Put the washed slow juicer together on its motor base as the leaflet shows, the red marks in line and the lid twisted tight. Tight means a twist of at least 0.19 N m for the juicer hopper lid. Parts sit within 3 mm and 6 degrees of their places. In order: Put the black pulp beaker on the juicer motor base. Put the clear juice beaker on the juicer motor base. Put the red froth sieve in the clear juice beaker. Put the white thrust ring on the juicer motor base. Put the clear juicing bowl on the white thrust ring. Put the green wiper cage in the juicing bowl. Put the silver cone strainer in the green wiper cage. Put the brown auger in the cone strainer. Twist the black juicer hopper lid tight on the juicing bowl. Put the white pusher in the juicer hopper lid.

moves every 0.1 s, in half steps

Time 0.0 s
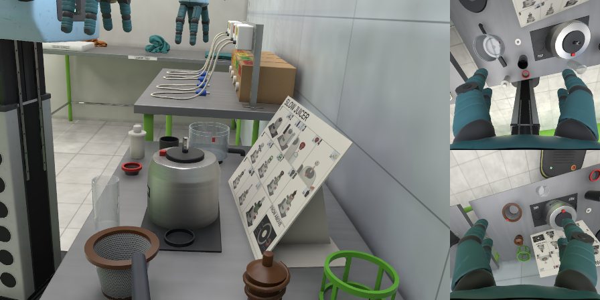C519 R450505424500600500520500598112t519434631i519566631m481566631r481434631e378473415 L481515523500600500480500402112t519566631i519434631m481434631r481566631e471470599

R498498504t500501500i500499500m500499500r500501500 L498500504t500499500i500501500m500501500r500499500
R498514508500494500500t500503501i500496502m500496502r500504502 L495510503500496500500t500497501i500505502m500505502r500495502
R499540517500484500500t500507502i500490503m500490503r500510503 L492526506500488500500t500493502i500511503m500511503r500489503
R503570527500474500500t500503501i500495502m500495502r500505502 L488546508500480500500t500498501i500503501m500503501r500497501
R504594536500464500500t500510502i500484503m500484503r500516503 L485562510500474500500t500492502i500513503m500513503r500487503
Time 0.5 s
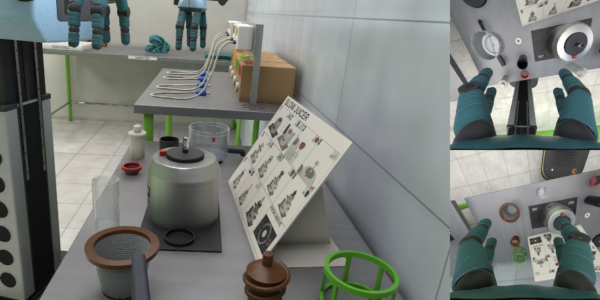C519 R451510425500600500514500599104t519439633i519559633m481559633r481441633e377475415 L481518524500600500484500401105t519561633i519441633m481441633r481559633e471471599

R505608540500458500500t500501499i500501498m500501498r500499498 L481574510500470500500t500499499i500500498m500500498r500500498
R503616544500454500500t500500498i500503497m500503497r500497497 L481578510500468500500
R504620546501454497500t500499498i500505497m500505497r500495497e507526496 L479580512500468500500t500501498i500497497m500497497r500503497
R504622546501454497500t500502499i500500498m500500498r500500498e509524496 L479580512498468501500t500498499i500501499m500501499r500499499
R504622546501454497500t500504500i500497499m500497499r500503499e518520498 L479580512499468498500t500497499i500503499m500503499r500497499
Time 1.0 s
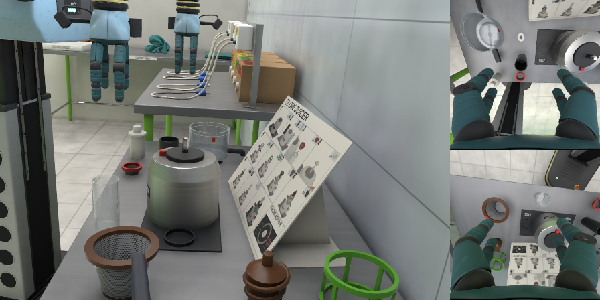C519 R452535434499600500482500598098t519443631i519557631m481557631r481443631e378479415 L477534526500600500507500400099t519558631i519443631m481443631r481557631e472478602

R504620543502452499500t500504500i500496500m500496500r500504500e528514498 L478580510500468500500t500495500i500504500m500504500r500496500
R504620543502452499500t500504500i500496500m500496500r500504500 L481580510500468500500t500495500i500504500m500504500r500496500
R503620541502454499500i500496501m500496501r500504501 L481580510500468500500t500495500i500505500m500505500r500495500
R504610538501458497500t500509501i500486501m500486501r500514501e540514500 L481580510500468500500t500495500
R502592532501464497500t500503500i500496500m500496500r500504500e537516502 L479580512500468500500t500495500i500504500m500504500r500496500
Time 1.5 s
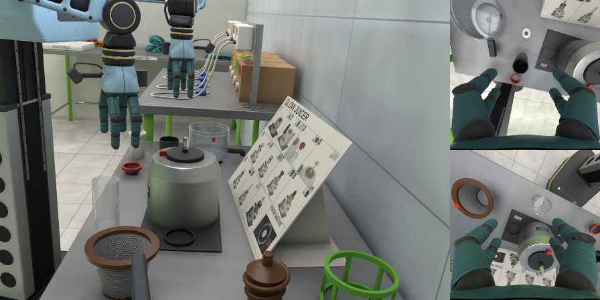C519 R453559441499600500453500588080t519451632i519548632m481548632r481452632e384481415 L473550527500600501529501404086t519550631i519449631m481449631r481551631e472485603

R501564523501474497500t500509500i500487500m500487500r500513500 L481580510497466499500t500495500i500504500m500504500r500495500
R500536514t500502499i500499499m500499499r500501499 L481580510497466499500t500495500i500506500m500506500r500494500
Rt500503499i500498499m500498499r500502499 L481580510499466498500t500495500
R499504506t500505499i500494499m500494499r500506499 L479580509500468500500t500495500i500506500m500505500r500494500
Rt500512500i500483499m500483499r500517499 L481580510500468500500t500495500m500505500
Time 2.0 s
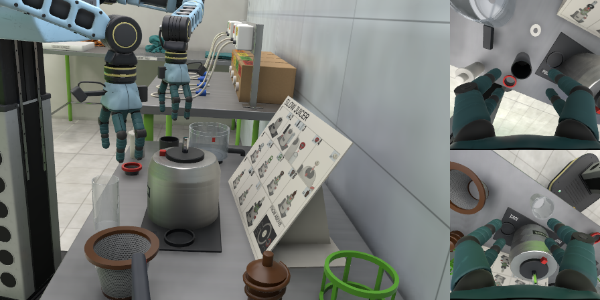C519 R454565444500600500445500584066t519458631i519541631m481541631r481459631e388483415 L470566529500600500550500413071t519543631i519456631m481456631r481544631e472492603

Rt500505500i500494500m500494500r500506500 L481580510500468500500t500495500i500505500m500505500r500495500
Rt500511499i500486498m500486498r500514498 L482572509499470498500t500495500i500505500m500505500r500495500
Rt500499500i500504500m500504500r500496500 L486562507499474498500t500496500i500505500m500505500r500495500
L489544505499482498500t500497500i500505500m500505500r500496500
Lt500494499i500508499m500508499r500492499
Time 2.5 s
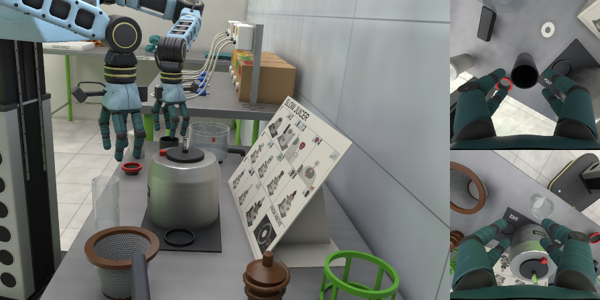C519 R454565444500600500445500584055t519464631i519535631m481535631r481465631e388483415 L467579530500600500564500424058t519536631i519463631m481463631r481537631e470500602

L495510503t500499500i500501500m500501500r500499500
Li500499500m500500499r500499500
Li500498500m500498500r500502500
Lr500501500
hold
hold
hold
R498498504 L498498504
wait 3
L499502503
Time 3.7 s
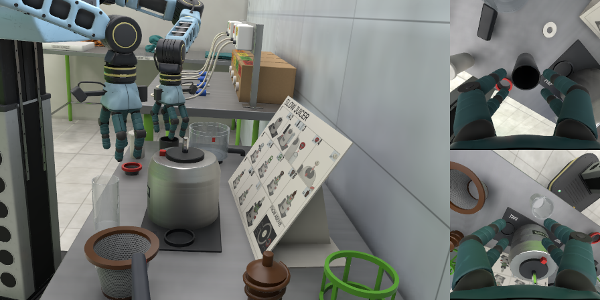C519 R454565444500600500445500584058t519463631i519537631m481537631r481463631e388483415 L467580530500600500565500424056t519536631i519464631m481464631r481536631e470500602

L498520501
L498540501498500501500
L497550499
L500546500
L498532501
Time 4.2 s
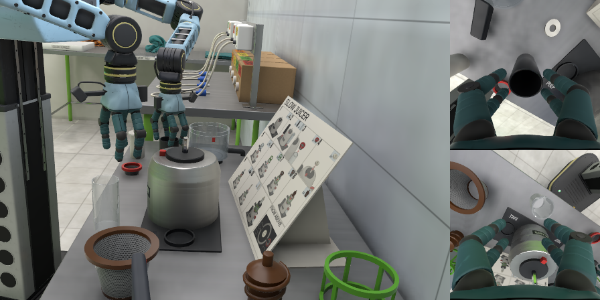C519 R454565444500600500445500584058t519463631i519537631m481537631r481463631e388483415 L467586530500600500565500424056t519536631i519464631m481464631r481536631e469504601

hold
L498506504500500500500
L498502501t500495500i500506500m500506500r500495500
Li500510500m500510500
L498500501t500495500i500505500m500505500r500495500
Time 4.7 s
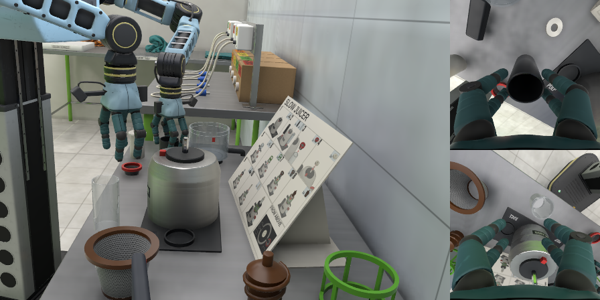C519 R454565444500600500445500584058t519463631i519537631m481537631r481463631e388483415 L467589530500600500565500424049t519532631i519468631m481468631r481533631e469505601

Lt500495500i500505500m500505500r500495500
Lt500499500i500504500m500500501r500495500
Li500501500m500501500r500498500
Lt500495499i500508499m500509499r500493499
Lt500489498i500515497m500517496r500485497
Lt500486496i500521494m500521494r500480494
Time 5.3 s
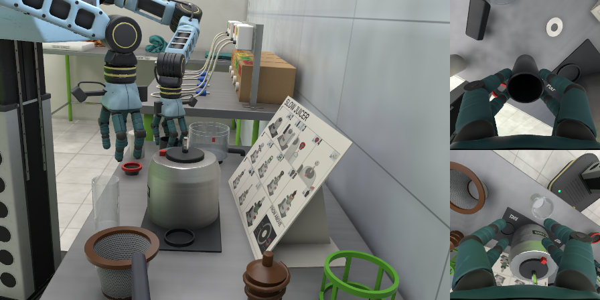C519 R454565444500600500445500584058t519463631i519537631m481537631r481463631e388483415 L467589530500600500565500424041t519529631i519472631m481472631r481529631e469505601

Lr500480494
hold
hold
L500480500500498500500m500520494
L504464495500494500500
L509456485500482500500
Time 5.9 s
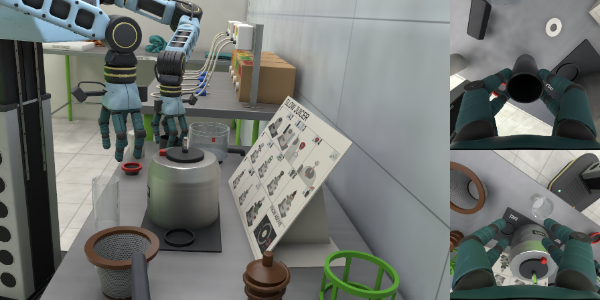C519 R454565444500600500445500584058t519463631i519537631m481537631r481463631e388483415 L467587529500600500566500425039t519528630i519472631m481472631r481528631e469504601

L514460474500472500500
L519466463500460500500
L522474457500454500500e501492458
L526482452500452500500
L527488451500450500500
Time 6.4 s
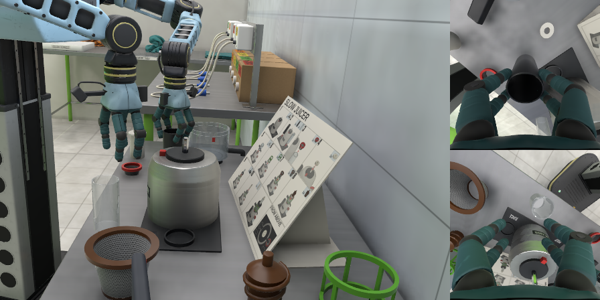C519 R454565444500600500445500584058t519463631i519537631m481537631r481463631e388483415 L471581522499600500582501443039t519528630i519472631m481472631r481528631e470502595

L528492448500450500500
L528496448499450498500
L528500448499450498500
L528502448499450498500
L528504448499450498500
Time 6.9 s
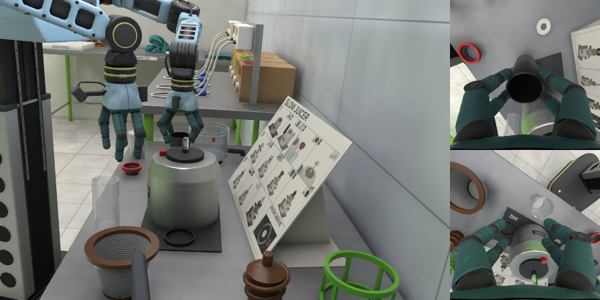C519 R454565444500600500445500584058t519463631i519537631m481537631r481463631e388483415 L477580512499600500597501474039t519528630i519472631m481472631r481528631e468504585

L527506451499452498500
L525506457499458498500
L520504465497466499500
L512502478497476499500
L505500489
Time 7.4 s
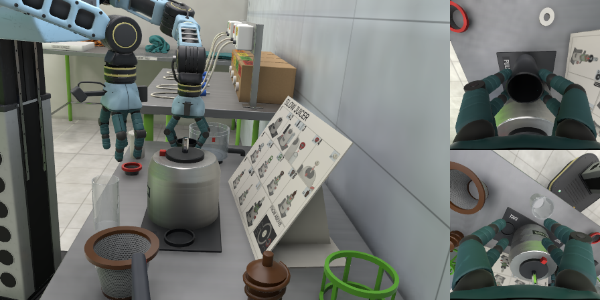C519 R454565444500600500445500584058t519463631i519537631m481537631r481463631e388483415 L482581503499600500600501500039t519528630i519472631m481472631r481528631e464505575

hold
hold
hold
L498508497
L500516493
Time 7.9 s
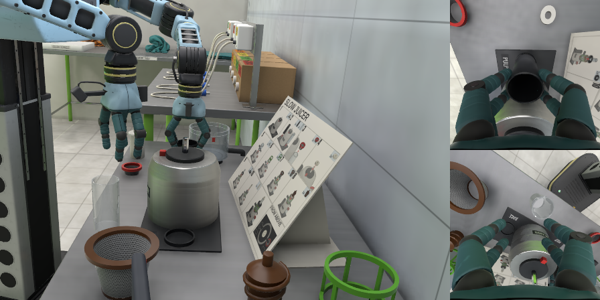C519 R454565444500600500445500584058t519463631i519537631m481537631r481463631e388483415 L482582502499600499600501504039t519528630i519472631m481472631r481528631e464506574

L500522493
L499524496
L497522499t500489498
L497522502
hold
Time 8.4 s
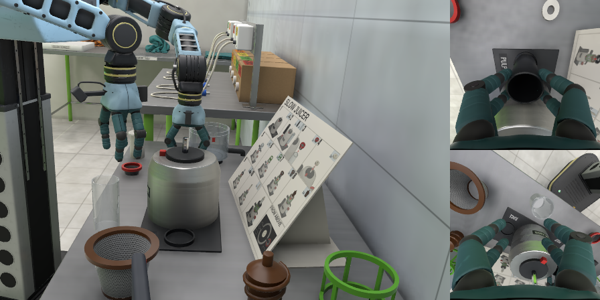C519 R454565444500600500445500584058t519463631i519537631m481537631r481463631e388483415 L482587501499600499600501504039t519528630i519473631m481472631r481528631e462508572

L499508503
R498498501
R498498501
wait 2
Lt499492499i501515496m501515496r501486497
Lt500497500i500505499m500505499r500495499
Lt500501500i500499500m500499500r500501500
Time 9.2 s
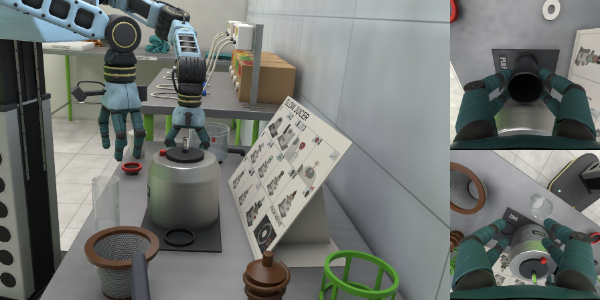C519 R453565444500600500445500584058t519463631i519537631m481537631r481463631e388483415 L482587501499600499600501504041t519529631i519472631m481471631r481529631e462508572

Lt500503500i500497500m500497500r500503500
Lt500505500i500495500m500495500r500505500
Lt500507500i500493500m500493500r500506500
Lt500505500
L497498502t499502500i500497500m500497500r500502500
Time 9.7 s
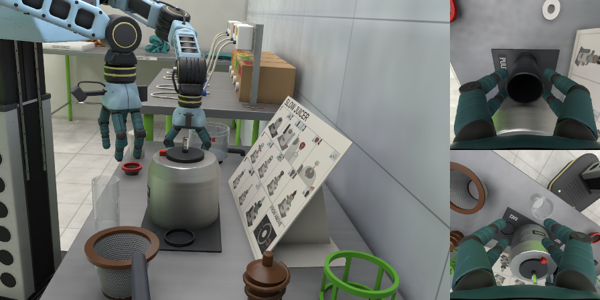C519 R454565444500600500445500584058t519463631i519537631m481537631r481463631e388483415 L482588501499600499600501504055t519536631i519465631m481464631r481535631e462508572

hold
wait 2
R486516512 L499474503
R471534521t500501500i500498500m500498500r500502500 L498452504
R456556531i500499500m500499500r500501500 L491440508500502500500
R446566538i500498500m500498500r500502500 L479442516
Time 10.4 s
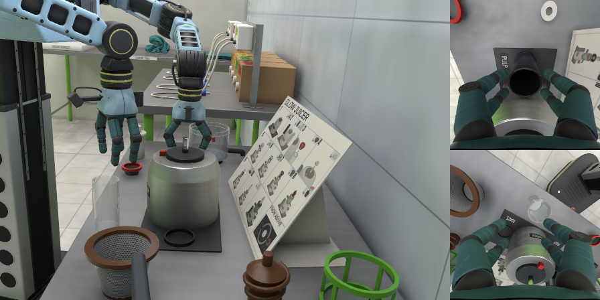C519 R451568445500600500445500584057t519463631i519536631m481536631r481464631e387484415 L482584501499600499600501504055t518536631i519465631m481464631r481535631e464506573

R447566535i500499500m500499500r500501500 L456450531500506500500
R456554531i500501500m500501500r500499500 L434458548500510500500
R471534521i500501500m500501500r500499500 L413476564501514502500
L398496574503516501500t500501500i500499500r500501500
L393522578503516501500
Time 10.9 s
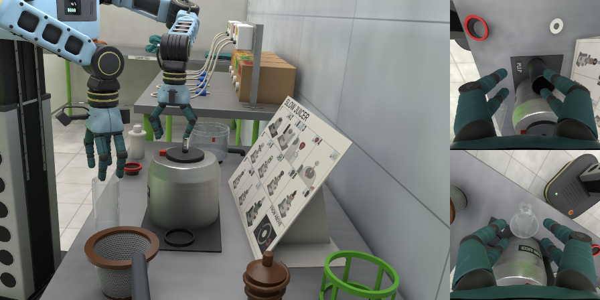C519 R443579451500600500445500584056t519464631i519536631m481536631r481464631e387487415 L470575510500600499600500497055t518536631i519465631m481464631r481535631e468503585

L394546575503518501500m500499500
L398568570501518502500
L403582567501518502500
L406590564501518502500
L413592560501516502500i500499500r500501500
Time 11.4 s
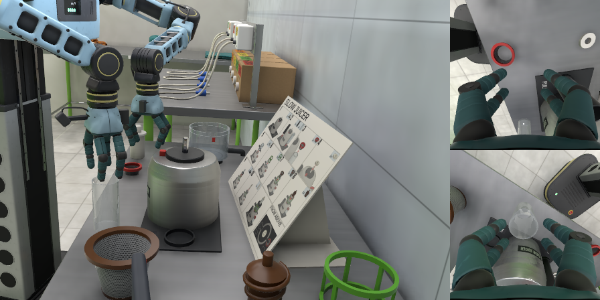C519 R443579451500600500445500584057t519464631i519536631m481536631r481464631e386487415 L453586522501600500599499486057t518536631i519464631m481464631r481536631e468509594

L424582552501514502500
L439566542500512500500
L459544529
hold
L491508508500502500500
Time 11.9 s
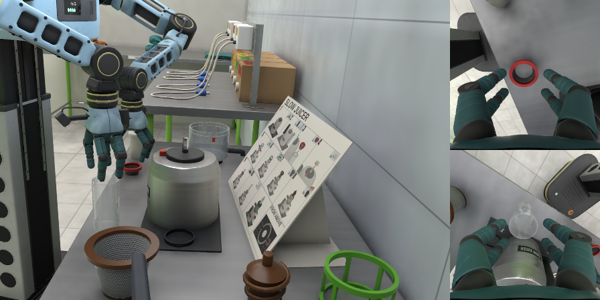C519 R443579451500600500445500584057t519464631i519536631m481536631r481464631e387487415 L440600530501600500598499478057t518536631i519463631m481463631r481537631e465515596

hold
hold
R498522501e507514503
R500544500e517522503
R499554498
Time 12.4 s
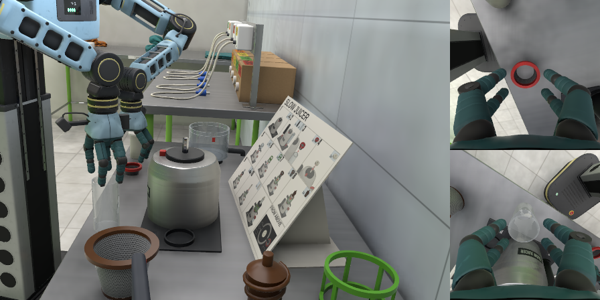C519 R443583451500600500445500584057t519464631i519536631m481536631r481464631e387488415 L440601531500600500597500478057t518536631i519463631m481464631r481537631e465515596

R500550500
R498532501
hold
hold
Rt500506500i500494500m500494500r500506500
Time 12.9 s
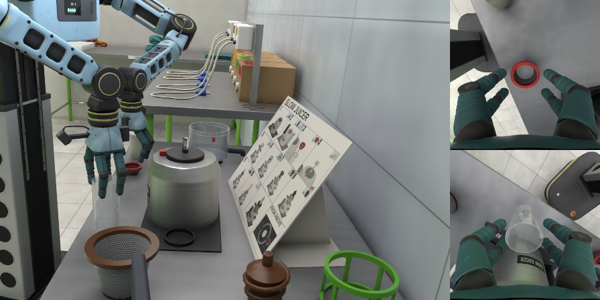C519 R443589451500600500445500584057t519464631i519536631m481536631r481464631e390491416 L440601531500600500597500478057t518536631i519463631m481463631r481537631e465515596

Rt500502500i500497500m500497500r500503500 L498500501
Rt500506500i500490499m500490499r500510499
Rt500505500i500495500m500495500r500505500
Ri500495500m500495500r500505500
Rt500501500i500499500m500499500r500501500
Rt500505499i500491498m500491498r500509498
Rt500510498i500483496m500483496r500517496
Rt500513497i500479494m500479494r500521494
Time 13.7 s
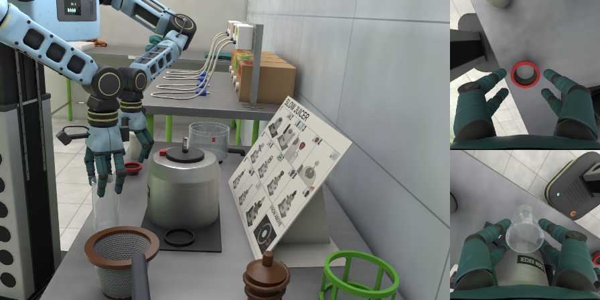C519 R443589451500600500445500584040t519472631i519527631m481528631r481472631e390491416 L440601531500600500597500478057t518536631i519463631m481463631r481537631e465515596

hold
hold
R503482501498498501500
R509468496498496501500
R521460488500486500500
R531462482500474500500
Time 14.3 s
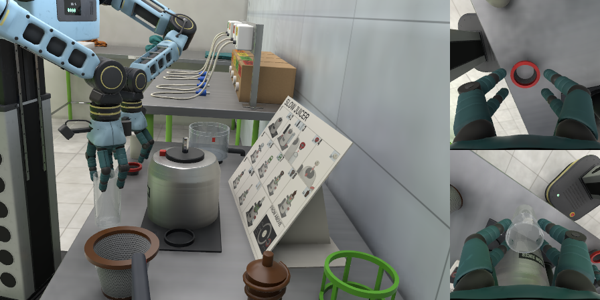C519 R445585449500600500442500582039t519472631i519527631m481527631r481472631e389490415 L440601531500600500597500478057t518536631i519463631m481463631r481537631e465515596

R546468475500462500500
R554474469500454500500
R562480466499452498500
R566484469499450498500
R567488470499450498500
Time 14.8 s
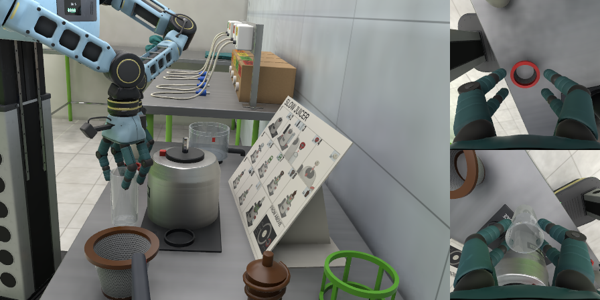C519 R456581443500600500420500560039t519472631i519527631m481527631r481472631e394488416 L440601531500600500597500478057t518536631i519463631m481463631r481537631e465515596

R568492472499450498500
R570496475499450498500
R571498480499448498500e558498519
R574500485499448498500
R575500491499448498500
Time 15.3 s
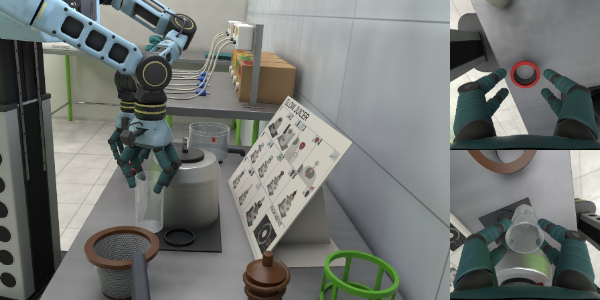C519 R470580438500600500404500529039t519472631i519527631m481527631r481472631e404488419 L440601531500600500597500478057t518536631i519463631m481463631r481537631e465515596

R575502498499450498500
R573502505499452498500
R563502509499456498500
R550502510499464498500
R532500508499476498500
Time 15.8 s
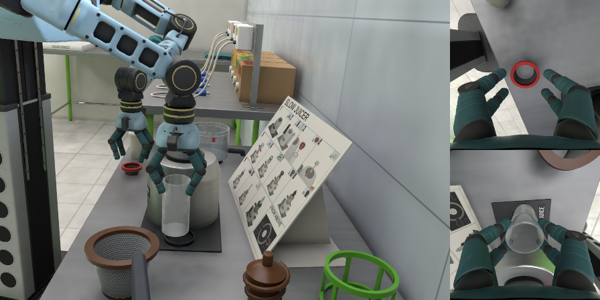C519 R483581439500600500400500500039t519472631i519527631m481527631r481472631e416490425 L440601531500600500597500478057t518536631i519463631m481463631r481537631e465515596

hold
hold
hold
hold
hold
R500512507
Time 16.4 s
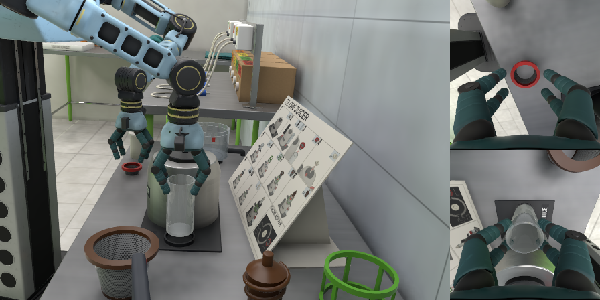C519 R485581439500600500400500496039t519472631i519527631m481527631r481472631e417491426 L440601531500600500597500478057t518536631i519463631m481464631r481537631e465515596

R499524510
R499534510
R497532507
R499522506
R498512504
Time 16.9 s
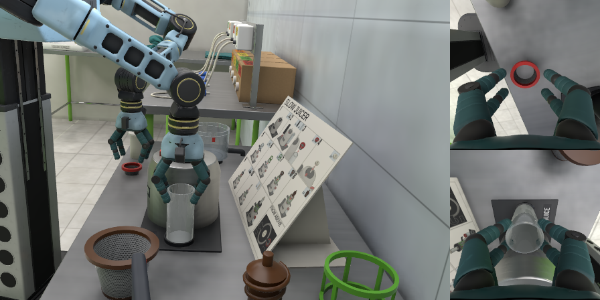C519 R485587440500600500400500496039t519472631i519527631m481527631r481472631e419494428 L440601531500600500597500478057t518536631i519463631m481463631r481537631e465515596

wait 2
Rt500508498i500486496m500486496r500515496
Rt500503499i500495499m500495499r500505499
Rt500499500i500501500m500501500r500499500
Rt500497500i500503500m500503500r500497500
Rt500495500i500505500m500505500r500495500
Rt500494500i500507500m500507500r500494500
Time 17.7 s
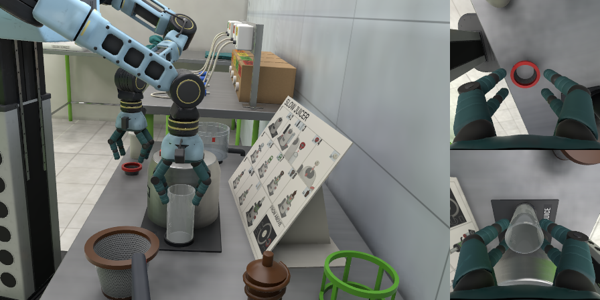C519 R485588440500600500400500496046t519469631i519530631m481530631r481468631e419494428 L440601531500600500597500478057t518536631i519463631m481464631r481537631e465515596

hold
Rr500498500
R498498501
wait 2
R498472501 L499520503
R498448501 L498538501
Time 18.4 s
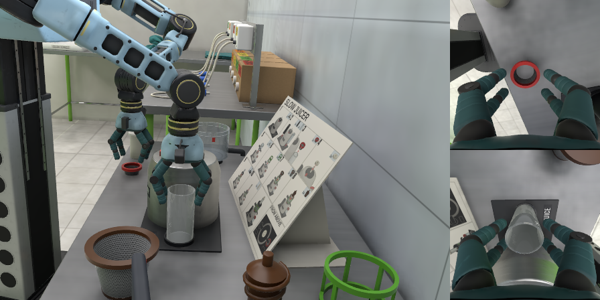C519 R485587440500600500400500496055t519464631i519536631m481536631r481465631e419494428 L440601531500600500597500478057t518536631i519463631m481463631r481537631e465515596

R499430496 L498548501
R500430488r500499500 L498542501t500499500i500501500m500501500r500499500
R504442473 L498528501t500495500i500507500m500507500r500493500
R506458458 Li500505500m500505500r500495500
R509480437 Lt500499500i500502500m500502500r500498500
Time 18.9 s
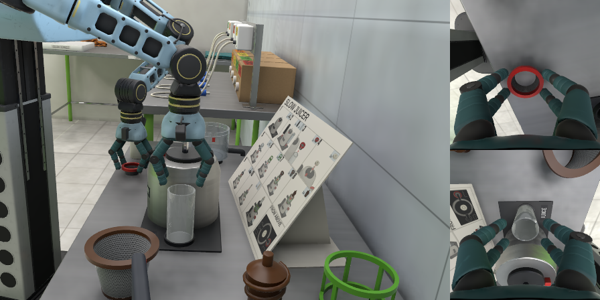C519 R485575437500600500400500496055t519464631i519536631m481536631r481464631e416489425 L440608530500600500597500478050t518533631i519467631m481467631r481533631e462519595

R510500421 L499502503t500495499i500507499m500507499r500493499
R510514421 Lt500496500i500504500m500504500r500496500
R509520430 Lt500496500i500507499m500507499r500494499
R505514453 Lt500492498i500513497m500513497r500487497
Lt500487497i500520495m500520495r500480495
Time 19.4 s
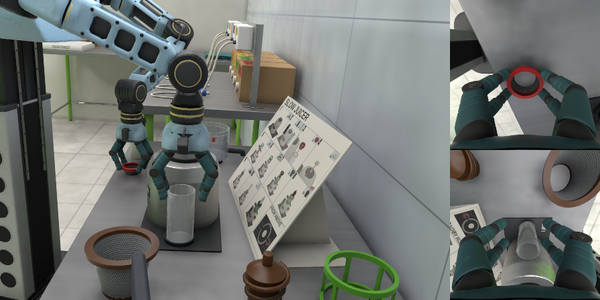C519 R487577422500600500400500496055t519464631i519536631m481536631r481464631e417491426 L440609530500600500597500478044t518530631i519470631m481470631r481530630e462519595

hold
Lt500489498
hold
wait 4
L498470497e511482498
L498440489500502500500e518468495
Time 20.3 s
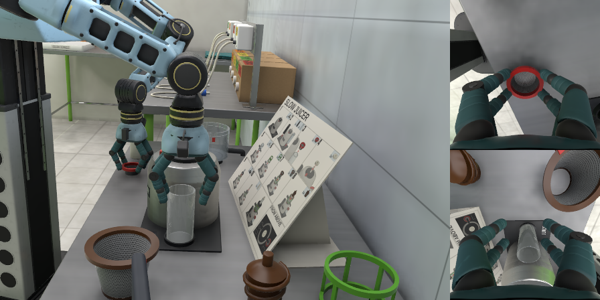C519 R488578421500600500400500496055t519464631i519536631m481536631r481464631e417492426 L440608530500600500597500478042t519529630i519471631m481471631r481529630e463519595

Re505492504 L495408474500506500500
L491392458501508502500
L488384441501510502500
L486382432500510500500
L484382424500510500500
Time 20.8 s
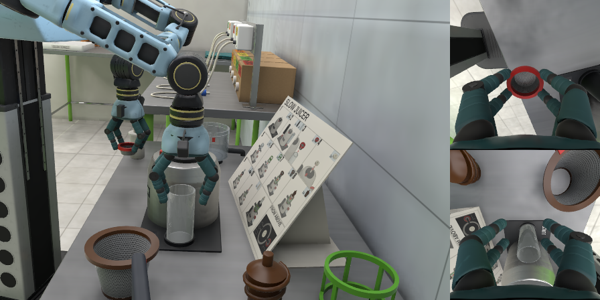C519 R488578421500600500400500496055t519464631i519536631m481536631r481464631e417491426 L439588522500600500596500473042t519529630i519471631m481471631r481529630e466510589

L482384421500510500500
L482386418500510500500
L482390421500510500500
L484404432500508500500
L485422445498508501500
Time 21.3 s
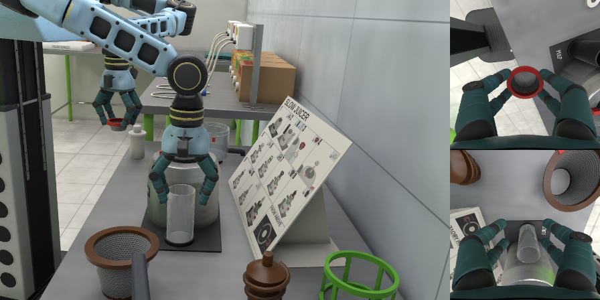C519 R488578421500600500400500496055t519464631i519536631m481536631r481464631e417491426 L436567506500600500594500467042t519529630i519471631m481471631r481529630e466502576

L491448465
L493472483
L497488495
L497496499500500500500
L498498501
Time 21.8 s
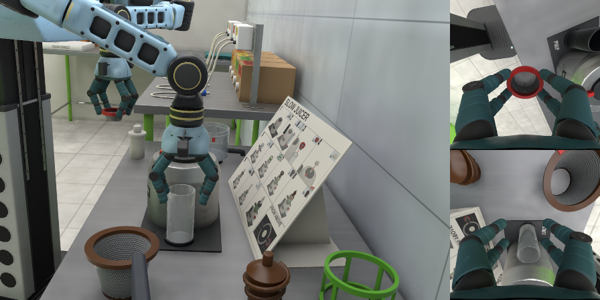C519 R488578421500600500400500496055t519464631i519536631m481536631r481464631e417491426 L435560502500600500594500465042t519529630i519471631m481471631r481529630e465500572

hold
hold
B502496503
B505488507
B509480513
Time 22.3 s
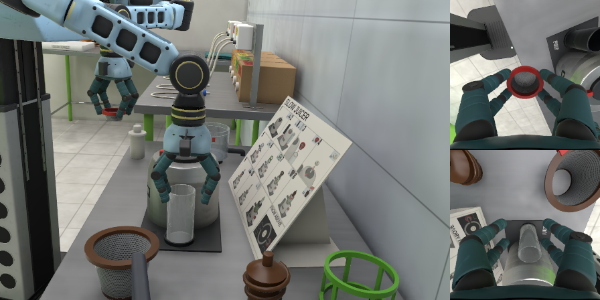C519 R489577421500600499400500495055t519464631i519536631m481536631r481464631e419491425 L435560501500600500594500466042t519529630i519471631m481471631r481529630e465500570

B513472518
B517464523
B520457527
B523452531
B525448534
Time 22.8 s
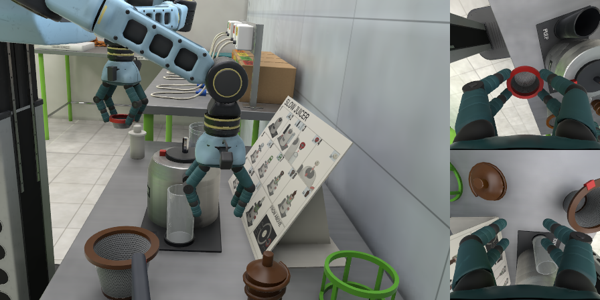C519 R505578410500600500401500486055t519464631i519536631m481536631r481464631e435491408 L445560484500600500597500474042t519529630i519471631m481471631r481529630e468500557

B527445536
B528443537
B529441538
B529441538
B528443537
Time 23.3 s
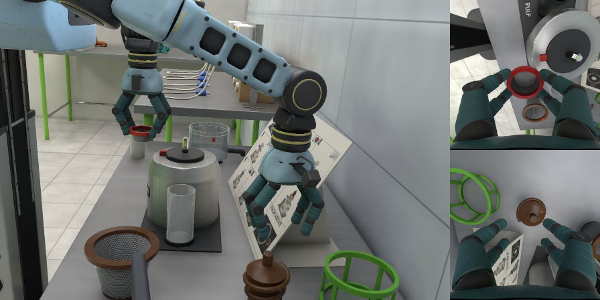C519 R532578396500600500404500473055t519464631i519536631m481536631r481464631e463491385 L462560462500600500599500488042t519529630i519471631m481471631r481529630e475500537

B526446535
B524450533
B522454530
B519460526
B515467521
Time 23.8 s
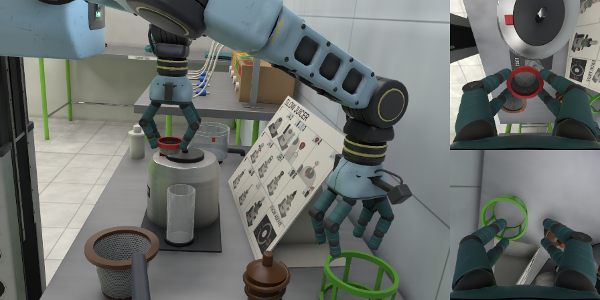C519 R557578388500600500408500462055t519464631i519536631m481536631r481464631e489490369 L479560445500600500600500500042t519529630i519471631m481471631r481529630e483500522

B512475516
B508483511
B504491506
hold
hold
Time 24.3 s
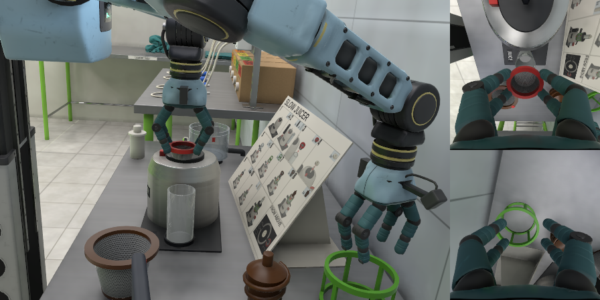C519 R564578386500600500409500458055t519464631i519536631m481536631r481464631e497490364 L485560440500600500600500504042t519529630i519471631m481471631r481529630e486500517

hold
hold
hold
hold
hold
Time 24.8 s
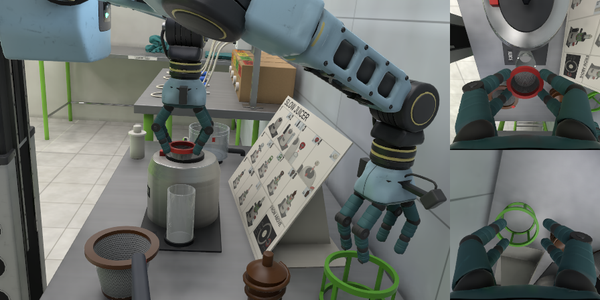C519 R564578386500600500409500458055t519464631i519536631m481536631r481464631e497491364 L484560440500600500600500503042t519529630i519471631m481471631r481529630e485500517

hold
L497532502
L498562501
L498584501
L498582501i501518495m501519495r501482496
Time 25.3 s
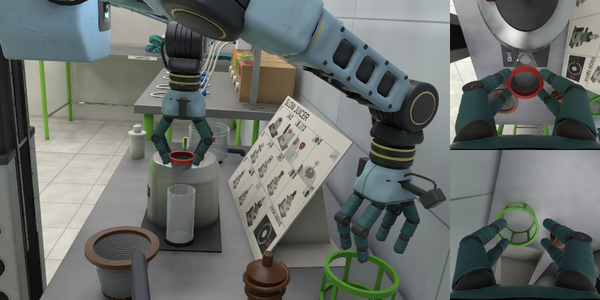C519 R564578386500600500409500458055t519464631i519536631m481536631r481464631e497491364 L484568440500600500600500504042t519529630i519471631m481471631r481529630e485503516

L498560504
Li501518495m501519495r501482496
Li501518495m501518495r501482495
Li501518495m501518495r501482495
Li501518495m501518495r501482495
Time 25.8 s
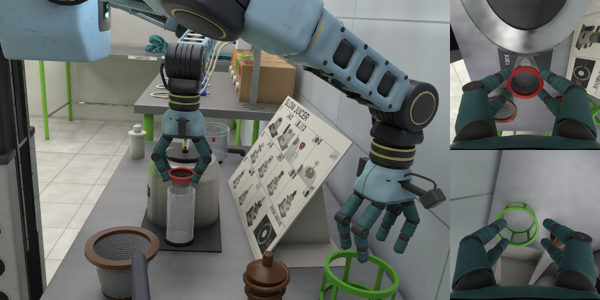C519 R564578386500600500409500458055t519464631i519536631m481536631r481464631e497491364 L484575441500600500600500503042t519529630i519471631m481471631r481529631e484506516

Li501518495m501518495r501482495
L498502501i501518495m501518495r501482495
L497518499i501518495m501518495r501482495
L497536499499500498500i501518495m501518495r501482495
L497542499i501518495m501518495r501482495
L498538501i501518495m501518495r501482495
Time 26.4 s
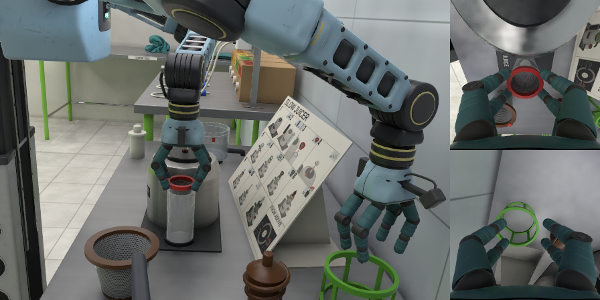C519 R564578386500600500409500458055t519464631i519536631m481536631r481464631e497491364 L485580440500600500600500503042t519529630i519471631m481471631r481529631e483508515

L498524501i501518495m501518495r501482495
Li501518495m501518495r501482495
Li501518495m501518495r501482495
Li501518495m501518495r501482495
L497500502i502518495m502518495r502482495
Li502518495m502518495r502482495
Li502518495m502518495r502482495
Lt499496501i501510499m501511499r501490499
Lt500509504i501493504m501493504r501507504
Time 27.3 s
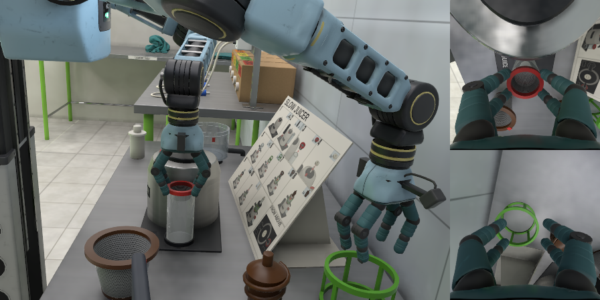C519 R564578386500600500409500458055t519464631i519536631m481536631r481464631e497491364 L484583440501600500600499503044t518530631i519471631m481471631r481530631e482509515

Lt500527503i500474503m500474503r500526503
Lt500532500i500466500m500466500r500533500
Lt500524497i500473498m500473498r500526498
Lt500513497i500482497m500482497r500517497
hold
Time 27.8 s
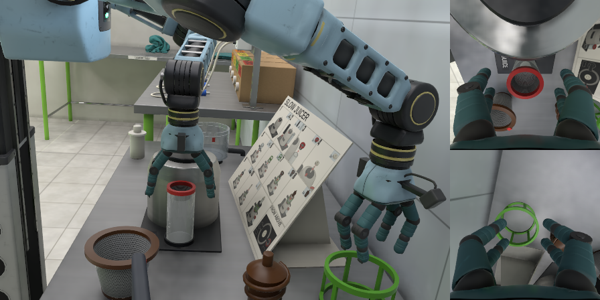C519 R564578386500600500409500458055t519464631i519536631m481536631r481464631e497491364 L485583440500600500600500503112t518565632i519437632m481437632r481563632e482509515

hold
L498470504500502500500t501500500i500500499m500500499r500501500
L497442507500506500500t500496501i500507502m500507502r500494502
L494416520500510500500t500496500i500504500m500504500r500496500
L492408534500516500500t500497501i500505502m500505502r500495501
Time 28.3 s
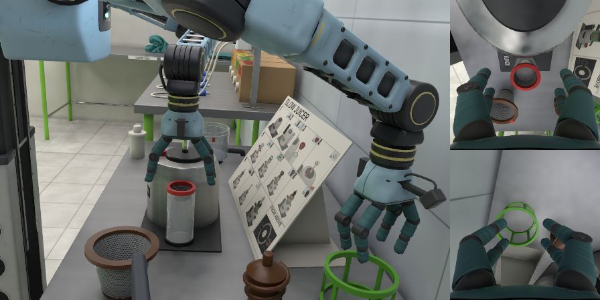C519 R564578386500600500409500458055t519464631i519536631m481536631r481464631e497491364 L484574442501600499600499500108t519562632i519439632m481439632r481561633e484506517

L490416557500518500500t500498500i500501499m500501499r500500499
L491428578502520499500t500497500i500502499m500502499r500499499
L492448594503520501500t500498499
L497464605501520502500t500492499i500507499m500507499r500492499
L501480610501520502500t500497499i500503499m500503499r500497499
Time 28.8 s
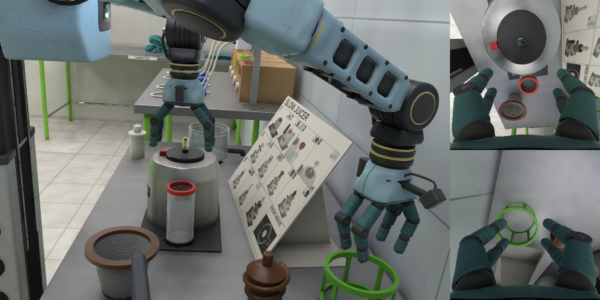C519 R564578386500600500409500458055t519464631i519536631m481536631r481464631e497491364 L483563455501600499599499488100t519558631i519442632m481442632r481558632e484498532

L504492612501522502500t500496499i500504499m500504499r500492499
L508502614503522501500t500495500i500504500m500504500r500496500
L510510613501522502500i500505500m500505500r500495500
L513518611501520502500t500494500i500506500m500505500r500495500
L513524611501520502500t500495500i500505500m500505500
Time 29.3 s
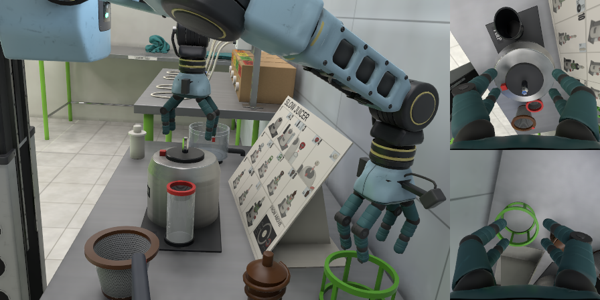C519 R564578386500600500409500458055t519464631i519536631m481536631r481464631e497491364 L486564479500600499596499473083t519549631i519450631m481449631r481550631e477495552

L514528608502520499500t500495500i500505500m500505500r500495500
L513532607502520499500t500495498i500506500m500505500r500495500
L512540605502520499500t500495495i500505498m500505499r500495498
L512546602501520502500t500494491i500505495m500505496r500495495
L511552600502522499500t500495491i500506491m500506493r500494491e443496552
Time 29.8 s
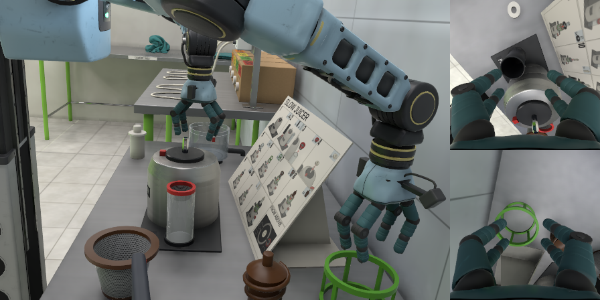C519 R564578386500600500409500458055t519464631i519536631m481536631r481464631e497491364 L489571499500600499592500460066t519540624i519458628m481457629r481542628e465495568

L511558596502522499500t500495492i500505491m500505491r500495491
L512564590502520499500t500494494i500505492m500505492r500495492
L510570584500520500500t500493494i500506493m500505492r500494493
L511578579500520500500t500493494i500507494m500506493r500494494
L510584573502520499500t500494495i500507494m500511490r500493494
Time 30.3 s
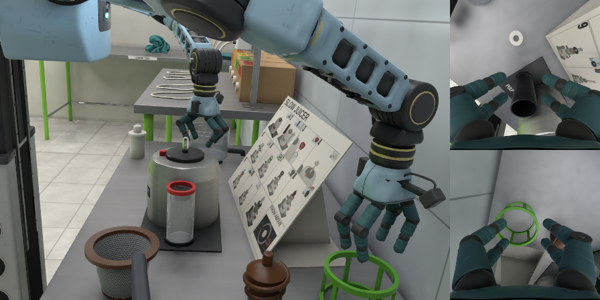C519 R564577386500600500409500458055t519464631i519536631m481536631r481464631e497491364 L491585516500600499585500447047t519530614i519467617m481466617r481533617e456496575

L509588568502520499500t500496497i500506495m500507495r500494495
L509590564502520499500t500497498i500505496m500505496r500495496
L508592559501520497500t500497497i500503496m500503497r500497496
L507592555501520497500i500502497r500498497
L506582549501518497500t500497498i500502497m500503497r500498497
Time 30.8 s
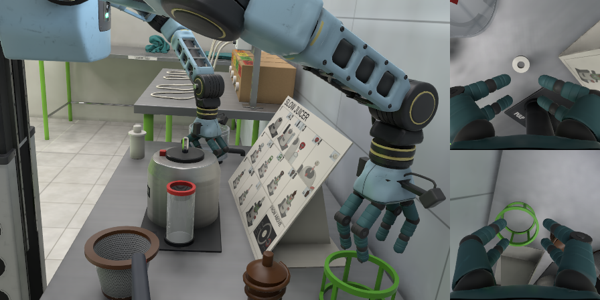C519 R564577386500600500409500458055t519464631i519536631m481536631r481464631e497491364 L494603528500600500577500436035t519525609i519474611m481474610r481526611e453501575

L505566540502516499500i500503498m500503498r500497498e508520487
L502542525i500502499m500502499r500498499e509512489
L500522512t500496499i500505498m500505498r500495498
L501508504499502498500t500499499i500502499m500502499r500498499
Lt500501500i500501500m500501500r500499500
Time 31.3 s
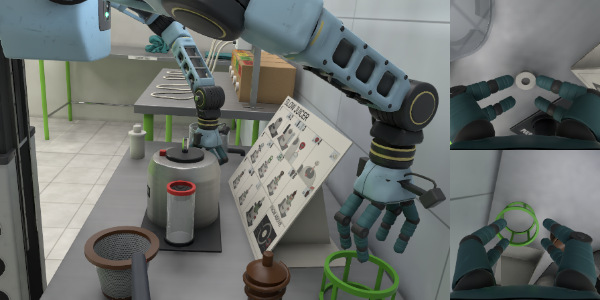C519 R564578386500600500409500458055t519464631i519536631m481536631r481464631e497491364 L494610532500600500573500432028t519521608i519478608m481478608r481522608e454504573

Lt500502501i500499501m500499501
hold
L497502499
L497518499
L498536497
L498544497
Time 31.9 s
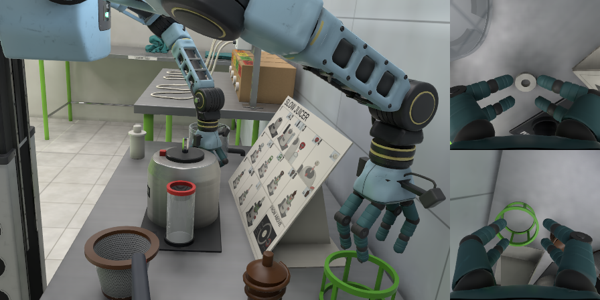C519 R564577386500600500409500458055t519464631i519536631m481536631r481464631e497491364 L494612532500600500573500432030t519523609i519477609m481477609r481523609e455505573

L499542498
L497528499
hold
hold
Lt500495500i500505500m500505500r500495500
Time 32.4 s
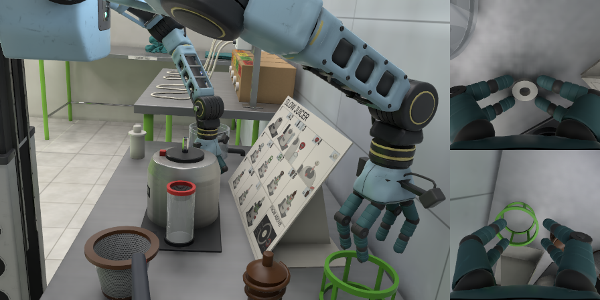C519 R564577386500600500409500458055t519464631i519536631m481536631r481464631e497491364 L494617532500600500573500432030t519523609i519477609m481477609r481523609e456508571

hold
Lt500495500
Lt500496501i500504501m500504501r500496501
Lt500496501i500504501m500504501r500496501
Lt500496501i500504501m500504501r500496501
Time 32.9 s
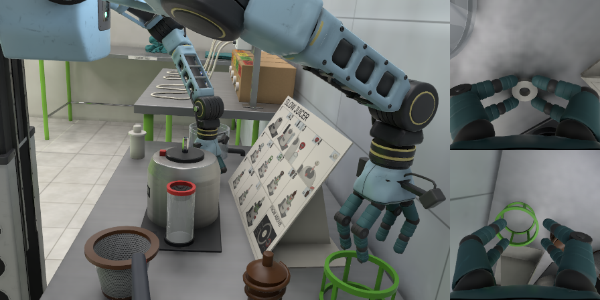C519 R564578386500600500409500458055t519464631i519536631m481536631r481464631e497491364 L494617532500600500573499432016t519516609i519484609m481484609r481516609e456508571

Lt500501500i500504500m500498500r500495500
Li500499500r500495500
Lt500499499i500501499m500502499r500499499
Lt500496499i500503498m500506498r500498498
L497504502t500496499i500505498r500497498
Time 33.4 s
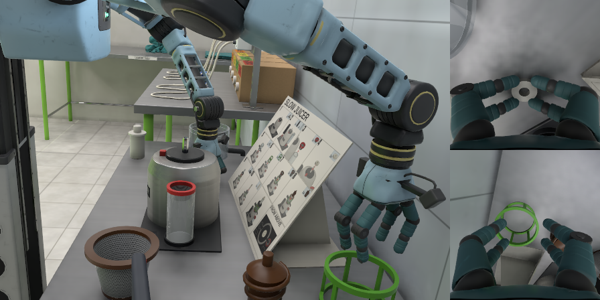C519 R564578386500600500409500458055t519464631i519536631m481536631r481464631e497491364 L494617532500600500573499432013t519514608i519485608m481485608r481513608e456508571

hold
hold
L497472499
L498440494
L498404482
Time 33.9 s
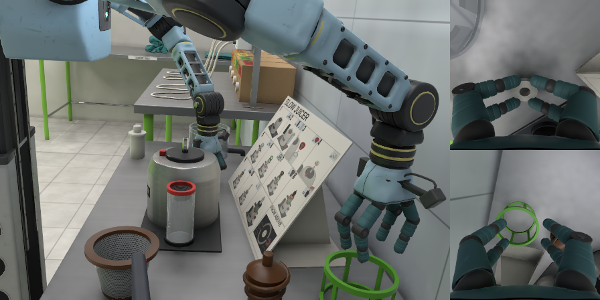C519 R564578386500600500409500458055t519464631i519536631m481536631r481464631e497491364 L494612531500600500573499432011t519514608i519487608m481486608r481512608e455507572

L496384464e492448524
L493376449e501448516
L491374436501500502500
L489378426
L487382418
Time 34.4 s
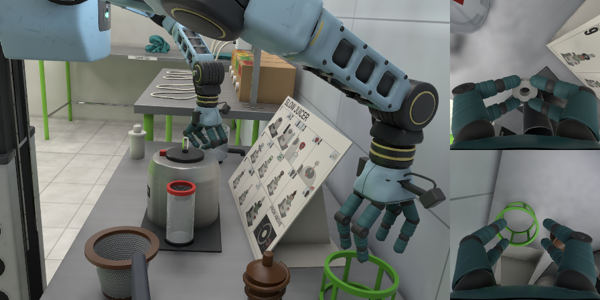C519 R564577386500600500409500458055t519464631i519536631m481536631r481464631e497491364 L493589520501600500573499432011t519514608i519487608m481486608r481512608e455497575

L483390408
L479396403
L477402396
L475410389e565476450
L472424382e574482434
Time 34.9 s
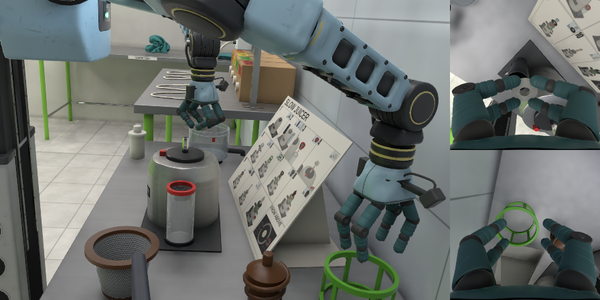C519 R564577386500600500409500458055t519464631i519536631m481536631r481464631e497491364 L490570501500600500573500432011t519514608i519487608m481486608r481512608e463492570

L471438376e579488419
L469460369e579502405
L469480369e574512394
L472498384e560520398
L478508404e544522414
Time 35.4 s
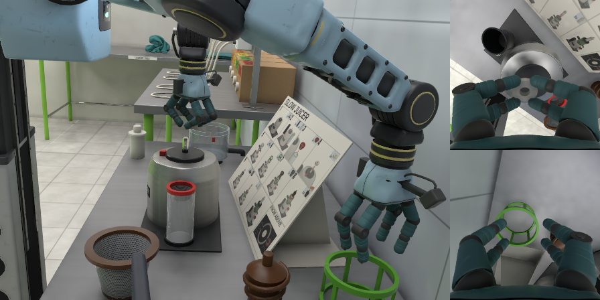C519 R564578386500600500409500458055t519464631i519536631m481536631r481464631e497491364 L485564476500600501573501432011t519514608i519487608m481486608r481512608e478492552

L484510439e526514445
hold
hold
hold
hold
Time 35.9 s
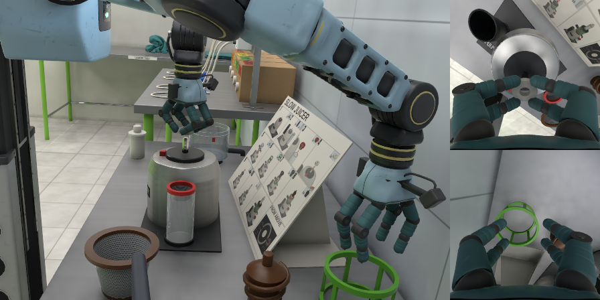C519 R564577386500600500409500458055t519464631i519536631m481536631r481464631e497491364 L483565471500600500573500432011t519514608i519487608m481486608r481512608e481494545

hold
L498520501
L498538501
L499554503501500497500
L499558503
L497552502
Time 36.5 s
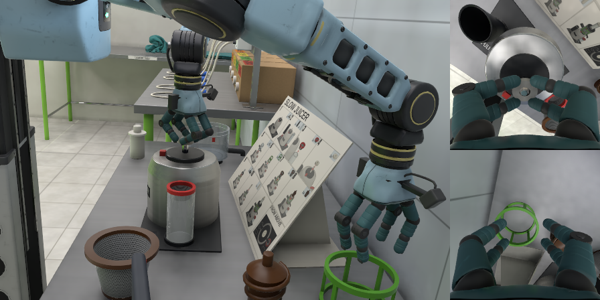C519 R564578386500600500409500458055t519464631i519536631m481536631r481464631e497491364 L484571471500600500573500432011t519514608i519487608m481486608r481512608e481497544

L498538501
L497524502
hold
hold
hold
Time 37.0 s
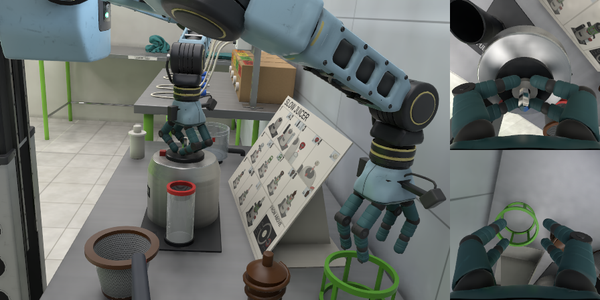C519 R564578386500600500409500458055t519464631i519536631m481536631r481464631e497491364 L484577471501600500573500432012t519514609i519486608m481486608r481513608e481500543

Li500502499m500503499r500498499
Lt500499500i500501500m500501500r500499500
Lt500501500i500499500m500499500r500501500
Lt500503500i500497500m500497500r500503500
Lt500505500i500495500m500495500r500505500
Lt500509500i500491500m500491500r500510500
Lt500509501i500490501m500490501r500511501
Lt500508501i500491501m500491501r500510501
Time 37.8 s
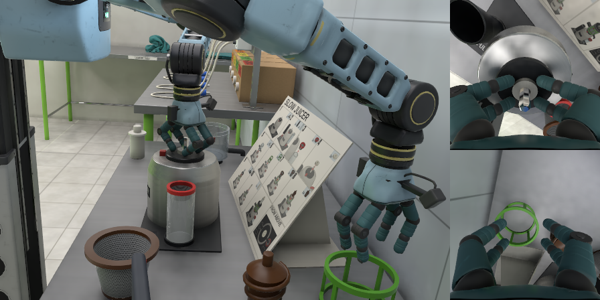C519 R564578386500600500409500458055t519464631i519536631m481536631r481464631e497491364 L484577471501600500573500432030t519523609i519478608m481477608r481522608e480500544

Lt500505501i500493501m500493501r500508501
hold
hold
L498472501i500497501m500495502r500504501
L498444501t500502501
L499430506t500500501i500500501m500499501r500501501
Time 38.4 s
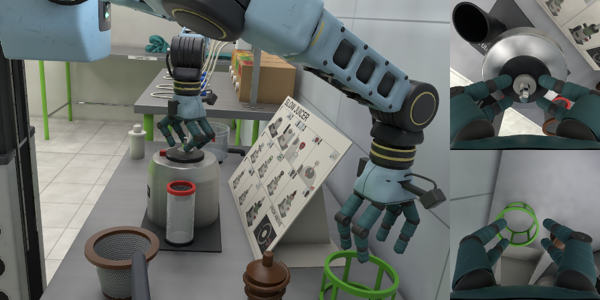C519 R564578386500600500409500458055t519464631i519536631m481536631r481464631e497491364 L484572471501600500573499432034t519525609i519475609m481474610r481525609e481498544

L500436514t500501501i500499501m500499501r500502501
L503448544500506500500r500501501
L508458574500512500500t500503503i500497503m500497503r500503503
L514470608500518500500t500503503i500497503r500503503
L515482632501522502500t500504504i500496504m500496504r500504504
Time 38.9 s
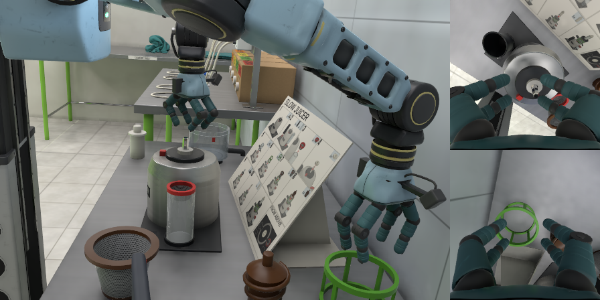C519 R564578386500600500409500458055t519464631i519536631m481536631r481464631e497491364 L485563482501600500569499427041t519528613i519472612m481472612r481528612e477492554

L514494644501524502500t500509507i500490507m500491507r500510507
L513506650501524502500i500491507r500509507
L514514652501524502500t500509512i500488513m500489513r500512513e392480598
L514522652500526500500t500506507i500494508m500494508r500506508e389484583
L514526652502526499500t500507509i500493510m500493510r500507510
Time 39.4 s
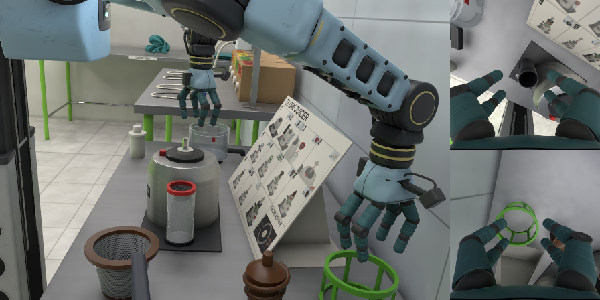C519 R564577386500600500409500458055t519464631i519536631m481536631r481464631e497491364 L489565511501600499555499417066t519541626i519459625m481459625r481541625e457488575

L514528652502526499500i500495507m500494507r500505507
L513530650503524501500t500509505i500489505m500489505r500511505
L511530651503524501500t500504502i500496502m500495502r500504502
L513532650503524501500t500512501i500489501m500489501r500511501
L513532650502526499500t500505500i500495500m500495500r500505500
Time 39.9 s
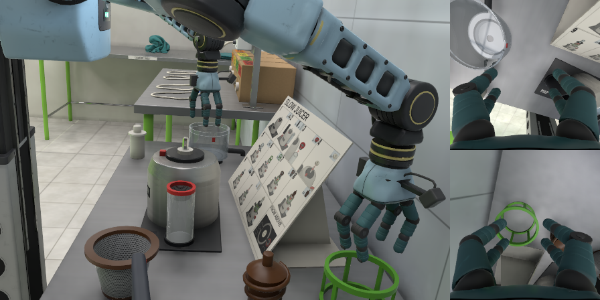C519 R564577386500600500409500458055t519464631i519536631m481536631r481464631e497491364 L492571541500600500541499409091t519554631i519447632m481447631r481553631e437487584

L513534650500526500500t500512500i500488500m500488500r500512500
L512534645500526500500t500506500i500493500m500493500r500507500
L511530629502522499500t500509500i500490500m500490500r500510500
L507524605502518499500
L505514569
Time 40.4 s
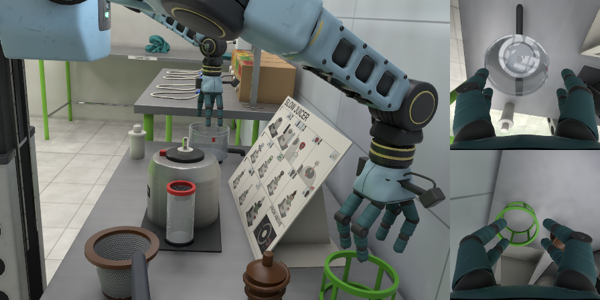C519 R564577387500600500409500458055t519464631i519536631m481536631r481464631e497491364 L494577566500600499526499404112t519565631i519435631m481435631r481565631e429488586

L501506538
hold
hold
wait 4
L499500498
L499500496
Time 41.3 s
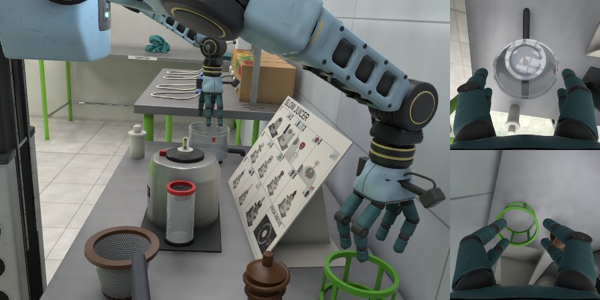C519 R564577386500600500409500458055t519464631i519536631m481536631r481464631e497491364 L495578569500600499525499403112t519566631i519434631m481434631r481566631e428488586

hold
hold
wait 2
Lt500502499i500498499m500498499r500502499
Lt500510495i500491495m500491495r500509495
Lt500519489i500481489m500481489r500519489
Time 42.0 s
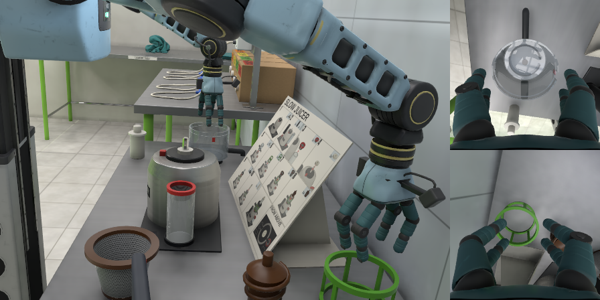C519 R564577386500600500409500458055t519464631i519536631m481536631r481464631e497491364 L495578569500600499525499403112t519572629i519429629m481429629r481571629e428488586

Lt500524484i500476484m500476484r500524484
Lt500519486i500480485m500480485r500520485
hold
Li500494495m500494495r500506495
hold
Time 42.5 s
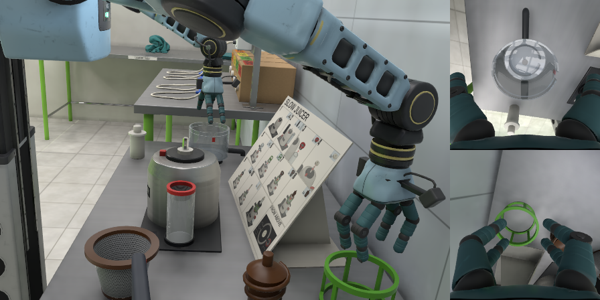C519 R564577386500600500409500458055t519464631i519536631m481536631r481464631e497491364 L495578569500600499525499403112t519593614i519407614m481408615r481592615e428488586

hold
L497506499t500499501i500501501m500501501r500499500
L497514499t500496503i500505504m500505504r500496503
L497524499i500506505m500506505r500495505
L499530498503500501500t500495503i500504503m500504503r500496503e524502496
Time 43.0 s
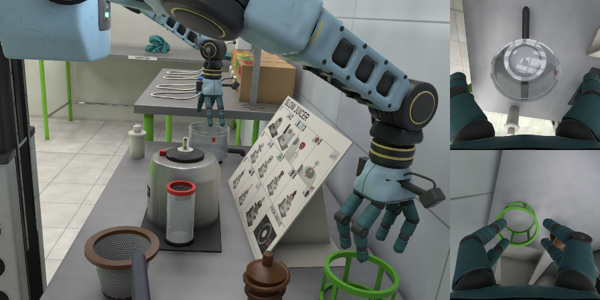C519 R564577386500600500409500458055t519464631i519536631m481536631r481464631e497491364 L495581569500600499525499403112t519589617i519410617m481410617r481589617e429489586

L499532498t500496503i500505503m500504503
L499532498t500496503i500505504m500505504r500495503
L499528498i500504502m500504502r500499500
L499524498t500496503i500506504m500505504r500496503
Lt500489506i500515509m500515508r500486508
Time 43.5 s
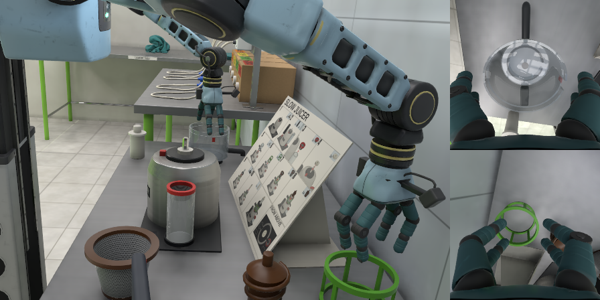C519 R564577386500600500409500458055t519464631i519536631m481536631r481464631e497491364 L495586569500600501525501403112t519583621i519417621m481417621r481584621e432489586

Lt499500500i500502501m500502501r500498501
L497502499t500494503i500511505m500511505r500488505
Lt500492505i500509505m500509505r500491505
Lt500485508i500513507m500513507r500487507
Lt500487506i500510505m500511505r500490505
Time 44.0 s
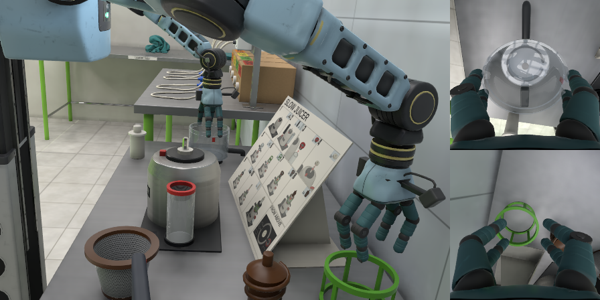C519 R564577386500600500409500458055t519464631i519536631m481536631r481464631e497491364 L495587569500600501525501403112t519571628i519429628m481429628r481571628e433490585

Lt500497501i500505502m500505502r500496502
Lt500490503i500520506m500520506r500482505
Lt500480505i500535507m500535507r500467507
Lt500477506i500539507m500539507r500463507
hold
Lr500464506
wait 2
L497476495500504500500
L497450488500512500500
L497426471500524500500
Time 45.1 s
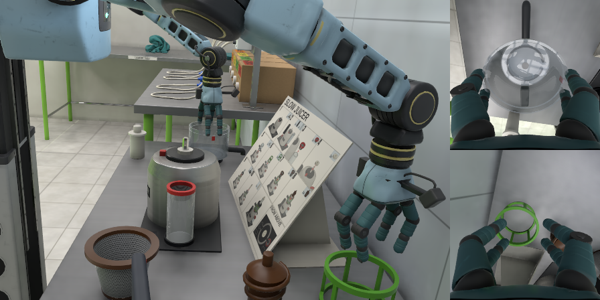C519 R564578387500600500409500458055t519464631i519536631m481536631r481464631e497491364 L495584568500600501523501403112t519569629i519431629m481431629r481569629e432489586

L491412451500536500500
L491412432498544501500
L490416420498548501500
L488424412498550501500
L488428410500550500500
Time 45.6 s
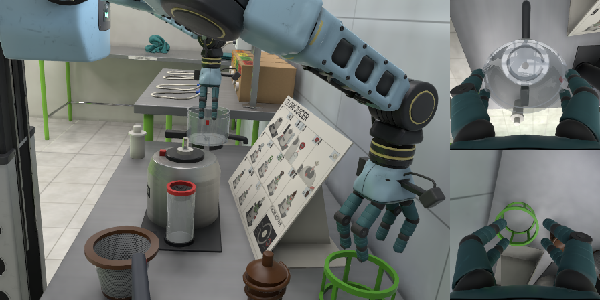C519 R564577386500600500409500458055t519464631i519536631m481536631r481464631e497491364 L493569556500600501495501400112t519569629i519431629m481431629r481569629e428486586

L486430406500552500500
L488430405500552500500e536480496
L487432403499552503500e544480490
L487432403498550501500e552476485
L487434403498550501500
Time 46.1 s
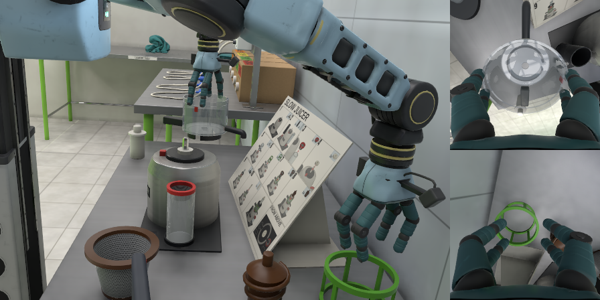C519 R564577386500600500409500458055t519464631i519536631m481536631r481464631e497491364 L491555538501600501462501408112t519569629i519431629m481431629r481569629e434483585

L487434403498550501500
L486436402498552501500
L486436402500552500500t498478505i501539506m501538506r501464506
L486436402500552500500
L487438401500550500500
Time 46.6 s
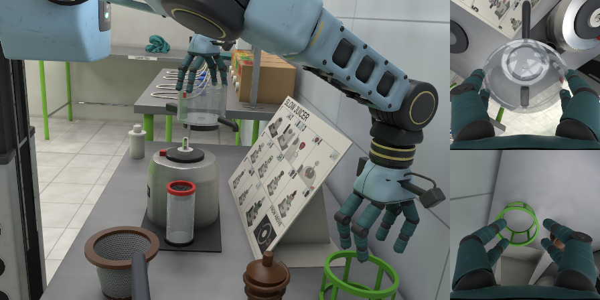C519 R564577386500600500409500458055t519464631i519536631m481536631r481464631e497491364 L489543519501600501432501426112t519569628i519431629m481431629r481569629e446478581

L486444399498550501500e580462450
L485448397498550501500
L486454395498552501500
L485462390500552500500
L484472388500550500500
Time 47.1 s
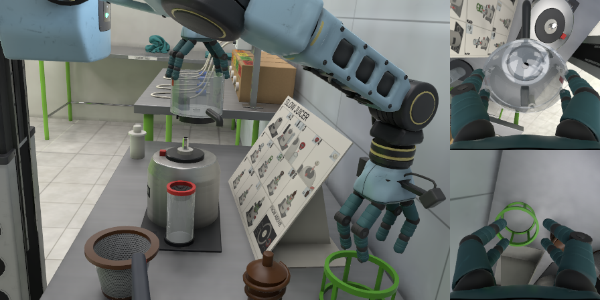C519 R564578386500600500409500458055t519464631i519536631m481536631r481464631e497491364 L487533499501600501411501454112t519569628i519431629m481431629r481569629e462471570

L483484387498550501500
L483496387498550501500
L482508390498550501500t499478506i501538506m501537506r501464506e569496404
L484514403497544499500
L487516422497536499500
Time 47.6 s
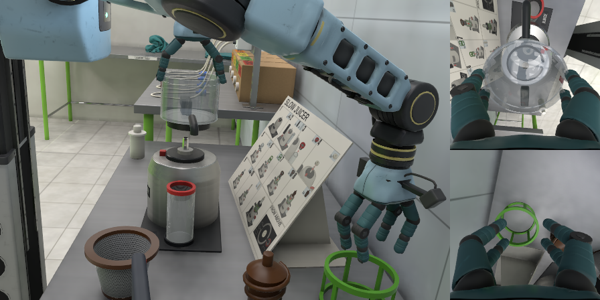C519 R564578386500600500409500458055t519464631i519536631m481536631r481464631e497491364 L484533477500600501401500486112t519569628i519431629m481431629r481569629e477469552

L491512451
L495508474497512499500
hold
hold
hold
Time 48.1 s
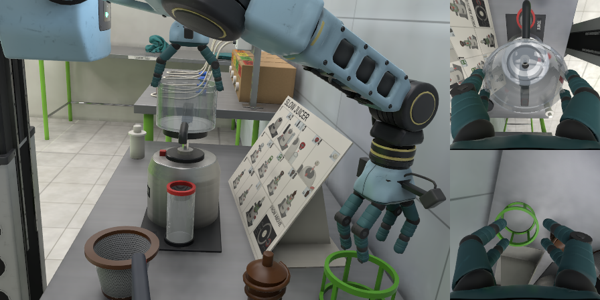C519 R564578386500600500409500458055t519464631i519536631m481536631r481464631e497490364 L484535471500600500400500496112t519569628i519431629m481431629r481569629e480470546

hold
hold
L497496502
L496496505
hold
L498498504
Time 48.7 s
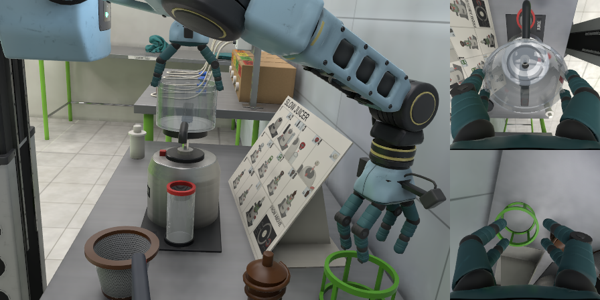C519 R564578386500600500409500458055t519464631i519536631m481536631r481464631e497490364 L483535471500600500400500496112t519569628i519431629m481431629r481569629e480470547

hold
hold
L497524502502500499500
L497546502i501539506m501537506r501465506
L497556502
L498552504502500499500
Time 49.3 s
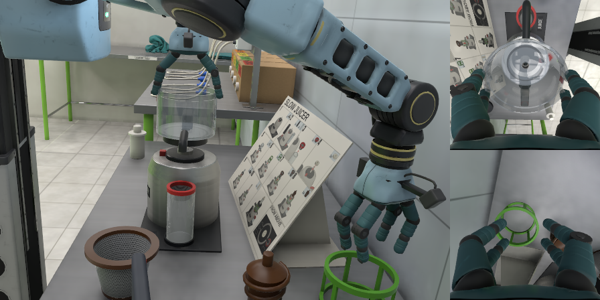C519 R564578386500600500409500458055t519464631i519536631m481536631r481464631e497491364 L484540471501600501400501496112t519569628i519431629m481431629r481569629e481472546

L497542502
L497534502i501538506m501537506r501464506
L497532502
L498528501i501538506m501537506r501464506
L498520501i501538506m501537506r501464506
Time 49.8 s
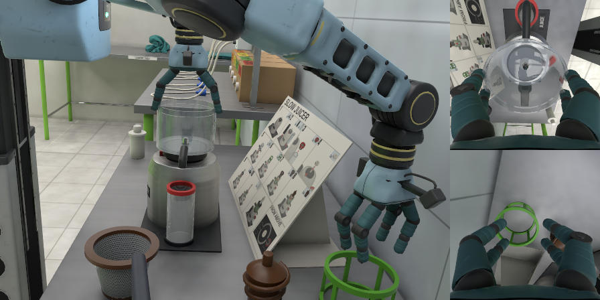C519 R564578386500600500409500458055t519464631i519536631m481536631r481464631e497490364 L484548471501600501400501496112t519569628i519431629m481431629r481569629e482476545

Li501538506m501537506r501464506
L497502502i501538506m501537506r501464506
Li501538506m501537506r501464506
Li501538506m501537506r501464506
Li501538506m501537506r501464506
Lt499483505i501529506m501527506r501473506
Lt500495502i500509503m500509503r500491503
Lt500501500i500499499m500499499r500501499
Lt500503500i500497498m500497498r500503498
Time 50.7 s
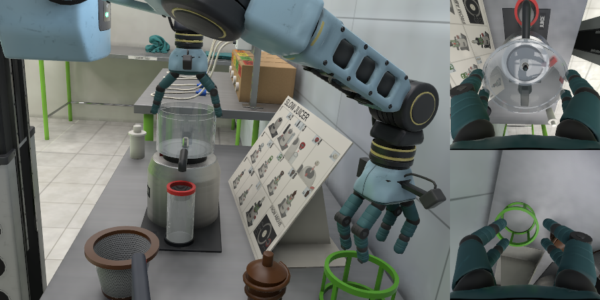C519 R564578386500600500409500458055t519464631i519536631m481536631r481464631e497491364 L484549471501600501400501496112t519570628i519429628m481430628r481570628e482477545

L498500501t500504499i500496497m500496497r500505497
Lt500508495i500492495m500492495r500509494
Lt499505496r500507496
Lt499501499i500499500m500499500r500501500
Li500503502m500502502r500497503
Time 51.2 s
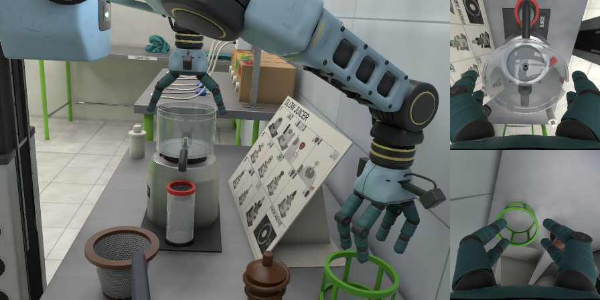C519 R564578386500600500409500458055t519464631i519536631m481536631r481464631e497491364 L484550471501600501400501496112t518577624i519422623m481422624r481578623e482477545

Lt500498502
hold
R499502506 L497496502i500501501
R501520523 L498482504
R504542543 L498466511t500498501i500499500r500498501
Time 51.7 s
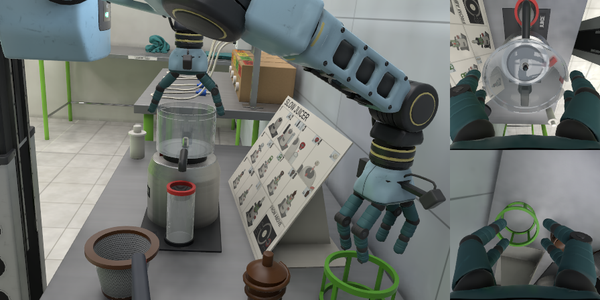C519 R564578387500600500409500458055t519464631i519536631m481536631r481464631e498491365 L484549471501600501400501496112t518576626i519425626m481425626r481575626e482476545

R506556556 L502458532500496500500i500501501m500502501
R505556559 L504458557500492500500t500495503i500505503m500505503r500496503
R503540544 L510464592500486500500t500494502i500507503m500507503r500492503
L512474617500480500500t500495503i500505503m500504503r500495503
L515486636501478502500t500497502i500504502m500504502r500496502e412494610
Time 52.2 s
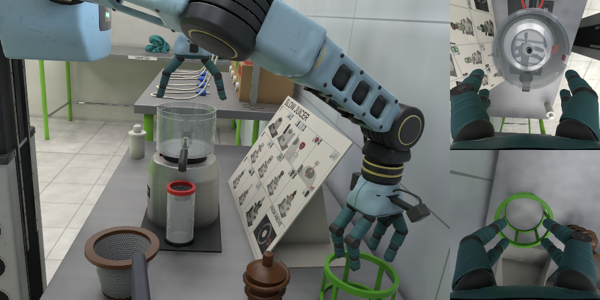C519 R566587396500600500409500458055t519464631i519536631m481536631r481464631e501497373 L485542480501600501400501491112t518570629i519430628m481430628r481570629e474473557

L517496642501476502500t500498502i500503502m500503502r500497502
L519506645501476502500t500496501i500504502m500504502r500496501
L519514645501476502500t500494501m500504502r500495501
L522524646502476499500i500503501m500504501r500495501
L522530646503476501500t500497501i500506502m500505502r500495502
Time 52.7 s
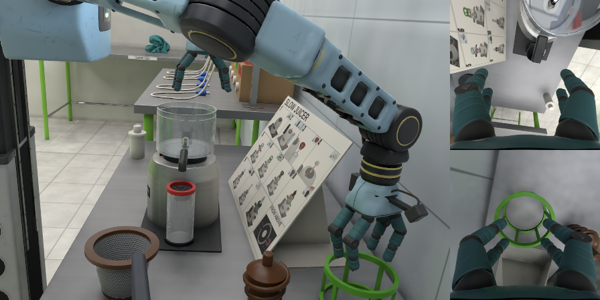C519 R565588396500600500409500458055t519464631i519536631m481536631r481464631e501497373 L490543510500600500403500474112t518563631i519435631m481435631r481563631e454476577

L523536643503476501500t500490503i500518504m500517504r500484504
L523538643503476501500t500496500i500504500m500504500r500496500
L523540643502476499500i500501498m500500498r500500498
L523540643502476499500t500501498i500498497m500502497r500503497
L523540643502476499500t500498499i500501499m500501499r500500499
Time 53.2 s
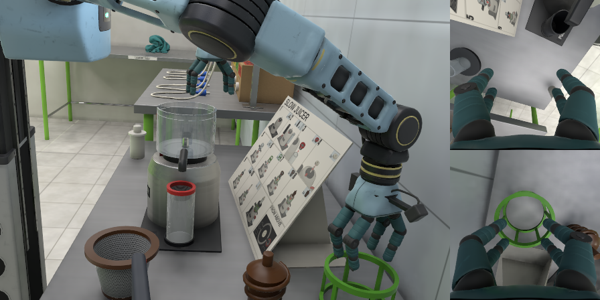C519 R565588396500600500409500458055t519464631i519536631m481536631r481464631e501497373 L495550538500600500409500459099t518558632i519442631m481443632r481557632e435481585

L523540643503476501500t500496499i500504499m500503499r500497499e455510508
L523540643503476501500t500495500i500505500m500504500r500496500e470508505
L523540643503476501500t500495500i500505500r500496500e481504503
L524540642502476499500t500494500i500505500m500505500r500495500
L523540643502476499500t500495500i500505500m500504500r500495500
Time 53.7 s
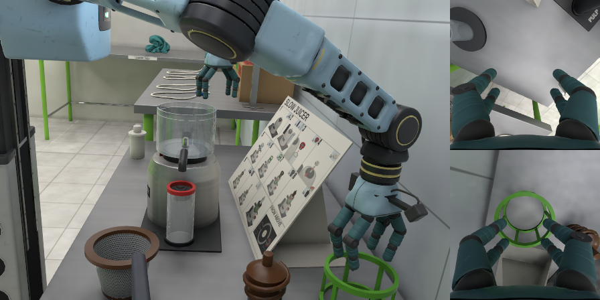C519 R565588396500600500409500458055t519464631i519536631m481536631r481464631e501497373 L500558565499600499417499445086t518550631i519448631m481448631r481552631e429483586

L523542643503476498500t500495500i500505500m500504500r500495500
L523542643503474498500t500495500i500505500m500505500r500495500
L523542640503476498500t500495500i500505500r500495500
L524542638502476499500t500495500i500505500m500505500r500495500
L520538621502480499500t500495500i500505500m500505500r500495500
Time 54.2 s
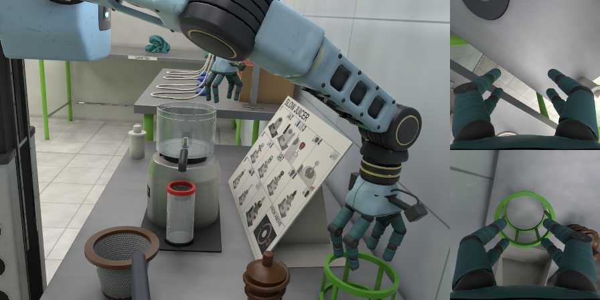C519 R565588396500600500409500458055t519464631i519536631m481536631r481464631e501497373 L504565590499600499426499433073t518543631i519455631m481454631r481546631e433485586

L517530599503482498500t500497500i500505500m500505500r500495500
L510518563m500505500r500496500
L505508533t500496500i500506500m500505500r500495500
Lt500499500i500501500m500502500r500498500
L499500503
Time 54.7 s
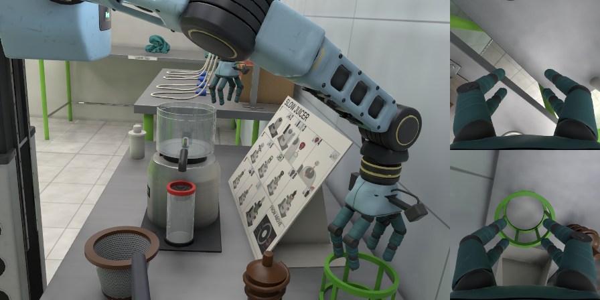C519 R565588397500600500409500458055t519464631i519536631m481536631r481464631e501497373 L507570606500600500432500426060t518538631i519462631m481461631r481539631e438487584

Lt500502500i500499500
Lt500501500
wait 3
R497498495 L498498497
hold
hold
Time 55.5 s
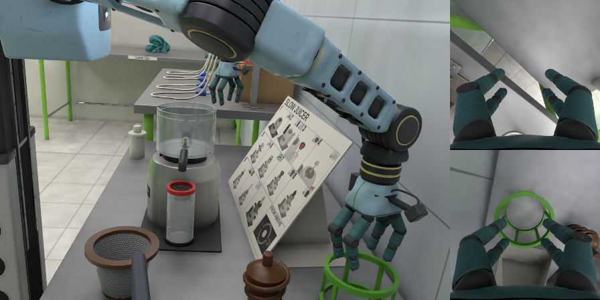C519 R565588396500600500409500458055t519464631i519536631m481536631r481464631e501497373 L507570606500600500432500426062t518539631i519461631m481461631r481539631e438487584

hold
R497500499
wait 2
R500520500 Lt500498500i500504500m500504500r500496500
R500538500 Lt500492499i500512499m500512499r500488499
R500546500 Lt500497500i500505500m500505500r500495500
R499542498500500500500 L499498498i500499500m500499500r500501500
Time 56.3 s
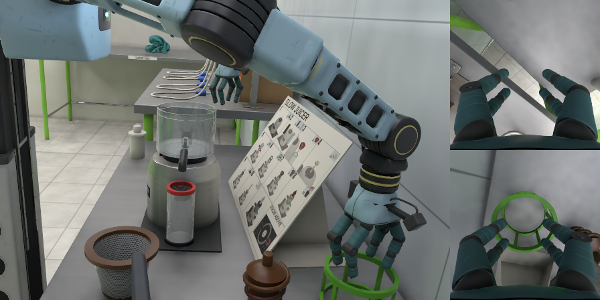C519 R566592396500600500409500458055t519464631i519536631m481536631r481464631e502500376 L507570606500600500432500426050t518534631i519468631m481468631r481532631e438487584

R499526498 Lm500496500
Rt500494500i500506500m500506500r500494500
R499506498t500490500i500510500m500510500r500490500
hold
Rr500495500
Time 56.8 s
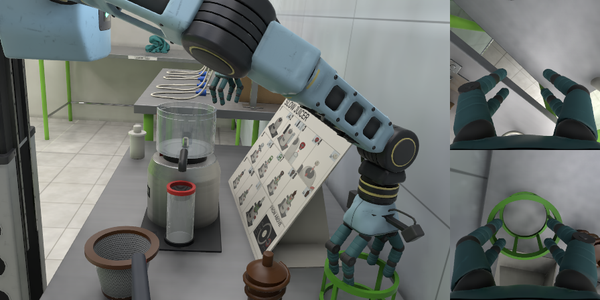C519 R566596396500600500409500458068t519457631i519542631m481541631r481458631e502502378 L507570606500600500432500426056t518536631i519464631m481464631r481536631e438487584

R497502499m500505500r500496500
Rt499496500i500505500m500506500r500495500
Rt499495500i500506500m500507500
Ri500507500r500494500
Rt500494500i500508500m500508500r500493500
Rm500509500r500492500
Rt500493500i500509500m500510500
Ri500510500m500511500r500491500
Ri500511500r500490500
R494488499t501492499i500512499m500512499r500490499
R489458498m500513499r500489499
R477422498t501491499i500513498m500514498r500488498
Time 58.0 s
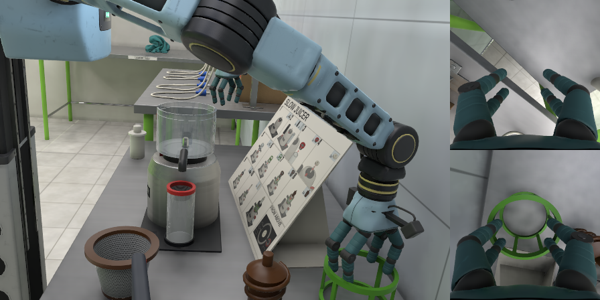C519 R565593396500600500409500458069t518457631i519542632m481542632r481458632e502501376 L507570606500600500432500426056t518536631i519464631m481464631r481536631e438487584

R456392498i500514498m500515498
R432378499t501490499i500515498r500487498
R413376502501498502500t501489499m500516498r500486498
R402380512i500516498m500517497r500485498
R397386522t501488499i500517498m500518497
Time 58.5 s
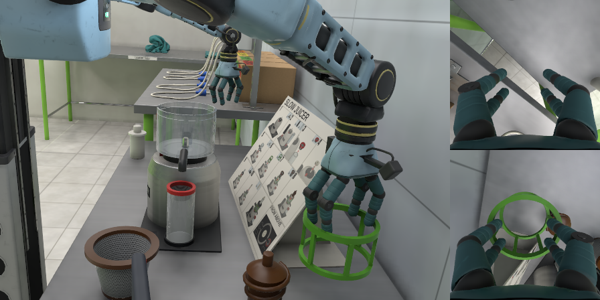C519 R552571397501600500409501458069t518457631i519542632m481542632r481458632e493487359 L507570605500600500432500426056t518536631i519464631m481464631r481536631e438487584

R397390537r500484498
R400392552499498503500t501487498i500518497m500519497r500483497e461462463
R404396566i500519497m500520497e473462477
R408400578499498503500i500520496m500521496r500482497 Le509492499
R412404584t502486498i500521496m500522496r500481497
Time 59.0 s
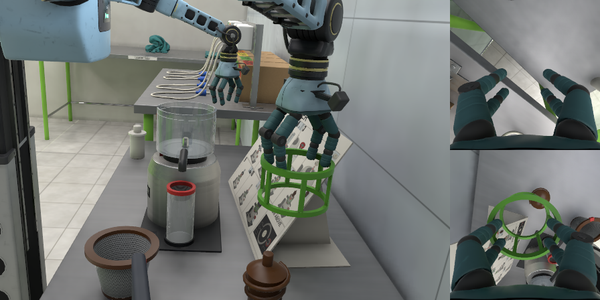C519 R533550409501600500410501457069t518457631i519542632m481542631r481458631e485479351 L507570605500600500432500426056t518536631i519464631m481464631r481536631e438488584

R414406591
R416410594499498503500t502485498i500522496m500523496r500480497
R415412597i500523495m500524495r500479496
R413416601t502484497m500525495
R412422603i500524495r500478495
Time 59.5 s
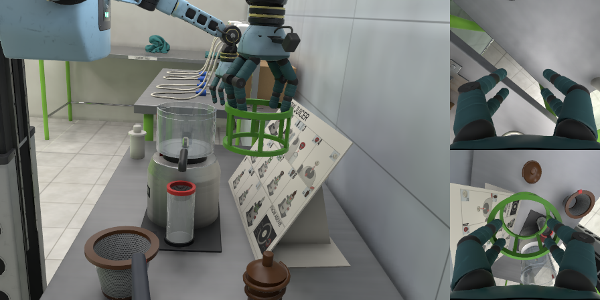C519 R517533428501600500410501457069t518457631i519542631m481542631r481458631e489472355 L507570606500600500432500426056t518536631i519464631m481464631r481536631e439486584

R410430607501498502500t502483497i500525495m500526494r500477495
R407442609i500526495m500527494
R405456613t502482497m500528494r500476495
R404472616501498502500i500527494m500529494r500475495
R403488619t502481497i500528494e544462624
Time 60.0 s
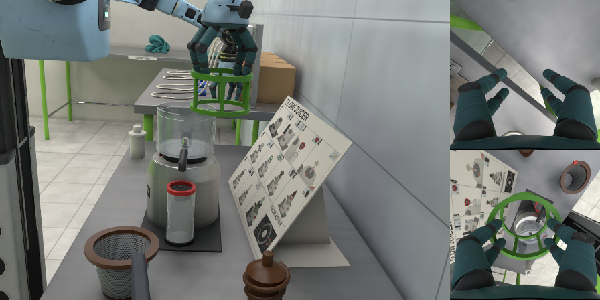C519 R500523450501600499410500456069t518457631i519542631m481542631r481458631e498463371 L507570606500600500432500426056t518536631i519464631m481464631r481536631e439486584

R402504620i500529494m500530494r500474495e539468635
R409514613501498502500t502480496m500531493r500473494e530476633
R421520598i500530493m500532492e522488620
R437518572t503479496i500531493r500472494e512496590
R461512543m500533492r500471494e506500556
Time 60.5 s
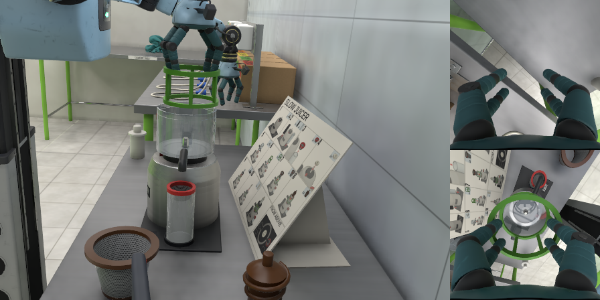C519 R485526469501600499411500455069t518457631i519542631m481542631r481458631e504459396 L507570606500600500432500426056t518536631i519464631m481464631r481536631e439486584

R479506519t503478496i500532492m500534492
Ri500533492m500535491r500470493
Rt503477496r500469493
Ri500534492m500536491
Rt503476495i500535491m500537490r500468492
R497500499m500538490r500467492
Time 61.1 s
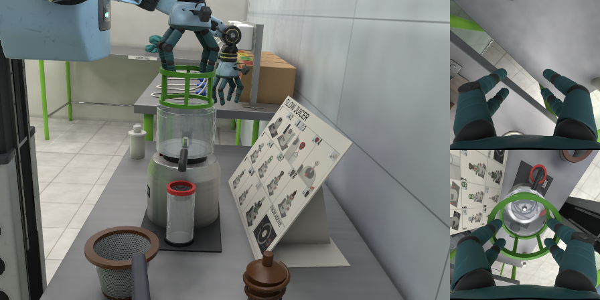C519 R483527471500600499411500455069t518457631i519542631m481542631r481458631e504459399 L507570606500600500432500426056t518536631i519464631m481464631r481536631e439486584

R499522498t503475495i500536490
R499550498i500537490m500539489r500466492
R498576497t503474494i500538489m500540488r500465491
R498592497
R498596497t503473494i500539489m500541488r500464491
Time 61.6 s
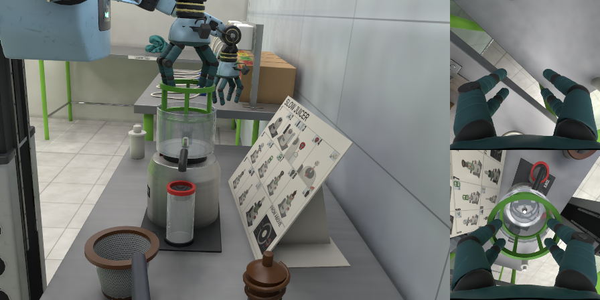C519 R483537471500600499411500455069t518457631i519542631m481542631r481458631e506463401 L507570606500600500432500426056t518536631i519464631m481464631r481536631e439486584

R498594497i500540488r500464490
R498580497t503472494r500463490
R496562498t504472493i500541487m500542487r500462489
R498538497t504471493i500542487
Rr500461489
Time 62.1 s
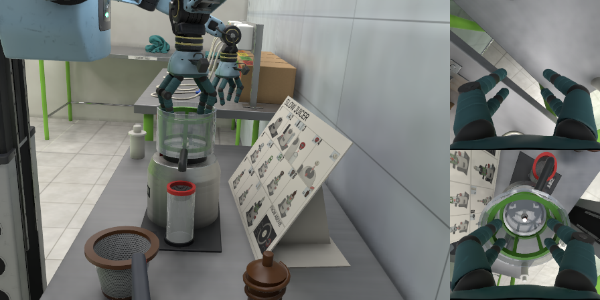C519 R483551471500600499411500455069t518457631i519542631m481542631r481458631e508470404 L507570606500600500432500426056t518536631i519464631m481464631r481536631e439486584

Ri500542486m500543486r500461488
Rt504470493i500543486m500544486r500460488
Rt504470492m500544485
Rt504469492i500544485r500459487
Rt502483497i500525495m500525495r500476495
Rt501499500i500503500m500504500r500497500
Rt500503500i500498500m500498500r500502500
Rt500504500i500496500m500496500r500504500
Rt500504500r500504500
R497500499t500501500r500502500
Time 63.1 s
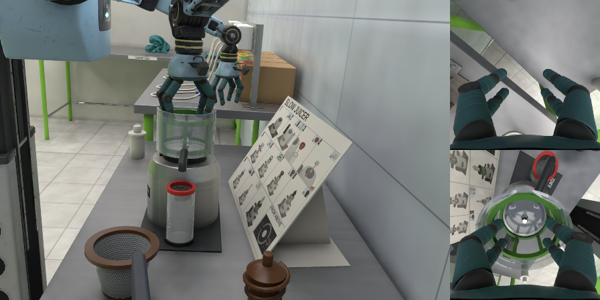C519 R483553471500600499411500455062t518461631i519539631m481538631r481461631e508470404 L507570606500600500432500426056t518536631i519464631m481464631r481536631e439486584

Rt500509499i500486499m500486499r500513499
Rt500502500i500497500m500497500r500503500
Ri500501500m500501500r500500499
Rr500496500
Rt500499500m500504500
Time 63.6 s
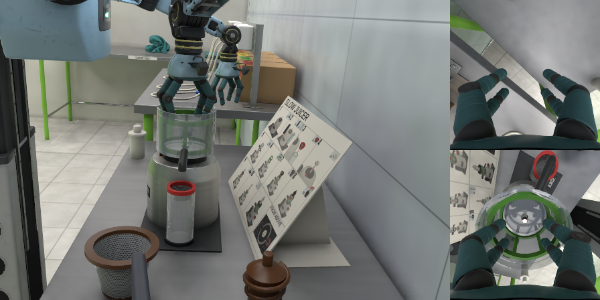C519 R483553471500600499411500455057t518463631i519536631m481536631r481464631e508470404 L507570606500600500432500426056t518536631i519464631m481464631r481536631e439486584

hold
hold
R498470497
R499444496
R502432492
R506438484500498500500t500501500i500498500m500498500r500502500
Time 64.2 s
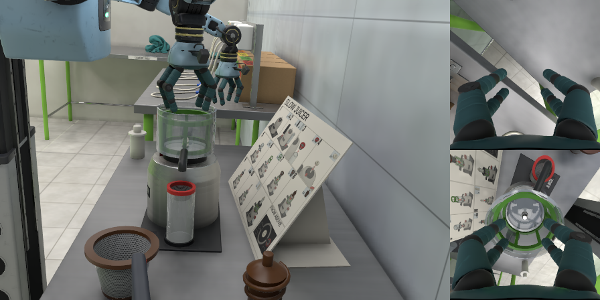C519 R484545471500600500411500455058t518463631i519537631m481537631r481463631e507467402 L507570606500600500432500426056t518536631i519464631m481464631r481536631e439486584

R517448465500486500500i500499500m500499500r500501500
R532456443500474500500
R545468420500462500500t500501500m500499500e483490401
R550480402498454501500i500499500r500501500
R551498392498450501500t500504499i500493499m500493499r500507499
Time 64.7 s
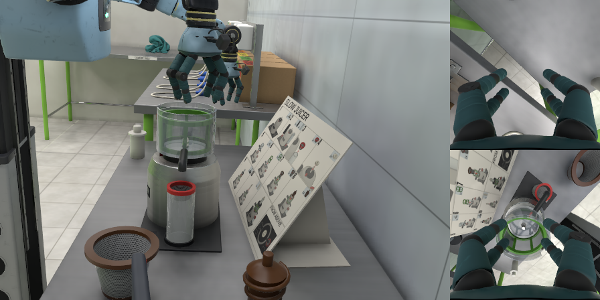C519 R491538458500600500422500438055t518464631i519535631m481536631r481465631e505465387 L507570606500600500432500426056t518536631i519464631m481464631r481536631e439486584

R551516388498448501500t500501500i500499500m500499500r500501500
R545536391500448500500t500505499i500494499m500493499r500506499
R538554394500448500500t500501500i500499500m500499500r500501500
R530572401499448498500i500501500m500500501r500500501
R522584406499448498500t500501500i500499500m500499500r500501500e459542431
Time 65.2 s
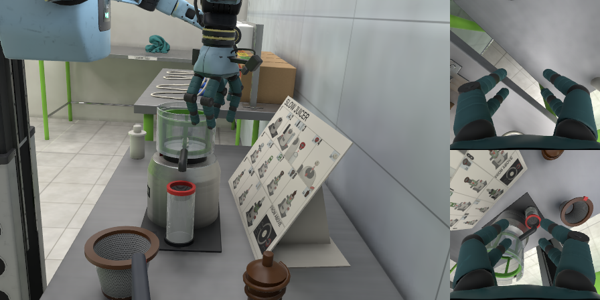C519 R499545440499600501445500417048t518468631i519531631m481531631r481469631e497472365 L507570606500600500432500426056t518536631i519464631m481464631r481536631e439486584

R518594414499448498500t500501500i500501500m500501500r500499500
R511598419499448498500i500499500m500499500r500501500
R509602422499448498500t500504500i500494499m500494499r500506499
R507604423499448498500t500500501i500499500m500499500r500501500e464554457
R505604425500448500500t500504500i500494500m500494500r500506500e461556463
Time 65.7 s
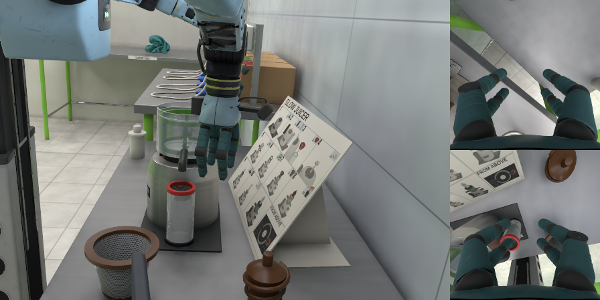C519 R502566423499600500481500402043t518470631i519529630m481528631r481471631e489480354 L507570606500600500432500426056t518536631i519464631m481464631r481536631e439486584

R505602427500450500500t500501500i500500501m500499500r500501500e461558466
R503590436499456498500t500501500i500501501m500501501r500499501
R501574447499464498500t500499500
R500548464499476498500r500498500
Ri500501500
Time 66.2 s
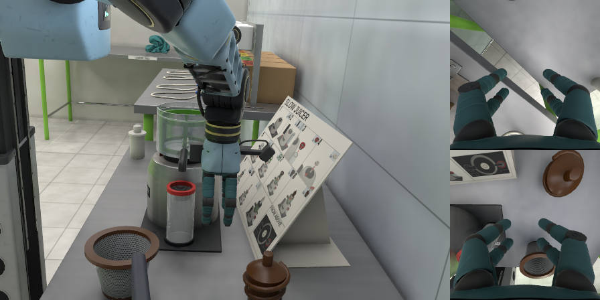C519 R503581412499600500506500400042t518471631i519529631m481529632r481471631e484488349 L507570605500600500432500426056t518536631i519464631m481464631r481536631e439486584

Rm500501500
hold
hold
hold
B499501496
B497505485
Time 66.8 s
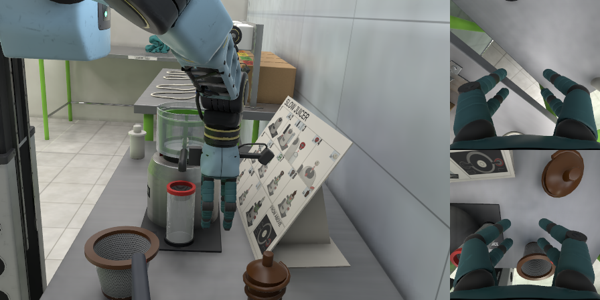C519 R503582412499600500507500400043t518471631i519529631m481529632r481471631e483489349 L508570605500600500432500427056t518536631i519464631m481464631r481536631e439486584

B495511470
B493517455
B491522443
B490525434
B489527429
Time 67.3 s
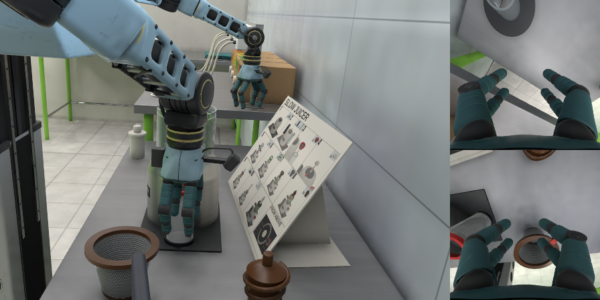C519 R486582405499600500487500401043t518471631i519529631m481529632r481471631e458489347 L529570593501600500419500442056t518536631i519464631m481464631r481536631e455486586

B489527429
B489525433
B491522440
B492518451
B494513464
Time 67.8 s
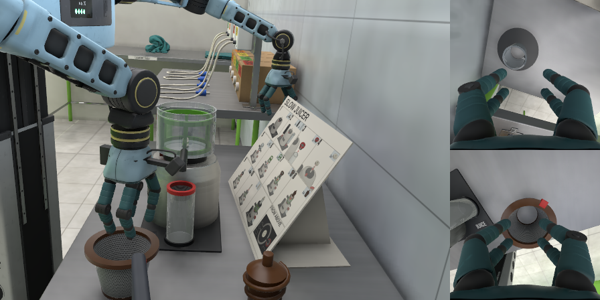C519 R466582401499600500466500406043t518471631i519529631m481529632r481471631e424489351 L550570576500600500408500461056t518536631i519464631m481464631r481536631e478486584

B497507480
hold
hold
hold
hold
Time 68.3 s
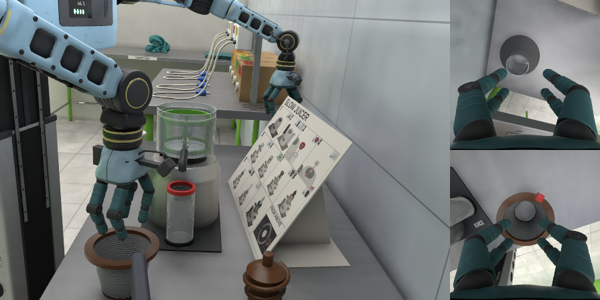C519 R465582400499600500464500407043t518471631i519529631m481529632r481471631e419489352 L552570573500600500407500463056t518536631i519464631m481464631r481536631e481486583

L496498501500500500500
R498500501
hold
L499498498
hold
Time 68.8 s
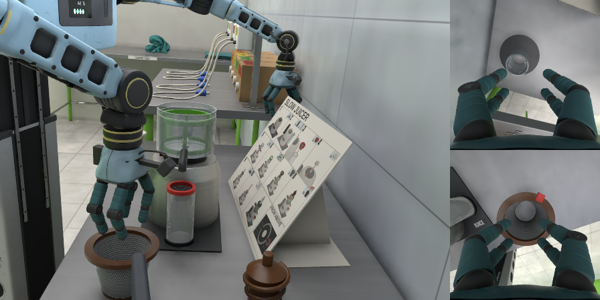C519 R465582401499600500464500407043t518471631i519529631m481529632r481471631e419489352 L552570573500600500407500463056t518536631i519464631m481464631r481536631e481486584

hold
hold
R496524498
R495548496e508528504
R495560496
R496552498
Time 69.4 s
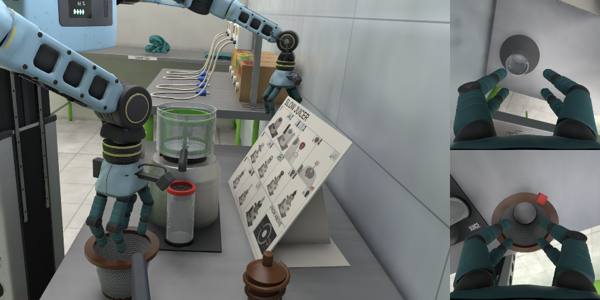C519 R464589400499600500464499407043t518471631i519529631m481530632r481471631e421492353 L552570573500600500407500463056t518536631i519464631m481464631r481536631e481486583

R497534499501500497500
Rt500494500i500506499m500506499r500494500
R497508499t500491500i500509499m500509499r500491500
R497504499i500508500m500508500
hold
R497502499r500496500
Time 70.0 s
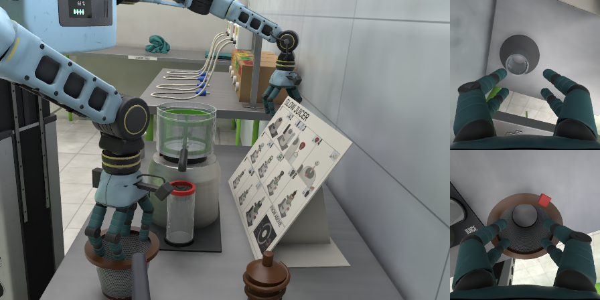C519 R464592400500600500464500407054t518464631i519535631m481535631r481465631e421494354 L552570573500600500407500463056t518536631i519464631m481464631r481536631e481486583

Rt500496500i500505500m500504500r500495500
hold
Rt500495500i500506500m500505500r500494500
Ri500507500m500506500r500493500
R497498499t500495500
R498476501500506500500t500494500i500509500m500507500r500492500
R501448504500514500500m500508500
R504426509500528500500i500510500r500491500
R508416516500538500500t501493501i500511501m500509500r500490501
R510416522500546500500
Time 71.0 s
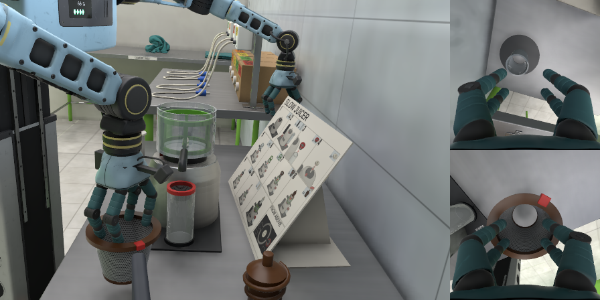C519 R465583401500600500453500412055t518464631i519535631m481535631r481465631e419491352 L552570573500600500407500463056t518536631i519464631m481464631r481536631e481486584

R514416529500550500500t501492500i500512500m500510500r500489500
R516418532500552500500i500513500m500511500
R519420536500552500500i500514500r500488500
R517420537500552500500t501491500i500515500m500512500r500487500e532476508
R518420538500552500500m500513500
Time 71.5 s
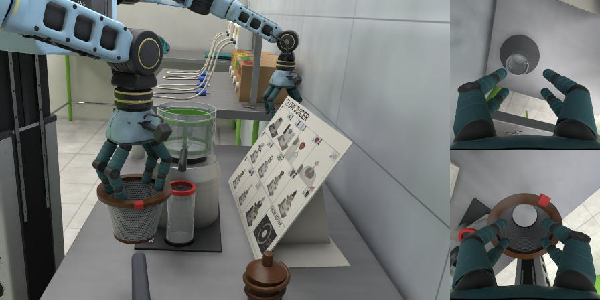C519 R468567408501600500426500433055t518464631i519535631m481535631r481465631e421488353 L552570573500600500407500463056t518536631i519464631m481464631r481536631e481486583

R519422540500550500500i500516499r500486499
R519422540501552502500t501490499i500517499m500514499
R519422540501552502500i500518499m500515499r500485499
R518422541500552500500
R519424543500550500500t501489499i500519498m500516499r500484499
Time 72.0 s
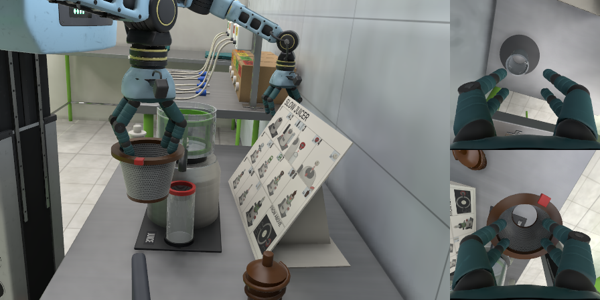C519 R472552416500600500407500463055t518464631i519535631m481535631r481465631e428483355 L552570573500600500407500463056t518536631i519464631m481464631r481536631e481486583

R517424544500550500500i500520498r500483499
R518424546500552500500t501488500m500517499
R516424547500552500500i500521498m500518499r500482499e550464529
R518426548500552500500i500522498e549460530
R517428551500552500500t501487500i500523498m500519499r500481499
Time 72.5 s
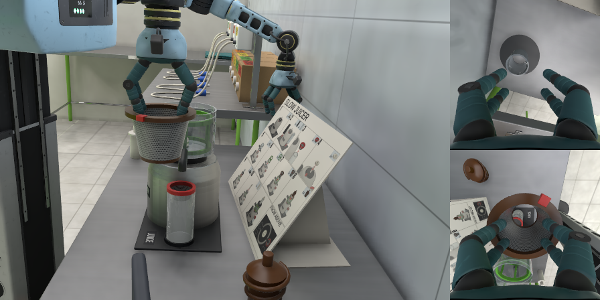C519 R476537425500600499400500498055t518464631i519535631m481535631r481465631e437477359 L552570573500600500407500463056t518536631i519464631m481464631r481536631e481486583

R516430554500552500500r500480498
R514432558503552501500t502486499i500524497m500520498
R514438561503552501500i500525497m500521498r500479498
R512444566502552499500r500478498
R512452573500550500500t502485499i500526497m500522498
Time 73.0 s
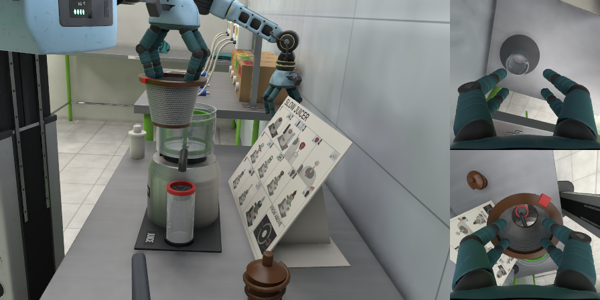C519 R480524436500600500406500533055t518464631i519535631m481535631r481465631e447469367 L552570574500600500407500463056t518536631i519464631m481464631r481536631e481486584

R511462579500550500500i500527497r500477497
R509476583500552500500t502484499m500523498
R508486585502552499500i500528497m500524498r500476497
R505498588502552499500i500529496r500475497
R504506586502552499500t502483499m500525498
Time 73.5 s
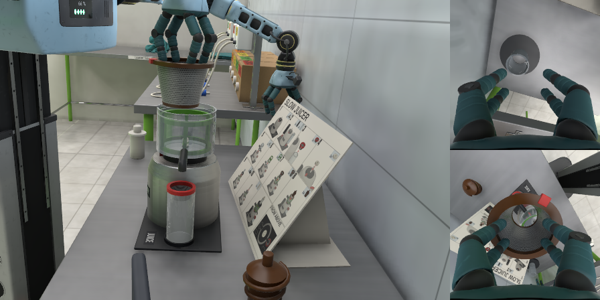C519 R482520452499600499423500563055t519464631i519535631m481535631r481465631e457464381 L552570574500600500407500463056t518536631i519464631m481464631r481536631e481486584

R504512586502552499500i500530496r500474497
R505516583502550499500t502482499i500531496m500526497r500473497
R503516574502544499500m500527497
R502516561502536499500i500532495r500472496
R499510539502524499500t502481499i500533495m500528497r500471496
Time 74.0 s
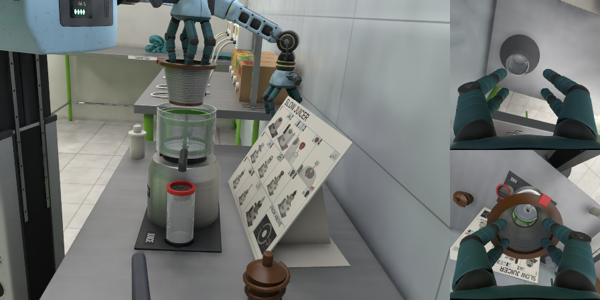C519 R484522468499600499447500585055t519464631i519535631m481535631r481465631e464463395 L552570574500600500407500463056t518536631i519464631m481464631r481536631e481486584

hold
Rt502480498i500534494m500529496r500470496
Ri500535494
Rt502479498m500530496r500469495
Ri500536494m500531496r500468496
R497502499r500468495
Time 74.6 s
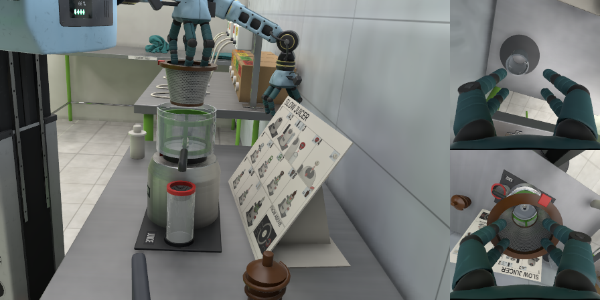C519 R484523471499600500451500587055t519464631i519535631m481535631r481465631e465463397 L552570574500600500407500463056t518536631i519464631m481464631r481536631e481486584

R497522499t502478498i500537493m500532495r500467495e503504505
R496548498i500538493r500466495
R498570497t502477498m500533495
R498580497i500539492r500465494
R498584497i500540492m500534495
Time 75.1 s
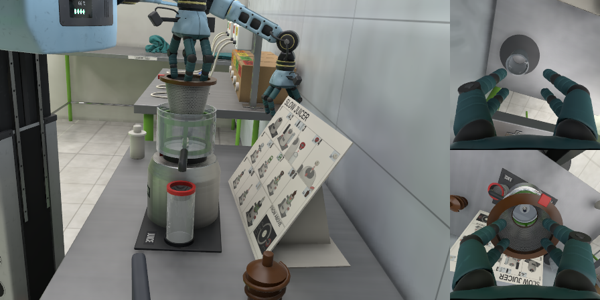C519 R484532471499600500451500587055t519464631i519535631m481535631r481465631e466466397 L552570574500600500407500463056t518536631i519464631m481464631r481536631e481486584

R496584498t502476498r500464494
R496572498i500541491m500535494r500463493
R496556498500498500500i500542491m500536494
R497542499500496500500t502475497r500462493
R497532499500492500500i500543491m500537494
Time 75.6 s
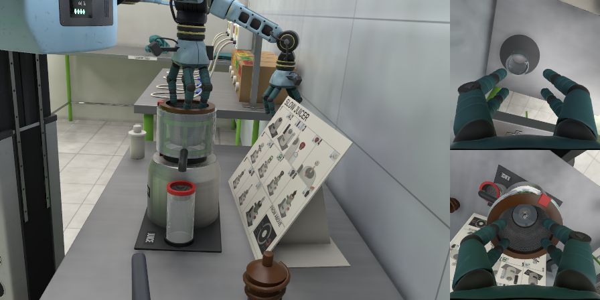C519 R484546471499600500451500587055t519464631i519535631m481535631r481465631e468472398 L552570574500600500407500463056t518536631i519464631m481464631r481536631e481486584

R497520499i500543490m500537493r500461492
Rt502474497i500544490m500538493r500460492
hold
Rt502473496i500544489m500539492r500459491
Ri500545489m500540492
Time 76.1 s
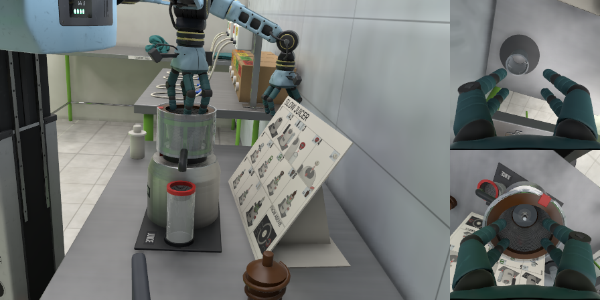C519 R484549471499600500448500586055t518464631i519535631m481535631r481465631e469473399 L552570574500600500407500463056t518536631i519464631m481464631r481536631e481486584

Rr500458491
Rt501491500i500518499m500515500r500484500
Rt500501501i500501501m500501501r500499501
Rt500504500i500497500m500497500r500503500
Rt500505500i500496500m500495500r500504500
Rt500505500i500495500r500504500
Rt500507498i500489498m500489498r500511498
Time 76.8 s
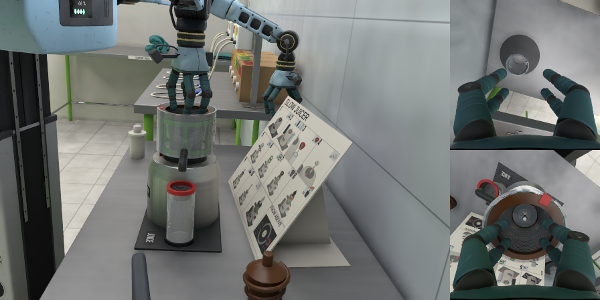C519 R484549471499600500448500586049t518468631i519533631m481533631r481468631e469473399 L552570574500600500407500463056t518536631i519464631m481464631r481536631e481486584

Rt500513497i500479495m500480495r500521495
Rt500499500i500501500m500501500r500499500
Rt500496501m500506501r500493501
Rm500510502
Ri500505501r500495501
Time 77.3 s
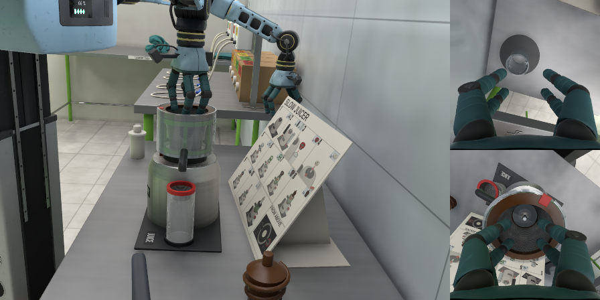C519 R484549471499600500448500586041t518471631i519528631m481528630r481472631e469473399 L552570574500600500407500463056t518536631i519464631m481464631r481536631e481486584

hold
Rt500499500
R496496498
R496478498
R499458496
R506450487502494499500
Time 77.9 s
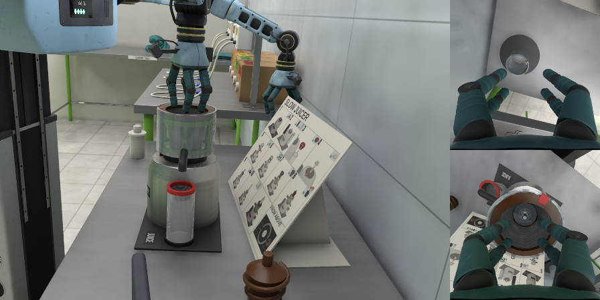C519 R484545471499600500448500586044t518470631i519530631m481530631r481470631e468472398 L552570574500600500407500463056t518536631i519464631m481464631r481536631e481486584

R511452473502488499500t500501500i500498500m500499500r500502500
R520462454501474497500i500499500r500501500
R529468438501464497500i500499500
R536476424501454497500t500504499i500494499m500494499r500506499
R539486417501450497500t500500501i500499500m500500501r500501500
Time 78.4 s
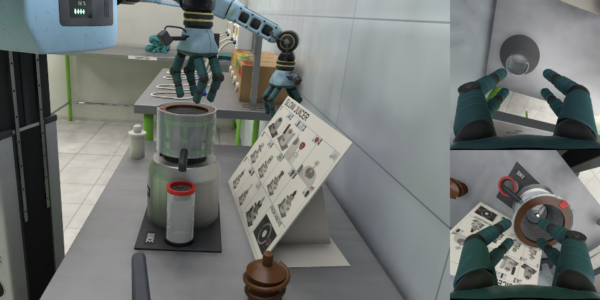C519 R489538461500600501432500573038t518472630i519527631m481527630r481473631e465470390 L552570574500600500407500463056t518536631i519464631m481464631r481536631e481486584

R542496415502448496500t500503500i500494499m500495499r500506499
R542506415503448498500t500500501i500499500m500499500r500501500
R540516416503448498500i500501500m500501500r500499500
R540524416501448497500t500501500m500501501r500498501
R537532418501448497500t500501500
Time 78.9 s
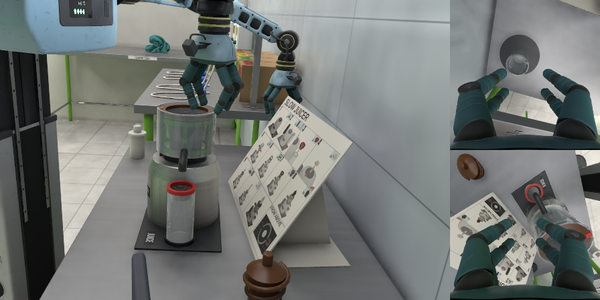C519 R497540446501600503412499548037t518473631i519526631m481527631r481474631e458473379 L552570574500600500407500463056t518536631i519464631m481464631r481536631e481486584

R536538421503448498500t500502499i500499500m500499500r500501500
R536544424503448498500t500501500i500500501r500501500
R534550425503448498500i500499500
R534554428503448498500
R533558430503448498500t500501500i500498500m500499500r500502500
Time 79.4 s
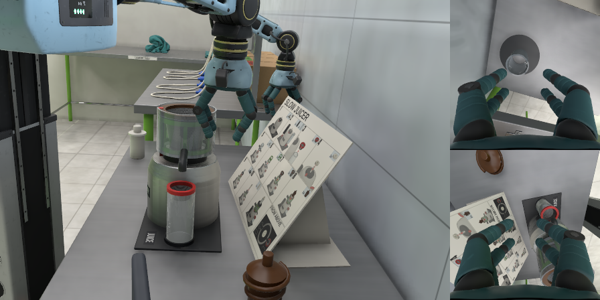C519 R505550430500600506401499511035t518474631i519526631m481526631r481474631e454479372 L552570574500600500407500463056t518536631i519464631m481464631r481536631e481486584

R533558430503448498500i500499500r500501500
R531560431503448498500r500501500
R531562434503448498500t500501500m500499500
R531564434503448498500i500499500r500501500
R531564434502448499500t500504499i500494499m500494499r500506499
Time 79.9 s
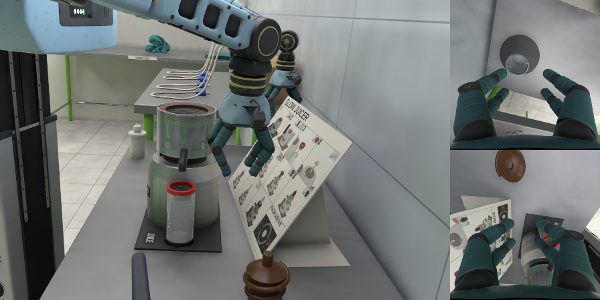C519 R512561419498600509402499479033t518476631i519525631m481525631r481475631e453485371 L552570574500600500407500463056t518536631i519464631m481464631r481536631e481486584

R531564434502448499500t500501500i500499500m500500501r500501500
R530564437503448501500t500504499i500495499m500495499r500505499
R530562437503448501500t500500501i500499500m500499500r500501500
R530564437503448501500i500501500m500499500r500499500
R529562438503450501500i500501501r500499501
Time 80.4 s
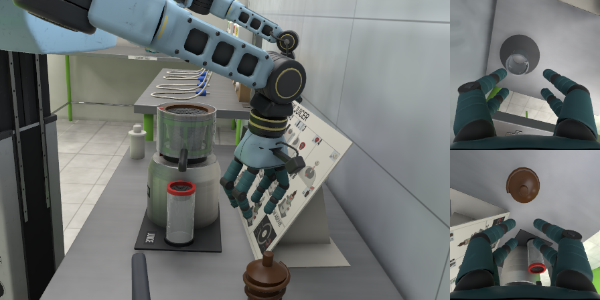C519 R518573406493599509415499447027t518478631i519521630m481521631r481479631e455493374 L552570574500600500407500463056t518536631i519464631m481464631r481536631e481486584

R526556445502454499500
R521544455502462499500
R512528471
Rt500500499
R501504494
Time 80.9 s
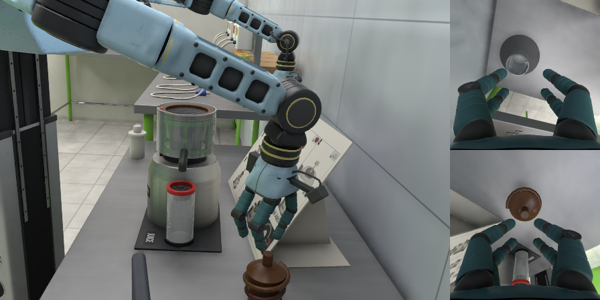C519 R522582398491599509430500428028t518478631i519522631m481522631r481478631e457498379 L552570574500600500407500463056t518536631i519464631m481464631r481536631e481486584

R499500498499498498500
hold
hold
R499518498
R499536498502500499500
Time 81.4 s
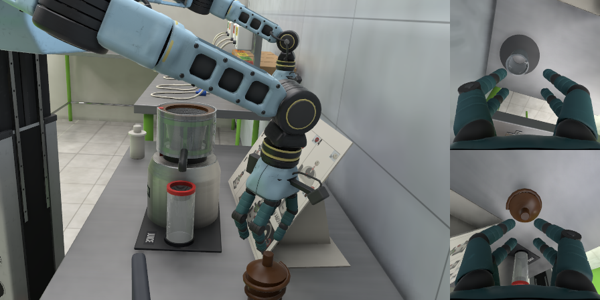C519 R522583398491599508431500428028t518478631i519522631m481522631r481478631e457498379 L552570574500600500407500463056t518536631i519464631m481464631r481536631e481486584

R497544499
R497540499
R496528498
hold
hold
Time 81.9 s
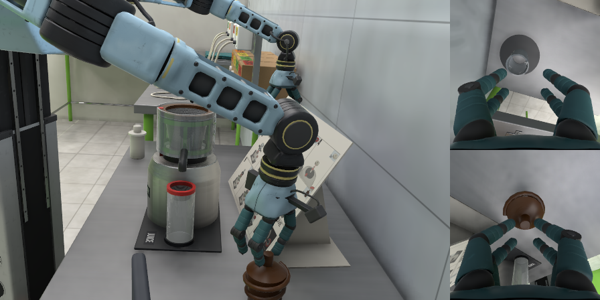C519 R522590398491599509431500428028t518478631i519522631m481522631r481478631e458503382 L552570574500600500407500463056t518536631i519464631m481464631r481536631e481486584

Rt500504500i500494499m500495500r500506499
Ri500494499
Rt500504500i500495500m500495500r500506500
Rt500504500i500496500m500495500r500505500
Rt500504500i500496500m500495500r500504500
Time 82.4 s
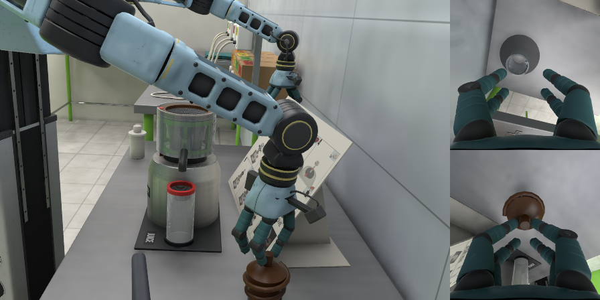C519 R522590398491599509431500428018t518482631i519516631m481516631r481485631e458503382 L552570574500600500407500463056t518536631i519464631m481464631r481536631e481486584

Rt500504500i500500501m500495500r500505500
Rt500499500i500501500m500495500r500504500
Rt500506498i500488496m500490496r500510496
Rt500514494i500475488m500480489r500520489
Rt500520490i500469482m500474483r500526483
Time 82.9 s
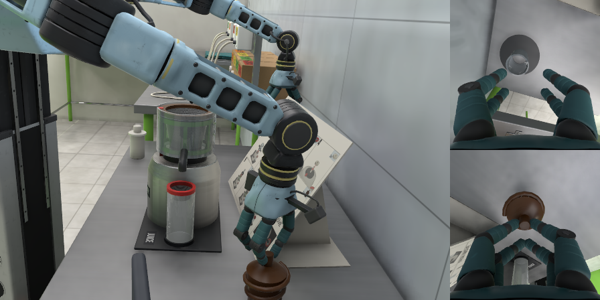C519 R522590398491599509431500428012t518485630i519514631m481505628r481495628e458503382 L552570573500600500407500463056t518536631i519464631m481464631r481536631e481486584

Rm500479486r500522486
Rt500520491i500470483m500478487
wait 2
R495464503
R494428509500502500500
R485392522500504500500e485434459
R478370536500506500500
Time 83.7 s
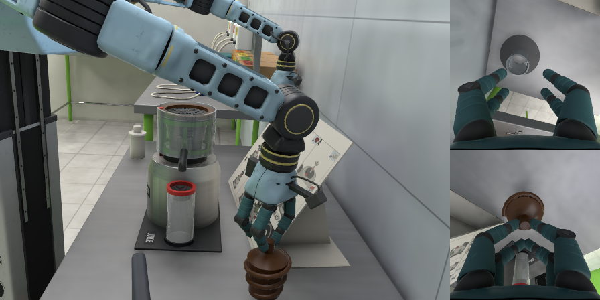C519 R522582399491599509430500429012t518486630i519514631m481505628r481495628e457498378 L552570573500600500407500463056t518536631i519464631m481464631r481536631e481486584

R468362553500508500500
R463362563500510500500
R456366572500510500500
R452370577501510502500
R451374582501508502500
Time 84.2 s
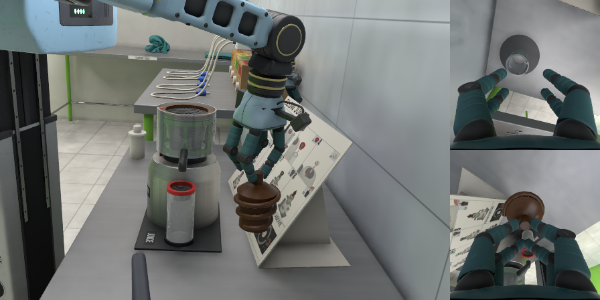C519 R516556411493599509426501433012t518486630i519514631m481505628r481495628e453484371 L552570574500600500407500463056t518536631i519464631m481464631r481536631e481486584

R449376586501508502500
R447380590499508503500
R445384594499508503500
R442390601501510502500e513446523
R440396605501510502500e514444529
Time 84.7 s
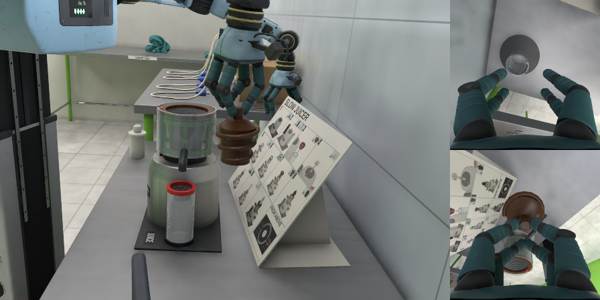C519 R507536427493599509422501437012t518486630i519514631m481505628r481495628e453474372 L552570574500600500407500463056t518536631i519464631m481464631r481536631e481486584

R437406608501510502500
R433416613501508502500
R431434620501508502500
R426454628500508500500
R424478632500508500500
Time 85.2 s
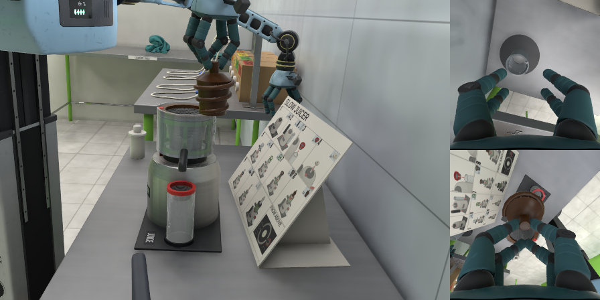C519 R494519452494599510418501442012t518486630i519514631m481505628r481495628e457465380 L552570574500600500407500463056t518536631i519464631m481464631r481536631e481486584

R424500632500510500500
R433512616501508502500
R443518595501508502500
R461514561
hold
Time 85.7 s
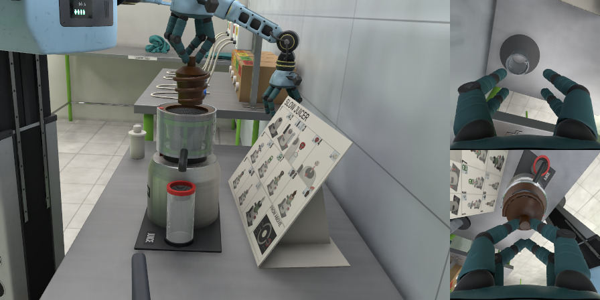C519 R483520472494599509416500446012t518486630i519514631m481505628r481495628e464462394 L552570574500600500407500463056t518536631i519464631m481464631r481536631e481486584

R489502512
hold
R496498501502500499500
hold
hold
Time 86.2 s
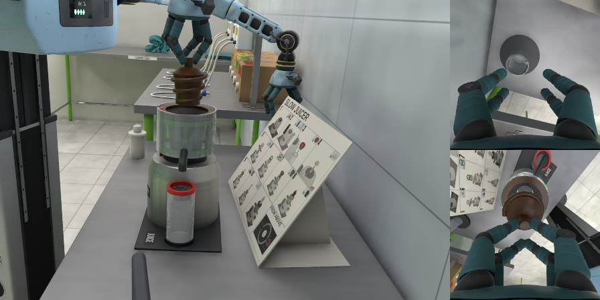C519 R481521475494599510415500447012t518486630i519514631m481505628r481495628e464462395 L552570573500600500407500463056t518536631i519464631m481464631r481536631e481486584

R497524499
R496554498
R496582498
R496592498
R496586498
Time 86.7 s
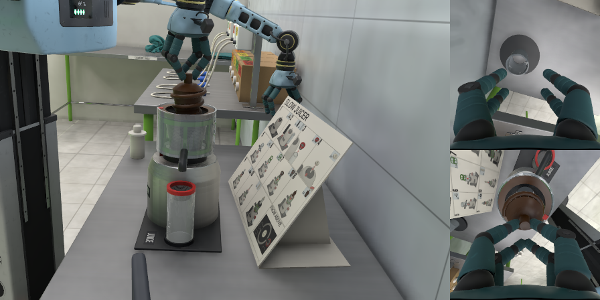C519 R481532475494599510415500447012t518486630i519514631m481505628r481495628e466467395 L552570574500600500407500463056t518536631i519464631m481464631r481536631e481486584

R496574498
R496556498499500498500
R496544498
R497536499e506512508
R497532499e504508507
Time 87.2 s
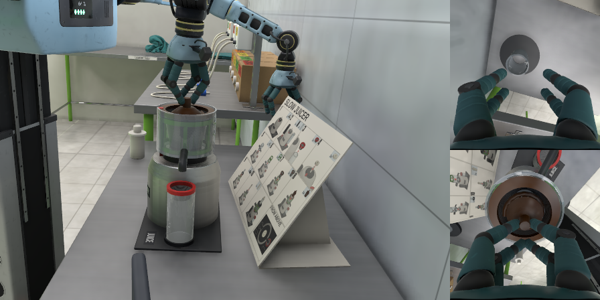C519 R481544475494599510415500447012t518486630i519514631m481505628r481495628e467472396 L552570574500600500407500463056t518536631i519464631m481464631r481536631e481486584

R497522499500500500500
hold
hold
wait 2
Rt500510496i500484493m500489494r500512494
R496500498t500499500i500499500m500500499r500501500
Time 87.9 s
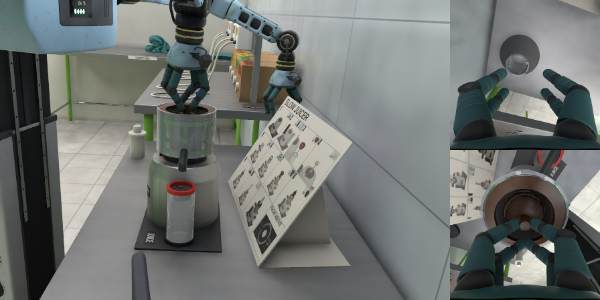C519 R481547475494599510415500447012t518486630i519514631m481505628r481494628e468473397 L552570574500600500407500463056t518536631i519464631m481464631r481536631e481486584

Rt500498500i500502500m500502500r500498500
Rt500496500i500504500m500504500r500496500
Rt500497500i500504500r500496500
R497500499
Rt500500501i500502500m500507501r500494501
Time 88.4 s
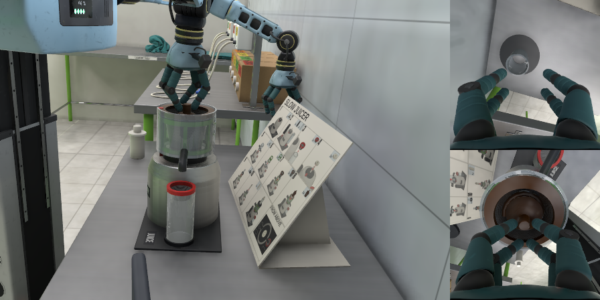C519 R481547475494599510415500447022t518481630i519519631m481510628r481490629e468473397 L552570574500600500407500463056t518536631i519464631m481464631r481536631e481486584

Rt500500501m500508502r500492502
Ri500501500m500508502r500492502
Rt500499500
Rm500504501r500496501
hold
hold
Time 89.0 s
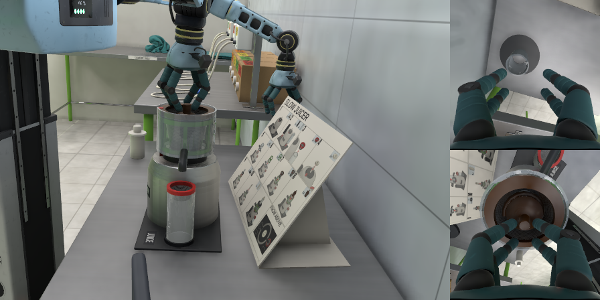C519 R481547475494599510415500447023t518480631i519520631m481519631r481481631e468473397 L552570574500600500407500463056t518536631i519464631m481464631r481536631e481486584

R496478498 L507524500500492500500
R497456495 L518550502500484500500
R496448483 L526568502500478500500
R492456467 L527568501500478500500
R486468432 L518548498
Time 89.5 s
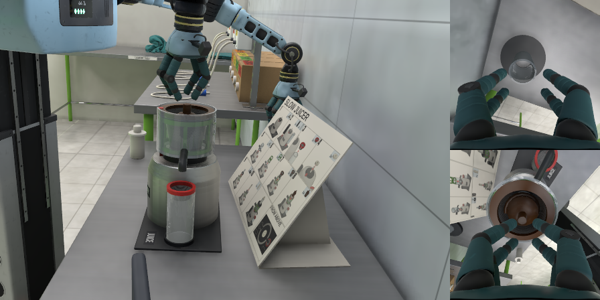C519 R481540472494599510415500447023t518480631i519520631m481520631r481480631e466470394 L556580574499600500412499453056t518536631i519464631m481464631r481536631e486491578

R479480399 L508526497501492497500
R475494371 L501508497
R471506358
R471518354
R471528354e399518394
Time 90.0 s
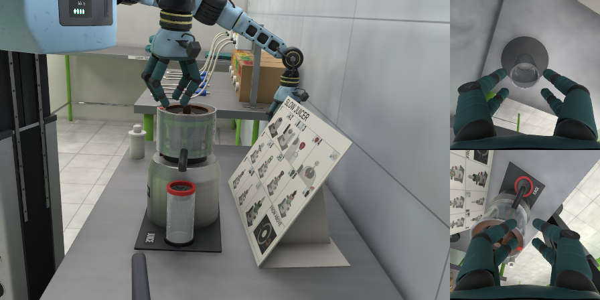C519 R477540447495599511415501447023t518480631i519520631m481520631r481480631e454470374 L556582574500600500413500451056t518536631i519464631m481464631r481536631e487493575

R471538354e391522404
R469544355
R467548356
R468550361
R471546376
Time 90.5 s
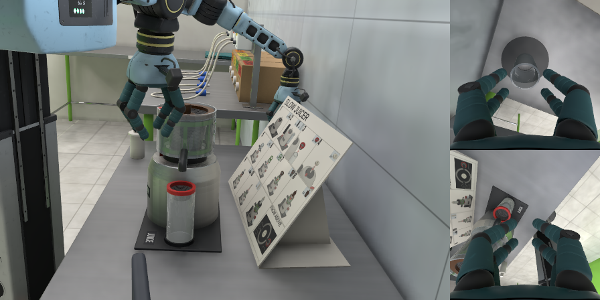C519 R472547422494599511415501447023t518480631i519520631m481520631r481480631e430476356 L556583574500600500413500451056t518536631i519464631m481464631r481536631e488493575

R474538399
R482526433
hold
hold
hold
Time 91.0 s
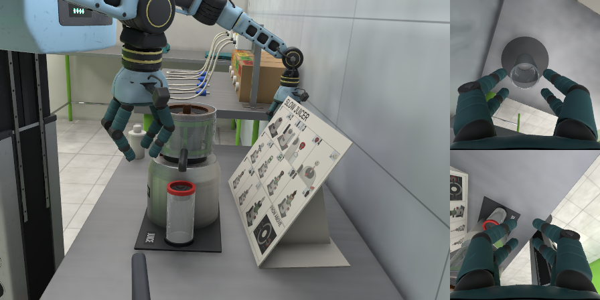C519 R469552409494599510415500447023t518480631i519520631m481520631r481480631e418479352 L557583574500600500413500451056t518536631i519464631m481464631r481536631e488493575

hold
hold
L497518499
L499540498
R497500499 L499550498
L497548499
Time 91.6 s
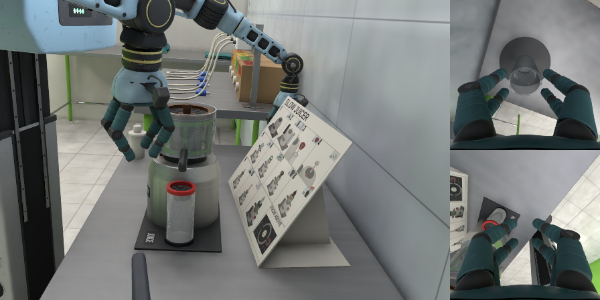C519 R469552409494599510415500447023t518480631i519520631m481520631r481480631e418479352 L557587574500600500413500451056t518536631i519464631m481464631r481536631e489496573

L497532499
hold
hold
Lt500494500i500506500m500506500r500494500
Lt500499500i500502500m500502500r500498500
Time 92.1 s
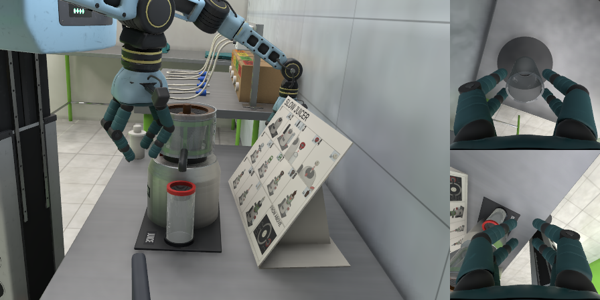C519 R469552409494599510415500447023t518480631i519520631m481520631r481480631e418479352 L557591574500600500413500451054t518534631i519465631m481465631r481535631e489498571

Lt500495499i500508499m500508499r500492499
Lt500495500i500505500m500505500r500495500
Li500505500m500505500r500495500
Lt500499500i500499500m500504500r500501500
Lt500498499i500504499r500496499
Lt500495499i500510498m500509498r500490498
Lt500491498i500514497m500513497r500485497
hold
Lr500487497
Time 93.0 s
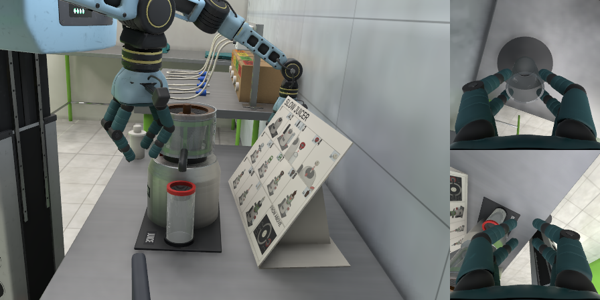C519 R469552409494599510415500447023t518480631i519520631m481520631r481480631e418479352 L557591574500600500413500451041t519528630i519472630m481472631r481528631e489499571

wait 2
L493468497500494500500
L486436493500488500500
L468404480500476500500
L446388466500464500500
L426386450500454500500
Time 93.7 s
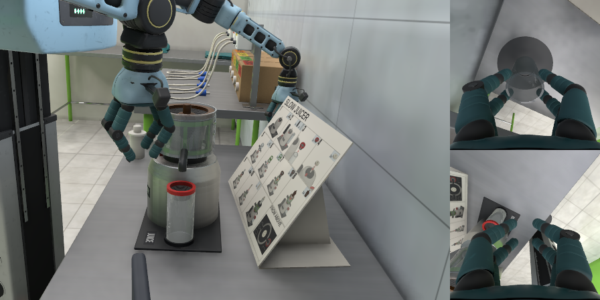C519 R469552409494599510415500447023t518480631i519520631m481520631r481480631e418479352 L553580572501600500418501442041t519528630i519472630m481472631r481528631e485490579

L414390439498450501500
L407396432499448503500
L404400427499448503500
L405402421499446503500
L407404417499446503500
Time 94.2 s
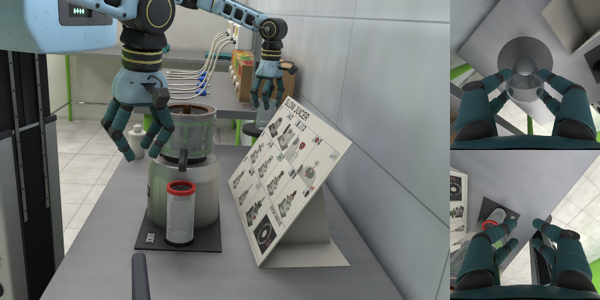C519 R469552409494599510415500447023t518480631i519520631m481520631r481480631e418479352 L536560559501600500442501418041t519528630i519472630m481472631r481528631e470483592

L409406414499446503500
L412406410499448503500
L417408406499448503500
L421410401499448503500
L426412395499448503500
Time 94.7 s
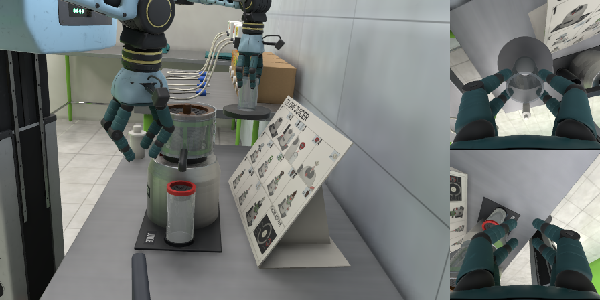C519 R469552409494599510415500447023t518480631i519520631m481520631r481480631e418479352 L522544543501600500471500404041t519528630i519472630m481472631r481528631e465482595

L430416390499448503500e540464474
L432418386499446503500
L435422383499446503500
L435428380501446502500
L436434374499448503500
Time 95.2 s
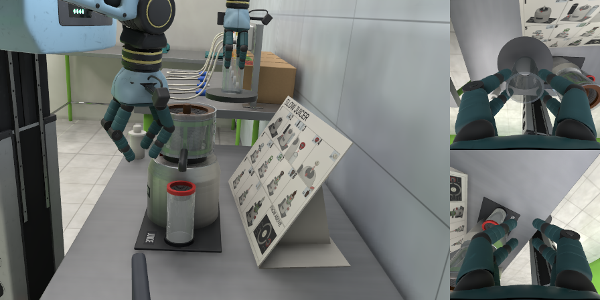C519 R469552409494599510415500447023t518480631i519520631m481520631r481480631e418480352 L508526519501600500510500401041t519528630i519472630m481472631r481528631e474474588

L434442371499448503500
L432450368498448501500e571436405
L431462366498448501500e565432392
L428474365498448501500
L427488364498448501500
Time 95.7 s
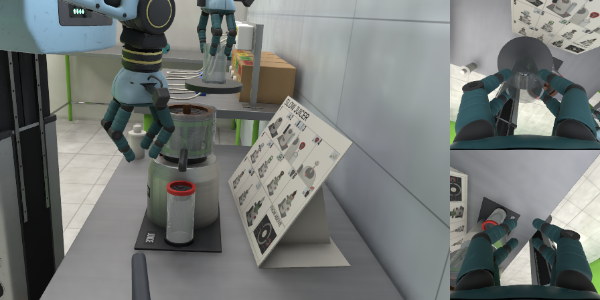C519 R469552409494599510415500447023t518480631i519520631m481520631r481480631e418480352 L496517494500600501544500410041t519528630i519472630m481472631r481528631e488462570

L427500368498448501500
L435512383498454501500
L446516404497462502500
L464514438497474502500
hold
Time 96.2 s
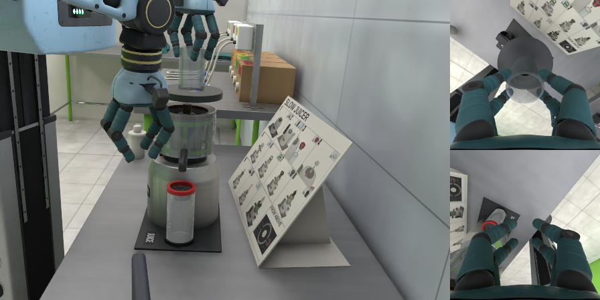C519 R469552408494599510415500447023t518480631i519520631m481520631r481480631e418480352 L485519472500600501568501427041t519528630i519472630m481472631r481528631e495455547

L490502488
hold
hold
hold
hold
hold
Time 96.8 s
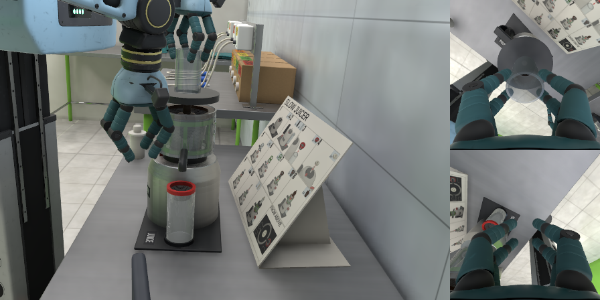C519 R469552409494599510415500447023t518480631i519520631m481520631r481480631e418480352 L484519470499600500570500429041t519528630i519472630m481472631r481528631e496455545

L498500504
L499500506
hold
hold
hold
L498516504
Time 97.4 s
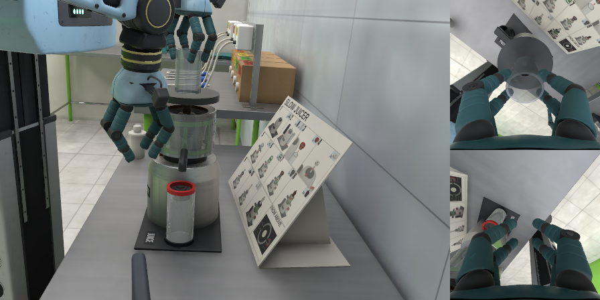C519 R469552409494599510415500447023t518480631i519520631m481520631r481480631e418480352 L484520471499600500570500429041t519528630i519472630m481472631r481528631e496455546

L498534504
L498542504
L498538501
L498524501501500497500
hold
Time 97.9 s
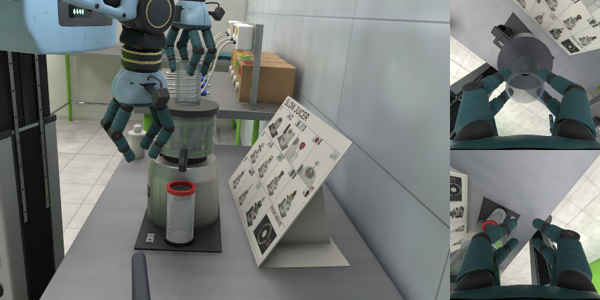C519 R469552409494599510415500447023t518480631i519520631m481520631r481480631e418480352 L484526471500600500570500429041t519528630i519472630m481472631r481528631e497458545

L497504502
hold
hold
L498500501500528500500e500500500
L499500503500558500500
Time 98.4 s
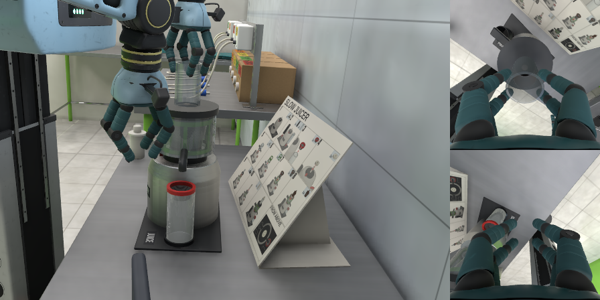C519 R469552409494599510415500447023t518480631i519520631m481520631r481480631e418480352 L484527471500600500565500424041t519528630i519472630m481472631r481528631e497458545

L499502503500594500500
L499502503500618500500
L499502503500634500500
L499502503500642500500e508522502
L499502503498644501500
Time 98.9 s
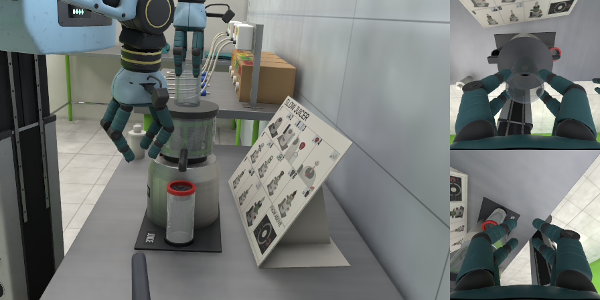C519 R469552409494599510415500447023t518480631i519520631m481520631r481480631e418480352 L484527471500600500489501401041t519528630i519472630m481472631r481528631e498461545

L499502503498644501500
L499502503498644501500
L499502503499644498500e506522501
L499502503499646498500
L499502503500646500500
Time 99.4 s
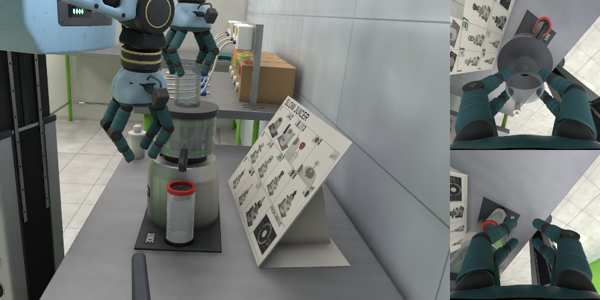C519 R469552409494599510415500447023t518480631i519520631m481520631r481480631e418480352 L484527471500600500412500453041t519528630i519472630m481472631r481528631e499466545

L499502503500644500500e503516498
L499502503500644500500
L498502501498644501500
L498502501498644501500
L498502501500634500500e503514498
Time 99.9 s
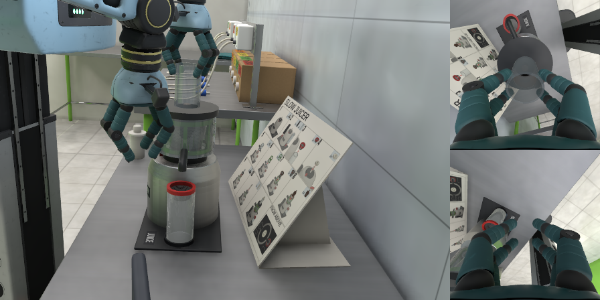C519 R469552409494599510415500447023t518480631i519520631m481520631r481480631e418480352 L484528471500600500412500547041t519528630i519472630m481472631r481528631e500469546

L498502501500622500500
L498500501500600500500
L499500503500578500500
L498500504500552500500
L498500504
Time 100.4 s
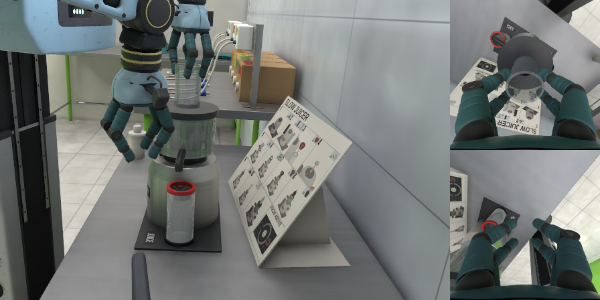C519 R469552409494599510415500447023t518480631i519520631m481520631r481480631e418480352 L484528471500600500451500587041t520528630i519471631m481474630r481528631e501471546

Lt498494499i501514497m501511497r501488497
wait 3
Lt499496499i501511498m501508498r501491498
Lt500498500i500504500m500503500r500497500
Lt500501500i500499500m500499500r500501500
Lt500503500i500497500m500497500r500503500
Lt499505500i500495500m500495500r500505500
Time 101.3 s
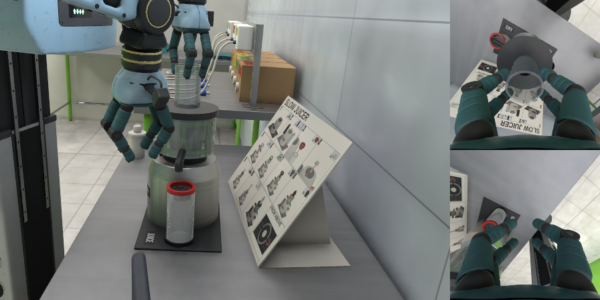C519 R469552409494599510415500447023t518480631i519520631m481520631r481480631e418480352 L484528471500600500453500588045t521530630i519468631m481471631r481529631e501471546

Lt499507500i500494500m500492500r500507500
Lm500492500
L498500501i500498500
Lt499501500m500498500
Li500501500
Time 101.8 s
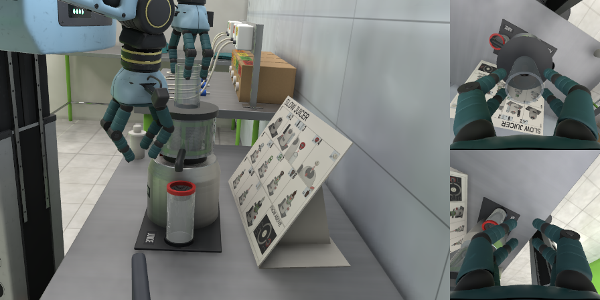C519 R469552409494599510415500447023t518480631i519520631m481520631r481480631e418480352 L484528471500600500455500589057t519536630i519463631m481463631r481536631e501472545

hold
hold
L498474501
L499450503
L506440508500498500500
L514448517500494500500
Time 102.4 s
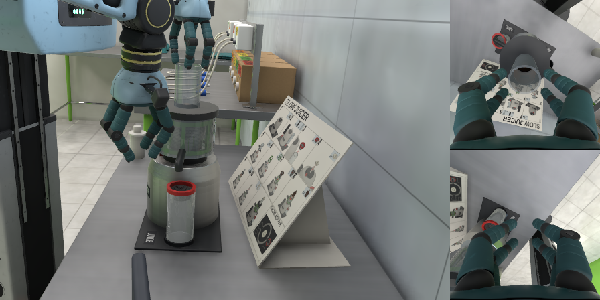C519 R469552409494599510415500447023t518480631i519520631m481520631r481480631e418480352 L484521471500600500454500589056t519536630i519464631m481463631r481536631e500469546

L534462540500484500500
L553476563500472500500e480496568
L565496584500462500500e473508590
L565518599500456500500e466518597
L555544605500452500500e459530601
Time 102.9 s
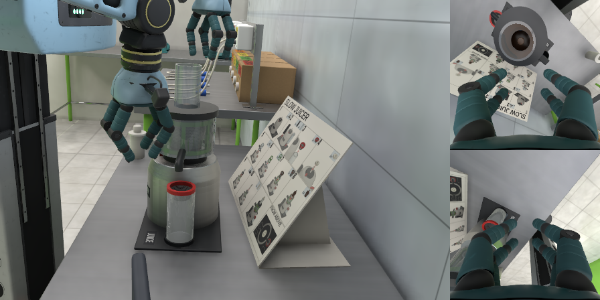C519 R469552409494599510415500447023t518480631i519520631m481520631r481480631e418480352 L495519484500600499437500577056t519536630i519464631m481463631r481536631e496469559

L542566607502450499500
L529582606502448499500
L521592604502448499500
L515596603502448499500
L512598602503450501500i500499500
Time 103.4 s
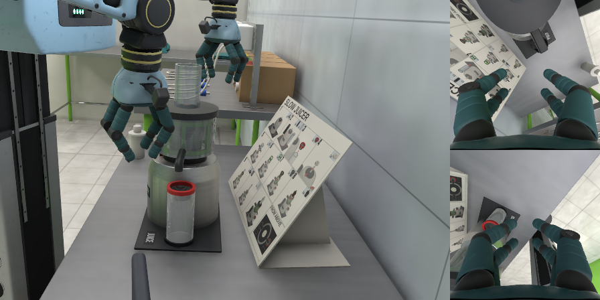C519 R469552409494599510415500447023t518480631i519520631m481520631r481480631e418480352 L501536505500600499414500551056t519536630i519464631m481463631r481536631e486478578

L511600600503450501500
L508600600500450500500
L507600598502448499500
L506600599502448499500
L503600599502448499500
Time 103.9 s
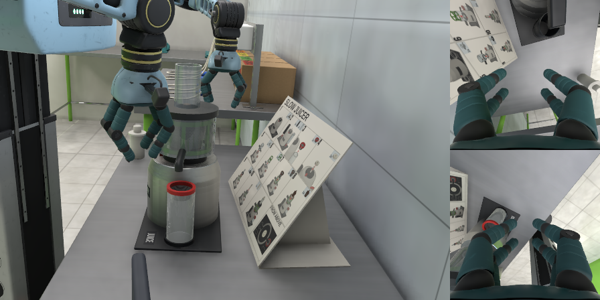C519 R469552409494599510415500447023t518480631i519520631m481520631r481480631e418480352 L503556524499600499402499519057t519536630i519463631m481463631r481536631e472485590

L502598597502450499500
L500586587502456499500
L498568573502464499500
L497544550
hold
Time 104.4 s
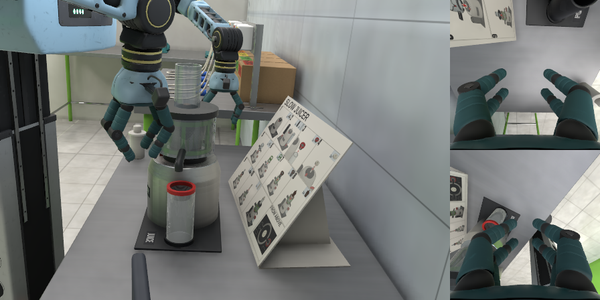C519 R469552409494599510415500447023t518480631i519520631m481520631r481480631e418480352 L504570538499600500400499494057t519536630i519463631m481463631r481536631e462487596

hold
L498502501500498500500
hold
L497498499
B500499501
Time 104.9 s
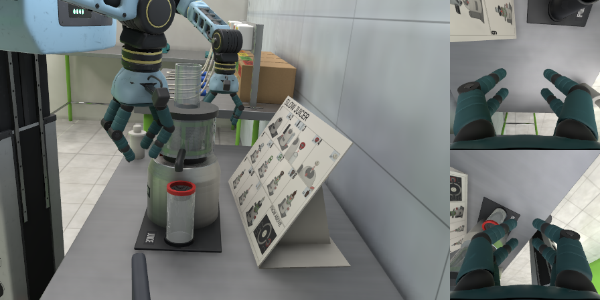C519 R469552409494599510415500447023t518480631i519520631m481520631r481480631e418480352 L503571539499600500400499492057t519536630i519463631m481463631r481536631e462487596

B497492505
B493479512
B488464521
B485453528
L493494490 B483447531
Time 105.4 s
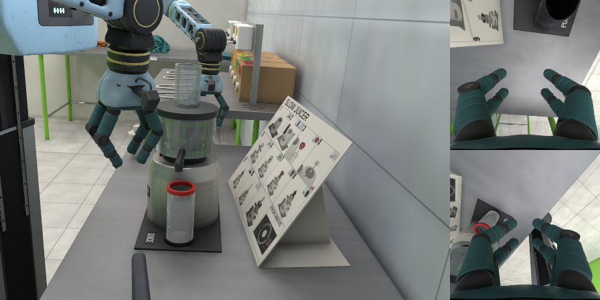C519 R464552399493599509419500441023t518480631i519520631m481520631r481480631e417480341 L490571531499600500401499485057t519536630i519463631m481463631r481536631e447487587

B483447530
B485453527
B488464522
B493479514
hold
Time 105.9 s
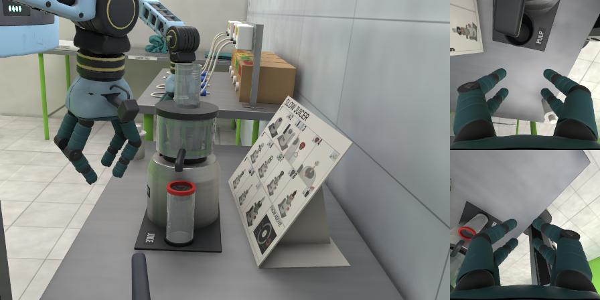C519 R460552386493599509424500435023t518480631i519520631m481520631r481480631e419480324 L475571520500600500403500477057t519536630i519463631m481463631r481536631e426487571

hold
hold
hold
hold
hold
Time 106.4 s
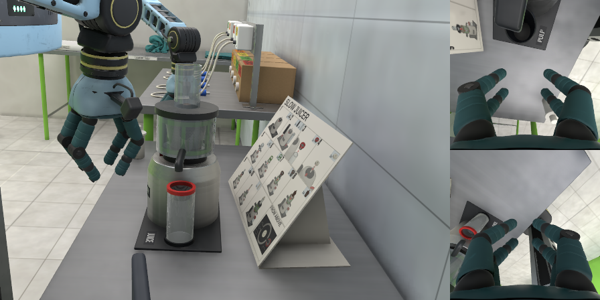C519 R460552387493599509424500435023t518480631i519520631m481520631r481480631e418480324 L475571521499600500403499478057t519536630i519463631m481463631r481536631e425487572

hold
hold
hold
hold
hold
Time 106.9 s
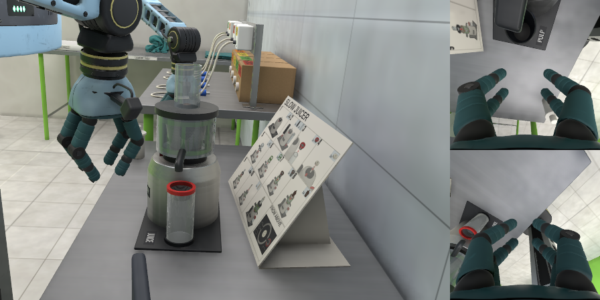C519 R460552387492599509424500435023t518480631i519520631m481520631r481480631e418480324 L475571521499600500403499478057t519536630i519463631m481463631r481536631e425487571

L483510525
L467520555
L442526583
L419524599
L402518603
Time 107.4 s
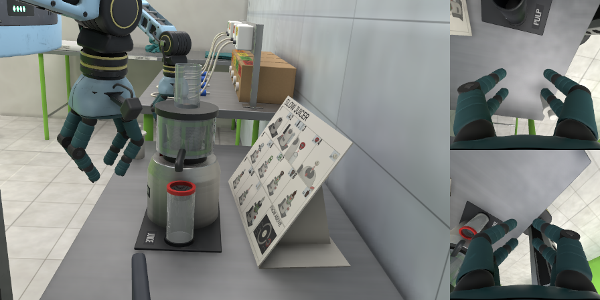C519 R460552387492599509424500435023t518480631i519520631m481520631r481480631e418480324 L467575534500600499403499478057t519536630i519463631m481463631r481536631e414485574

L394512604
L390508601e363466485
L390508601
L391512600
L397520602
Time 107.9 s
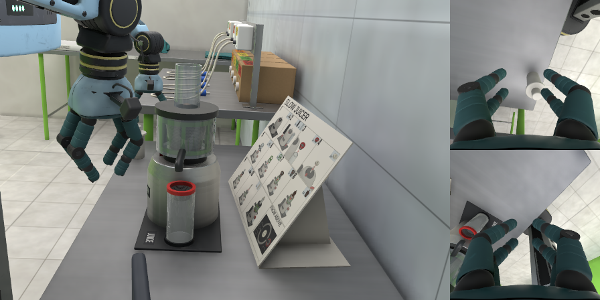C519 R460552387492599509424500435023t518480631i519520631m481520631r481480631e419480324 L446577554500600499403500478057t519536630i519463631m481463631r481536631e388478571

L416528591502500499500
L440534576e467486486
L464526550e486500493
hold
L491506511
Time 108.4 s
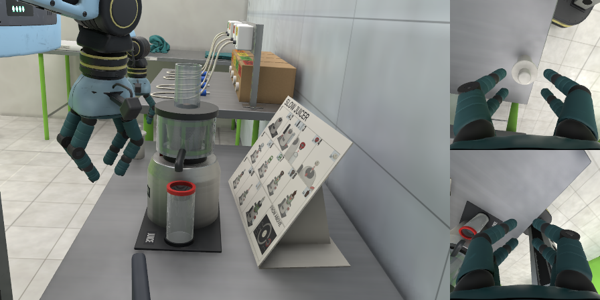C519 R460552387492599509424500435023t518480631i519520631m481520631r481480631e419480324 L437582566500600499403500478057t519536630i519463631m481463631r481536631e381475568

hold
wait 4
L501498497
hold
hold
hold
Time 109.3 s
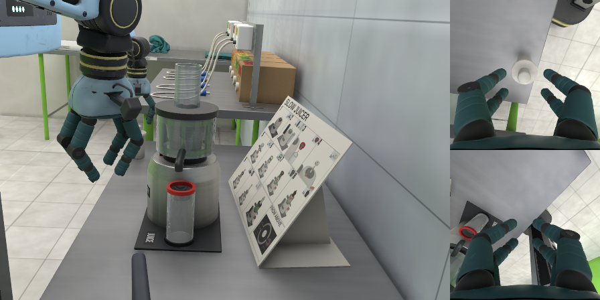C519 R460552387492599509424500435023t518480631i519520631m481520631r481480631e419480324 L437582566500600500403500478057t519536630i519463631m481463631r481536631e381475568

L499526498
L497550499
L498562501e558510522
L498556501e564506520
L497538499
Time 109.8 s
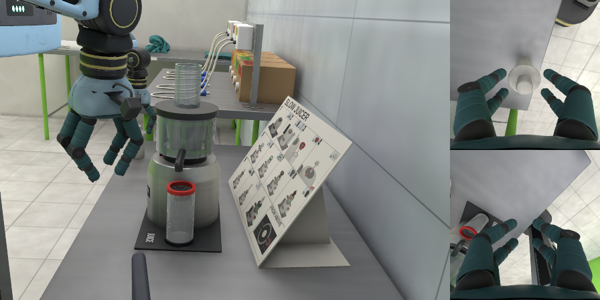C519 R460552387493599509424500435023t518480631i519520631m481520631r481480631e419480324 L437591566500600500403500478057t519536630i519463631m481463631r481536631e388477571

hold
hold
Lt500495500i500506500m500506500r500495500
Li500511500m500511500
Li500505500m500505500r500495500
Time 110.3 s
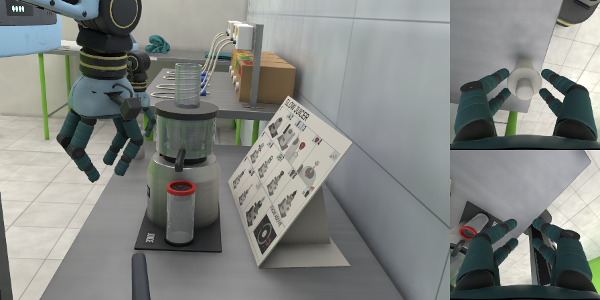C519 R460552387493599509424500435023t518480631i519520631m481520631r481480631e419480324 L436593566500600500403500478047t519532630i519469631m481470631r481532631e391477572

Lt500496500i500505500m500505500r500495500
Lt500500501i500501500m500500501r500495500
Lt500499501i500503500m500503500r500497500
Lt500495499i500510498m500510498r500492499
Lt500490498i500516496m500516496r500485497
Lt500489498i500517496m500517496r500483496
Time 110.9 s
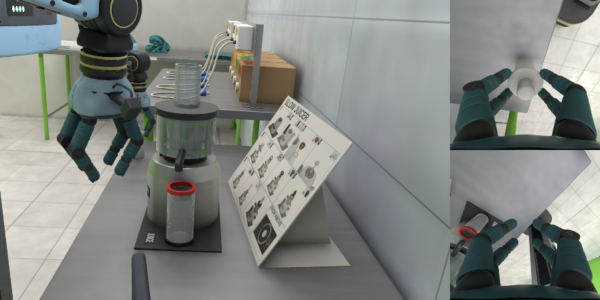C519 R460552387492599509424500435023t518480631i519520631m481520631r481480631e419480324 L436593566500600500403500478042t519530631i519472631m481472631r481530631e391477572

hold
Lm500515496
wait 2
L503466498
L509434492
L524400482e454472480
L537384469501500502500e459474481
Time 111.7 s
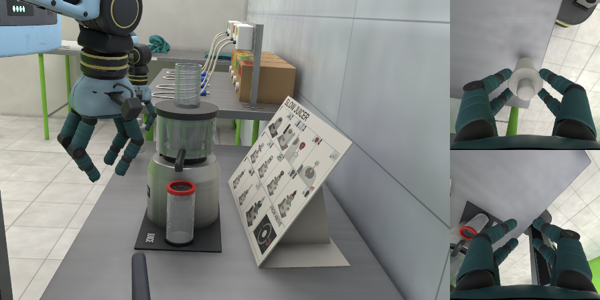C519 R460552388492599509424500435023t518480631i519520631m481520631r481480631e419480324 L438586565500600500403500477041t519529631i519472631m481472631r481529631e387474570

L552378456e470484487
L566380447
L573386440
L577388435
L575390432
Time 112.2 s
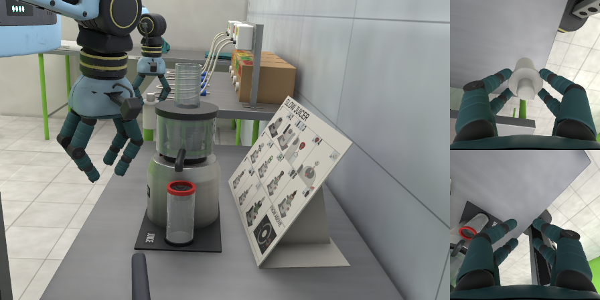C519 R460552387492599509424500435023t518480631i519520631m481520631r481480631e419480324 L451563555499600501403500477041t519529631i519472631m481472631r481529631e385472569

L575390429e546524520
L571390427e559532521
L569388423e574532521
L564388419
L559388415
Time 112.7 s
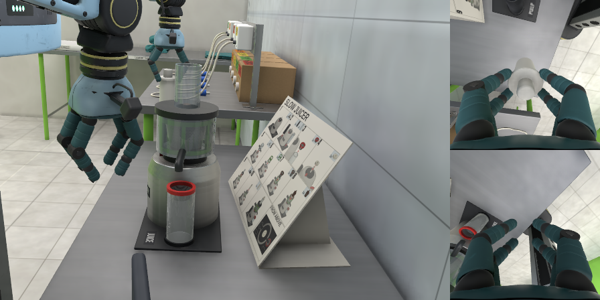C519 R460552387493599509424500435023t518480631i519520631m481520631r481480631e419480324 L465541541499600501403500477041t519529631i519472631m481472631r481529631e396477573

L556390410498500501500
L551390407
L545392401
L540394397
L536398390
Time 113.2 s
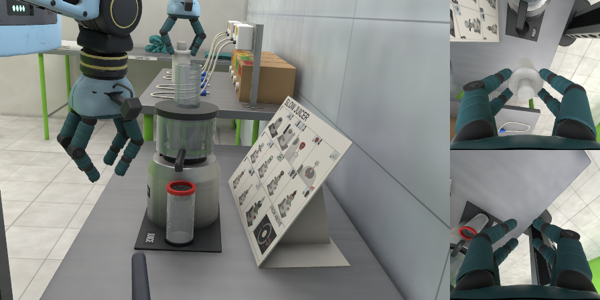C519 R460552387492599509424500435023t518480631i519520631m481520631r481480631e419479324 L475520524499600500403499477041t519529631i519472631m481472631r481529631e419481573

L531402386
L527408381
L523414375e635476428
L518426368e622454417
L514438361e603430413
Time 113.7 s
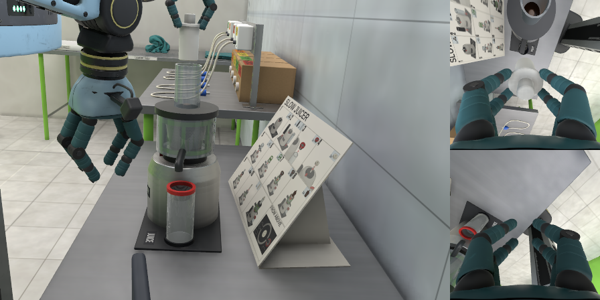C519 R460552387492599509424500435023t518480631i519520631m481520631r481480631e419480324 L481503501499600500403499477041t519529631i519472631m481472631r481529631e447479561

L511460356e586422409
L508480356e573424407
L505500372
L504510397
L501512432
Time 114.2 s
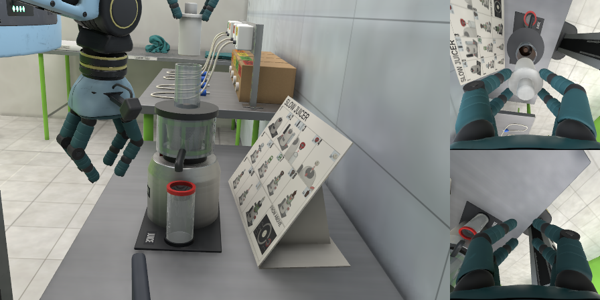C519 R460552387492599509424500435023t518480631i519520631m481520631r481480631e418480324 L484499475498600501403499477041t519529631i519472631m481472631r481529631e462467544

hold
hold
L498500497497500499500
hold
hold
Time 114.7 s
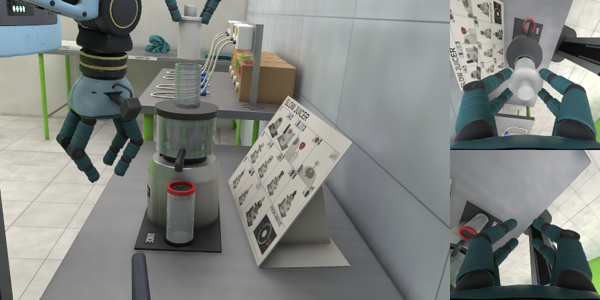C519 R460552387493599509424500435023t518480631i519520631m481520631r481480631e418480324 L484500470499600500403499477041t519529631i519472631m481472631r481529631e464466541

L498526501
L498552501
L497576502
L498586504
L498588504
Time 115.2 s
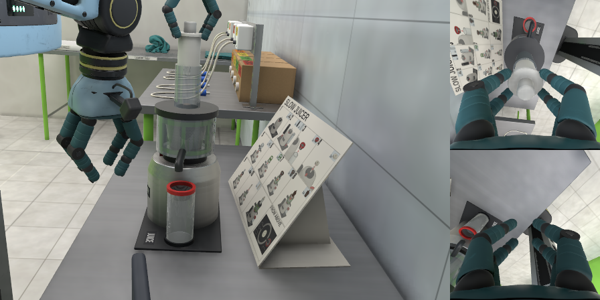C519 R460552387492599509424500435023t518480631i519520631m481520631r481480631e418480324 L484510470499600500403499477041t519529631i519472631m481472631r481529631e464471542

L497582502
L497568499t499491498i501516496m501515496r501483495
L497550499e499514506
L497530502
Li501516496m501515496r501484496
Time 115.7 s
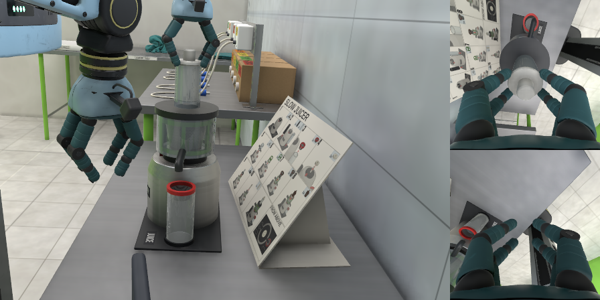C519 R460552387492599509424500435023t518480631i519520631m481520631r481480631e418480324 L484523470499600500403498477041t519529631i519472631m481472631r481529631e464475544

hold
L498500501
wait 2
Lt500496499i500508498m500508498r500492498
Lt500499500i500499500m500499500r500499500
Lt500502500i500498500m500498500r500502500
Lt500504500i500496500m500496500r500504500
Lt500506500i500494500m500493500r500506500
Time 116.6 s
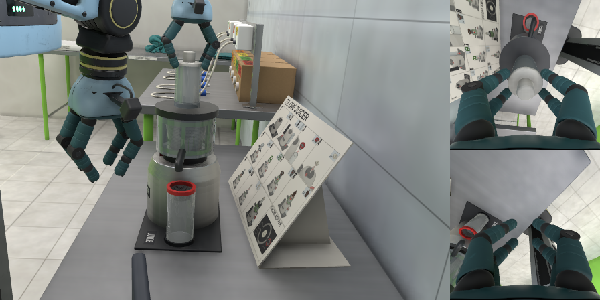C519 R460552387492599509424500435023t518480631i519520631m481520631r481480631e418480324 L484523471499600500403499477048t519533631i519469631m481469631r481532631e464475544

Lt500506500i500493500m500493500r500506500
Lt500503500i500496500m500496500r500503500
hold
Lt500499500
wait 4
L497500502
hold
hold
hold
L497480502
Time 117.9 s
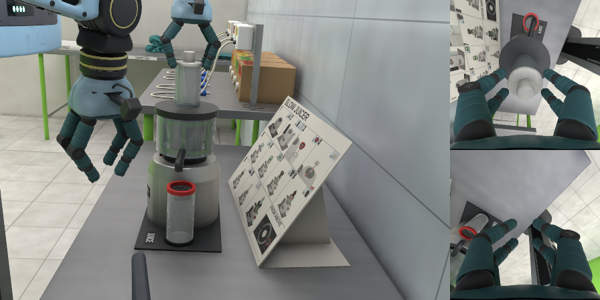C519 R460552387492599509424500435023t518480631i519520631m481520631r481480631e418480324 L484523471499600500403499477056t519536631i519464631m481464631r481536631e464475544

L497462507t500503500i500497500m500497500r500502500
L492452524
L483456547t500506500i500494500m500494500r500506500
L473466583t500507500i500493500m500493500r500507500
L462474614t500505500i500495500m500495500
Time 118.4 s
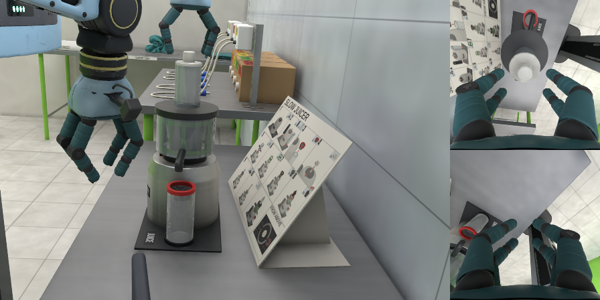C519 R460552387492599509424500435023t518480631i519520631m481520631r481480631e418480324 L482516476499600499403499478067t519542631i519459631m481459631r481541631e460474549

L457484634t500509500i500490500m500490500r500510500
L453490643t500505500i500495500m500495500r500506500
L454496648t500511500i500488500m500488500r500512500
L455500650503500501500t500504500i500495500m500495500r500505500
L458502650t500512500i500487500m500487500r500513500
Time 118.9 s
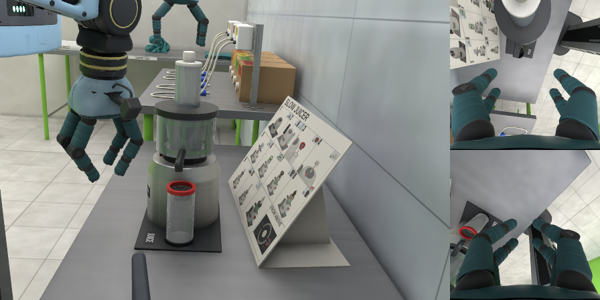C519 R460552387492599509424500435023t518480631i519520631m481520631r481480631e418480324 L474514503500600498403499478090t519553631i519447631m481448631r481553631e436478568

L463504647t500505500i500494500m500494500r500506500
L470504632503500501500t500510500i500489500m500488500r500511500
L478504608t500507500
L485502572i500494500
L492502539m500498500
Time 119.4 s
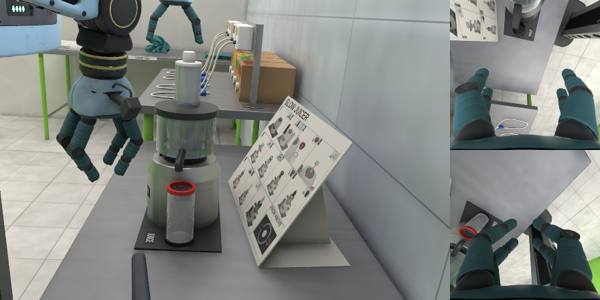C519 R460552387493599509424500435023t518480631i519520631m481520631r481480631e418480324 L469515527500600499403500478112t519566631i519435631m481434631r481565631e412482574

Lr500501500
hold
hold
hold
hold
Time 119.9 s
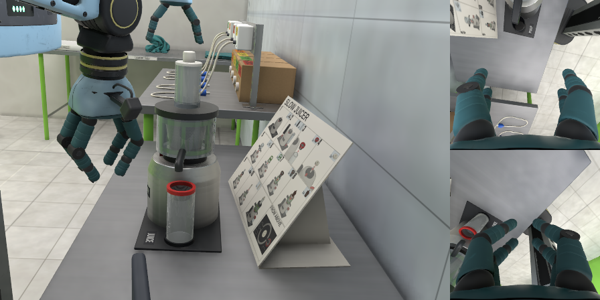C519 R460552387492599509424500435023t518480631i519520631m481520631r481480631e418480324 L469515529500600500403499478112t519566631i519434631m481434631r481566631e411482574

hold
hold
hold
hold
hold
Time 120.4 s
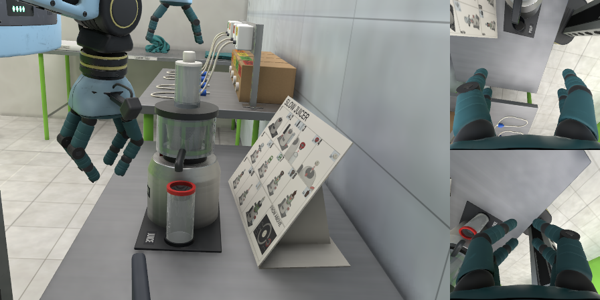C519 R460552387492599509424500435023t518480631i519520631m481520631r481480631e418480324 L469515529500600500403499478112t519566631i519434631m481434631r481566631e411482574

done
